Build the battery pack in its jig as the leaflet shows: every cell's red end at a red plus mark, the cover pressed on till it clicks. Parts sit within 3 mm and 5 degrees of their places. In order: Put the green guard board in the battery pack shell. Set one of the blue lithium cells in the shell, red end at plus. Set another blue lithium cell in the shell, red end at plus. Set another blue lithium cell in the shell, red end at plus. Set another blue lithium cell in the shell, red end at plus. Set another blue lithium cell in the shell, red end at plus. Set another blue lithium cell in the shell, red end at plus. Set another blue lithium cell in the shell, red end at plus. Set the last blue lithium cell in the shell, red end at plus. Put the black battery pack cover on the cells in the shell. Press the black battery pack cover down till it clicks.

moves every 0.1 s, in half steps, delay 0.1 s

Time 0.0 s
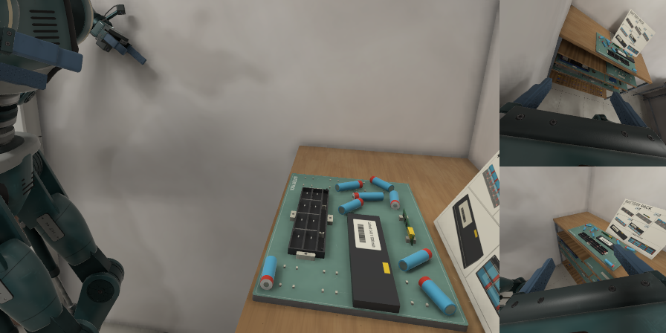C519 R439517389573532560568471433110e356555381 L415527581575555464477470407110e329550570

hold
R500506500 L500506500
R500518500e500518500 L500518500e500518500
R500536500e500536500 L500536500e500536500
R500548500e499546503 L500548500e501546497
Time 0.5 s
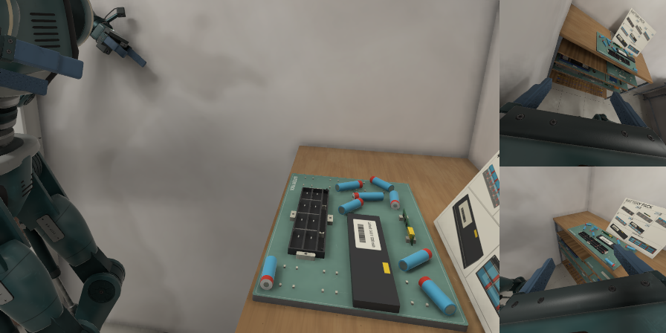C519 R439520389573532560568471433110e356556381 L415530581575555464477470407110e329551569

R500550500e498546505 L500550500e499546494
R500546500e499544503 L500546500e500544496
R500542500e500542500 L500542500e500542500
R500536500e502538495 L500536500e500538504
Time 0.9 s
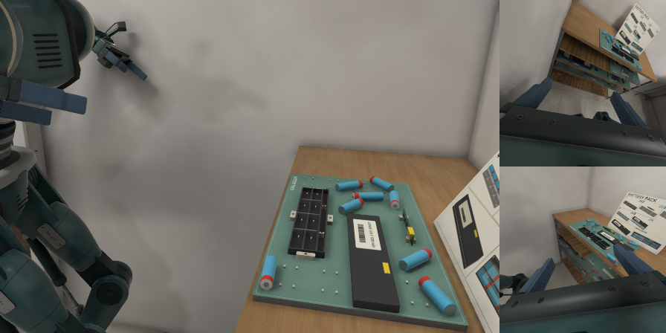C519 R439531389573532560568471433110e355569382 L415542581576555464478470407110e329563568

R500522500e504530489 L500522500e499530512
L500508500
hold
hold
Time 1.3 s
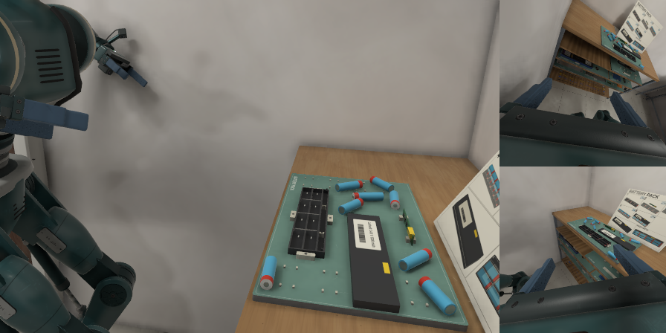C519 R439534389573532560568471433110e356573380 L415544581575555464477470407110e329567570

hold
hold
B502499499
B508495496
B517489491
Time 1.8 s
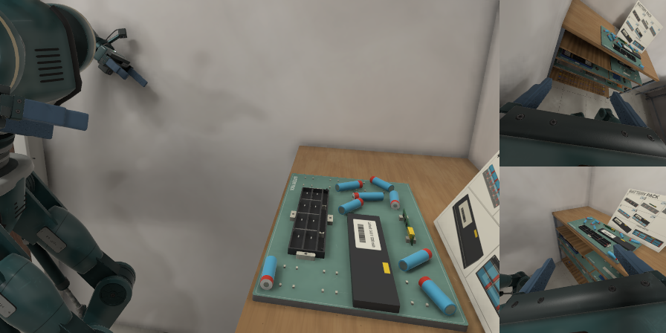C519 R439534389573532560568471433110e356572381 L415544581575555464477470407110e329567570

B527482485
B535476481
B543471477
B548468474
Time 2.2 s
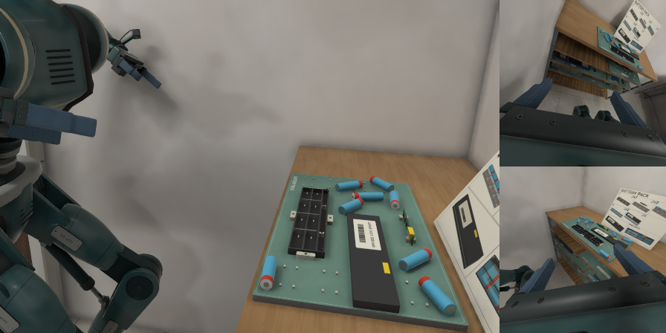C519 R446534379576532557565471430110e363572375 L430544572574555461474470408110e343567564

B552465472
B553463471
B554463470
B551465472
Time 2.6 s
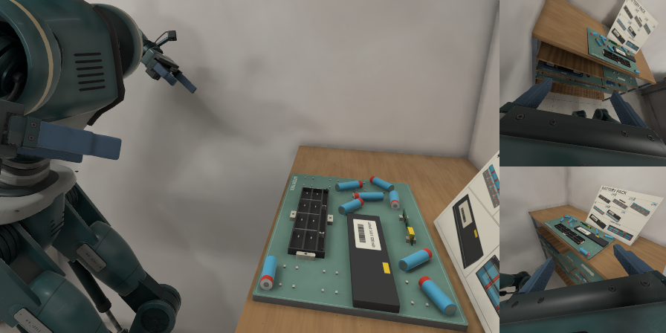C519 R460534359580532551559471425110e376572361 L459544553570555455466470411110e373567552

B549467473
B543471476
B536475480
B529480484
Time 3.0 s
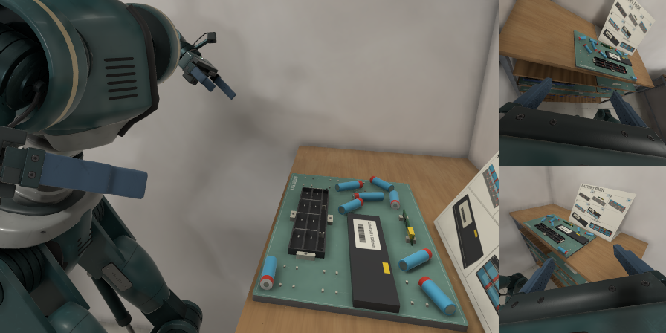C519 R472534338584533544553471420110e388572347 L487544531566555449459470414110e400567538

B520487489
B511493494
hold
hold
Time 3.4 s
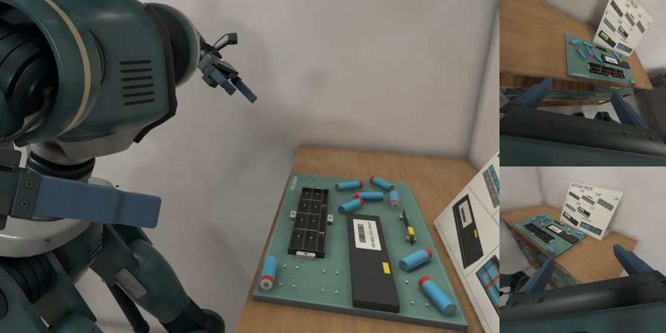C519 R476534328585533541550471418110e393572340 L498544521565555447456470415110e412567530

hold
hold
hold
hold
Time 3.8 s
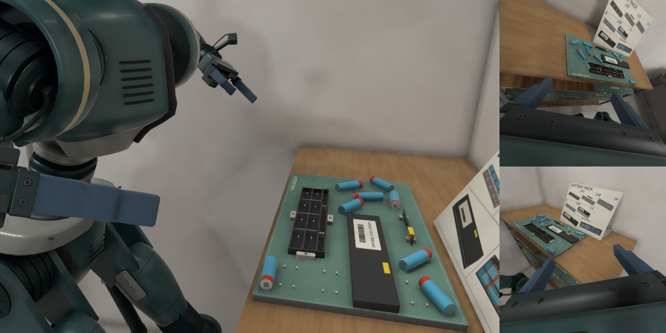C519 R476534329585532541550471418110e393572341 L498544521565555447456470415110e411567530

E502501
E518508
E547522
E581538
E607550
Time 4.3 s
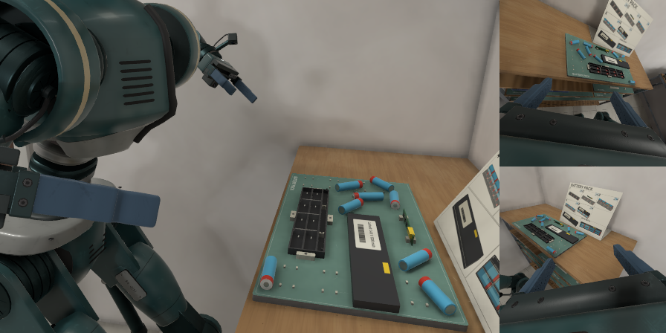C519 R476534328585532541550471418110e393572340 L498544521565555447456470415110e412567530

E617555
E609551
E582539
hold
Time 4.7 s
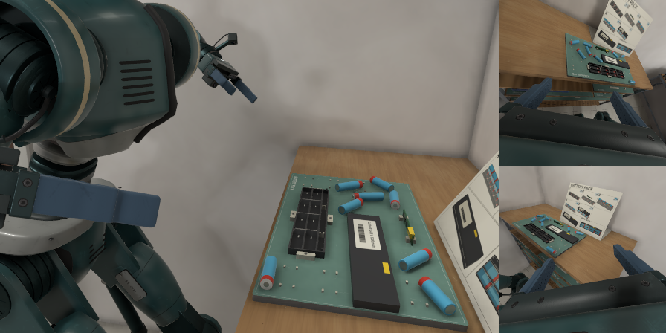C519 R476534328585532541550471418110e393572340 L498544521565555447456470415110e412567530

hold
hold
hold
hold
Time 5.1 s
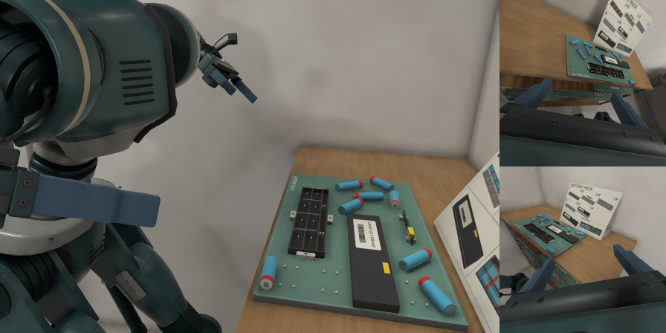C519 R476534328585532541550471418110e393572341 L498544521565555447456470415110e412567530

hold
hold
L514504482502508498460
L532510464504516498460
L553516445506524496460
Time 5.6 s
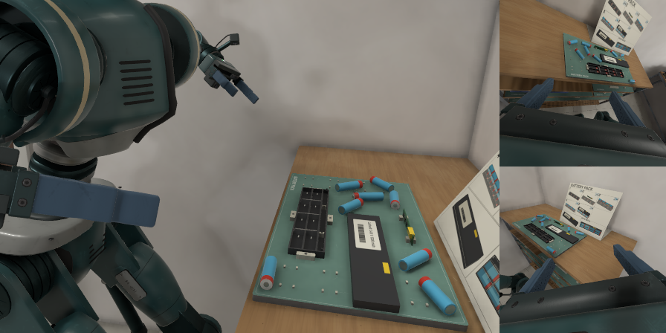C519 R476534328585532541550471418110e393572340 L500545518563555445452471417100e412567531

L565518431508530494460
L571520417508534494460
L573522411508536494460
L575524411508538492460
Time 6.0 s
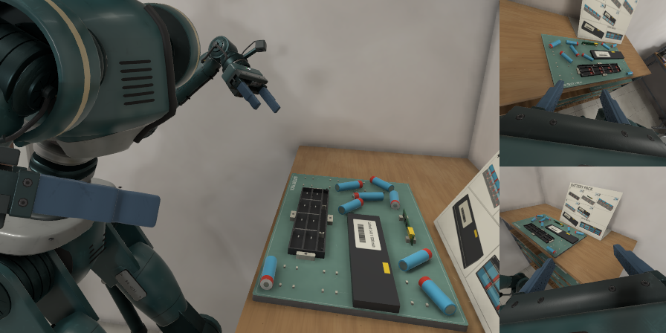C519 R476534328585532541550471418110e393572340 L514550502551556435434477429064e425566541

L573522413508536492466
L573520415508534494500e615444557
L569520419508534494500
L561518429506530494500
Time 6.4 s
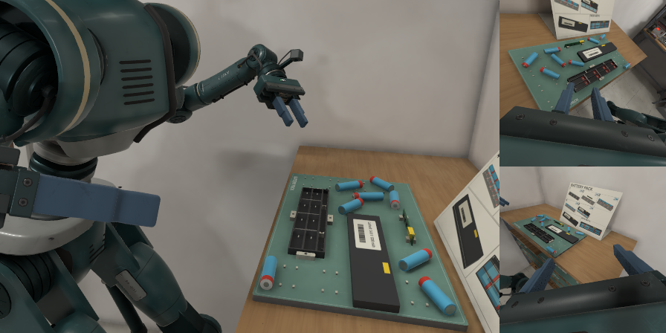C519 R476534328585532541550471418110e393572341 L531555481532559426414485451026e454554556

L551514441506524494500
L543512449504520494500
L545514449504520494500e584518467
L553514443506524496500e595562431
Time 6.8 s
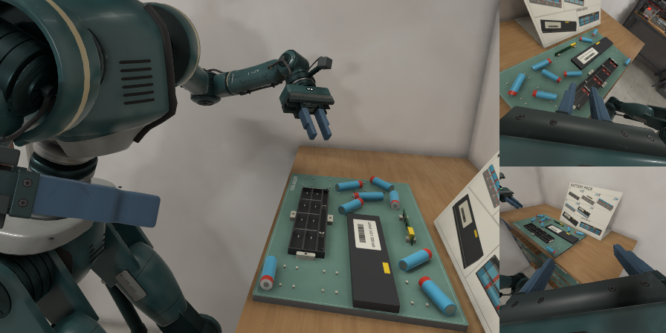C519 R476534328585532541550471418110e393572341 L540559471523561424407489464026e469546558

L557514433506528496500e601558417
L561516425506530494500e601536413
L567520417508532492500e603520403
L573524411508536492500e603506391
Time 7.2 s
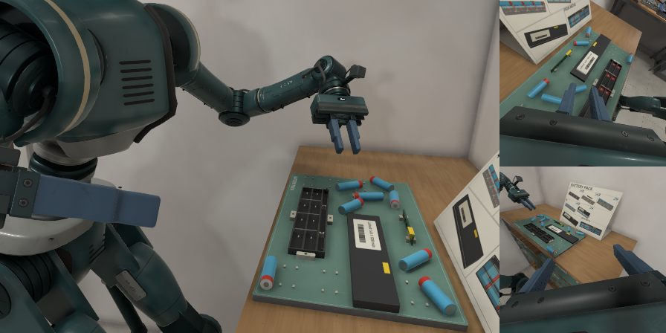C519 R476534329585533541550471418110e393572340 L553563457508564424402494484026e491556542

L575526411508536492500e595492385
L569532417508534494500
L561538427508530494500
L549538443506522494500
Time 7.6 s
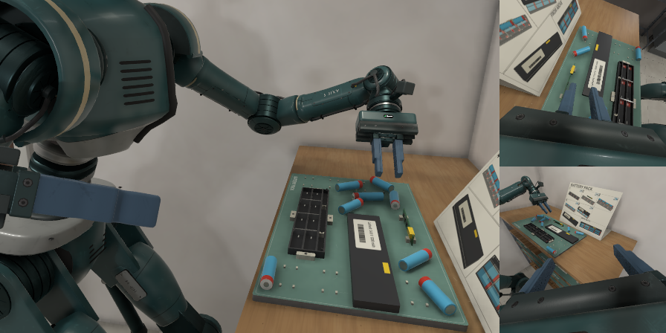C519 R476534328585533541550471418110e393572340 L568569439491569428401498510026e511555518

L532532464504514496500
L518520482502506498500
hold
L502502500
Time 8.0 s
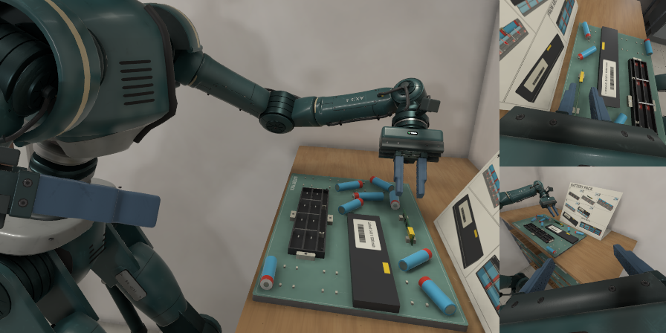C519 R476534328585532541550471418110e393572340 L574575432486571431402500520026e518551504

hold
hold
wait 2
L502518502
L502536504500498502500
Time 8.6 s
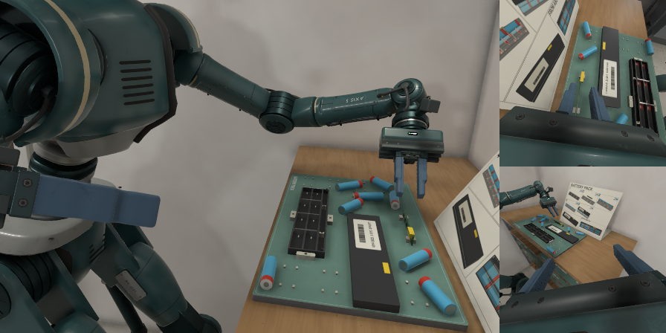C519 R476534328585532541550471418110e393572341 L575575432486571431402500519026e518551504

L502544502
L502538502
L502528500502500500500
L500522500
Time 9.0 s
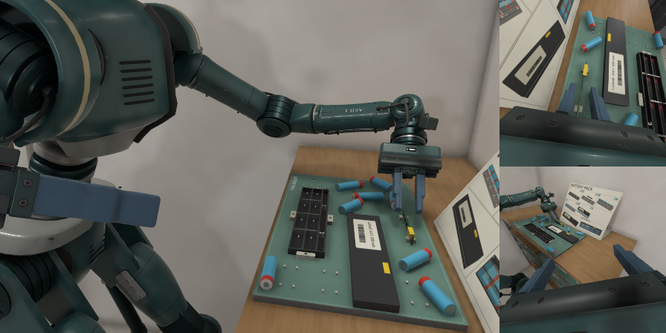C519 R476534328585532541550471418110e393572341 L575584432486571431402499519026e517554504

L500512500
L500508502
hold
hold
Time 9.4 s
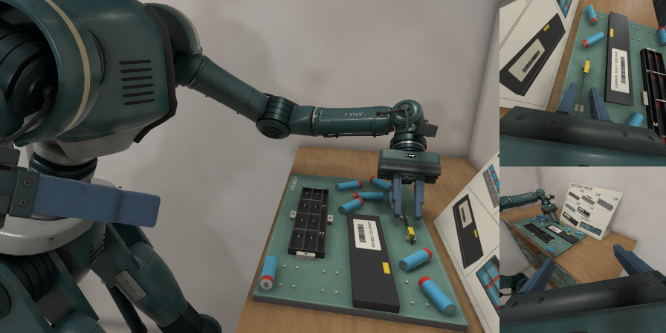C519 R476534328585532541550471418110e393572341 L575586433486571431402499519026e517554504

L500500500500498500474
hold
hold
hold
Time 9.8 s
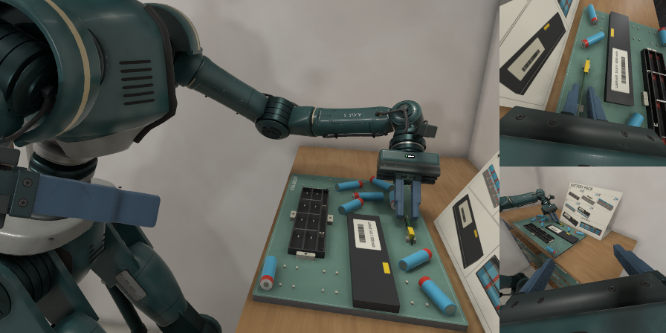C519 R476534328585532541550471418110e393572340 L575587433486571431402499518011e516554504

hold
hold
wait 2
L498474500
L490454502
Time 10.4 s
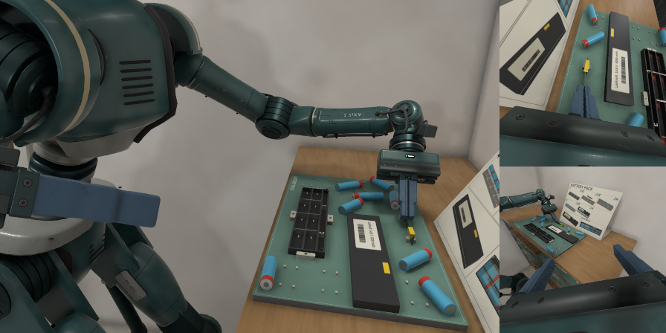C519 R476534328585532541550471418110e393572340 L575587433486571431402499518001e516554504

L456456507
L418472513502502500500
L392488517e449538567
L382498517502502500500e443538567
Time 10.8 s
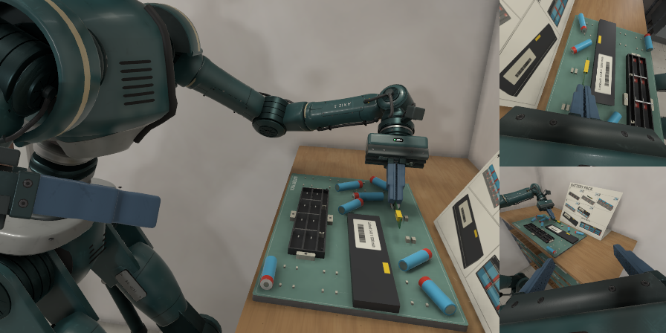C519 R476534328585532541550471418110e393572340 L566578434487572432402499518001e513556512

L386502515502500500500e445528563
L400504513502500500500e451518553
L428512509
L460518506
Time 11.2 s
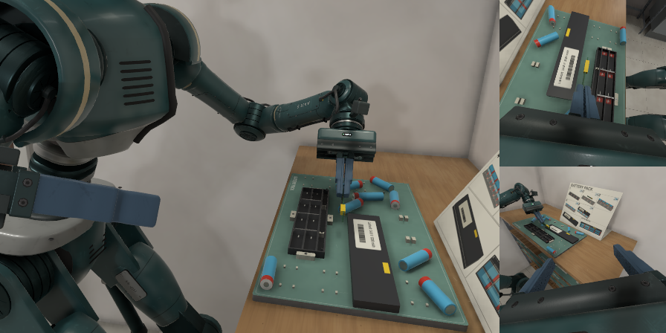C519 R476534328585532541550471419110e393572340 L542578437488573433402500518001e502562525

L484514502
hold
hold
hold
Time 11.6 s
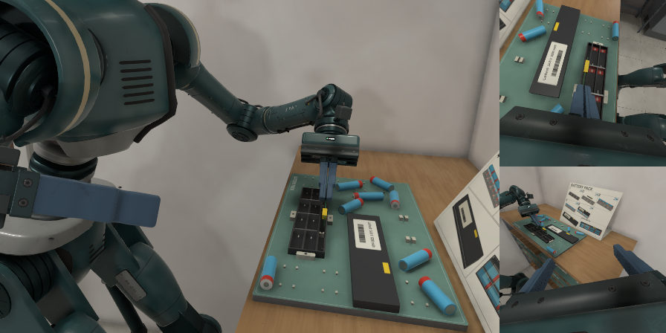C519 R476534328585532541550471418110e393572341 L537580437487573433402500518001e498563528

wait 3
L498508500504500500500
L496514500506502500500
L498512500
L502508500502500500500
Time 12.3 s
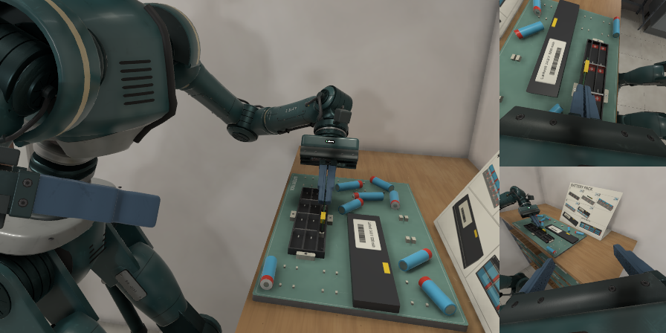C519 R476534328585532541550471418110e393572341 L537582437487575435402499519001e498563527

L500506500
L498504500
L498504498
L500506496498500500500
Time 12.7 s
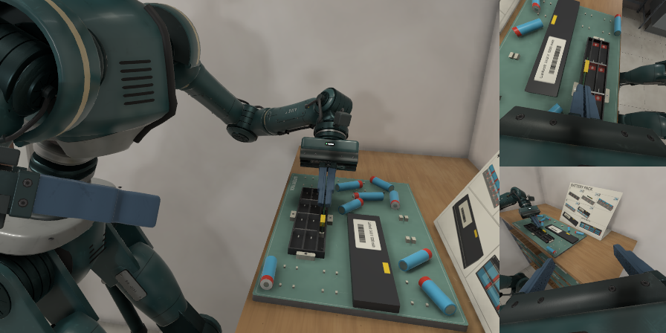C519 R476534328585532541550471418110e393572341 L537583437487575435402499519001e498563527

L500506496
L502504498
L500504500498500500500
L498504500
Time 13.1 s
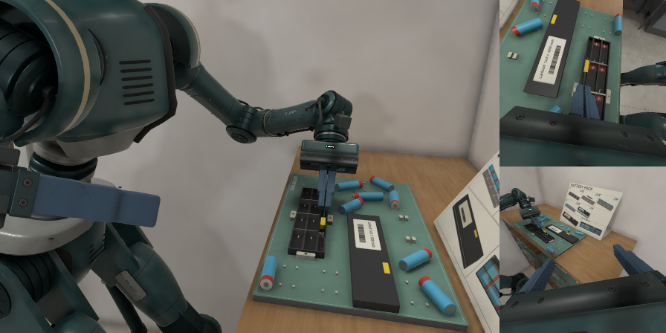C519 R476534328585532541550471418110e393572341 L537584437487574434402499519001e498564527

L498504500496500500500
L502504502494500502500
L502506502494500502500
L502504502496500500500
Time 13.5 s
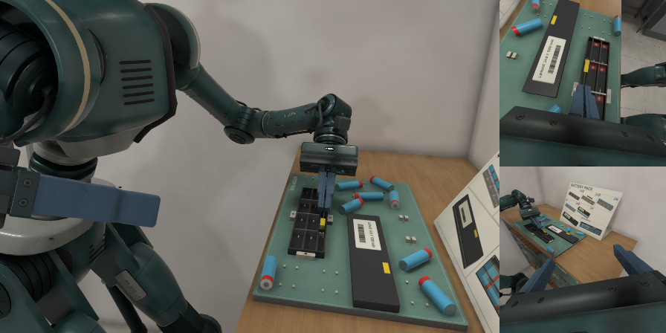C519 R476534328585532541550471418110e393572341 L537585437486572432402499519001e496565528

L500502502498500500500
hold
L500500500
hold
L500500500500500500512
hold
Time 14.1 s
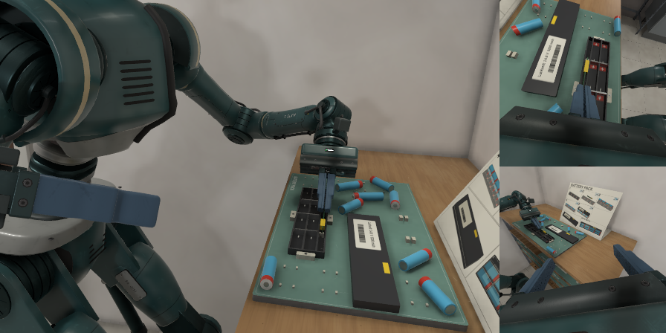C519 R476534328585532541550471418110e393572341 L537585437486571431402499519001e496565528

hold
hold
L500496500500500500540
L500480502500500500540
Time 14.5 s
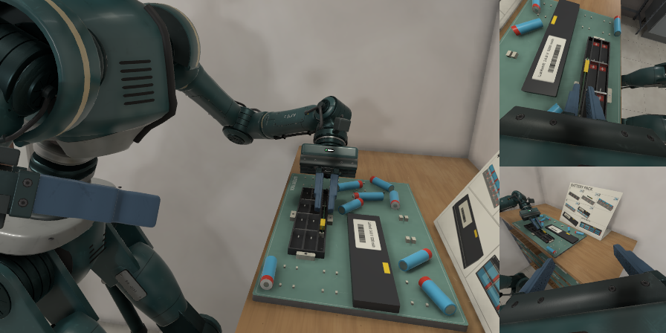C519 R476534328585532541550471418110e393572341 L537586437486571431402499519013e496565528

L506462506504504498540
L524458528518518494540
L547468553532532492534
L563482571540542486500
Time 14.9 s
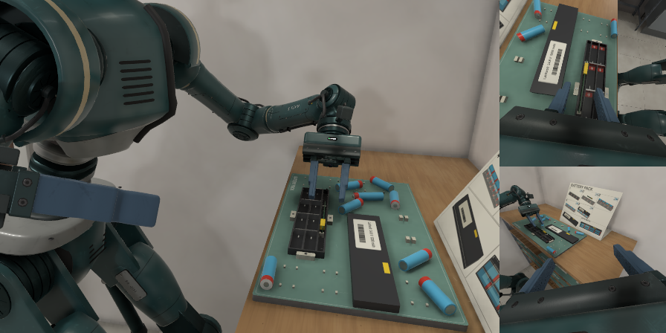C519 R476534329585532541550471418110e393572341 L539579440484575436403500524049e500561527

L569496579544548479500
L573500583544552473500e554424485
L575502585542552469500e542416501
L575502587540550466500e526432508
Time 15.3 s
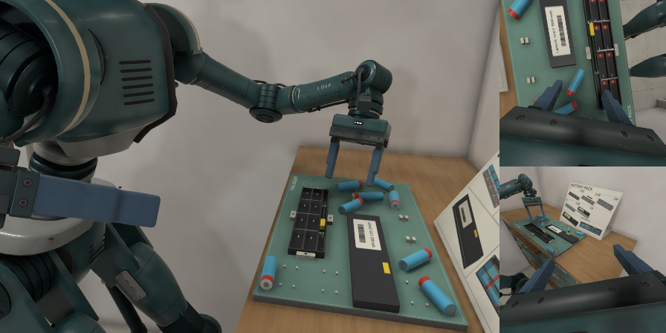C519 R476534328585532541550471418110e393572341 L553577456479593469417500556074e513547523

L573502585536550464500
L567504575530546464500
L559504565524540466500
L543502547516530472500
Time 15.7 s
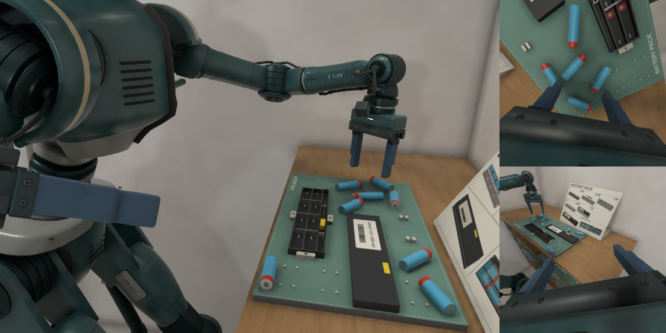C519 R476534328585532541550471418110e393572340 L569577474498600499443500582074e517536526

L528500530508520482500
L514500514504510490500
hold
hold
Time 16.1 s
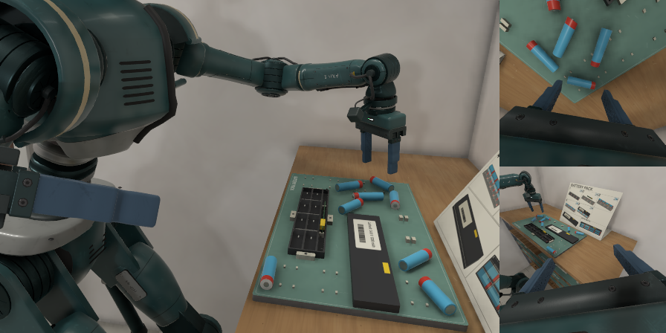C519 R476534328585532541550471418110e393572340 L575578482513599506457500590074e515534530

hold
hold
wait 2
L502516500
L502532498500502500500
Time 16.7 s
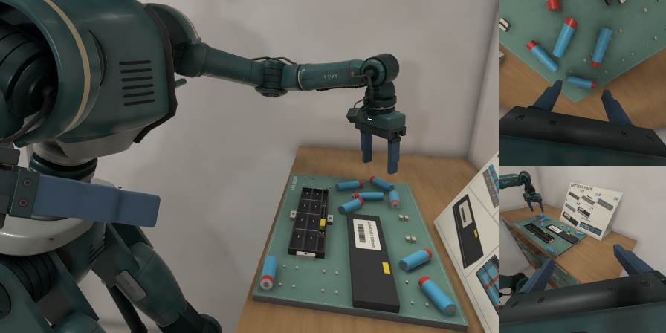C519 R476534328585532541550471418110e393572340 L575578482514599506457500590074e515534530

L502538498
L502534498498502500500
L500526500
L500518502
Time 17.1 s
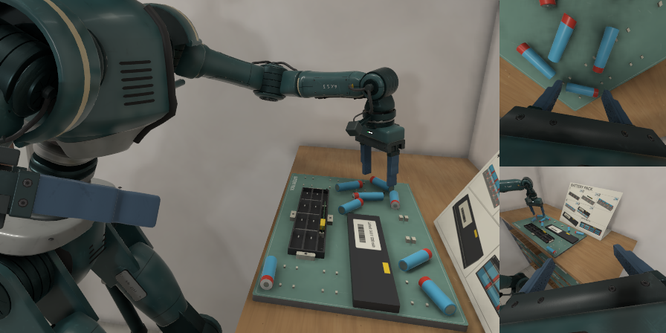C519 R476534328585532541550471418110e393572340 L576585482513599506458500591074e514537529

L500512502
L500506500
hold
L500500498500500500482
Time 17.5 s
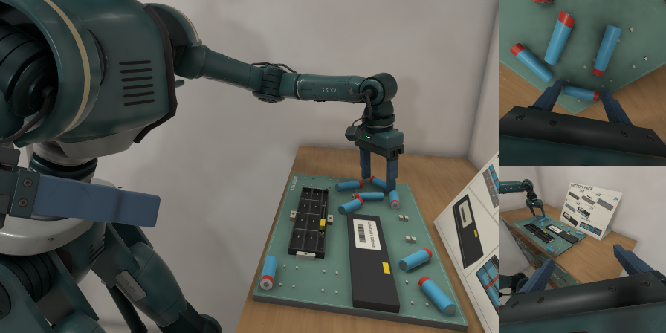C519 R476534328585532541550471418110e393572340 L575588482513599506458500591074e514538529

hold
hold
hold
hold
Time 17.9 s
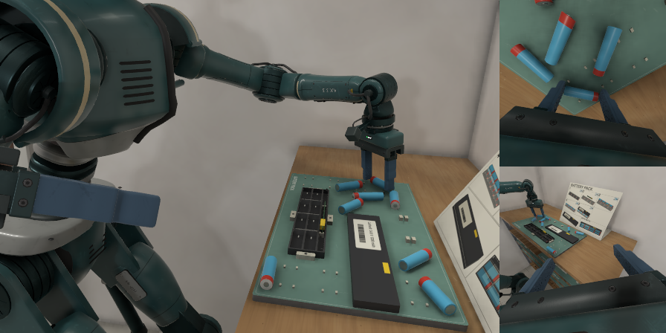C519 R476534328585532541550471418110e393572340 L575588482513599506458500591064e514538529

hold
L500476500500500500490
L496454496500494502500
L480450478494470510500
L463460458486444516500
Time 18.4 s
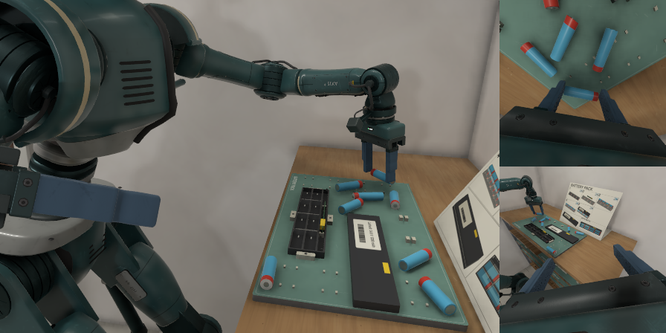C519 R476534329585532541550471418110e393572340 L575581481512599506454500589064e515536529

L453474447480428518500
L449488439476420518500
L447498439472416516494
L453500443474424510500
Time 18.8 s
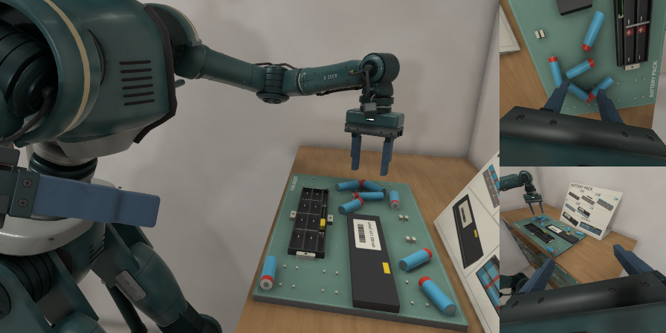C519 R476534328585532541550471418110e393572340 L564577467499599489411504545056e515539526

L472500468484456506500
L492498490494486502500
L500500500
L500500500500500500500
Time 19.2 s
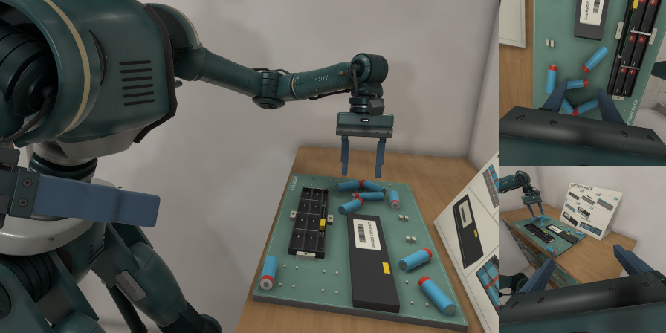C519 R476534328585532541550471418110e393572340 L560577463500598482403504526056e514541527

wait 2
L506500510496516502518
L514500520494536504500
L522498532490554508500
L526498540488568512500
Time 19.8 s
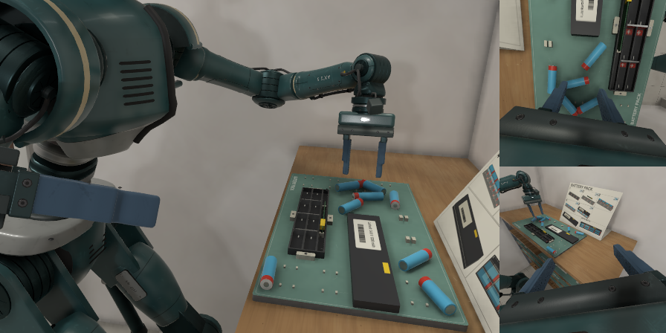C519 R476534328585532541550471418110e393572340 L561577465496598480407504537056e514540528

L529498542490572512500
L524500536492568512500e526466474
L518500526494550510500e522462480
L512498520498532506500e516470486
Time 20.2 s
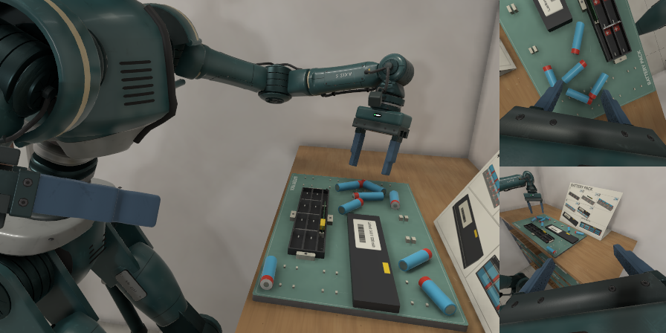C519 R476534328585532541550471418110e393572340 L567577474474595481440500580074e519534523

L506498510500518502500e508484492
hold
hold
hold
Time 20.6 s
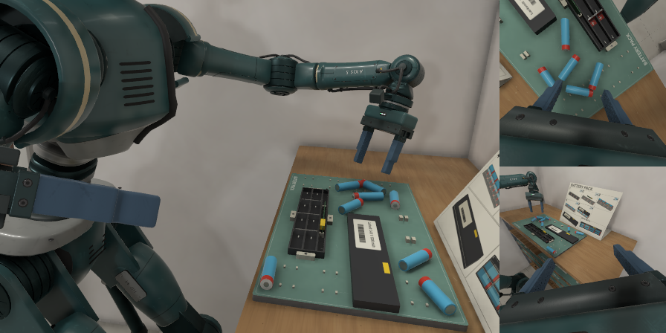C519 R476534328585532541550471418110e393573340 L568576476471594483449500586074e520531522

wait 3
L502518500
L504534500
L504538500
L504532500
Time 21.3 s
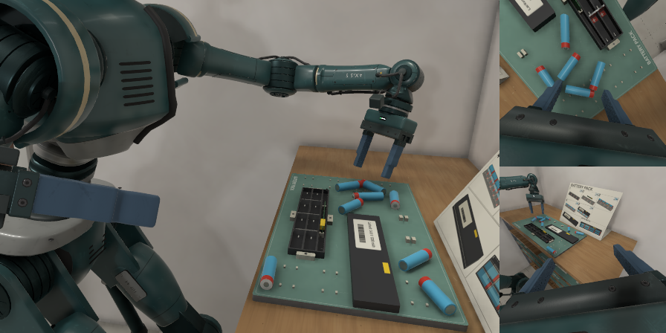C519 R476534328585532541550471418110e393573340 L569580476471594483449500586074e520533521

L502526500
L502520500
L500512500
L500506500
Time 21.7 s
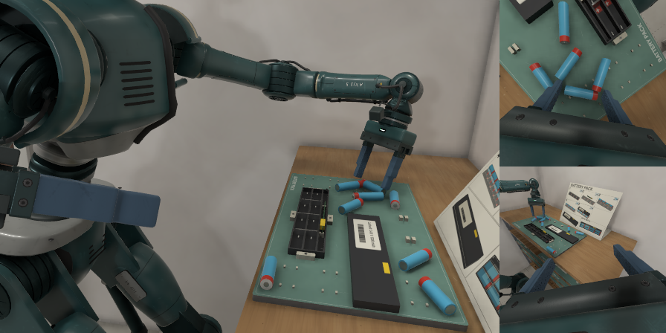C519 R476534328585532541550471418110e393573340 L569586476471594483449500586074e520535520

L500502500
hold
L500500500500498500482
hold
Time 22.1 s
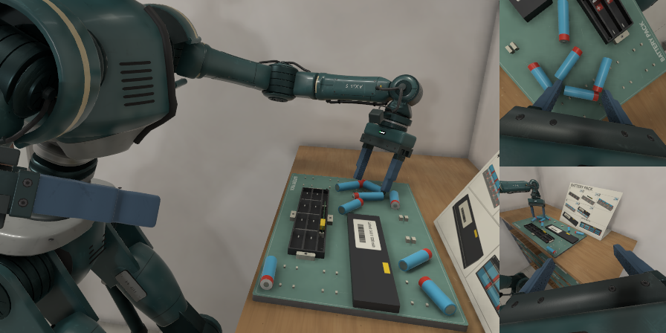C519 R476534328585532541550471418110e393573340 L569587476471594483449500586074e520535520

hold
hold
hold
hold
L500476498498500500490
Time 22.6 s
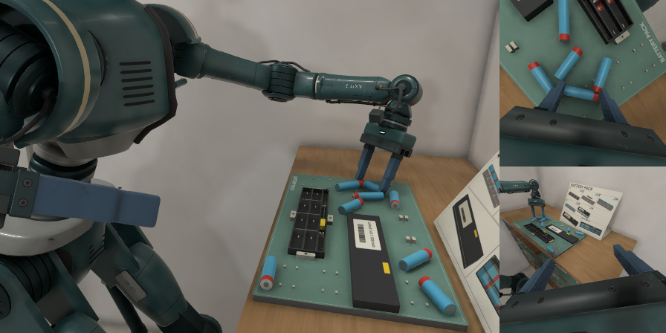C519 R476534328585532541550471418110e393573340 L569587476471594483449500586064e520535521

L496452494498492500500
L480448476496464502500
L461462456492436506500
L453480445486418508500
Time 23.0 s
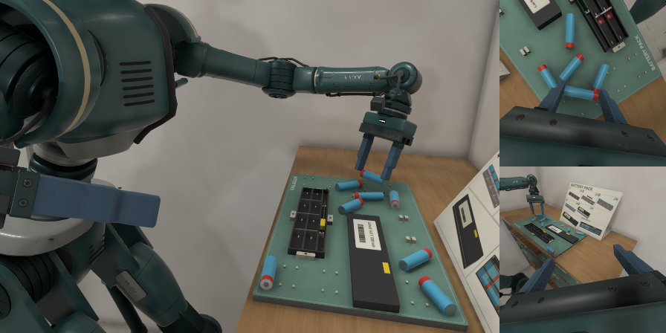C519 R476534328585532541550471418110e393573340 L568579474473594478439501580064e519534523

L451492441484410506500
L447498437482406504500
L449498437482408502500
L451500441484412500500
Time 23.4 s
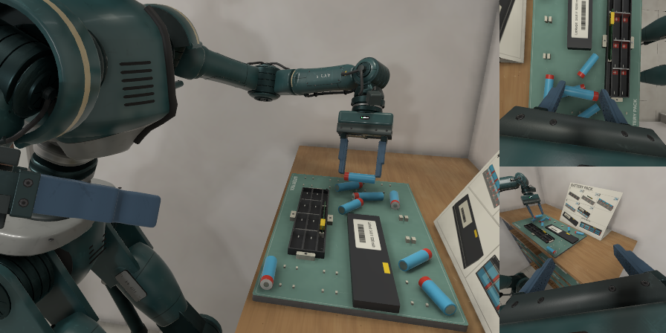C519 R476534329585532541550471419110e393573340 L558576461492590456404504527064e509538536

L453500445486416498500
L457500447488420494500e484526502
L459500448488422492500e496544478
L457498447488420492500
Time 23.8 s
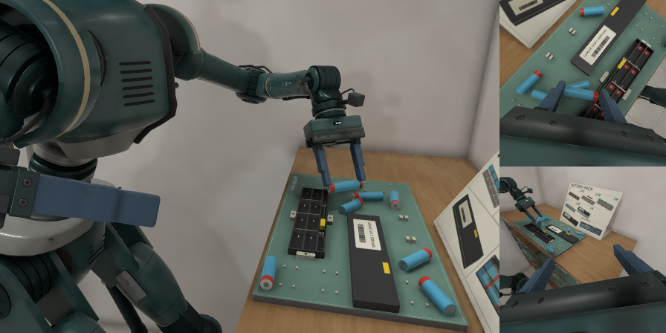C519 R476534329585532541550471419110e393572340 L548576449524585452406507465064e503542541

L457498445490416490500
L457498443492412488500
L459496444494414488500e550550351
L463500454496426488500e550512359
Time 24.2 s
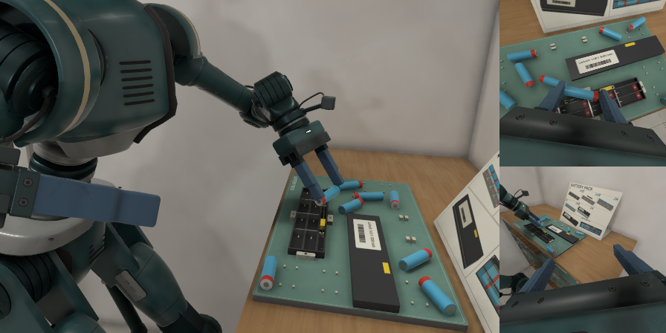C519 R476534329585533541550471418110e393572340 L538576436555578470444508418064e508556523

L476510470498450490500e535494404
L486518482500472494500e519490446
L496514494e510492480
hold
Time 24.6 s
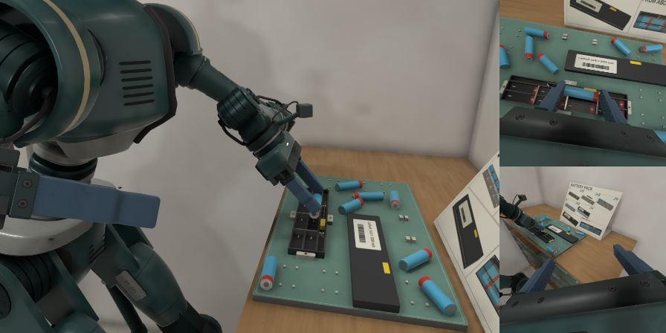C519 R476534328585533541550471418110e393572340 L532577429568573493480508402064e515557502

L500500500500500502500
hold
L500500500
hold
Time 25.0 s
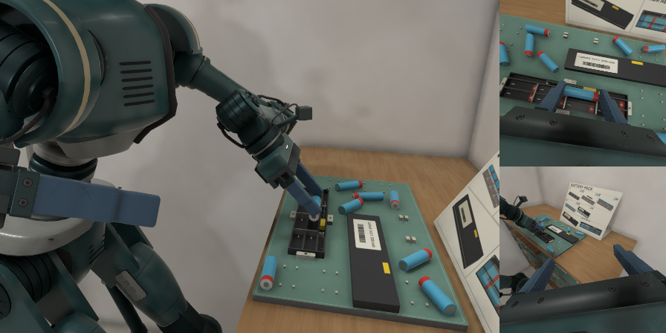C519 R476534328585532541550471418110e393573340 L532578429567574494481509402064e516556501

hold
L498510498
L498520496500502500500e500496504
L498522496e504492506
L500518500e504492506
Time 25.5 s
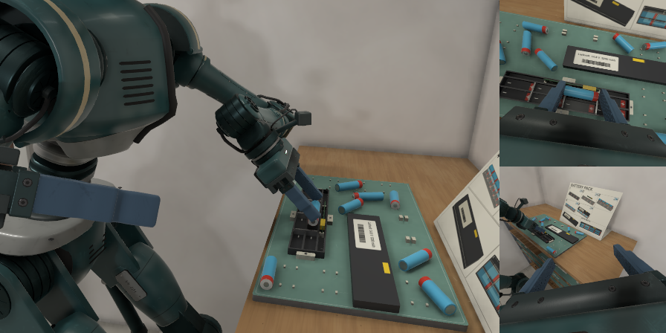C519 R476534328585532541550471418110e393572340 L532581428567574493481509402064e516556502

L498512498e506492502
L498506496e508488498
L500506496498500500500e508488500
L502506498494500502500e506488508
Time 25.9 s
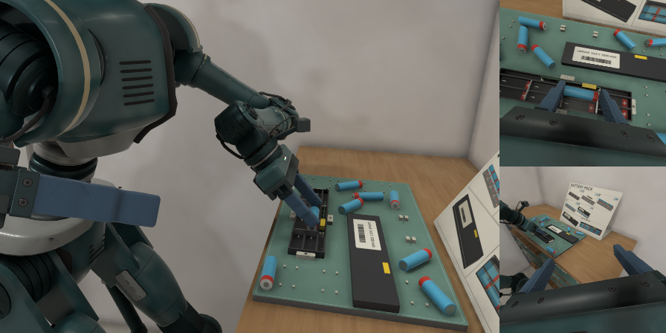C519 R476534328585532541550471418110e393572340 L532583428567574493481508402064e517554502

L500508502490500502500e502490520
L500508502486500502500e498492528
L500506502490500502500e498496520
L500502500496500502510
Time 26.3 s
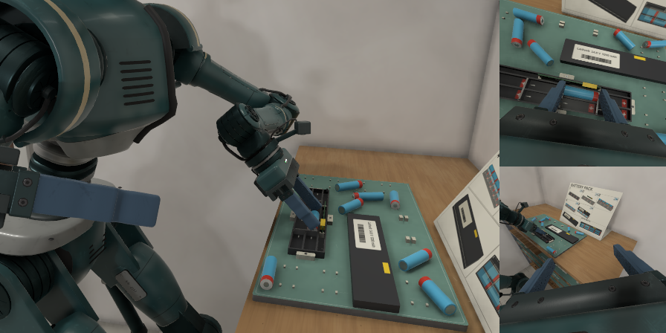C519 R476534329585532541550471418110e393572340 L532585428566574487480500402064e517552506

hold
hold
hold
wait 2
L502478504500504500500e512472504
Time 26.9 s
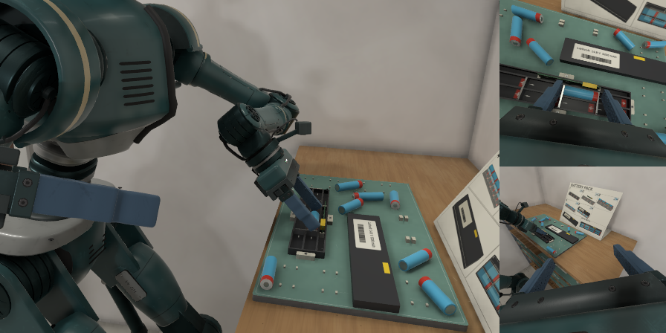C519 R476534328585532541550471418110e393573340 L532585428566574487481499402074e517552506

L508458510500510498500e520448520
L532458532500532498500e501436584
L553474551500558500500
L565484565500572500500e430438673
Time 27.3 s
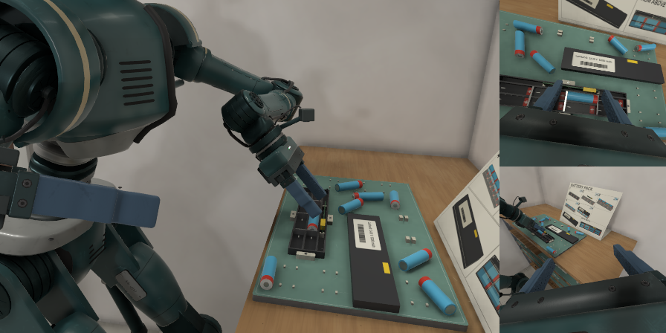C519 R476534328585532541550471418110e393572340 L535579431564574480470500405074e519543514

L563494565500576498500e416442647
L557496557498566498500e431438603
L547496545496550498500e455448561
L540496540496544500500
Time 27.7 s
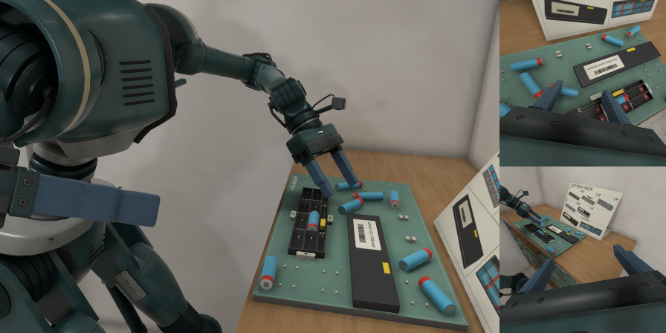C519 R476534329585532541550471419110e393573340 L547576444546573450427500432074e505530544

L538498540498544500500
L538498538498542498500
L536500536498542498500
L538496536498544500500
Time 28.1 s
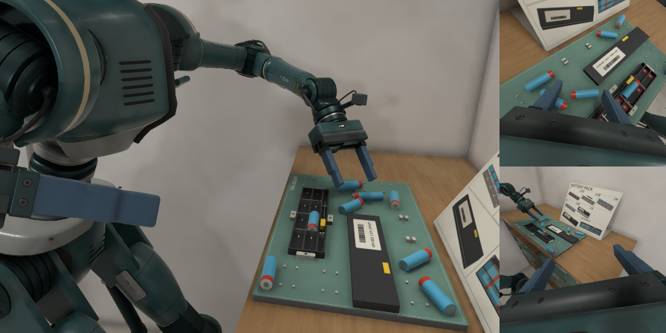C519 R476534328585532541550471418110e393572340 L557576454527572436408500461074e500524549

L532496532498540500500
L526496526498534498500
L514500516498522498500
hold
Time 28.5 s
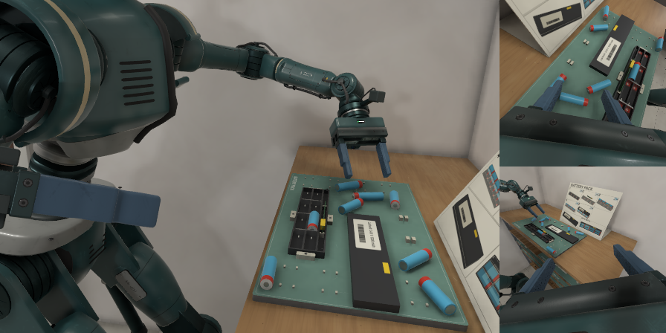C519 R476534328585532541550471418110e393572340 L564575461509571430401500487074e503526547

L500500500
hold
hold
hold
hold
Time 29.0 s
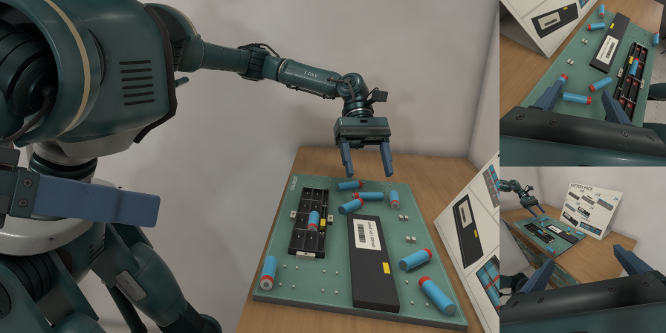C519 R476534328585532541550471418110e393572340 L564575461508571430401500488074e503526547

L502516502
L506532504
L504538504500498502500
L504532504
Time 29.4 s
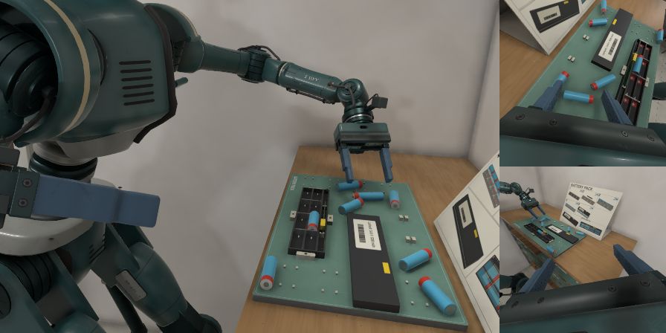C519 R476534328585532541550471418110e393572340 L565580462508571430401500488074e503527546

L502526502
L500518500
L500512500
L500508500
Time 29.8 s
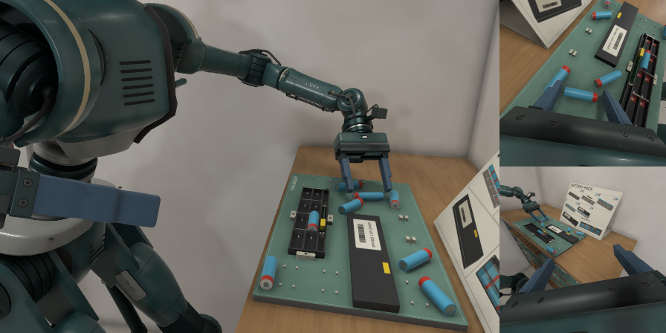C519 R476534328585532541550471418110e393572340 L565585462508571430401500488074e503529545

hold
hold
L500498500500500500482
hold
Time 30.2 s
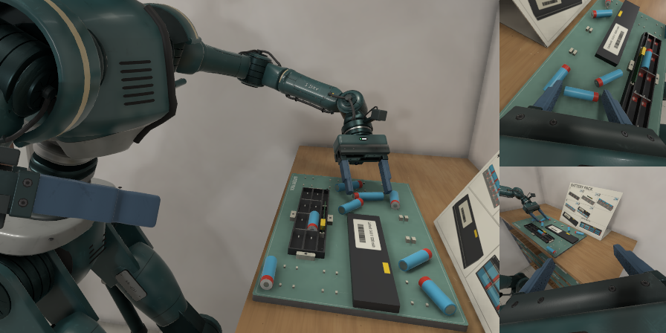C519 R476534328585532541550471418110e393572340 L565586462508571430401500488074e503530545

hold
hold
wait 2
L500478500
L496458500500496500500
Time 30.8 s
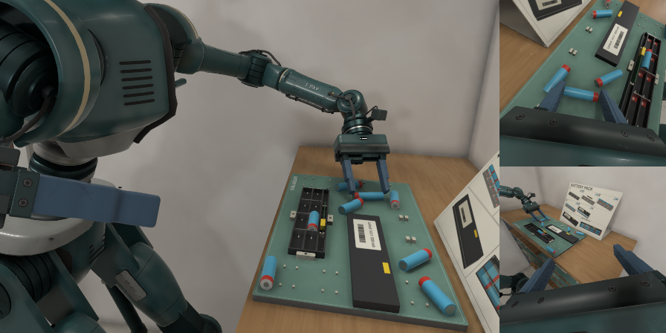C519 R476534328585532541550471418110e393572340 L565585462508571430401500488064e503530545

L482458492502478502500
L466468482504458504500
L458476479502450504500e476466524
L460486478500452504500e484472516
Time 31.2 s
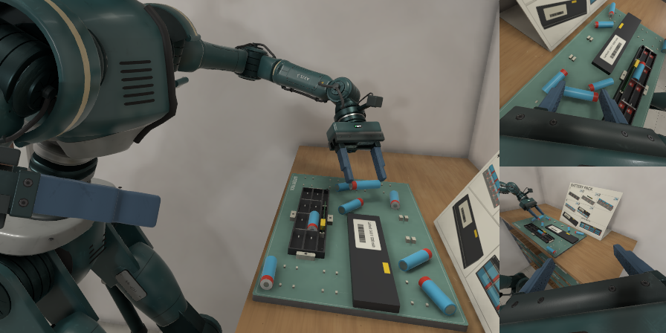C519 R476534329585532541550471418110e393572340 L562577460519572433404499472064e500525549

L462496478500454504500e494484506
L464500480500456504500e502494498
L462500480500454504500
L460500476500448504500
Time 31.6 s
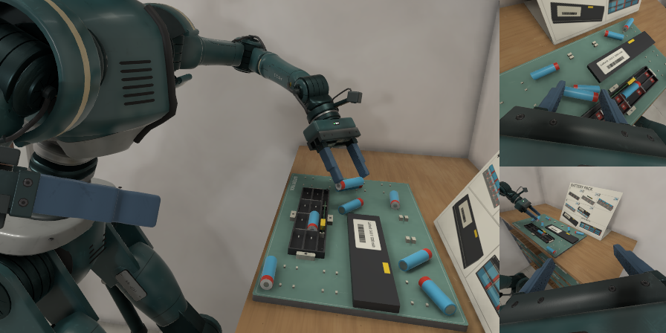C519 R476534328585532541550471418110e393572340 L552575455540573445421496439064e498521551

L458498473498442504500
L456498473498440504500
L450500473496436504500
L450502473496436504500
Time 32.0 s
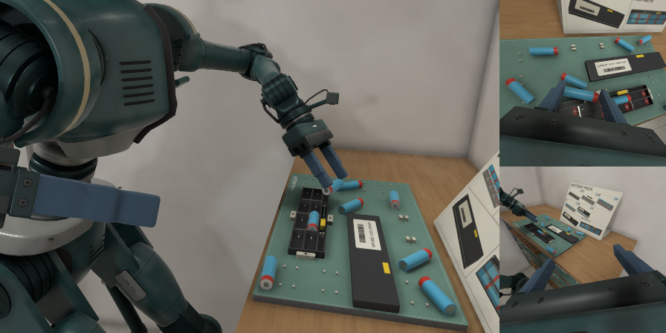C519 R476534328585532541550471418110e393572340 L543575449554574461448494415064e505527544

L466510480498454502500
L482518490498476502500
L494514498500490500500
L498506500500498500500e504496492
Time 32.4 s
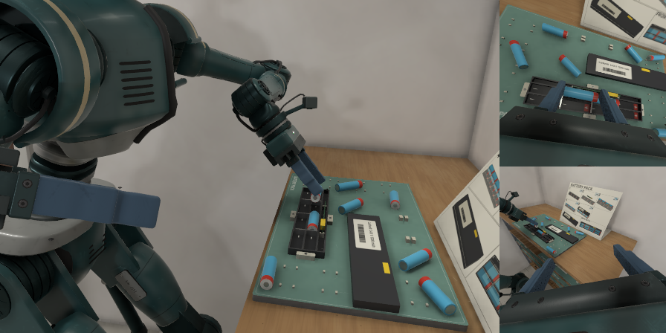C519 R476534328585533541550471418110e393572340 L535577445563575480479491403064e514536530

Le502494498
L500500500
hold
hold
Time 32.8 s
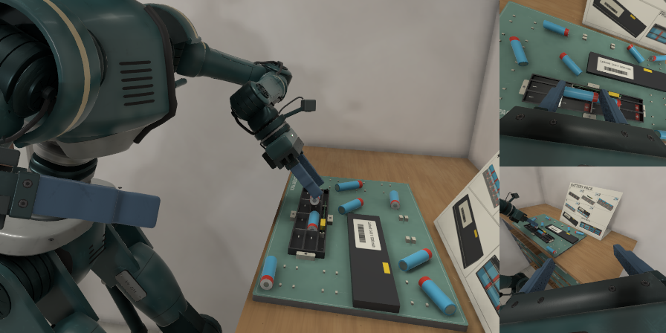C519 R476534329585532541550471418110e393573340 L535578445563575480480491402064e515536529

hold
L502510500
L504518500
L502520500
L502518500
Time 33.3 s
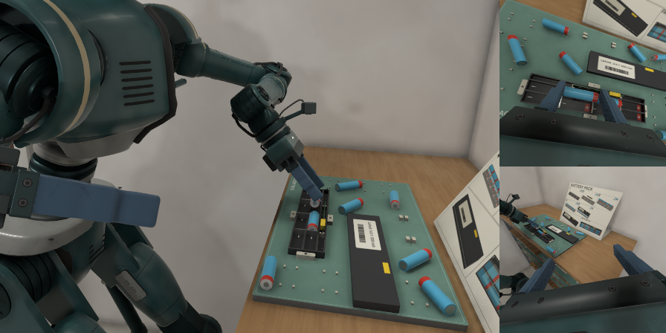C519 R476534328585532541550471418110e393573340 L536580445563575480480491402064e514536529

L500512502
L500506504498500502500
L500504502
L500506500
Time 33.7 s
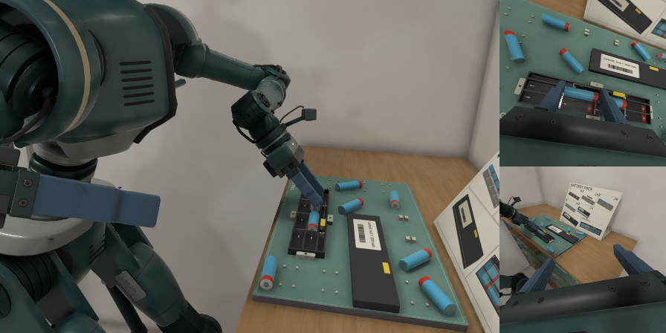C519 R476534328585532541550471418110e393573340 L536582445563575480480491402064e514538530

L500506500
L500504500
L500502500
L500502498500500500510
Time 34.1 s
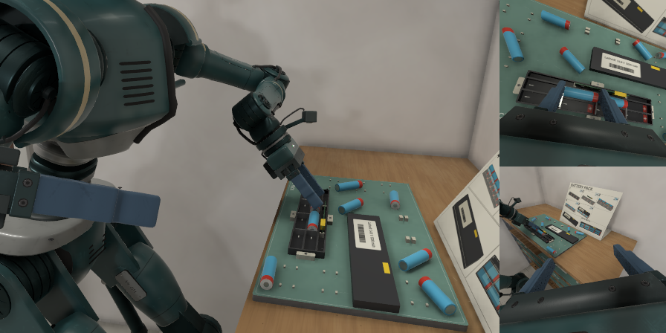C519 R476534328585532541550471418110e393573340 L536584445563575480480490403064e513538530

hold
L500500500
hold
hold
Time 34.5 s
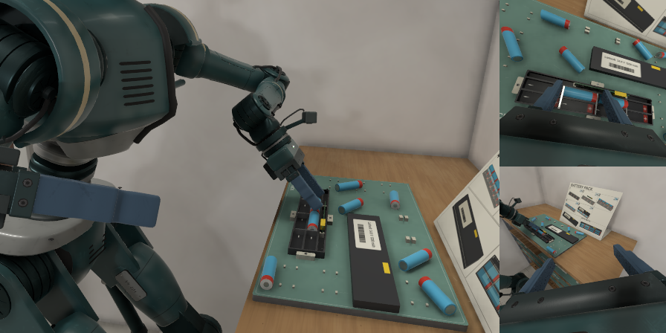C519 R476534328585532541550471418110e393573340 L536584445563575480480490403074e513538530

hold
L502480502
L510462504502500498500
L538462512504500496500
L568470519504502494500e494466526
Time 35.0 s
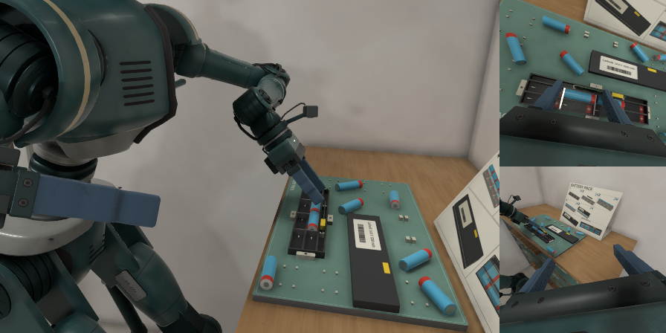C519 R476534328585532541550471418110e393573340 L537580446563575480480491402074e514536530

L588482525504504494500e488468532
L598492529504504494500e488474526
L602496529504504492500e490482520
L600498529504504492500e494486512
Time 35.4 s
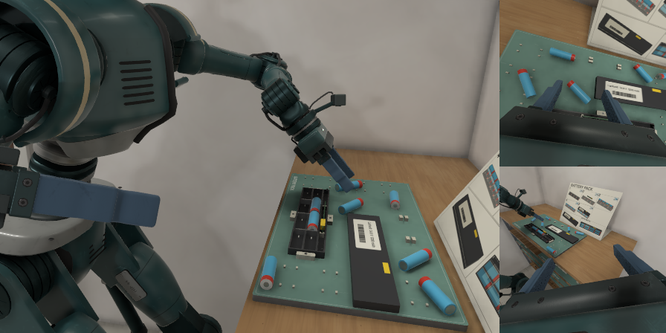C519 R476534328585532541550471418110e393573340 L557576452566572481477495403074e512529536

L592496527504504492500e498490504
L578498523502504492500e498494504
L558498515502502494500
L536500512
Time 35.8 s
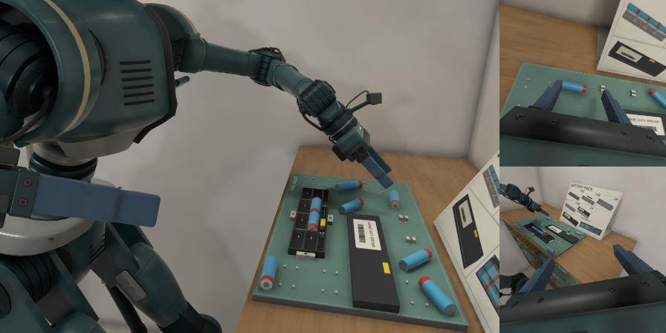C519 R476534328585532541550471418110e393572340 L574575457570569481474499403074e511528537

L518498504500500498500
hold
hold
hold
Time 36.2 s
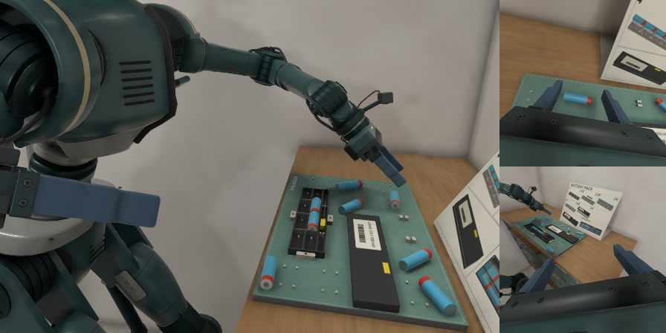C519 R476534328585532541550471418110e393572340 L579575458571568481474500403074e512527537

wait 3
L500518502
L500534504
L500538504
L500534502
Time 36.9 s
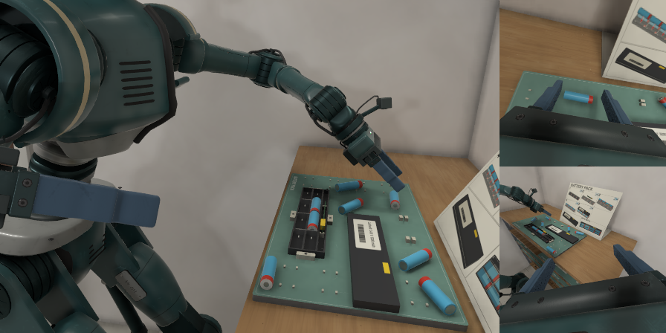C519 R476534328585532541550471418110e393572340 L579580459570568481474500403074e511530537

L500526500
L500518500
L500512500
hold
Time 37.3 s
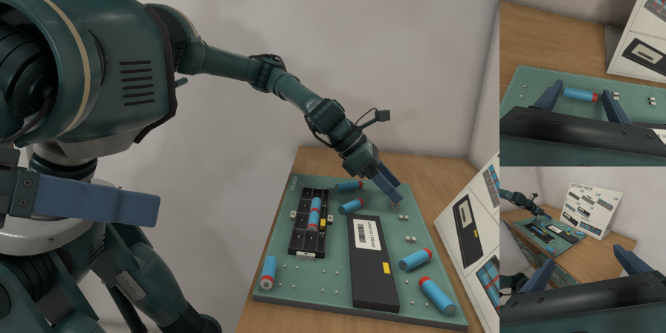C519 R476534328585532541550471418110e393572340 L579584459571568481474500403074e511532536

L500502500
L500500500500500500482
hold
hold
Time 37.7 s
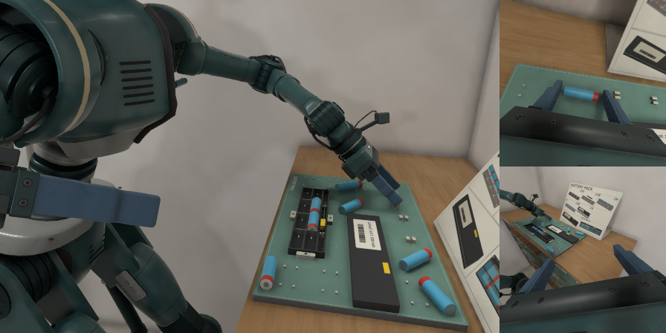C519 R476534328585532541550471418110e393572340 L579585459571568481474500403073e511532536

hold
hold
hold
L500480500
L494462502e500476508
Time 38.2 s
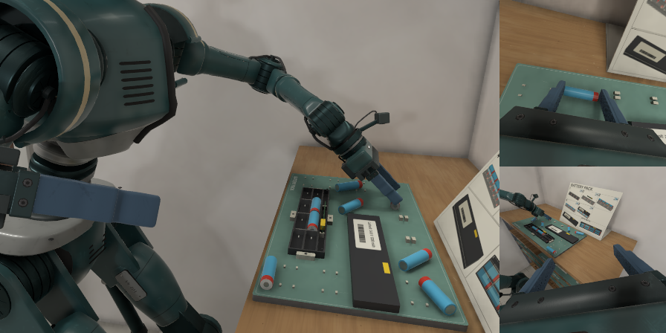C519 R476534328585532541550471418110e393572340 L579585459571568481474500403064e511532536

L470452504500500504500
L444456505500498510500
L418472505500496514500
L402490507498496516500
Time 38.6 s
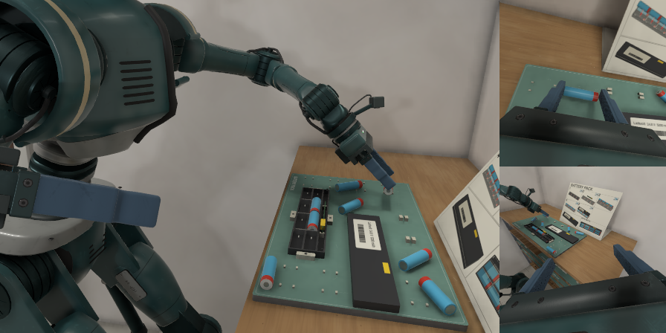C519 R476534328585532541550471418110e393572340 L573576460568570481475499403064e510527539

L394500509498496516500
L396500509498496518500e482490522
L406502507498498516500
L420504507498498514500
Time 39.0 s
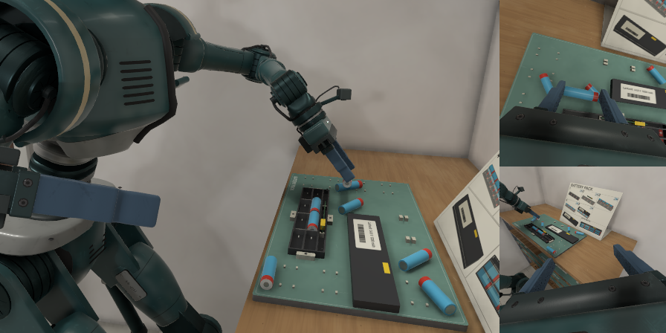C519 R476534329585532541550471418110e393572340 L551575461560578482478494403064e505526544

L446514505498498510500
L474520502
L490516500
hold
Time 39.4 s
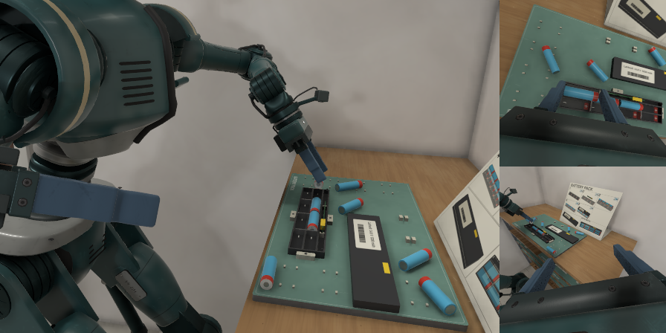C519 R476534328585532541550471418110e393573340 L539577462555581482480492402064e503527546

hold
hold
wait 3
L502510500498498502500
L502520500
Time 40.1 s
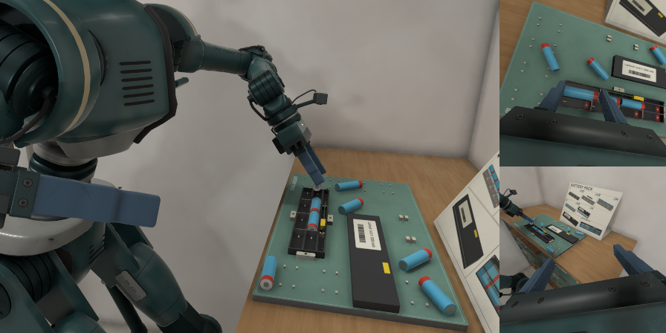C519 R476534328585532541550471418110e393573340 L539578462555582482480492402064e503527546

L502522500
L502518502
L500512504
L500506504
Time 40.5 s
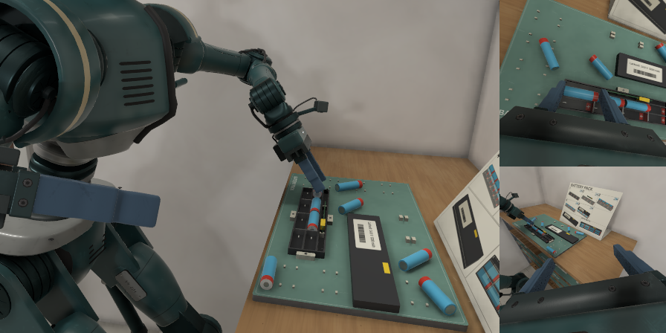C519 R476534328585532541550471418110e393573340 L539582462554582482481491402064e503529546

L500504502
L500506500
L500506500
L500504500
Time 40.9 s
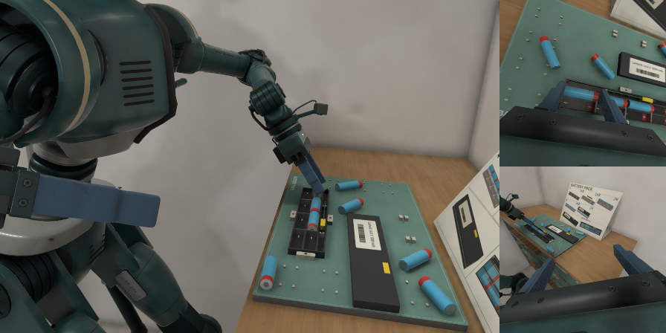C519 R476534328585532541550471418110e393573340 L539583462554582482481491402064e502529546

L500502500
L500502500500500500510
hold
hold
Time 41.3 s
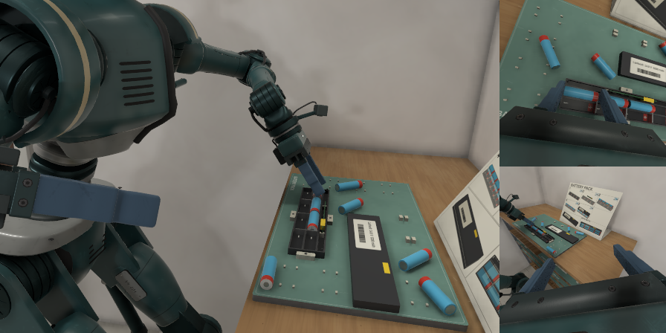C519 R476534328585532541550471418110e393573340 L539584462554582481481491402073e502530546

hold
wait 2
L502476502500494500500
L504454506502482504500
L512458512502454510500e538488468
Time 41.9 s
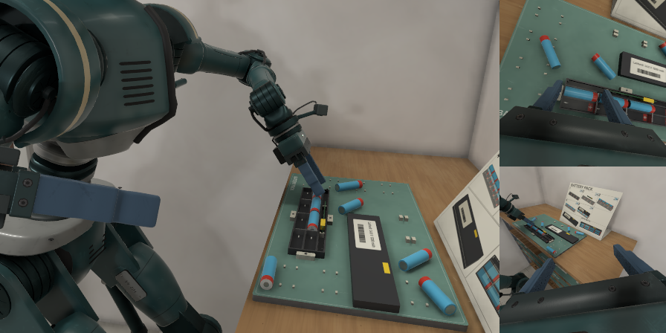C519 R476534329585532541550471418110e393573340 L540581463555582483484491402074e504528545

L522476520502428514500e553494443
L526490524500414516500e551502439
L526496526498408518500e541510445
L524500528494406518500e531506454
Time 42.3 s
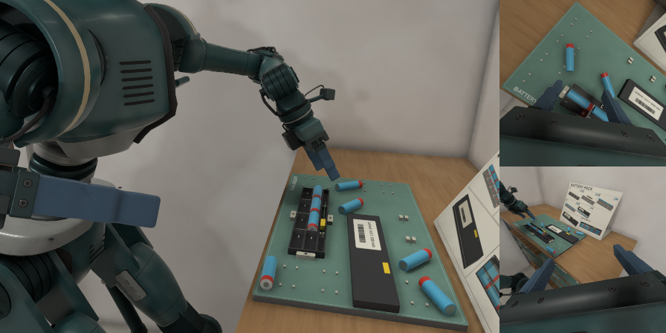C519 R476534328585532541550471418110e393572340 L544576466549587507529492405074e512528537

L524500526492408516500e528476466
L526498526490410514500e522468474
L526498526488408514500e514474484
L526500526484408510500e506482494
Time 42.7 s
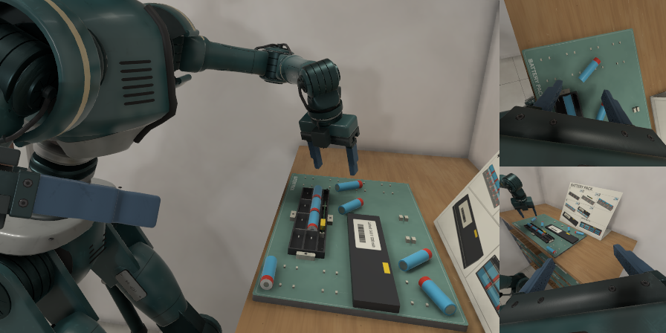C519 R476534328585532541550471418110e393572340 L549576472524593528584495446074e518525529

L526500526484410506500e498490506
L522500524484416504500
L520500522484426502500
L516500516488442500500
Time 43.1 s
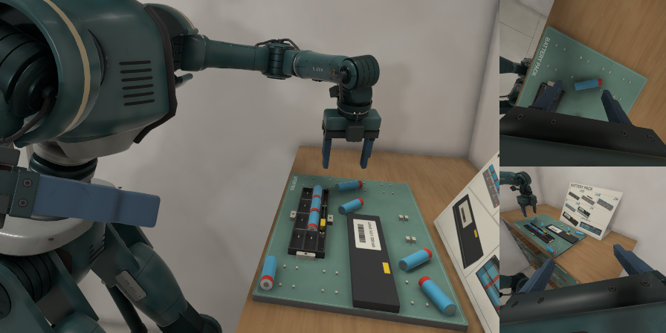C519 R476534328585532541550471418110e393572340 L555576478497597523598499518074e517523529

L512500510492462500500
L506500506496482500500
hold
hold
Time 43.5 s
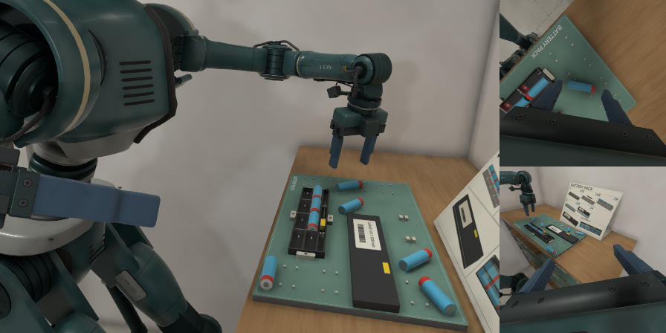C519 R476534328585532541550471418110e393572340 L557576480492598517591501541074e517524531

hold
hold
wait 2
L500518500
L502534500
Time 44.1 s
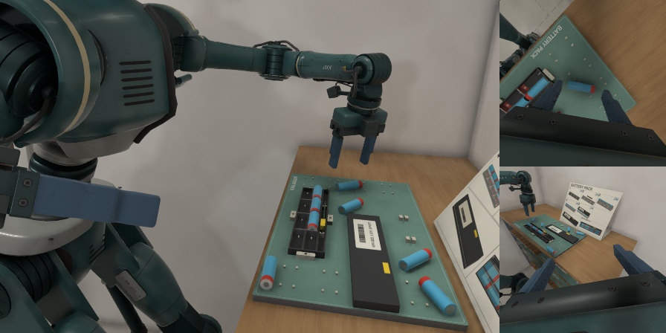C519 R476534328585532541550471418110e393572340 L557576480492598517591500541074e517524531

L502540502500498500500
L502534502
L500528502
L500520500
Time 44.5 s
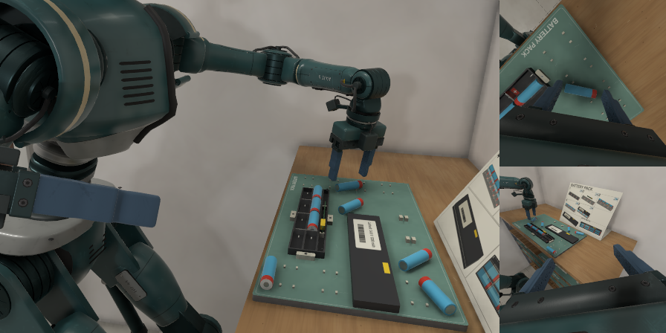C519 R476534328585532541550471418110e393572340 L557584481492598517591500542074e516527530

L500512500
L500506500
hold
hold
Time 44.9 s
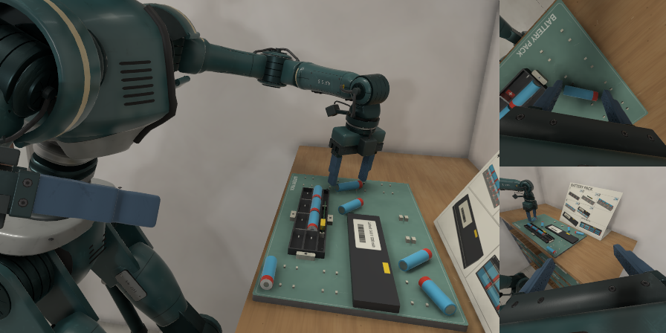C519 R476534328585532541550471418110e393572340 L557587481492598517591500542074e516528530

L500500500500500500482
hold
hold
hold
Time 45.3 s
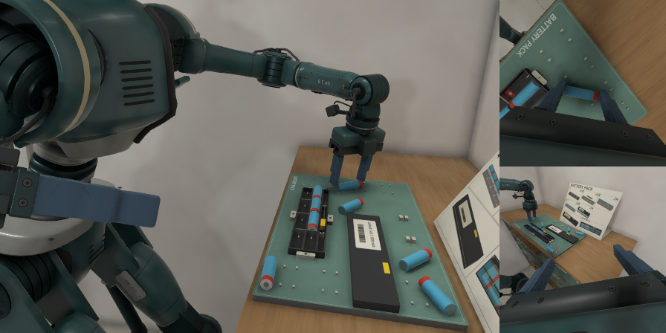C519 R476534328585532541550471418110e393572340 L557587481492598517591500542064e516528530

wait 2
L500478500500502500490
L496456494502506500500
L486450468506530502500
L473458440514556506500e531478450
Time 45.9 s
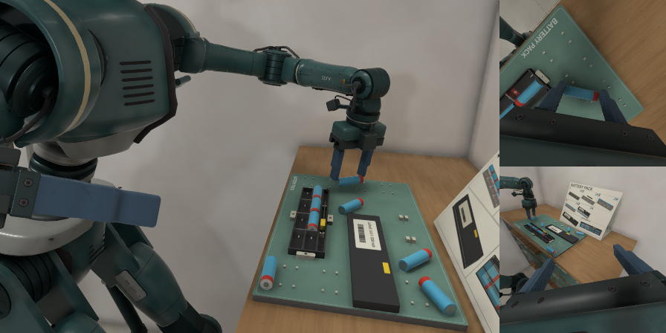C519 R476534329585532541550471418110e393572340 L557581480493598518593500538064e517525529

L465474420520574508500e541460428
L463488410522584506500e541442417
L461496408524586502500e537442410
L459498408524586498500e527440404
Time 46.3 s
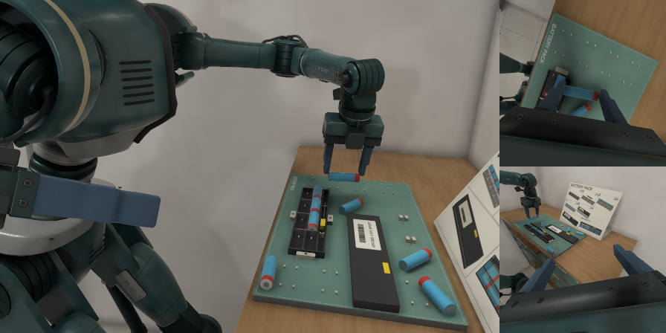C519 R476534328585533541550471418110e393573340 L551576464501595531599502490064e524518517

L461498408522586494500e519450402
L461496408520586490500e511470408
L461496406518586486500e505480414
L461498406516586484500e499482418
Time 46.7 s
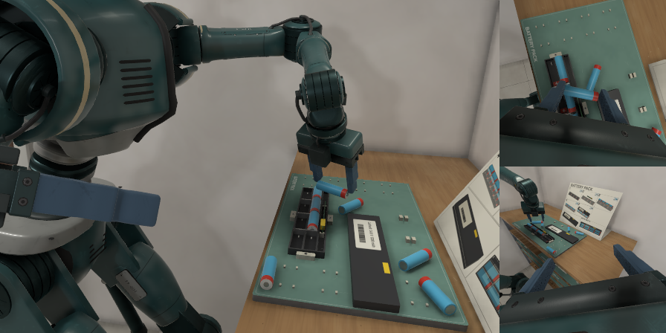C519 R476534328585532541550471418110e393572341 L542575444529588538573505432064e529508496

L463496406512586482500e493482422
L461498406510586480500e491482432
L463498416506578480500e489484444
L469500426502568482500e489486458
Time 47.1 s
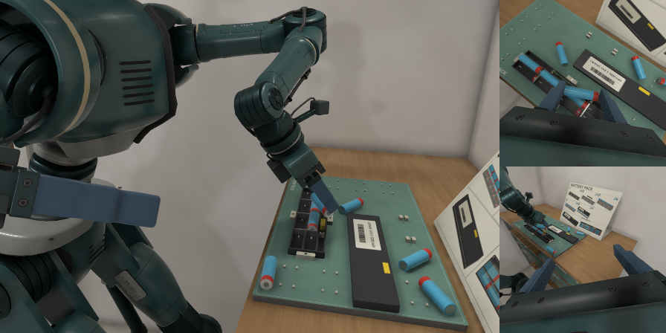C519 R476534328585533541550471418110e393572340 L534575424560579517518508402064e528504479

L477510448500548488500e494494474
L488520470500528494500
L496514488
hold
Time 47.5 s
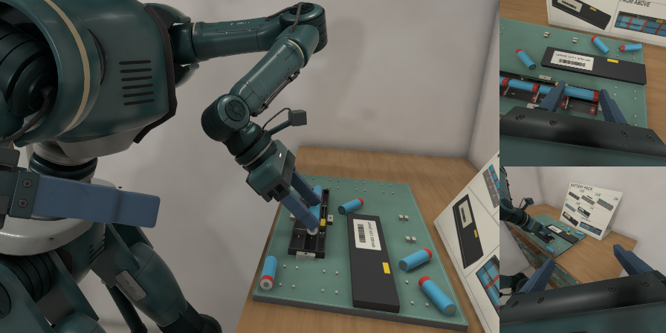C519 R476534328585532541550471418110e393572340 L529577412569572494481509402064e526503472

hold
hold
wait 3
L498512498498500500500
L498524498
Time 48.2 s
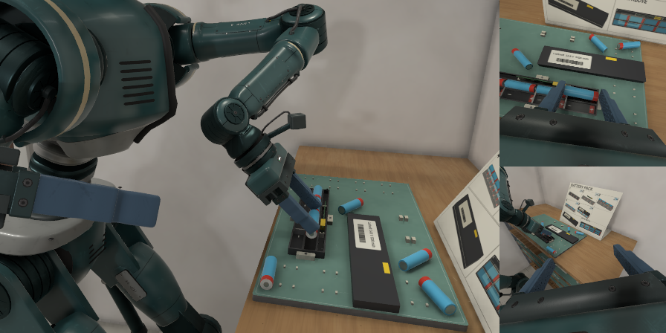C519 R476534328585532541550471418110e393572340 L529577411569572493481509402064e526503472

L498524498498500502500
L498518498
L498512498
L498506496
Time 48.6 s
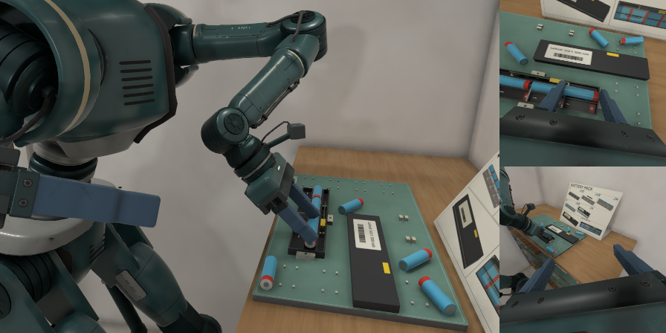C519 R476534328585532541550471418110e393572340 L528582411568573492481507402064e526507471

L500504496
L500506498
L500506500
L500504502
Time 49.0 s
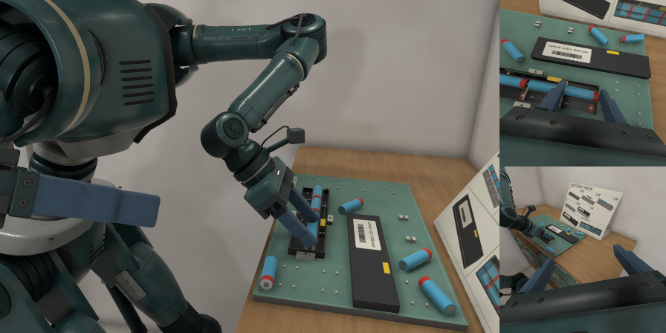C519 R476534328585532541550471418110e393572340 L528583410568573492481507402064e526508470

hold
L500502500500500500510
hold
L500500500
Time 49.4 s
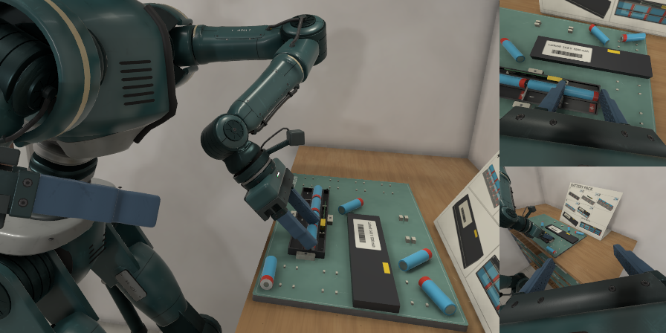C519 R476534328585532541550471418110e393572340 L528584411568573492481507402069e526508470

hold
hold
hold
L496476494
L488456484498500498500
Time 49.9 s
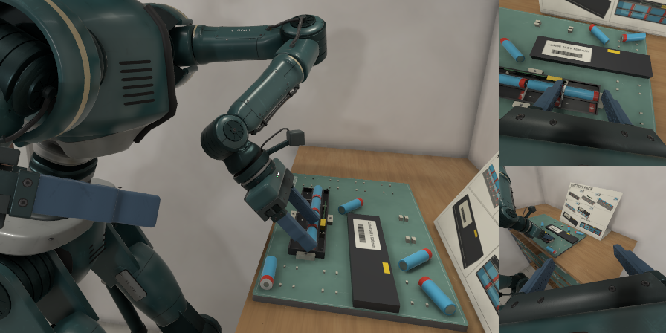C519 R476534328585532541550471418110e393572340 L528584411568573492481507402074e526508470

L463460454496498498500
L441478427494496500500e473504420
L431490413492496500500
L435494419492496498500
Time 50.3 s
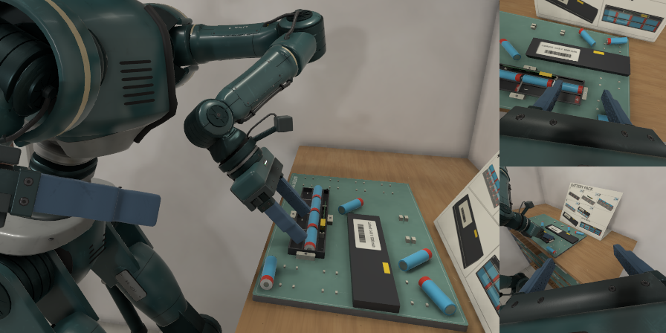C519 R476534329585533541550471418110e393572340 L521576401569572491482505402074e523506461

L451496439494496498500
L468498460496498498500
L486500480496500500500
L496500494498500500500
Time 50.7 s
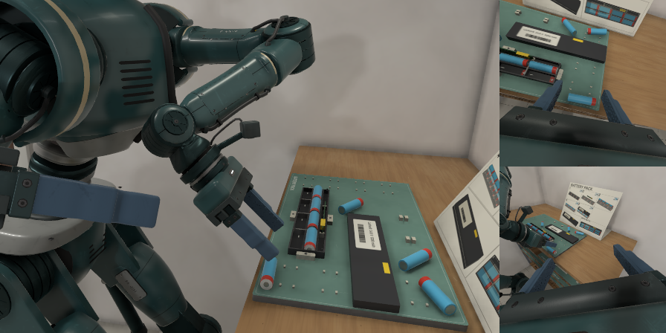C519 R476534328585533541550471418110e393572340 L510575387570571490485501401074e516510446

hold
L500500500
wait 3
L500516500
L500530500
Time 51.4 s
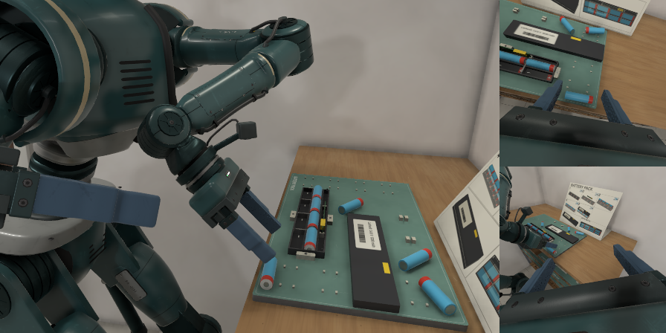C519 R476534328585532541550471418110e393572341 L510576387570571489485500401074e516511446

L498534498
L498532498
L500526500
L500518502
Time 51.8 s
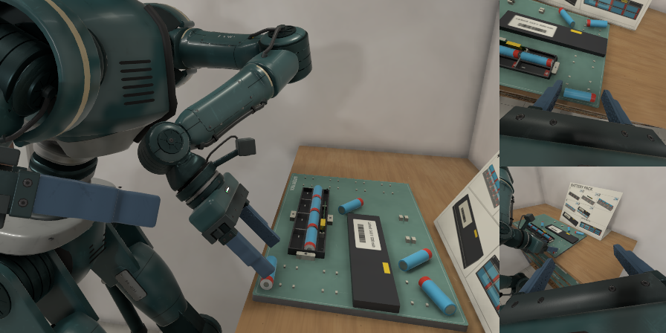C519 R476534328585532541550471418110e393572341 L509582386570571489485500401074e515514445

L500510500
L500506500
hold
hold
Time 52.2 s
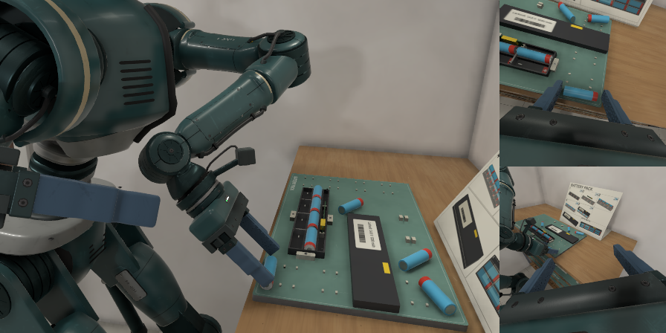C519 R476534328585532541550471418110e393572341 L509585387570571489485500401074e515515445

L500500500500500500482
hold
hold
hold
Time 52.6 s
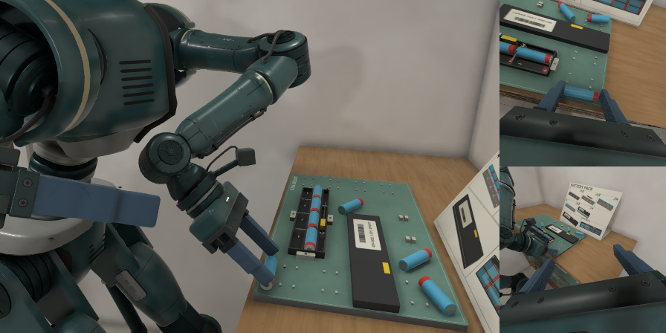C519 R476534328585532541550471418110e393572341 L509585387570571489485500401064e515515445

hold
hold
L500480500
L502460504
L514454526502502502500
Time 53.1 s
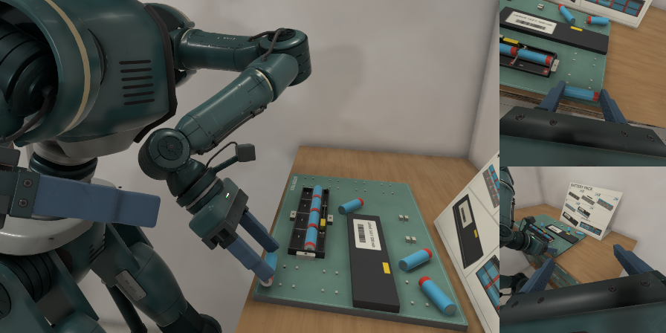C519 R476534328585532541550471418110e393572341 L509582387570571489485500401064e515515445

L527458550506502502500
L541472574508502502500
L547490585510504500500e537468582
L545500581508504500500e527472574
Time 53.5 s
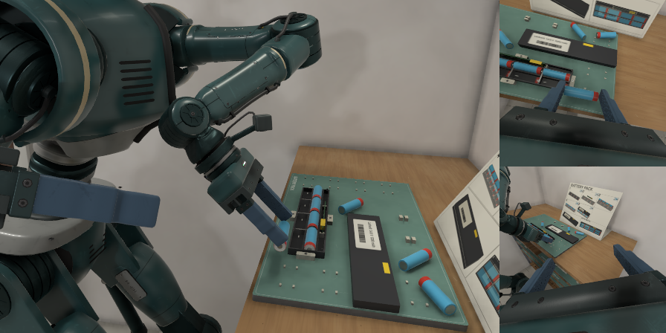C519 R476534328585532541550471418110e393572340 L517575401569572491482505402064e523506460

L537504568508504502500
L523512544506502502500
L510520524
L504514508
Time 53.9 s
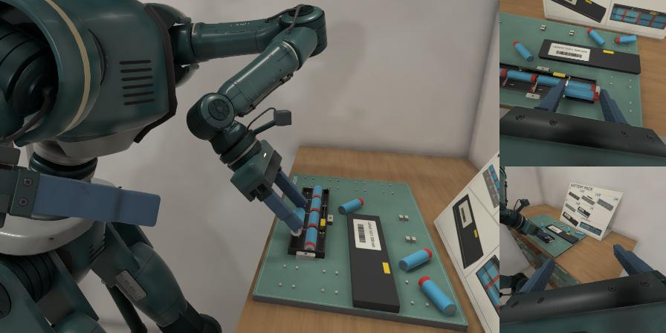C519 R476534329585532541550471418110e393572340 L523577412568573492480508402064e526504470

hold
L500500500
hold
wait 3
L500510500
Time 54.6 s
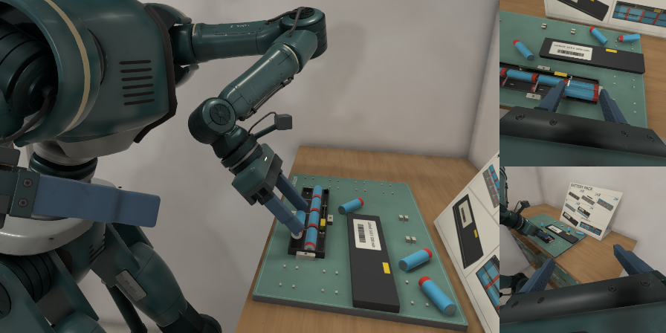C519 R476534328585532541550471418110e393572340 L523578412568573493480508402064e526505470

L500518500498500502500
L500520498
L500518498
L498512498
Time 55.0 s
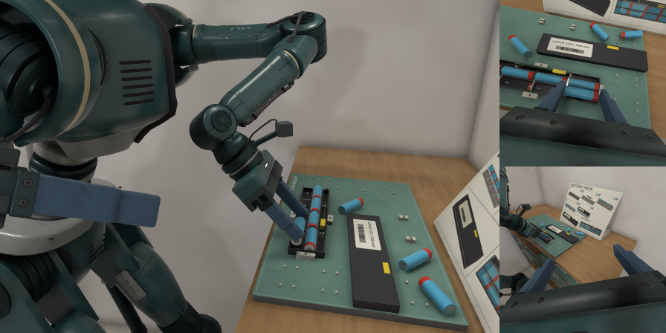C519 R476534329585532541550471418110e393572340 L523581412567574492480507402064e526507470

L498506496
L500506496498500500500
L500508500496500500500
L500508502490500502500
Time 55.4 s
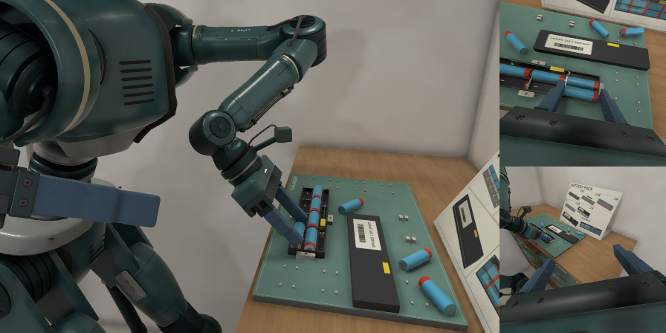C519 R476534329585532541550471418110e393572340 L523583411567573491480506402064e526509469

L500508502486500502500
L502506502490500502500
L500502502496500502510
L500502500
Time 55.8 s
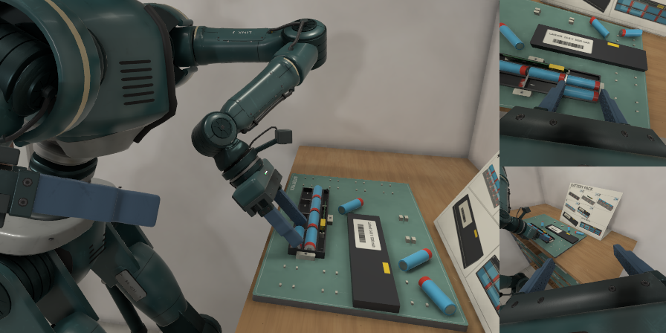C519 R476534329585532541550471419110e393572340 L523584412566573486480499402064e527510472

hold
hold
L500500500
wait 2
R518508510490490498464 L502478504
R538516522478476496500 L504456512500502500500
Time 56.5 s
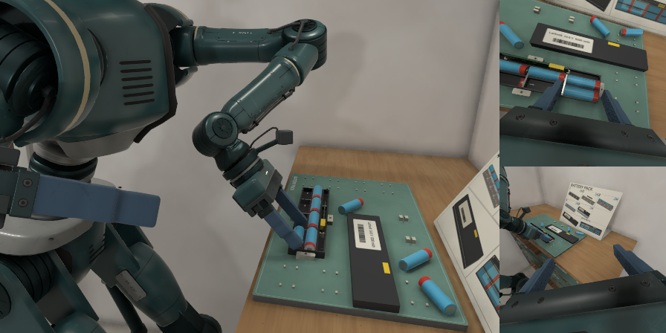C519 R476534329585533541551470419110e393572340 L523584412566574486480499402074e527509473

R558524531466464494500 L516450540500504498500e505452554
R570532537456456493500 L531458572500506500500e501448588
R579536543452450491500 L539466592500508500500
R585536547450448489500 L541472600500508500500
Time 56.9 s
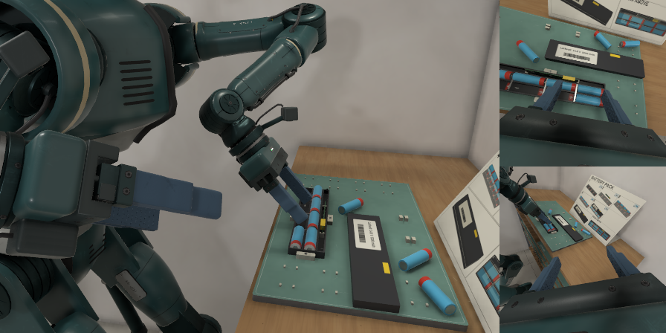C519 R487539335575540553566452442081e399570332 L526575420566573484478499403074e528501484

R587536547448448489500 L543474603502508500500e470468646
R583536545450448491500 L543476601502508500500e454472649
R577534541454452491500 L541478592500506500500
R568530537458458491500 L539482580500506500500e438512629
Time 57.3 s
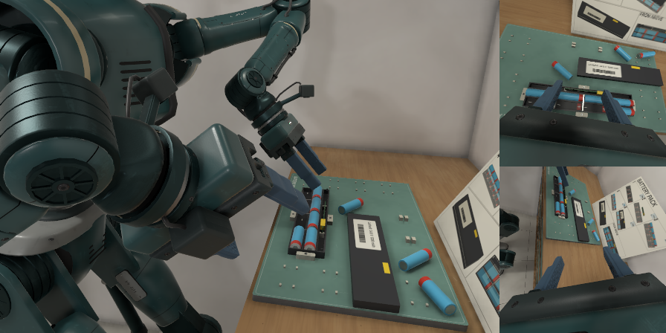C519 R505547345556556561575434492074e413559316 L535569442565573480471499404074e522494516

R562528533462462492500 L537482574500506500500e429530621
R558526529464466492500e588472483 L531482574500506500500e423538609
R560524527464466492500e604512511 L527482574500506500500e415542597
R566526535462460492500e618522525 L527482580502506500500e407544589
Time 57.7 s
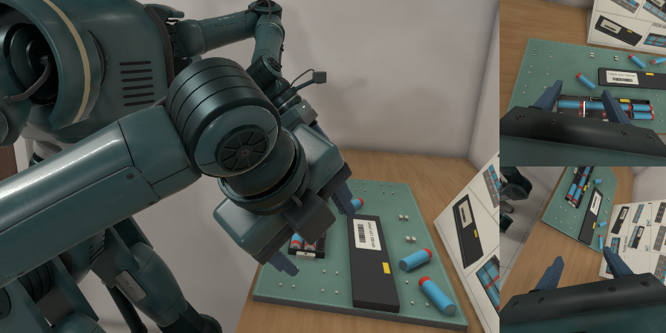C519 R521555353540572556565434538074e436549308 L543565461564573476466499406074e502502547

R577532541456454491500e624504528 L535480592502506500500
R583534545450450491500 L541478601500508500500
R585534547448448491500 L543476603500510500500
R587536547448446489500 L541476600500510500500
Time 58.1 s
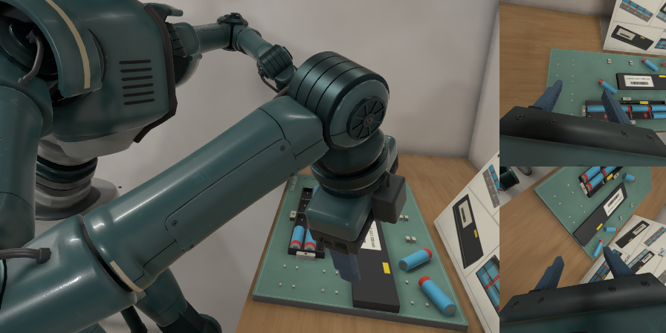C519 R537562362528587541541450577074e463548316 L551560481563573473462499408074e479511562

R587540547450446489500 L537478590502508500500
R583544545452450491500 L531482574502506500500
R577546541454454491500 L523486552500504500500
R564546535460460490500 L514492532500504500500
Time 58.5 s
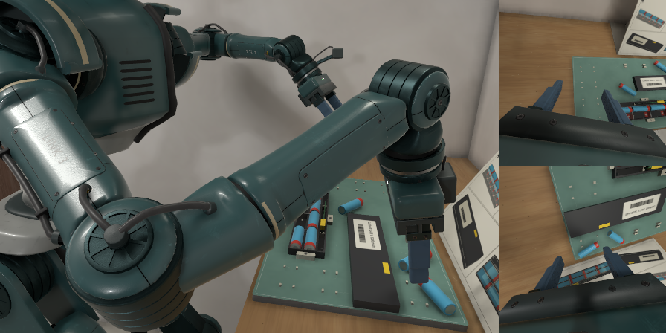C519 R555571372523596517503482598074e483544330 L558556499561573470457499410074e468516565

R546538525472472492500 L506496514
R526524514486484496500
R510510506496494498500
hold
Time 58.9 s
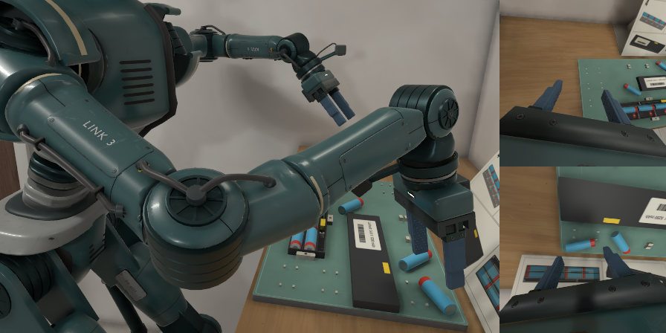C519 R563578377525597504484500599074e488543336 L559555502561573470456500410074e468516565

hold
R500502500500500500500
hold
hold
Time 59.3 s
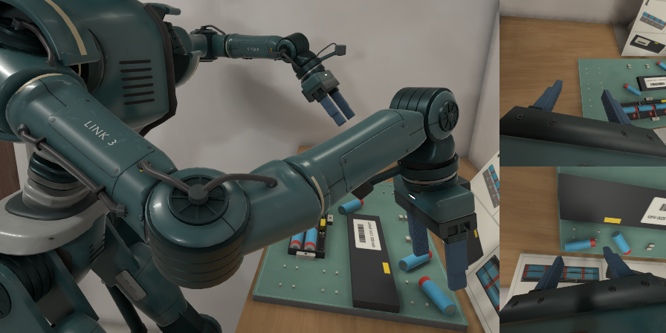C519 R564578377525597504484500599074e488543336 L559555502561573470456500410074e468516565

hold
R494514498
R488530494500502500500
R488536494
R492532496500502500500e488522498
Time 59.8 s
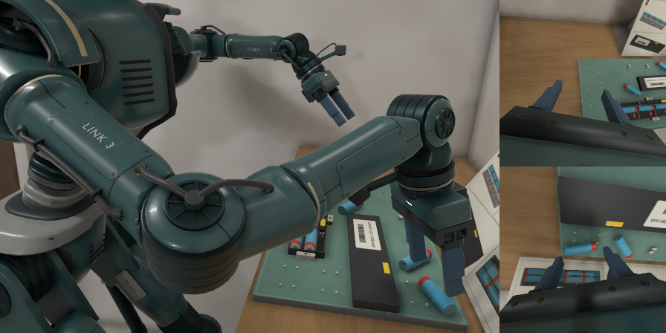C519 R562581376525597504484500599074e487545335 L559555502561573470456500410074e468516565

R496524498
R498518500
R500510500
R500506500
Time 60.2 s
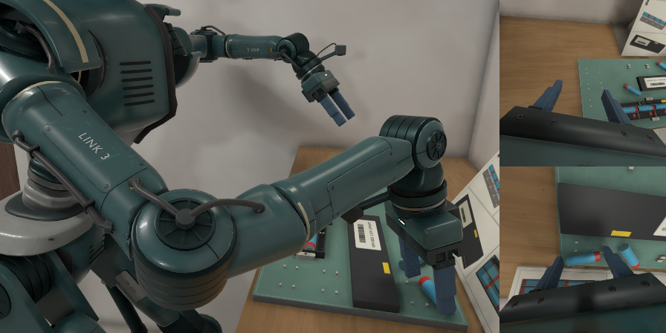C519 R561586376525597504485500599074e485548334 L559555502561573470456500410074e468517565

hold
R500502500500500500482
hold
hold
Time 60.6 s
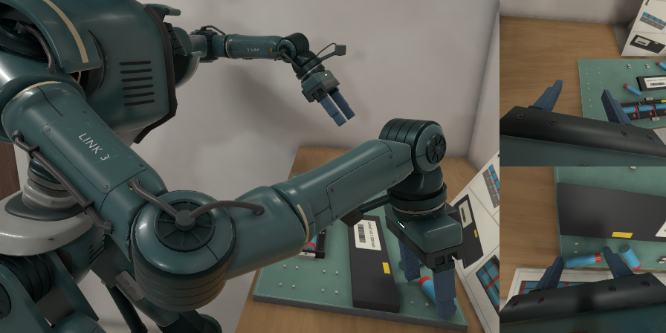C519 R561587376526597504485500599066e485548334 L559555502561573470456500410074e468517565

hold
hold
hold
R498474502500502500490
R496452506500510502500
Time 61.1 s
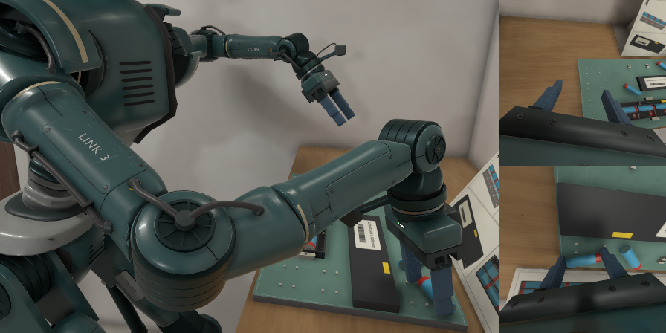C519 R561586376525597504486500599064e485548334 L559555502561573470456500410074e468517565

R488448520502538510500
R476460538504566520500
R469476548508582524500e536472536
R467488550512590524500e530454518
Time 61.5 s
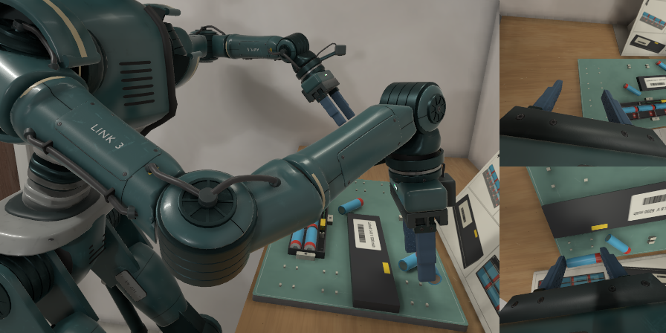C519 R557577382516599499519498598064e490545338 L559555502561573470456500410074e468517565

R467496546516592522500e520458506
R467496548520592520500e510474502
R467496550524590516500e498498496
R467498550526590510500
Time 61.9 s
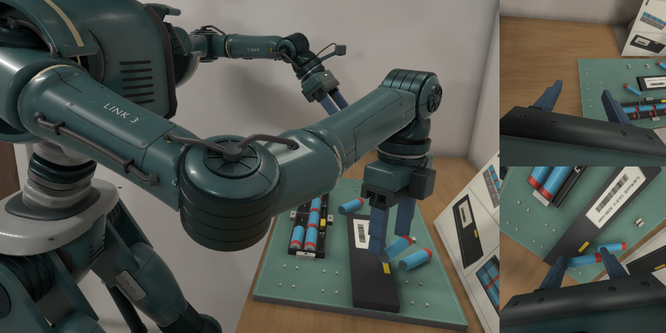C519 R550576392500600506577496564064e494537341 L559555502561573470456500410074e468517565

R467498550528592506500
R467498548530592504500
R467496548530590498500
R467498550528592494500
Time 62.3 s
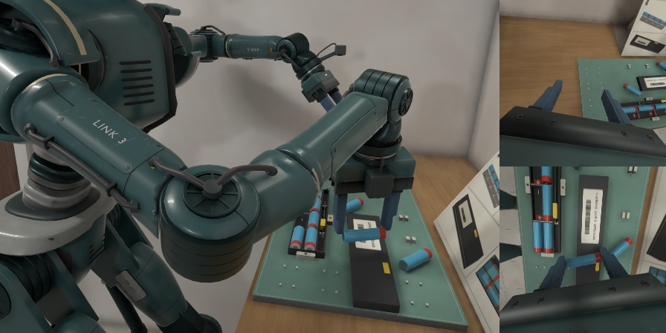C519 R543575403506597525600494500064e490543338 L559555502561573470456500410074e468517565

R467496552526592490500e466554498
R469496550524592486500e470556512
R467496550522592482500e480554528
R467496550520592478500e493552550
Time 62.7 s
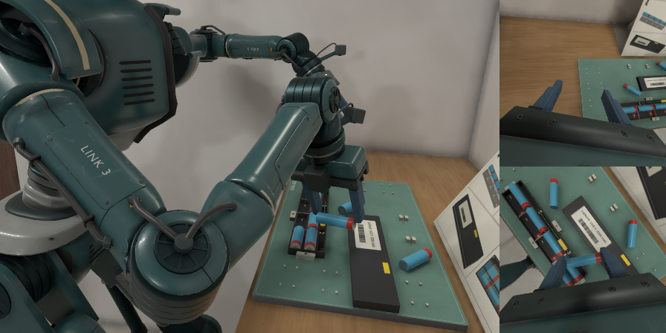C519 R536575413534590529576492436064e483554338 L559555502561573470456500410074e468516565

R469496548516590476500e513536566
R471494546512586476500e539500572
R474494540506574478500e555472569
R478498532502562480500e553464571
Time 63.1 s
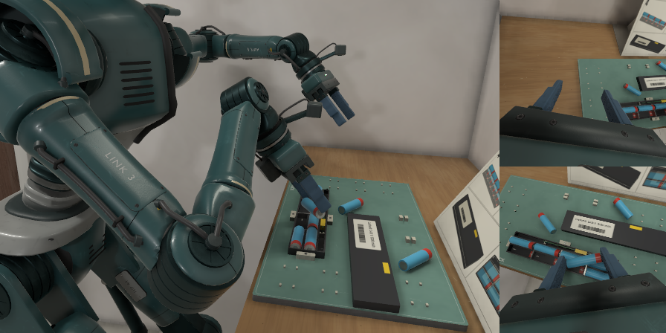C519 R528574425562578502515491401064e489559354 L559555502561573470456500410074e468517565

R482502528502552484500e559438565
R486510522502540488500e557422549
R492516512500528492500e542430535
R496514504500514498500e520462518
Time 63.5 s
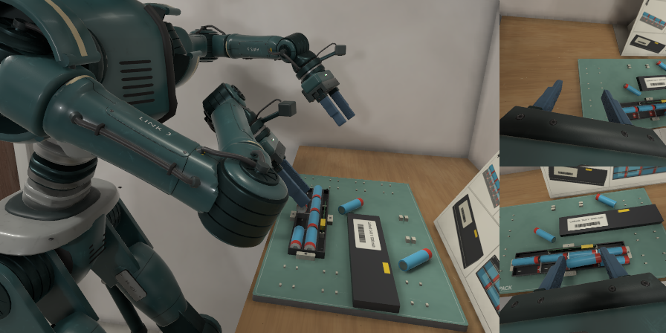C519 R525575429567572483485491402064e498549364 L559555502561573470456500410074e468516565

Re508484504
hold
hold
hold
hold
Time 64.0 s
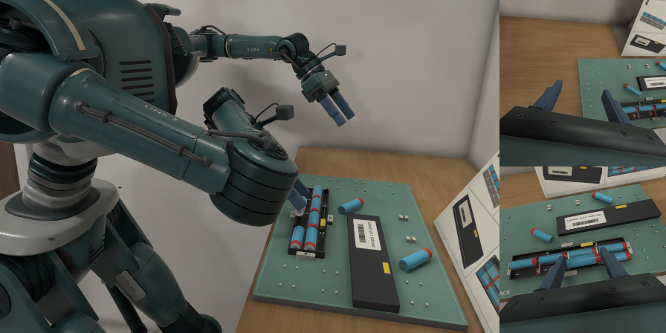C519 R525576429567572481481491402064e500543366 L559555502561573470456500410074e468516565

hold
R502512500500502500500e502494500
R504524500e506486500
R502524500e506484500
R500518500e504488500
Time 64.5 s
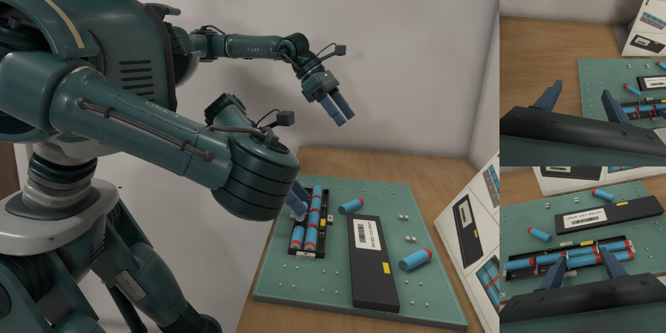C519 R525580429566572480480491402064e501542366 L559555502561573470456500410074e468516565

R500512504e506486502
R502506504500500502500e506486506
R502504504e506486504
R500506500e504486502
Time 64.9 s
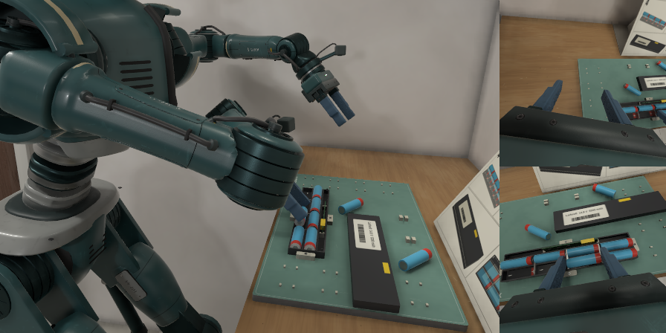C519 R525582430566573480480491402064e502539367 L559555502561573470456500410074e468517565

R498506500e504486502
R500504500e504486500
Re504490500
R500502500500500500510
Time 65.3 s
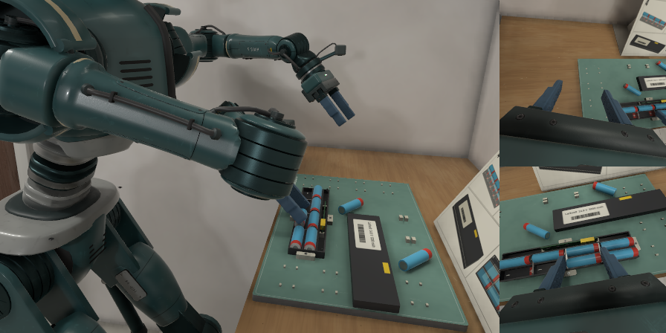C519 R525583430566573480480491402064e503536367 L559555502561573470456500410074e468516565

hold
hold
hold
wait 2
R504478498500494500500e506474488
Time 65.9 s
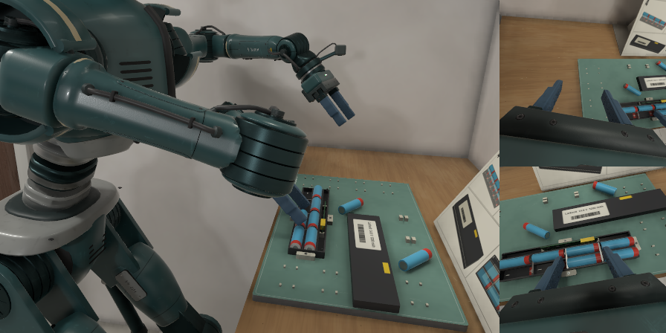C519 R525583430566573480480491402074e503536367 L559555502561573470456500410074e468517565

R510458492500482504500e506454468
R526462482502458510500
R538478470500434516500
R546490463498418518500
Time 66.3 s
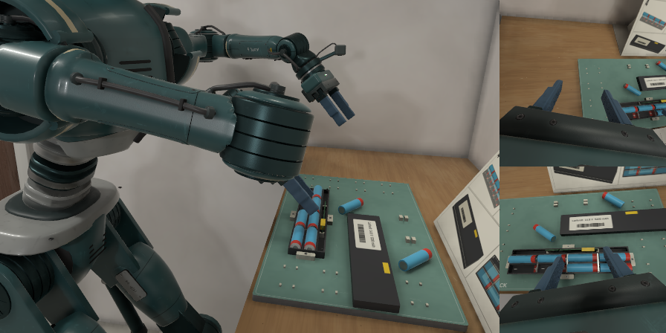C519 R529577427565576495503491400074e503528359 L559555502561573470456500410074e468516565

R548496463496412518500
R544500465496420516500
R540500468494428514500
R538500470492432512500
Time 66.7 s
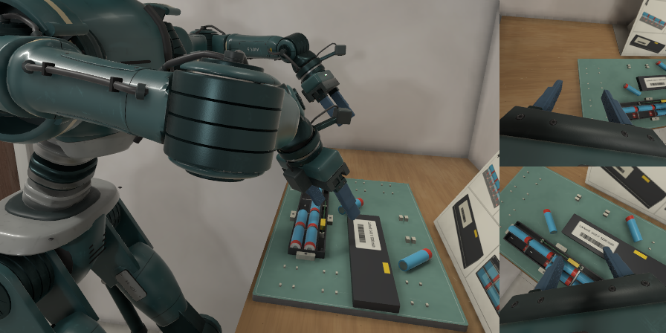C519 R538576420547583528560493420074e494518334 L559555502561573470456500410074e468516565

R538500472492434510500
R538500472490436510500
R538500472488434508500
R538500472486430508500
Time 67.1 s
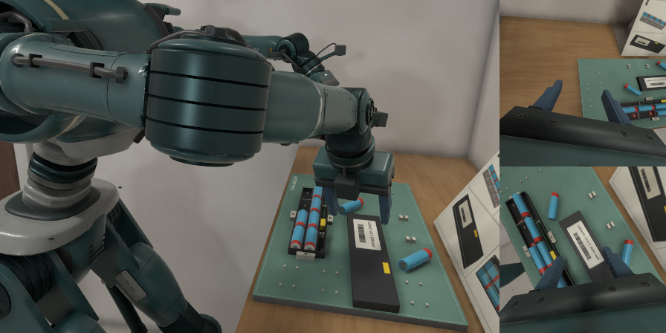C519 R548576413521589541593495464074e492515331 L559555502561573470456500410074e468516565

R536502470486428508500
R540500468484420506500
R546500465482416502500
R544500467482420500500
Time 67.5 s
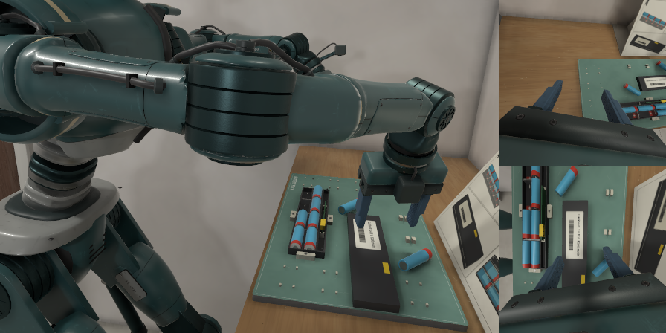C519 R556576407497593537599498513074e497517339 L559555502561573470456500410074e468516565

R538500470484430498500
R528500476488448498500
R520500484492466498500
R510500492496482498500
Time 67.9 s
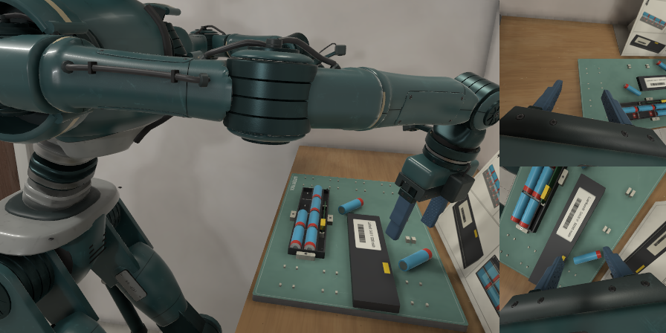C519 R563576401483596523582500558074e504517357 L559555502561573470456500410074e468516565

hold
hold
hold
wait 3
R502516502
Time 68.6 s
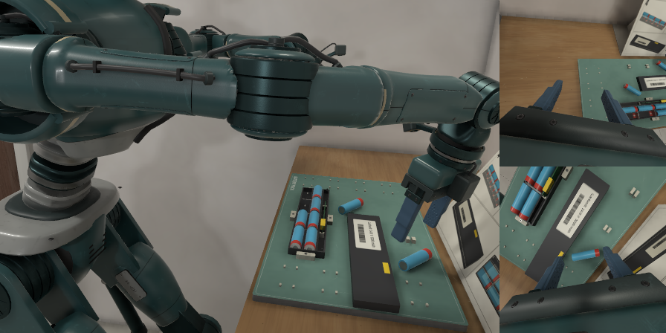C519 R564576401484596522580500560074e504517358 L559555502561573470456500410074e468516565

R502532504
R502538504498502500500
R502532502
R500526500
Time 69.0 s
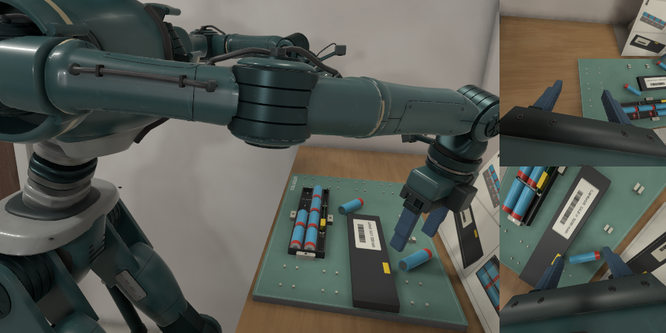C519 R564582401484596522581500559074e505520360 L559555502561573470456500410074e468516565

R500520500
R502512500
hold
R500502500
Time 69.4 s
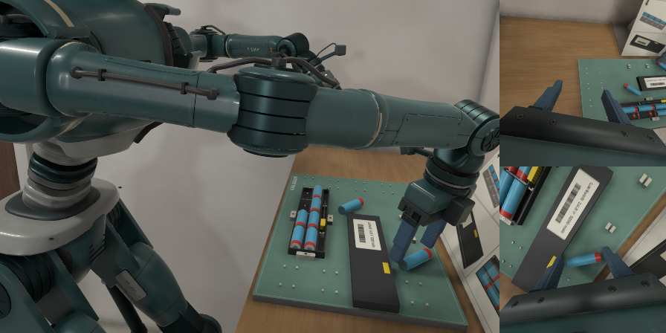C519 R564585401484596522581500559074e505522360 L559555502561573470456500410074e468516565

R500500500500500500482
hold
hold
hold
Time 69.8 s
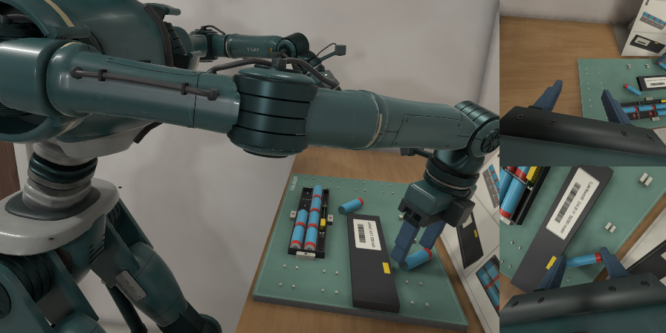C519 R564586401484596522581500559065e505522360 L559555502561573470456500410074e468516565

hold
hold
R498476502
R494454506502508500500
R482450524508536500500
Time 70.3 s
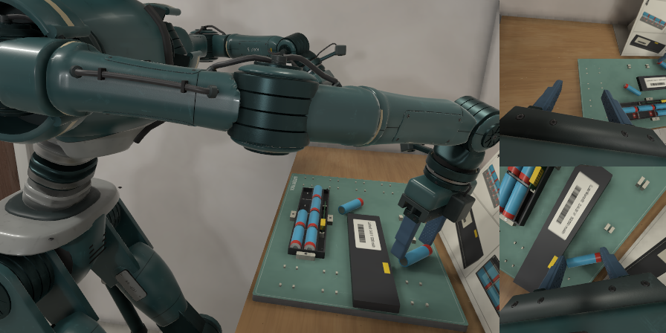C519 R564581402485596522582500557064e504519358 L559555502561573470456500410074e468516565

R467462542516564502500
R457476555522582502500e469486414
R455490557522586500500
R457498557520582496500e471464444
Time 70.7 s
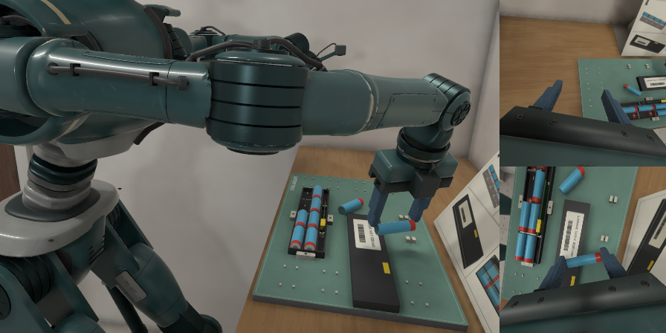C519 R557575411498593537599497513064e500517346 L559555502561573470456500410074e468517565

R463496552518574494500e480434468
R465498544516568494500e486420488
R468498538514560494500e494432506
R470500534512554494500e500454516
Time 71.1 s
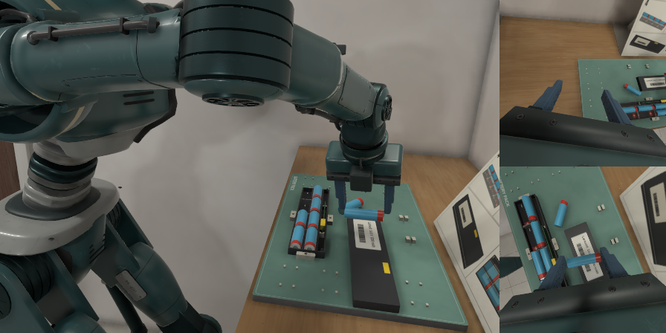C519 R548575421524588542592494460064e496505338 L559555502561573470456500410074e468516565

R472498534510552492500e506474522
R472498534508552492500
R474498534508552490500
R474498536508554490500
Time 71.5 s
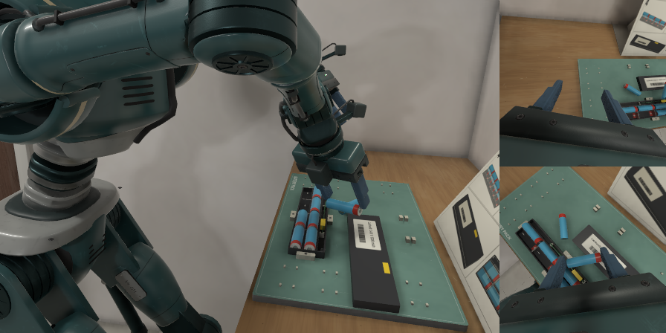C519 R542575428543584534570493429064e497498343 L559555502561573470456500410074e468517565

R471498542508562488500
R465498550508576484500e539528610
R459496557506584480500
R459496557504584478500
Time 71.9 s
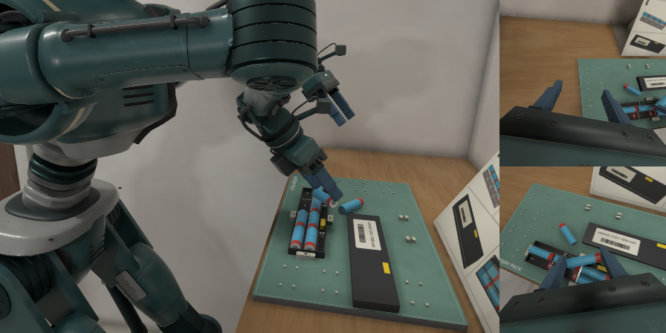C519 R535575438563577511526492404064e504504358 L559555502561573470456500410074e468517565

R465502544502568484500
R474514526500546490500
R486518512498524494500
R496512504500508498500
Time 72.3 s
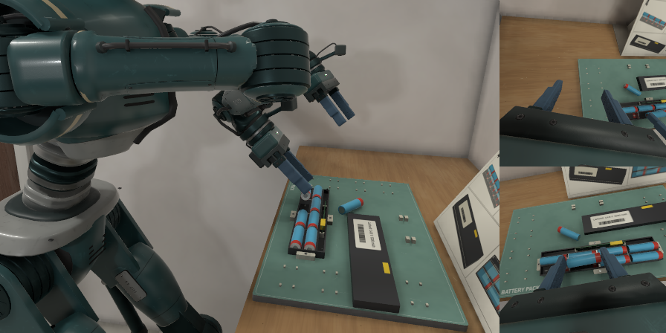C519 R528576446569570481482492402064e506512385 L559555502561573470456500410074e468517565

hold
hold
hold
hold
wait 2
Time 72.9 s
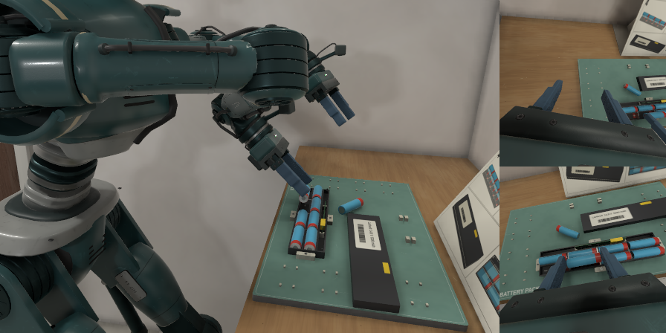C519 R528577446569570480481492402064e506513388 L559555502561573470456500410074e468517565

R500510500
R500522500498502502500
R500524500
R500518500
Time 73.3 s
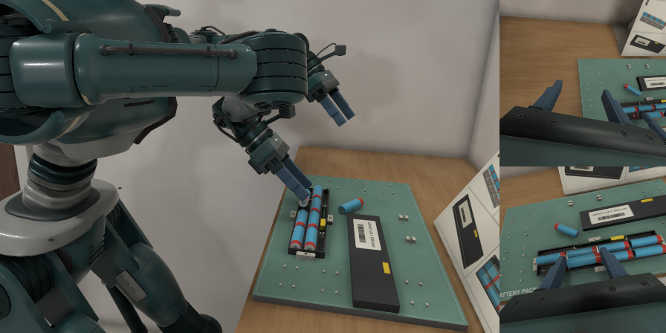C519 R528580446568570479480491403064e506515388 L559555502561573470456500410074e468517565

R500510502
R500506504
R500506504
R500506502
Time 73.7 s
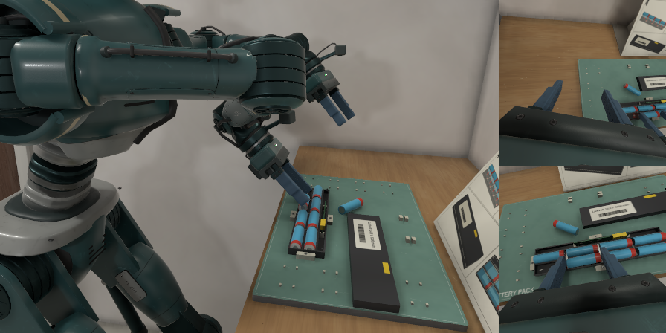C519 R528582447568570479480491402064e506516389 L559555502561573470456500410074e468517565

R500506500
R500506500
hold
R500502500500500500510
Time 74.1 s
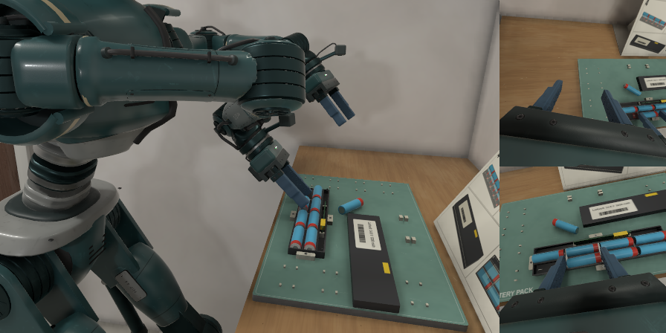C519 R528583447568570479480491403064e506517389 L559555502561573470456500410074e468517565

hold
hold
hold
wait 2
R502476500500492502500
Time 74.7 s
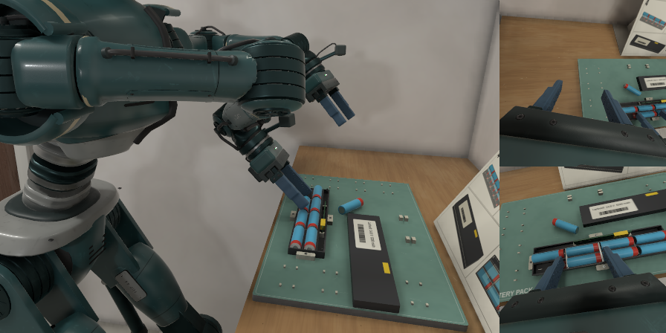C519 R528584447568570479480491402074e506517389 L559555502561573470456500410074e468517565

R506456500500478504500
R514460502502454506500
R522478504500430510500e501448410
R526490506498414514500
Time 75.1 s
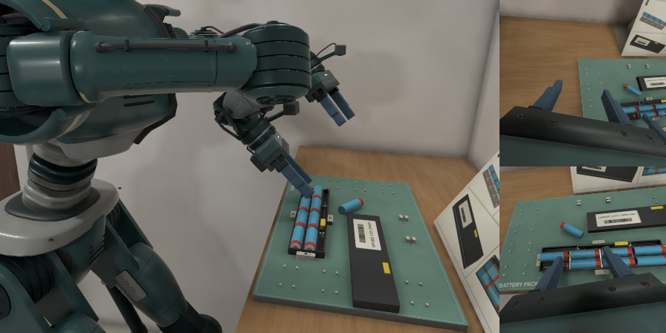C519 R530577447569572492498491400074e507511382 L559555502561573470456500410074e468517565

R526496504496408516500
R524502504494410514500e483472414
R526502504494412514500e481452446
R522500504494426510500e484446478
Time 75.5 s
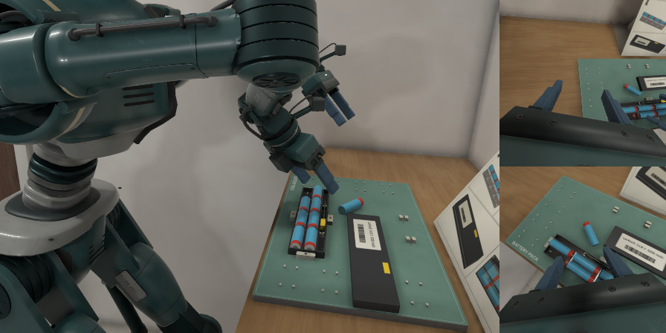C519 R536576448549580535566492425074e503500359 L559555502561573470456500410074e468516565

R518498504496444506500
R516500502494452506500
R518498502494452506500
R516500504492448504500e510568482
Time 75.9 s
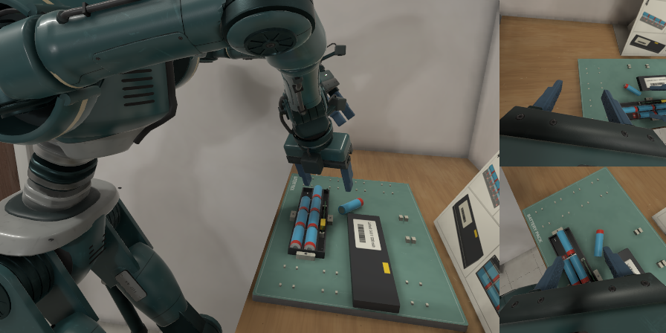C519 R539576449529583548589494455074e502495359 L559555502561573470456500410074e468517565

R516502504492444504500e512596486
R516504502490442504500e512596508
R520502504488432504500e510588538
R522502506486416502500e515562578
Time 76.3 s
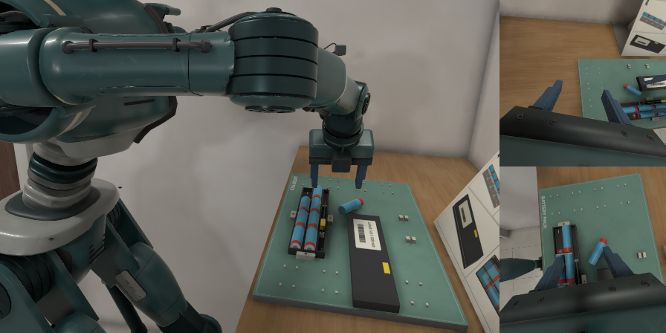C519 R543575449506586550600496494074e504512357 L559555502561573470456500410074e468516565

R522502504486414502500
R522498504486422500500
R518498502490440498500
R512500502494458496500
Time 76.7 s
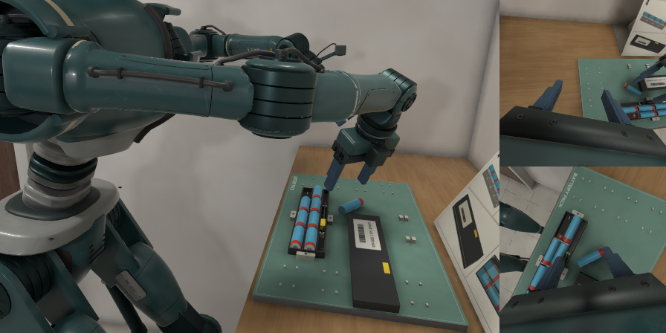C519 R548575451476590536582500557074e506520383 L559555502561573470456500410074e468516565

R508500500496478496500
hold
R502500498
hold
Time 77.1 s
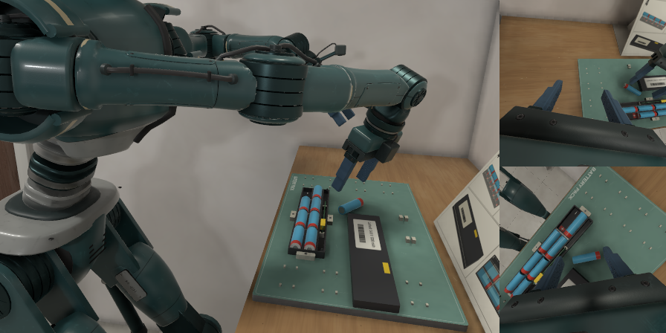C519 R549575451472591530573500568074e506520388 L559555502561573470456500410074e468516565

hold
hold
hold
R502516502500498500500
R502530504
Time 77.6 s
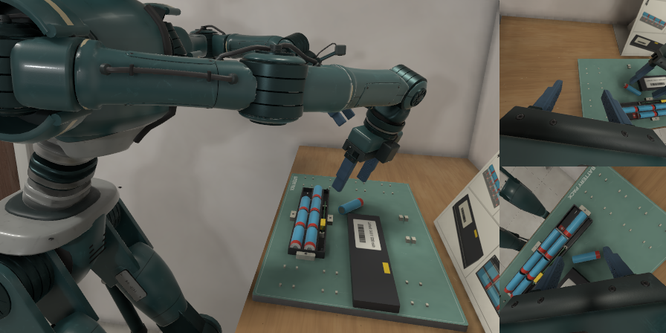C519 R550576451473591530574500568074e506520388 L559555502561573470456500410074e468516565

R502536504
R502532504
R502526502
R500518500
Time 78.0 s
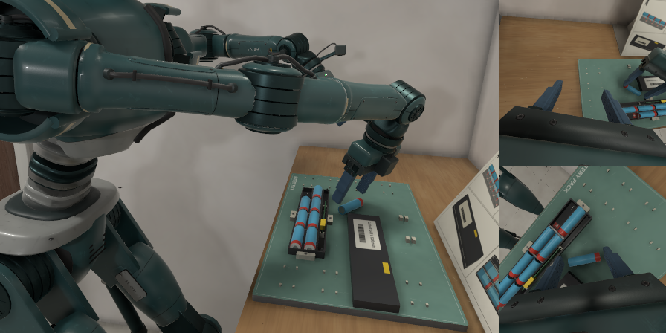C519 R550583452472591530573500568074e505523391 L559555502561573470456500410074e468516565

R500510500
R500506500
R500502500
hold
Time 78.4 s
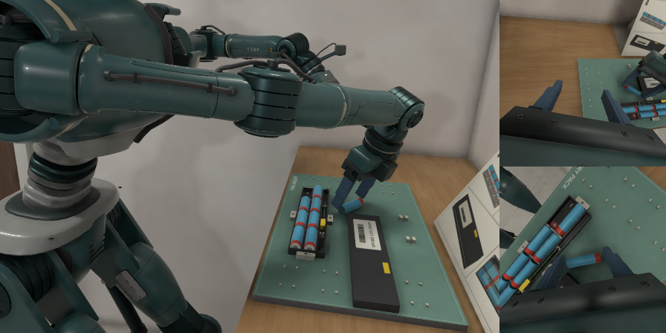C519 R550585452472591530573500568074e505525392 L559555502561573470456500410074e468516565

R500500500500500500482
R500500500
hold
hold
hold
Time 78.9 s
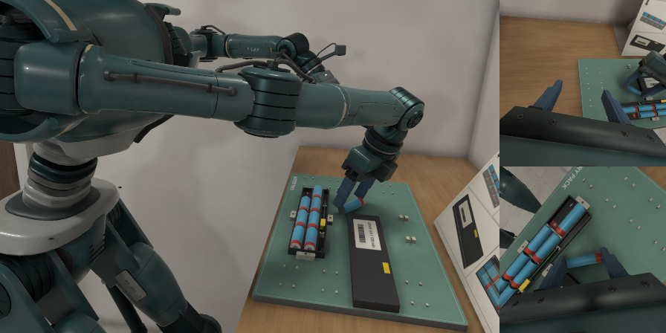C519 R550585452472591530573500568064e505525392 L559555502561573470456500410074e468516565

hold
R500474500500502500500
R498452502500508500500
R492454506504530502500
R486468508510554502500
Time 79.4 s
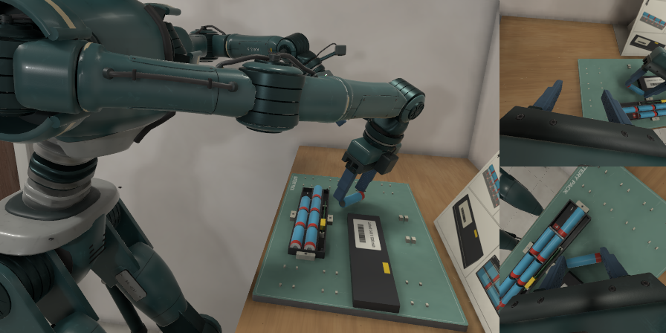C519 R550579452474591531577500564064e506521386 L559555502561573470456500410074e468516565

R482478510514570502500
R480488512516582500500
R478494514518582500500e493474416
R480496512516574498500e493458442
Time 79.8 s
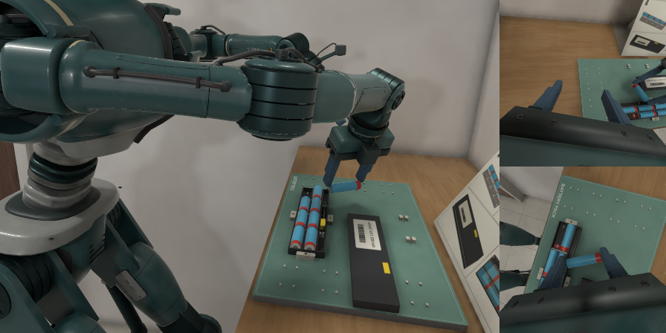C519 R547575454492588546597497523064e506520369 L559555502561573470456500410074e468516565

R482498510512566496500e494450468
R484498510512562496500
R484500510510558496500e498470498
R484498510508556496500e500504500
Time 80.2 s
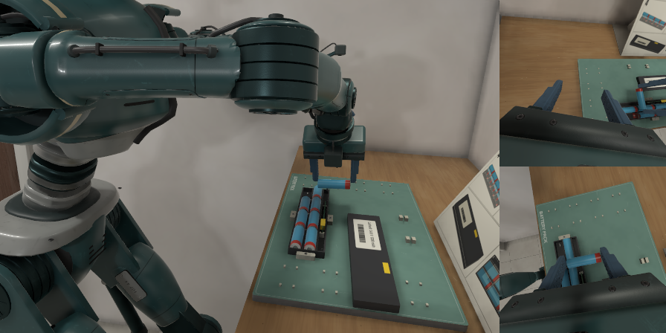C519 R543575456520583552596494472064e505510360 L559555502561573470456500410074e468517565

R482500510508556496500e504546506
R482500512510568492500e506564520 Le498498500
R484496514510580486500e509550554
R482496516508588484500
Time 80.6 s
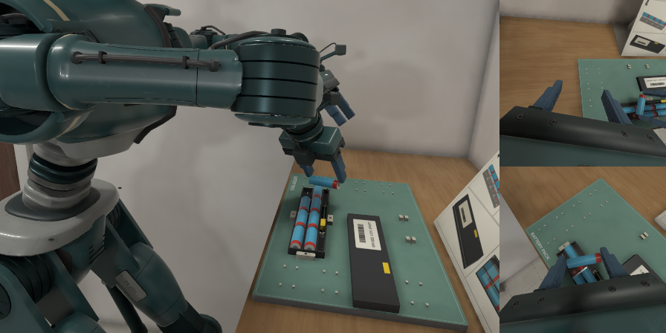C519 R538575458548579539569494428064e506519365 L559555502561573470456500410074e468516565

R478496516506592484500
R476498514504592484500
R478498512502586484500
R482506510500568486500e477536600
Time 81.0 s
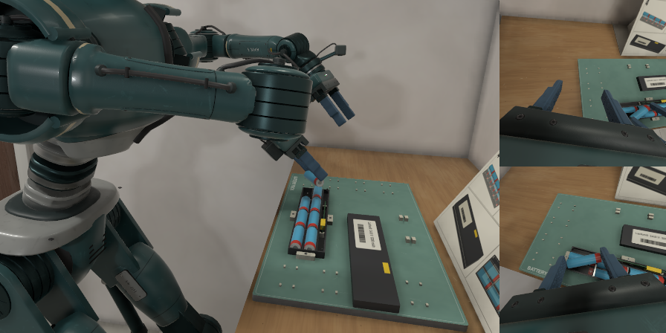C519 R534574462570571501510492401064e505525390 L559555502561573470456500410074e468516565

R488516508498544492500e471570564
R494518502498522496490e472578530
hold
hold
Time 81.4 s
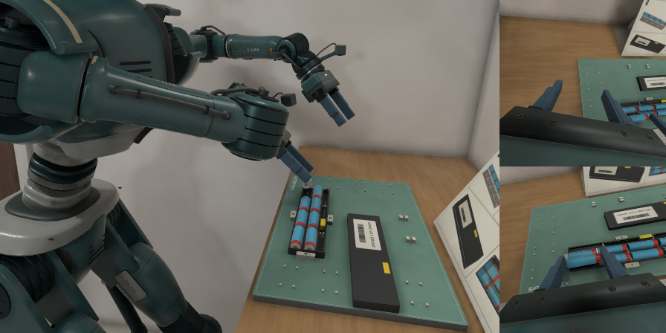C519 R532577463571568480481491402064e500537399 L559555502561573470456500410074e468517565

R500500500500500500500
hold
hold
hold
R502512500500500502500
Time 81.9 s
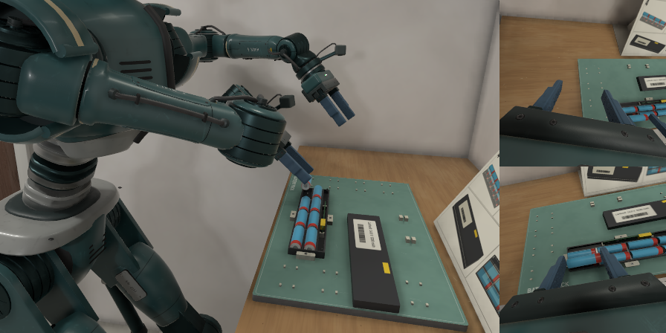C519 R532577463571567480480491402064e500538399 L559555502561573470456500410074e468516565

R504522500
R502524500
R500518500500500502500e494516502
R500510502e490526502
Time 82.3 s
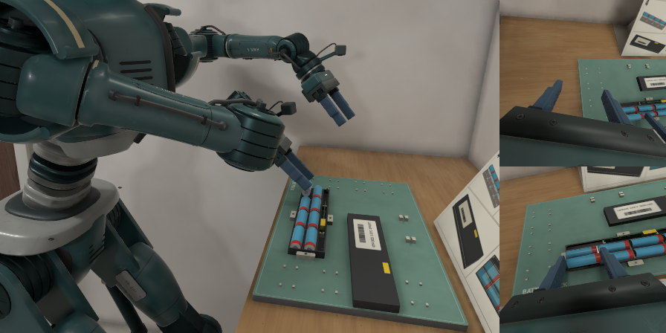C519 R532581463571568479480491402064e500539399 L559555502561573470456500410074e468516565

R502504504e488530504
R500506502
R500506500
R500506500
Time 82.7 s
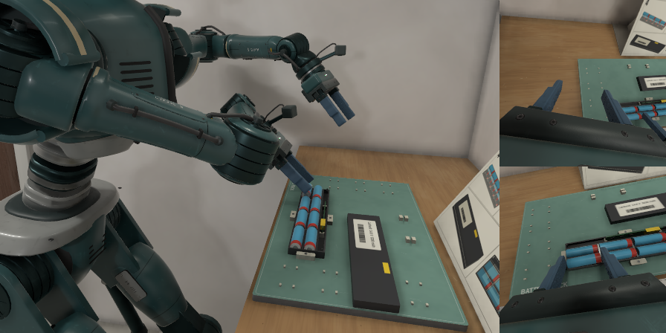C519 R532582463570568479480491402064e498544400 L559555502561573470456500410074e468517565

R500506498e502492502
Re504490502
R500502498500500500510
hold
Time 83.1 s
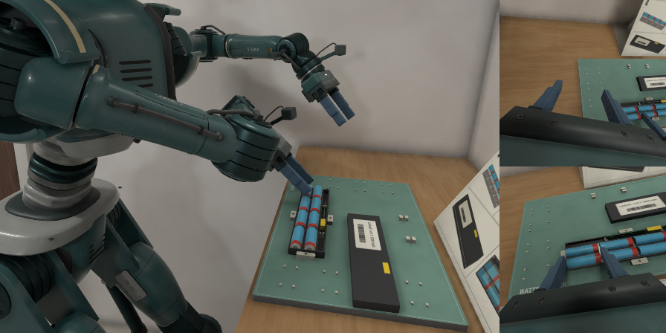C519 R532583463570568480480491402066e498543399 L559555502561573470456500410074e468517565

hold
hold
hold
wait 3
R500476496500496500500e510480492
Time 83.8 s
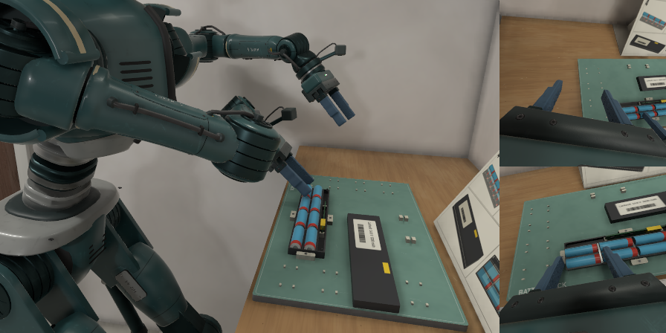C519 R532583463570568479480491402074e498543399 L559555502561573470456500410074e468517565

R504456486500488500500e526452472
R515464454500464502500e539442406
R525482422502440504500
R529494402502428506500
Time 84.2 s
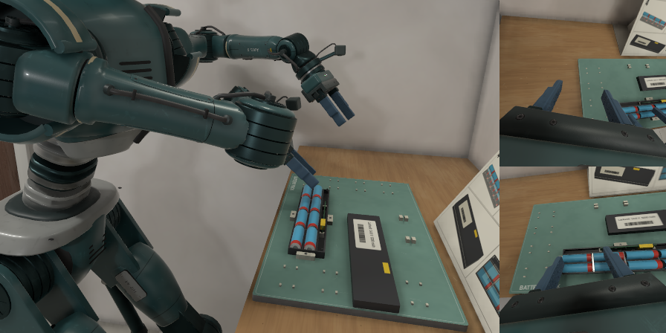C519 R535577454572569498505492400074e505533380 L559555502561573470456500410074e468517565

R529500398502422508500
R527502398500418508500
R525504398500420508500
R519502418502436506500e441442385
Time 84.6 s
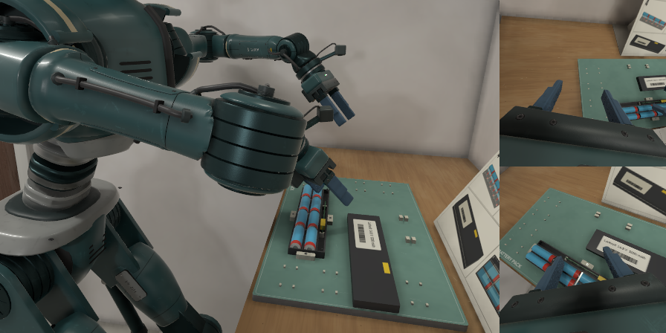C519 R540577435561572534554494416074e500527347 L559555502561573470456500410074e468517565

R517500438502452504500e457446431
R515502452500460504500
R513502452498462506500
R513500452498464504500
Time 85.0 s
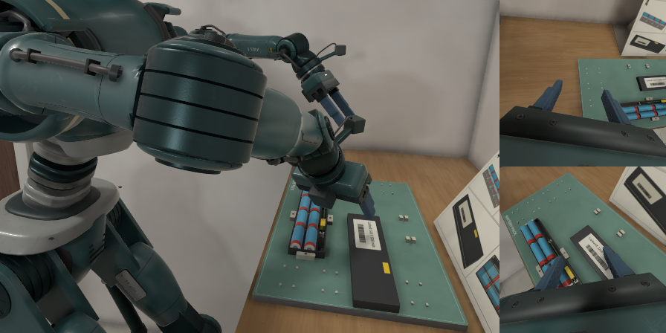C519 R544577421540573555582498444074e489512327 L559555502561573470456500410074e468516565

R515500454498466502500
R511502458500468502500e480536476
R509502458500466504500e480560478
R507504458498466504500e486556488
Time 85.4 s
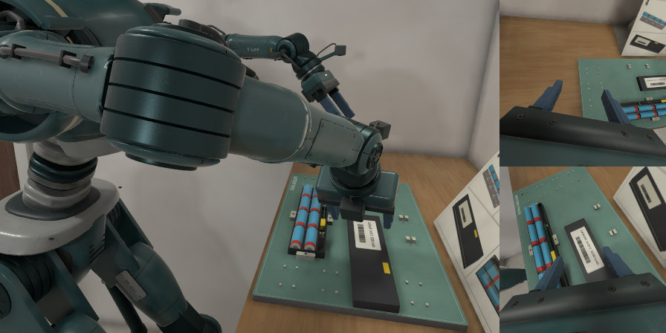C519 R547577412527574562592499462074e486513324 L559555502561573470456500410074e468516565

R510502464498468502500
R506500474500478502500
R502500488500488502500
hold
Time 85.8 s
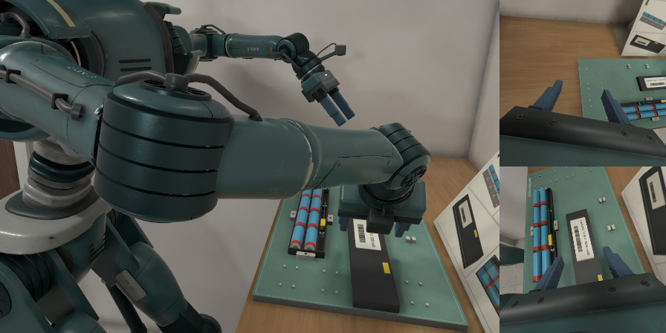C519 R548577405513574566598501481074e484522323 L559555502561573470456500410074e468516565

hold
hold
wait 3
R502516502
R502532502
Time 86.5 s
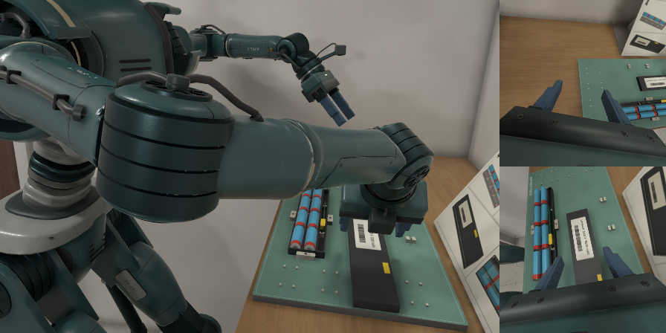C519 R548577405512574566598500482074e484522323 L559555502561573470456500410074e468516565

R502538502
R500532502
R500526502502500498500
R500520500
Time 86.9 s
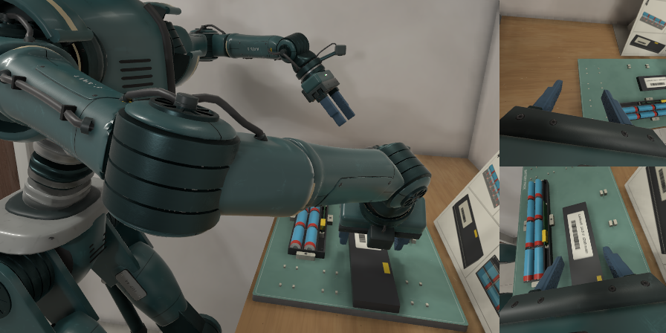C519 R549584406512574566598500482074e485525324 L559555502561573470456500410074e468516565

R500512500500500500500
R500506500
hold
hold
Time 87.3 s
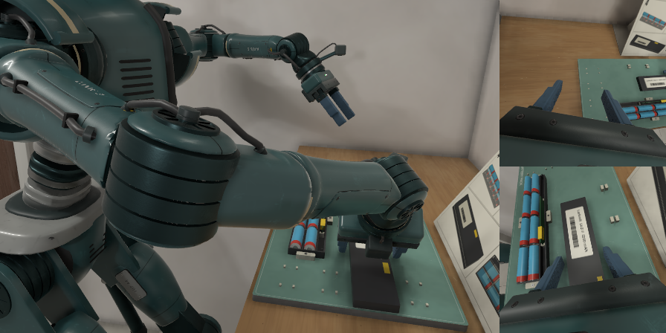C519 R549587406512574566598500482074e485527324 L559555502561573470456500410074e468516565

R500500500500500500476
hold
hold
hold
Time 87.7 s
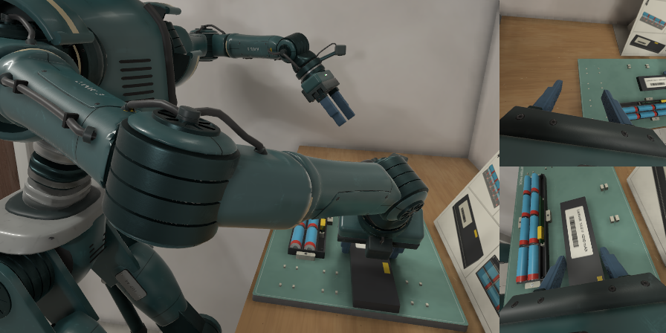C519 R549587406512574566598500482060e485527324 L559555502561573470456500410074e468516565

hold
hold
R500478500
R500458504
R496446524
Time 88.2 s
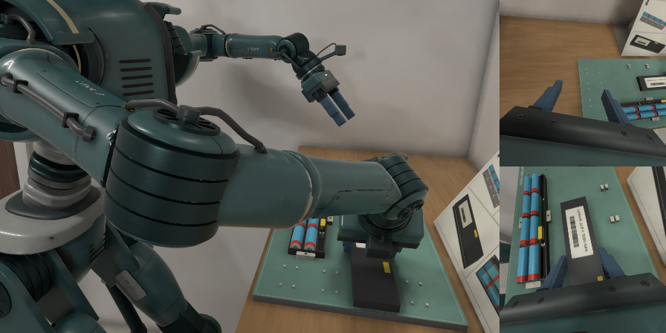C519 R549585406512574566598500482059e485527324 L559555502561573470456500410074e468516565

R495452548
R491470578500502500500e532472532
R487490598e543476547
R487500596500502500500
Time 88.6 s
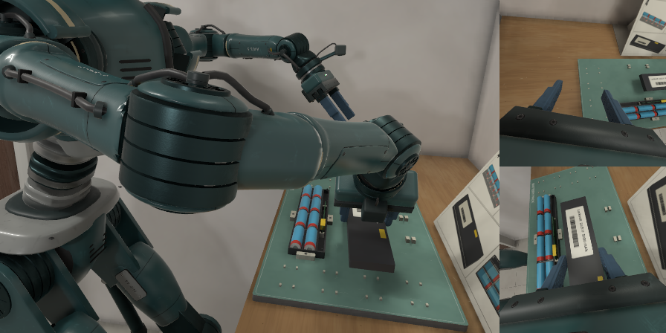C519 R547576418513574566598500481059e491520330 L559555502561573470456500410074e468516565

R489502586
R493504560
R496506536
R498504516
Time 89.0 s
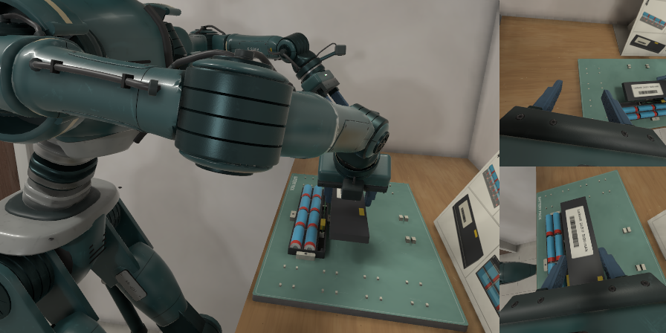C519 R545577434513574566598500480059e496518338 L559555502561573470456500410074e468516565

hold
hold
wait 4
R482502502
R462504506502500498500
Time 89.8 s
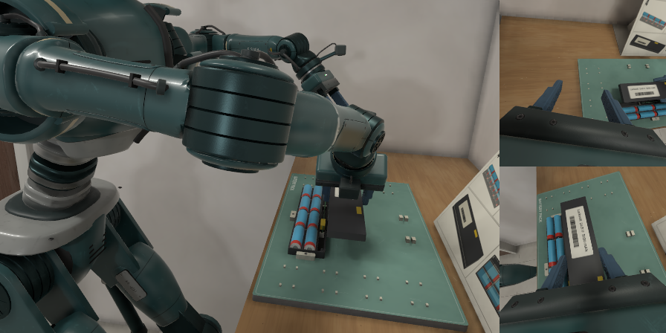C519 R545577436513574566598500480059e497518339 L559555502561573470456500410074e468516565

R446504509504500498500
R442504511504500500500
R454510509504500500500
R470514504
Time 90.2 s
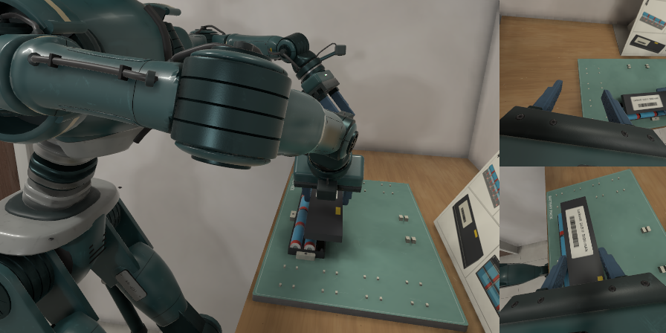C519 R534578437514573567598500480059e495516336 L559555502561573470456500410074e468516565

R486516502
R496516502
R500510504e504500506
R500504506e506496510
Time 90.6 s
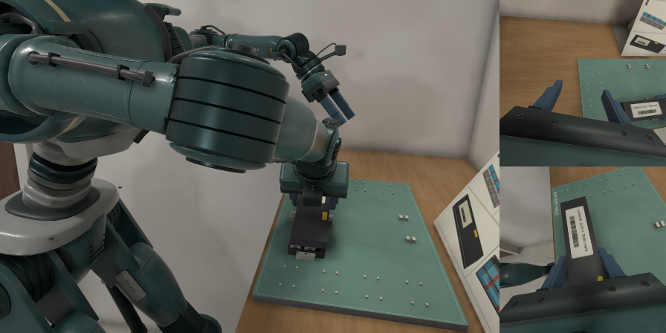C519 R531581438514572568598500480059e494517335 L559555502561573470456500410074e468516565

R502504506496500500500
R502506502494500500500
R500506498
R498506498498500500500
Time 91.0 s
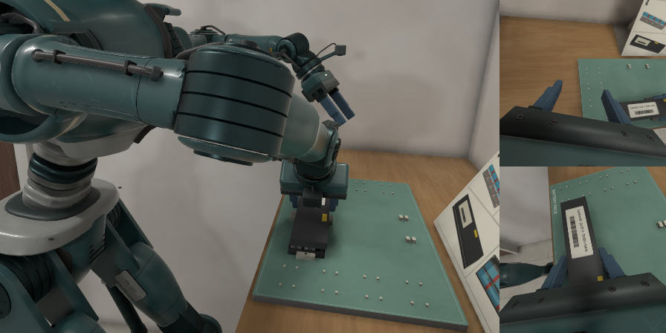C519 R531582439514574566598500480059e496516337 L559555502561573470456500410074e468516565

hold
R498504500
hold
R500506500
hold
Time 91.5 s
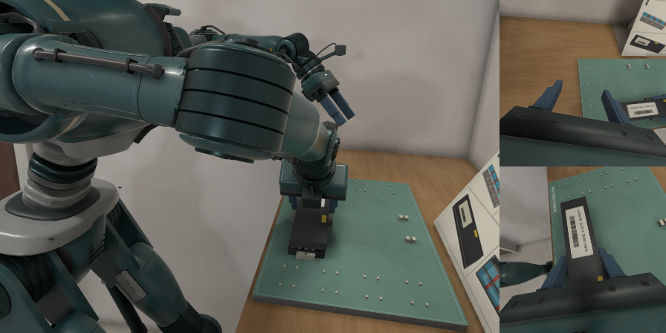C519 R530583439514574566598499480059e496516337 L559555502561573470456500410074e468516565

hold
R500506500500500500515
hold
hold
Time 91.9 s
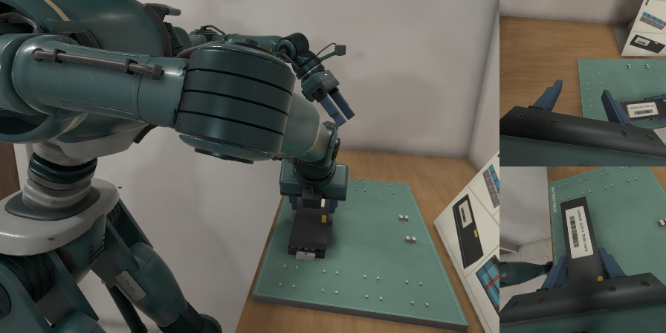C519 R530583439514574566598500480059e496516337 L559555502561573470456500410074e468516565

hold
R500492500494500500500
R500478500482500504500
R502468500468500506500
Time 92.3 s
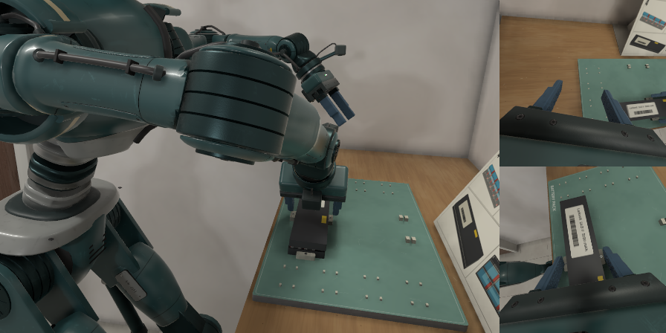C519 R530583439513575564598500480074e496516338 L559555502561573470456500410074e468517565

R502468498458500509500
R500480496452502511460
R500494496448502511460
R500504496448500511460
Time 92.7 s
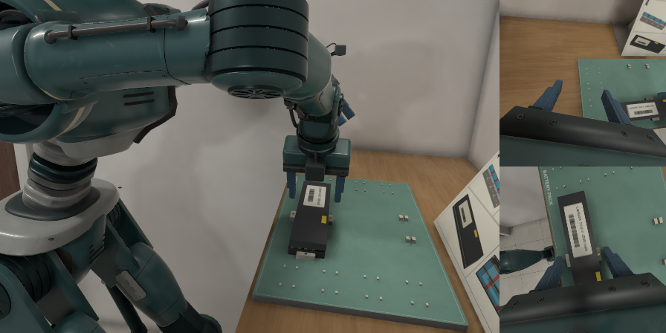C519 R530578438507593536598500480065e502501354 L559555502561573470456500410074e468516565

R500508496450500511468
R500512496460500508500e511484584
R500518498474500504500
R500520498488500502500
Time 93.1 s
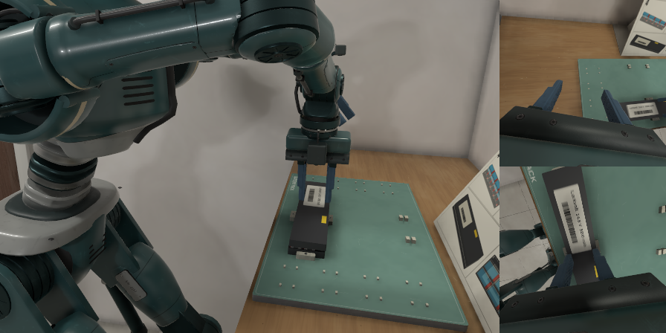C519 R530579437501600506598500480033e504497369 L559555502561573470456500410074e468516565

R500520498496500500500
R500512500
R500504500500500500500
R500504500
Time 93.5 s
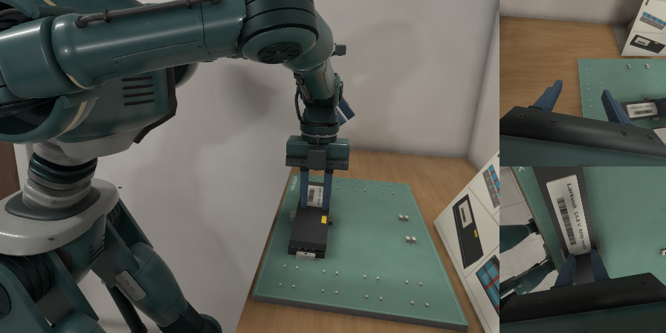C519 R530583437500600500598500480028e505498372 L559555502561573470456500410074e468516565

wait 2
R500512500
R500518500
R500526500
R500532500
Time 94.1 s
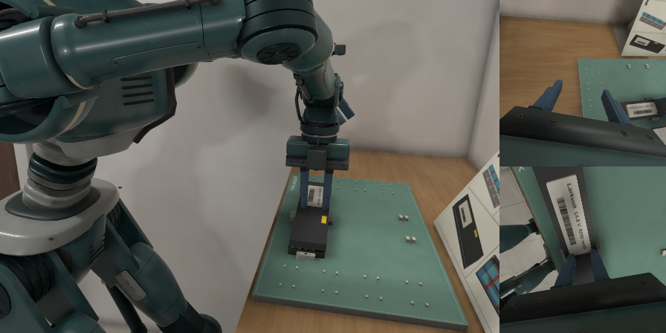C519 R530583437500600500598500480028e505499372 L559555502561573470456500410074e468516565

R500536500
R500540500
L504502500500500500500
hold
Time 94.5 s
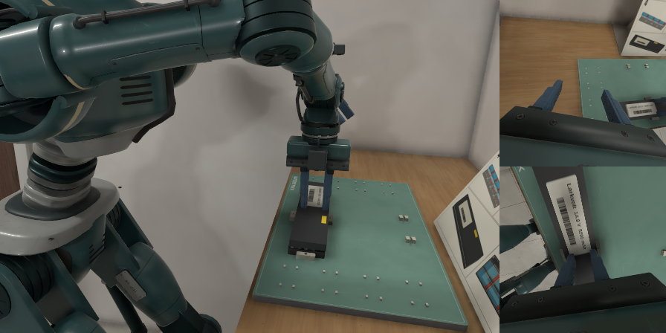C519 R530583437499600501598501480028e505499372 L559555502561573470456500410074e468516565

R500530500
R498518500
R498506500
R500498500500500496540
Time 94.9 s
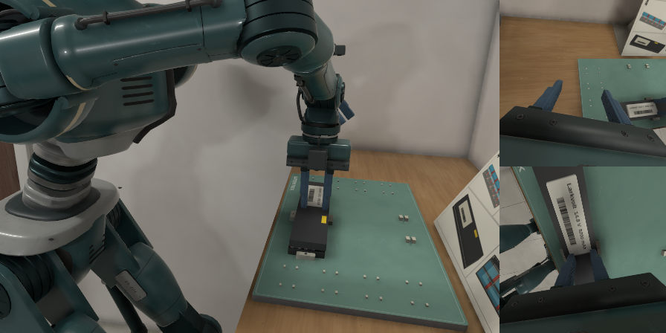C519 R530583437499600500598501480028e505499372 L559555502561573470456500410074e468517565

R500494500500500498540
R500492500500500498540
R500494500500500498534
hold
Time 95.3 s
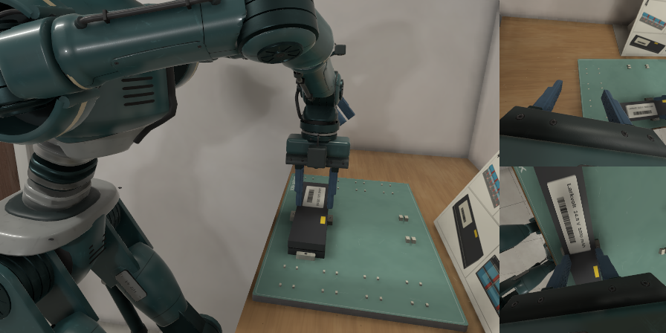C519 R530582437500600500598500480051e505498372 L559555502561573470456500410074e468517565

R500508500
R500516500
R500516500
R502512500
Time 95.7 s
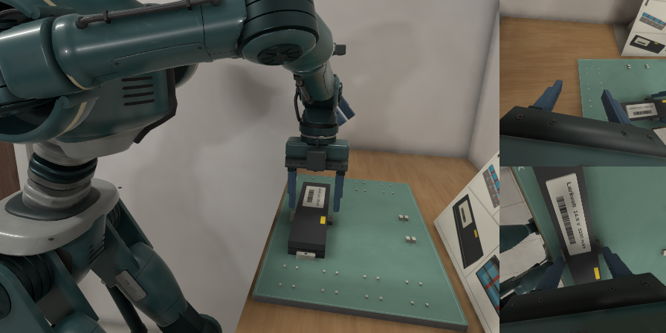C519 R530584437500600500598500480072e505499372 L559555502561573470456500410074e468516565

R500510500
hold
R500502500
R500500500500500500478
hold
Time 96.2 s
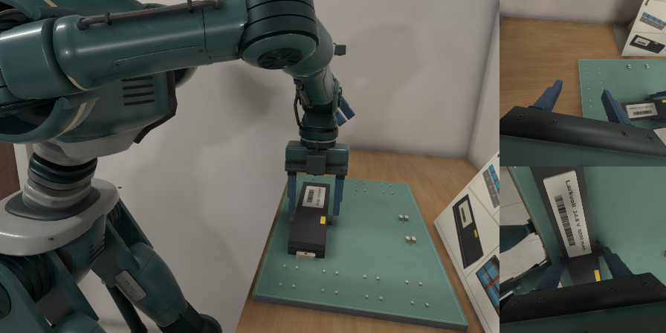C519 R530585437500600500598500480072e505500372 L559555502561573470456500410074e468516565

hold
hold
hold
hold
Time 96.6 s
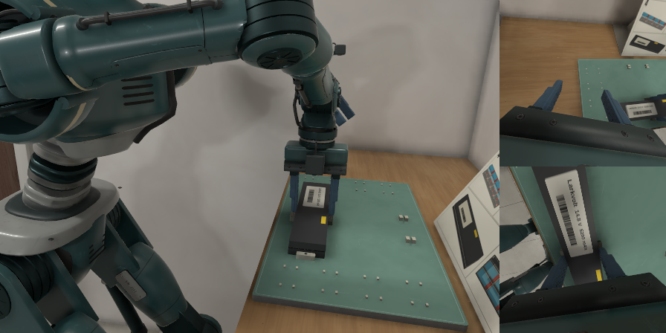C519 R530585437500600500598500480059e505500373 L559555502561573470456500410074e468516565

hold
hold
R504496500
R504494500
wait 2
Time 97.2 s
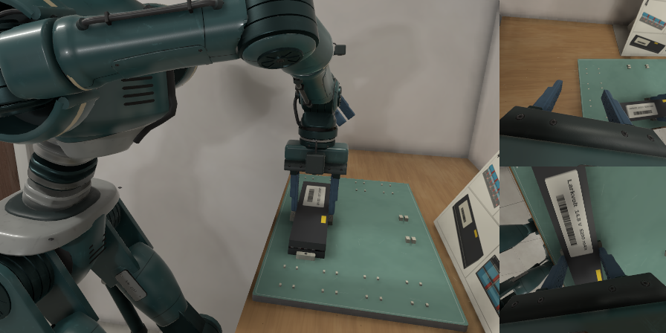C519 R530585437500600500598500480059e505500372 L559555502561573470456500410074e468516565

hold
hold
R502498500
R500498500
R500492500
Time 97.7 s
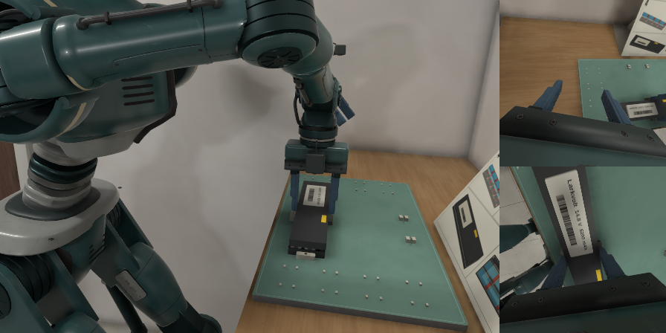C519 R530584437500600500598500480059e505499372 L559555502561573470456500410074e468516565

R498488500
R498484500
R500482500
R500482498502500500500
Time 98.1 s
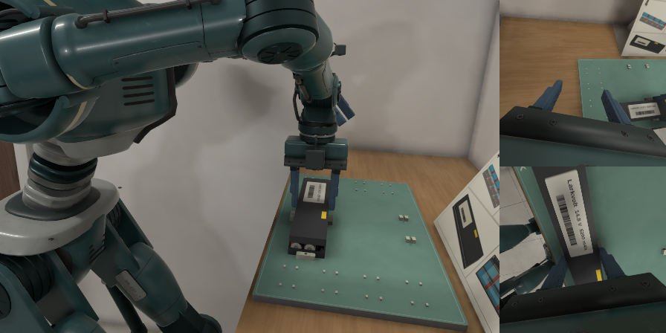C519 R530582437500600500598500480059e505498372 L559555502561573470456500410074e468516565

R500484496504500500500
hold
hold
hold
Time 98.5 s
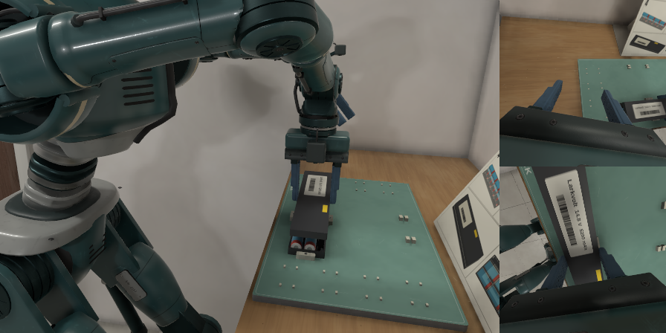C519 R530579436500600502598500480059e504497370 L559555502561573470456500410074e468516565

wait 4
R500508500502500500500
R498516498504498500500
R498522498
R500520500
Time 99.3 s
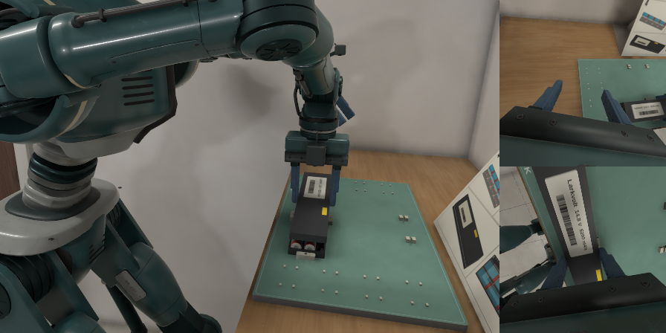C519 R530581437500600503598500481059e505498369 L559555502561573470456500410074e468516565

R500512504
R500504506
R500502506496500500500
R500504502494500500500
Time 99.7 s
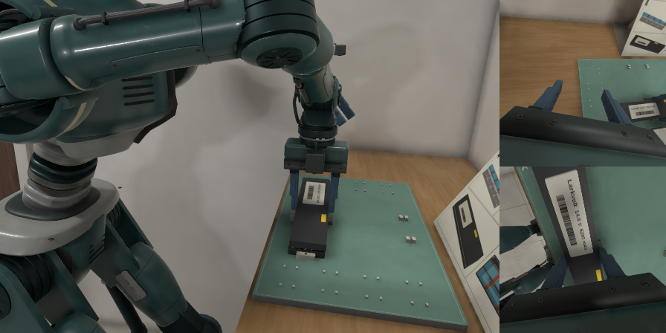C519 R530584437500600504598500481059e505499370 L559555502561573470456500410074e468516565

R500506500
R500506498498500500500
R498504498
R498502500
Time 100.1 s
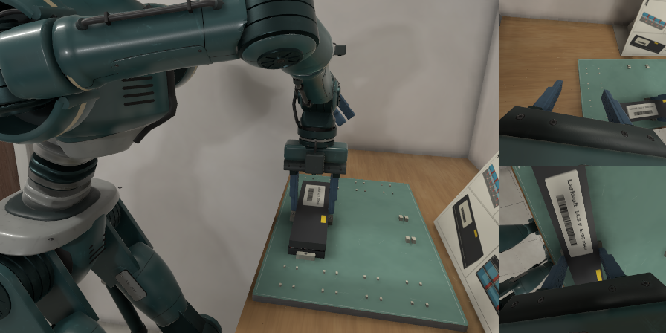C519 R530585437500600500598500481059e505500372 L559555502561573470456500410074e468516565

R500502500
hold
R500502500
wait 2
R500502500500500500515
hold
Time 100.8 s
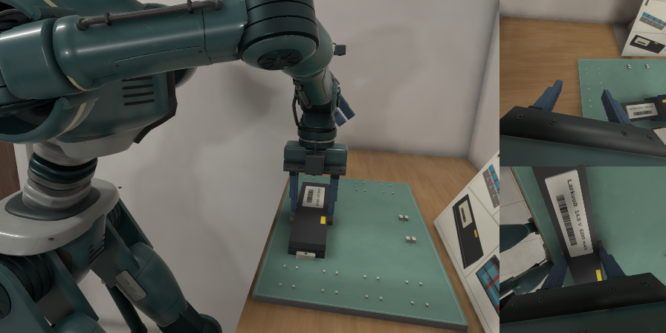C519 R529585437500600500598500481059e505500372 L559555502561573470456500410074e468516565

hold
hold
R502492500
R502478500
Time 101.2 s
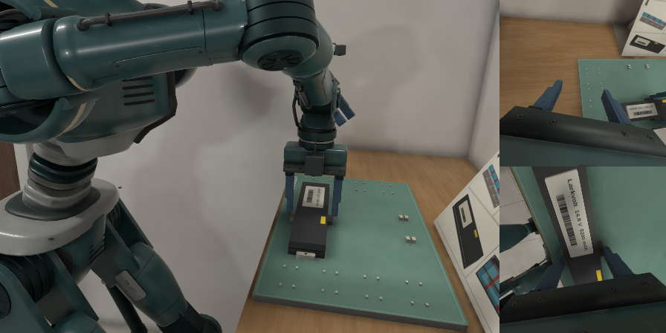C519 R529585437500600500598500481074e505500372 L559555502561573470456500410074e468516565

R500472502
R500476502
R502490502500500500460
R502506502500500500460
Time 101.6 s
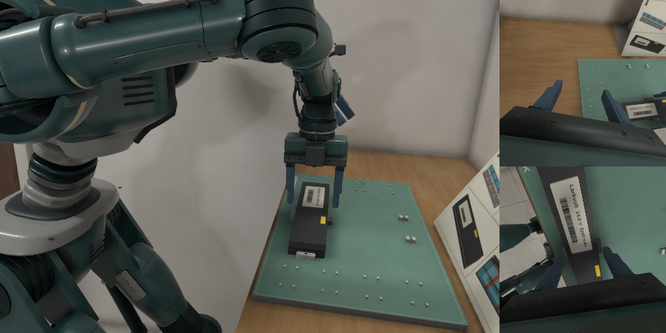C519 R530580437500600500598500481074e505498372 L559555502561573470456500410074e468516565

R500518502500500500460
R500518500500500500467
R500512500
R500506500
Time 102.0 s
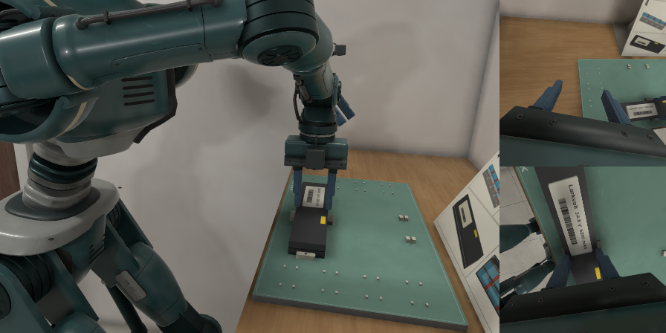C519 R530583438500600500598500481043e505499372 L559555502561573470456500410074e468516565

hold
hold
R504512498
R504520498
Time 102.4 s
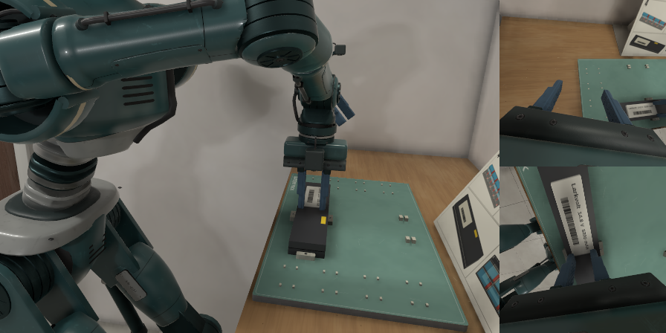C519 R529583438499600500598501481029e505500372 L559555502561573470456500410074e468516565

R504526498
R504534498
R504540498
R504542498
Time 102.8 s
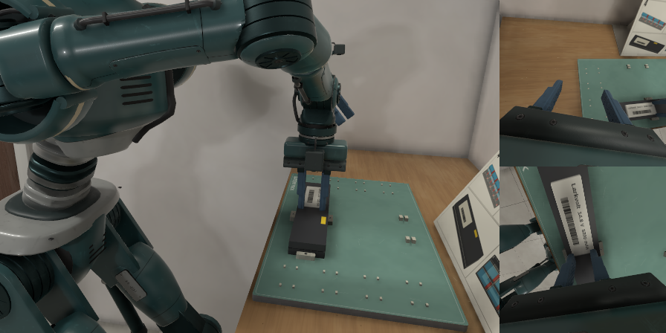C519 R529584438499600501598501481029e505500372 L559555502561573470456500410074e468516565

hold
hold
R504530498
R504518498
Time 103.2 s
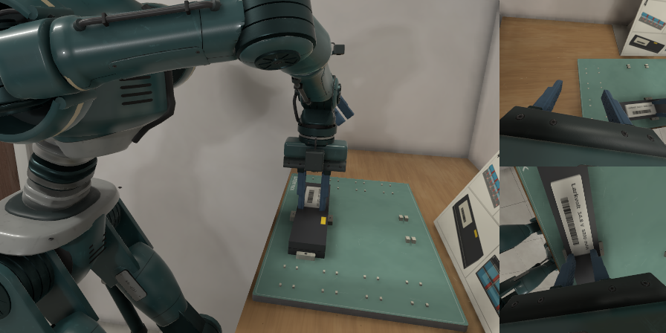C519 R529584438499600501598501481029e505500373 L559555502561573470456500410074e468516565

R504506498e498490502
R504498498500502498540
R504492498500502498540
R502492498500500498538
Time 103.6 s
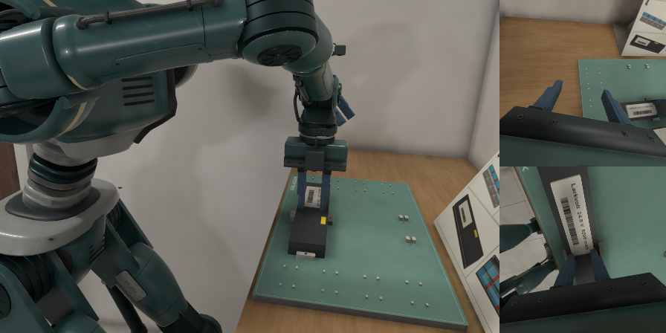C519 R530583438499600500598501481034e505499373 L559555502561573470456500410074e468517565

R500494500
hold
R500508500
R500514500
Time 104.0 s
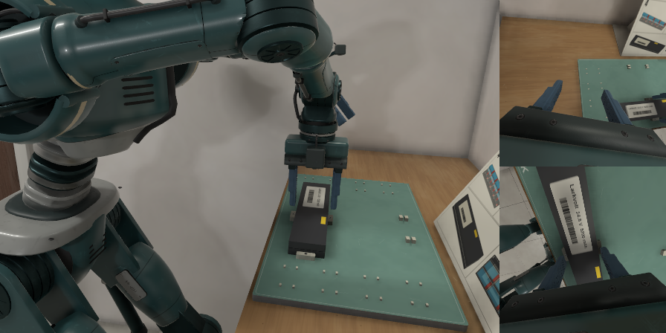C519 R530582438500600500598500481070e505498372 L559555502561573470456500410074e468516565

R500516500
R500514500
R500510500
hold
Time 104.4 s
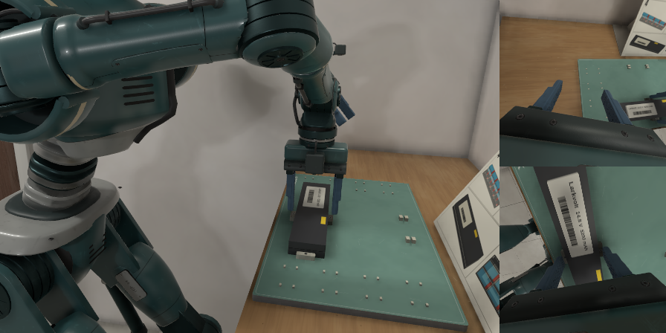C519 R530585438500600500598500481072e505500373 L559555502561573470456500410074e468516565

hold
R500500500500500500478
hold
hold
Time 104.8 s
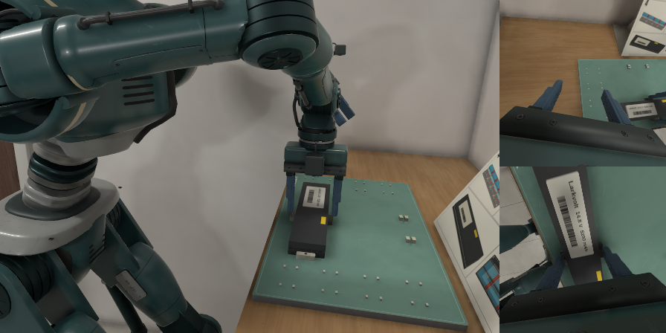C519 R530586438500600500598500481070e505500373 L559555502561573470456500410074e468516565

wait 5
R500498500
R500496500
R500494500
hold
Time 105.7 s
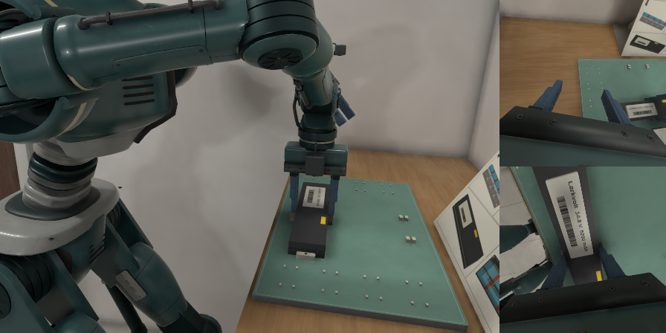C519 R530586438500600500598500481059e505500373 L559555502561573470456500410074e468516565

hold
hold
R500496500
R500494500
R500494500
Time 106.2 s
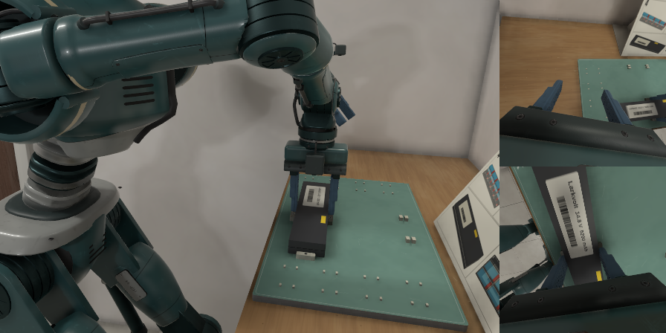C519 R530585438500600500598500481059e505500373 L559555502561573470456500410074e468516565

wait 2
R500500500
R500504500
R500506500
R500502500500500500514
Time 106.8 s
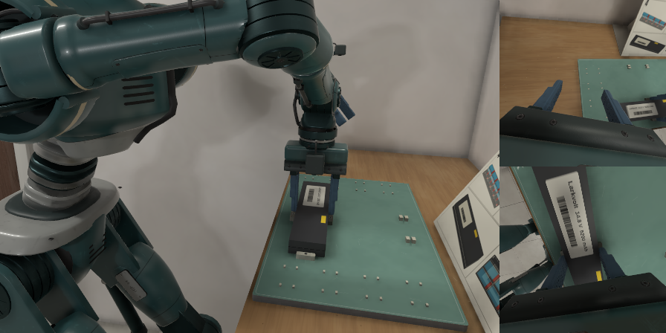C519 R530586438500600500598500481059e505500373 L559555502561573470456500410074e468516565

hold
hold
hold
R500498500
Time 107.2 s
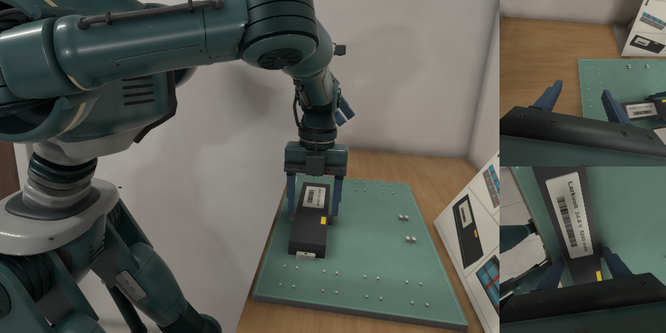C519 R530586438500600500598500481073e505500373 L559555502561573470456500410074e468516565

R500476500
R500452496500502500500
R498428480508512498500
R497418458518526496500
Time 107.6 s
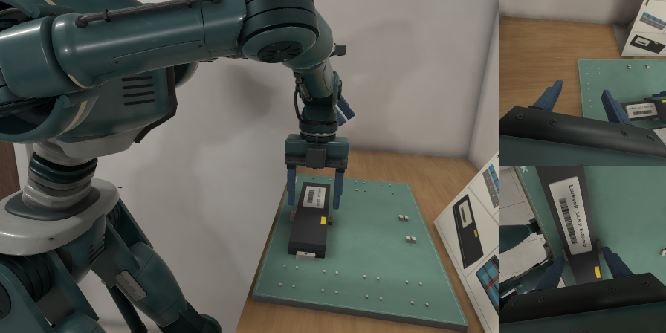C519 R530580437500600500598500480073e505497372 L559555502561573470456500410074e468516565

R499430428528546488500
R497450404536560484500
R495462392540566478500e416468353
R495464390538566472500
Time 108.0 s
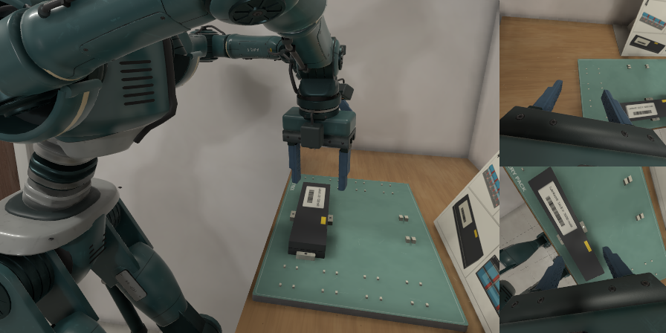C519 R530566423511598518587499451073e496488347 L559555502561573470456500410074e468516565

R495466398532564470500
R495470408526558472500
R497476430518544476500
R499484454512530484500
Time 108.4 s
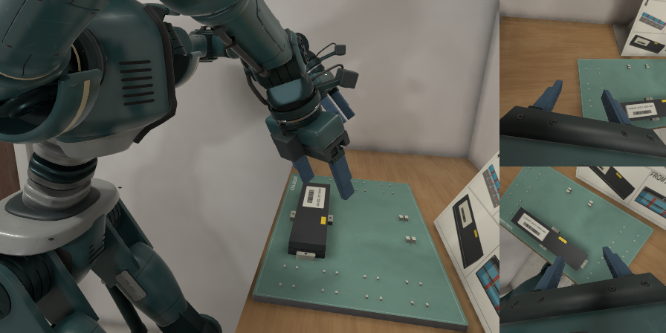C519 R529559401543586528554500416073e475485322 L559555502561573470456500410074e468516565

R500494478504516492500
hold
hold
hold
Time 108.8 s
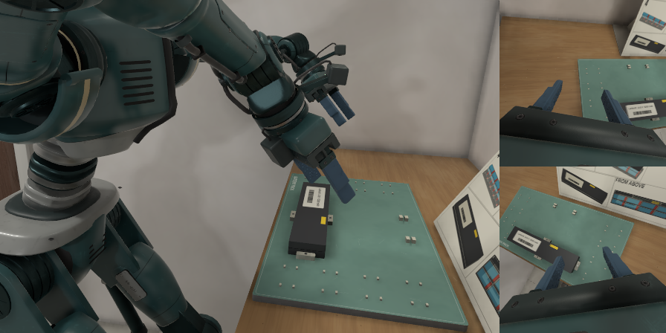C519 R529556395553581525542500409073e469487316 L559555502561573470456500410074e468516565

hold
hold
hold
hold
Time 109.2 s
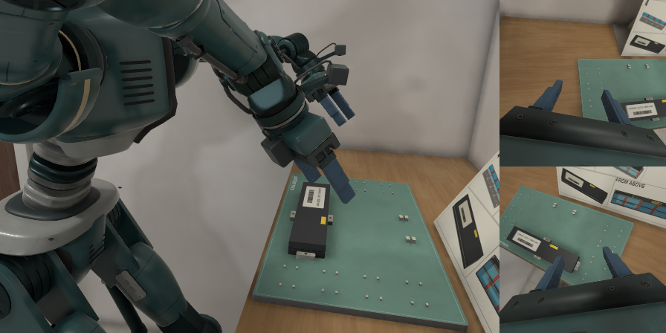C519 R529556395553581525542500409073e469487317 L559555502561573470456500410074e468516565

hold
hold
hold
hold
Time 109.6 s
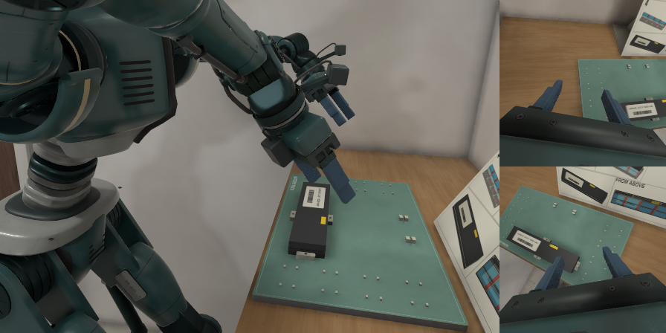C519 R529557395553581525542500409073e469487317 L559555502561573470456500410074e468516565

done
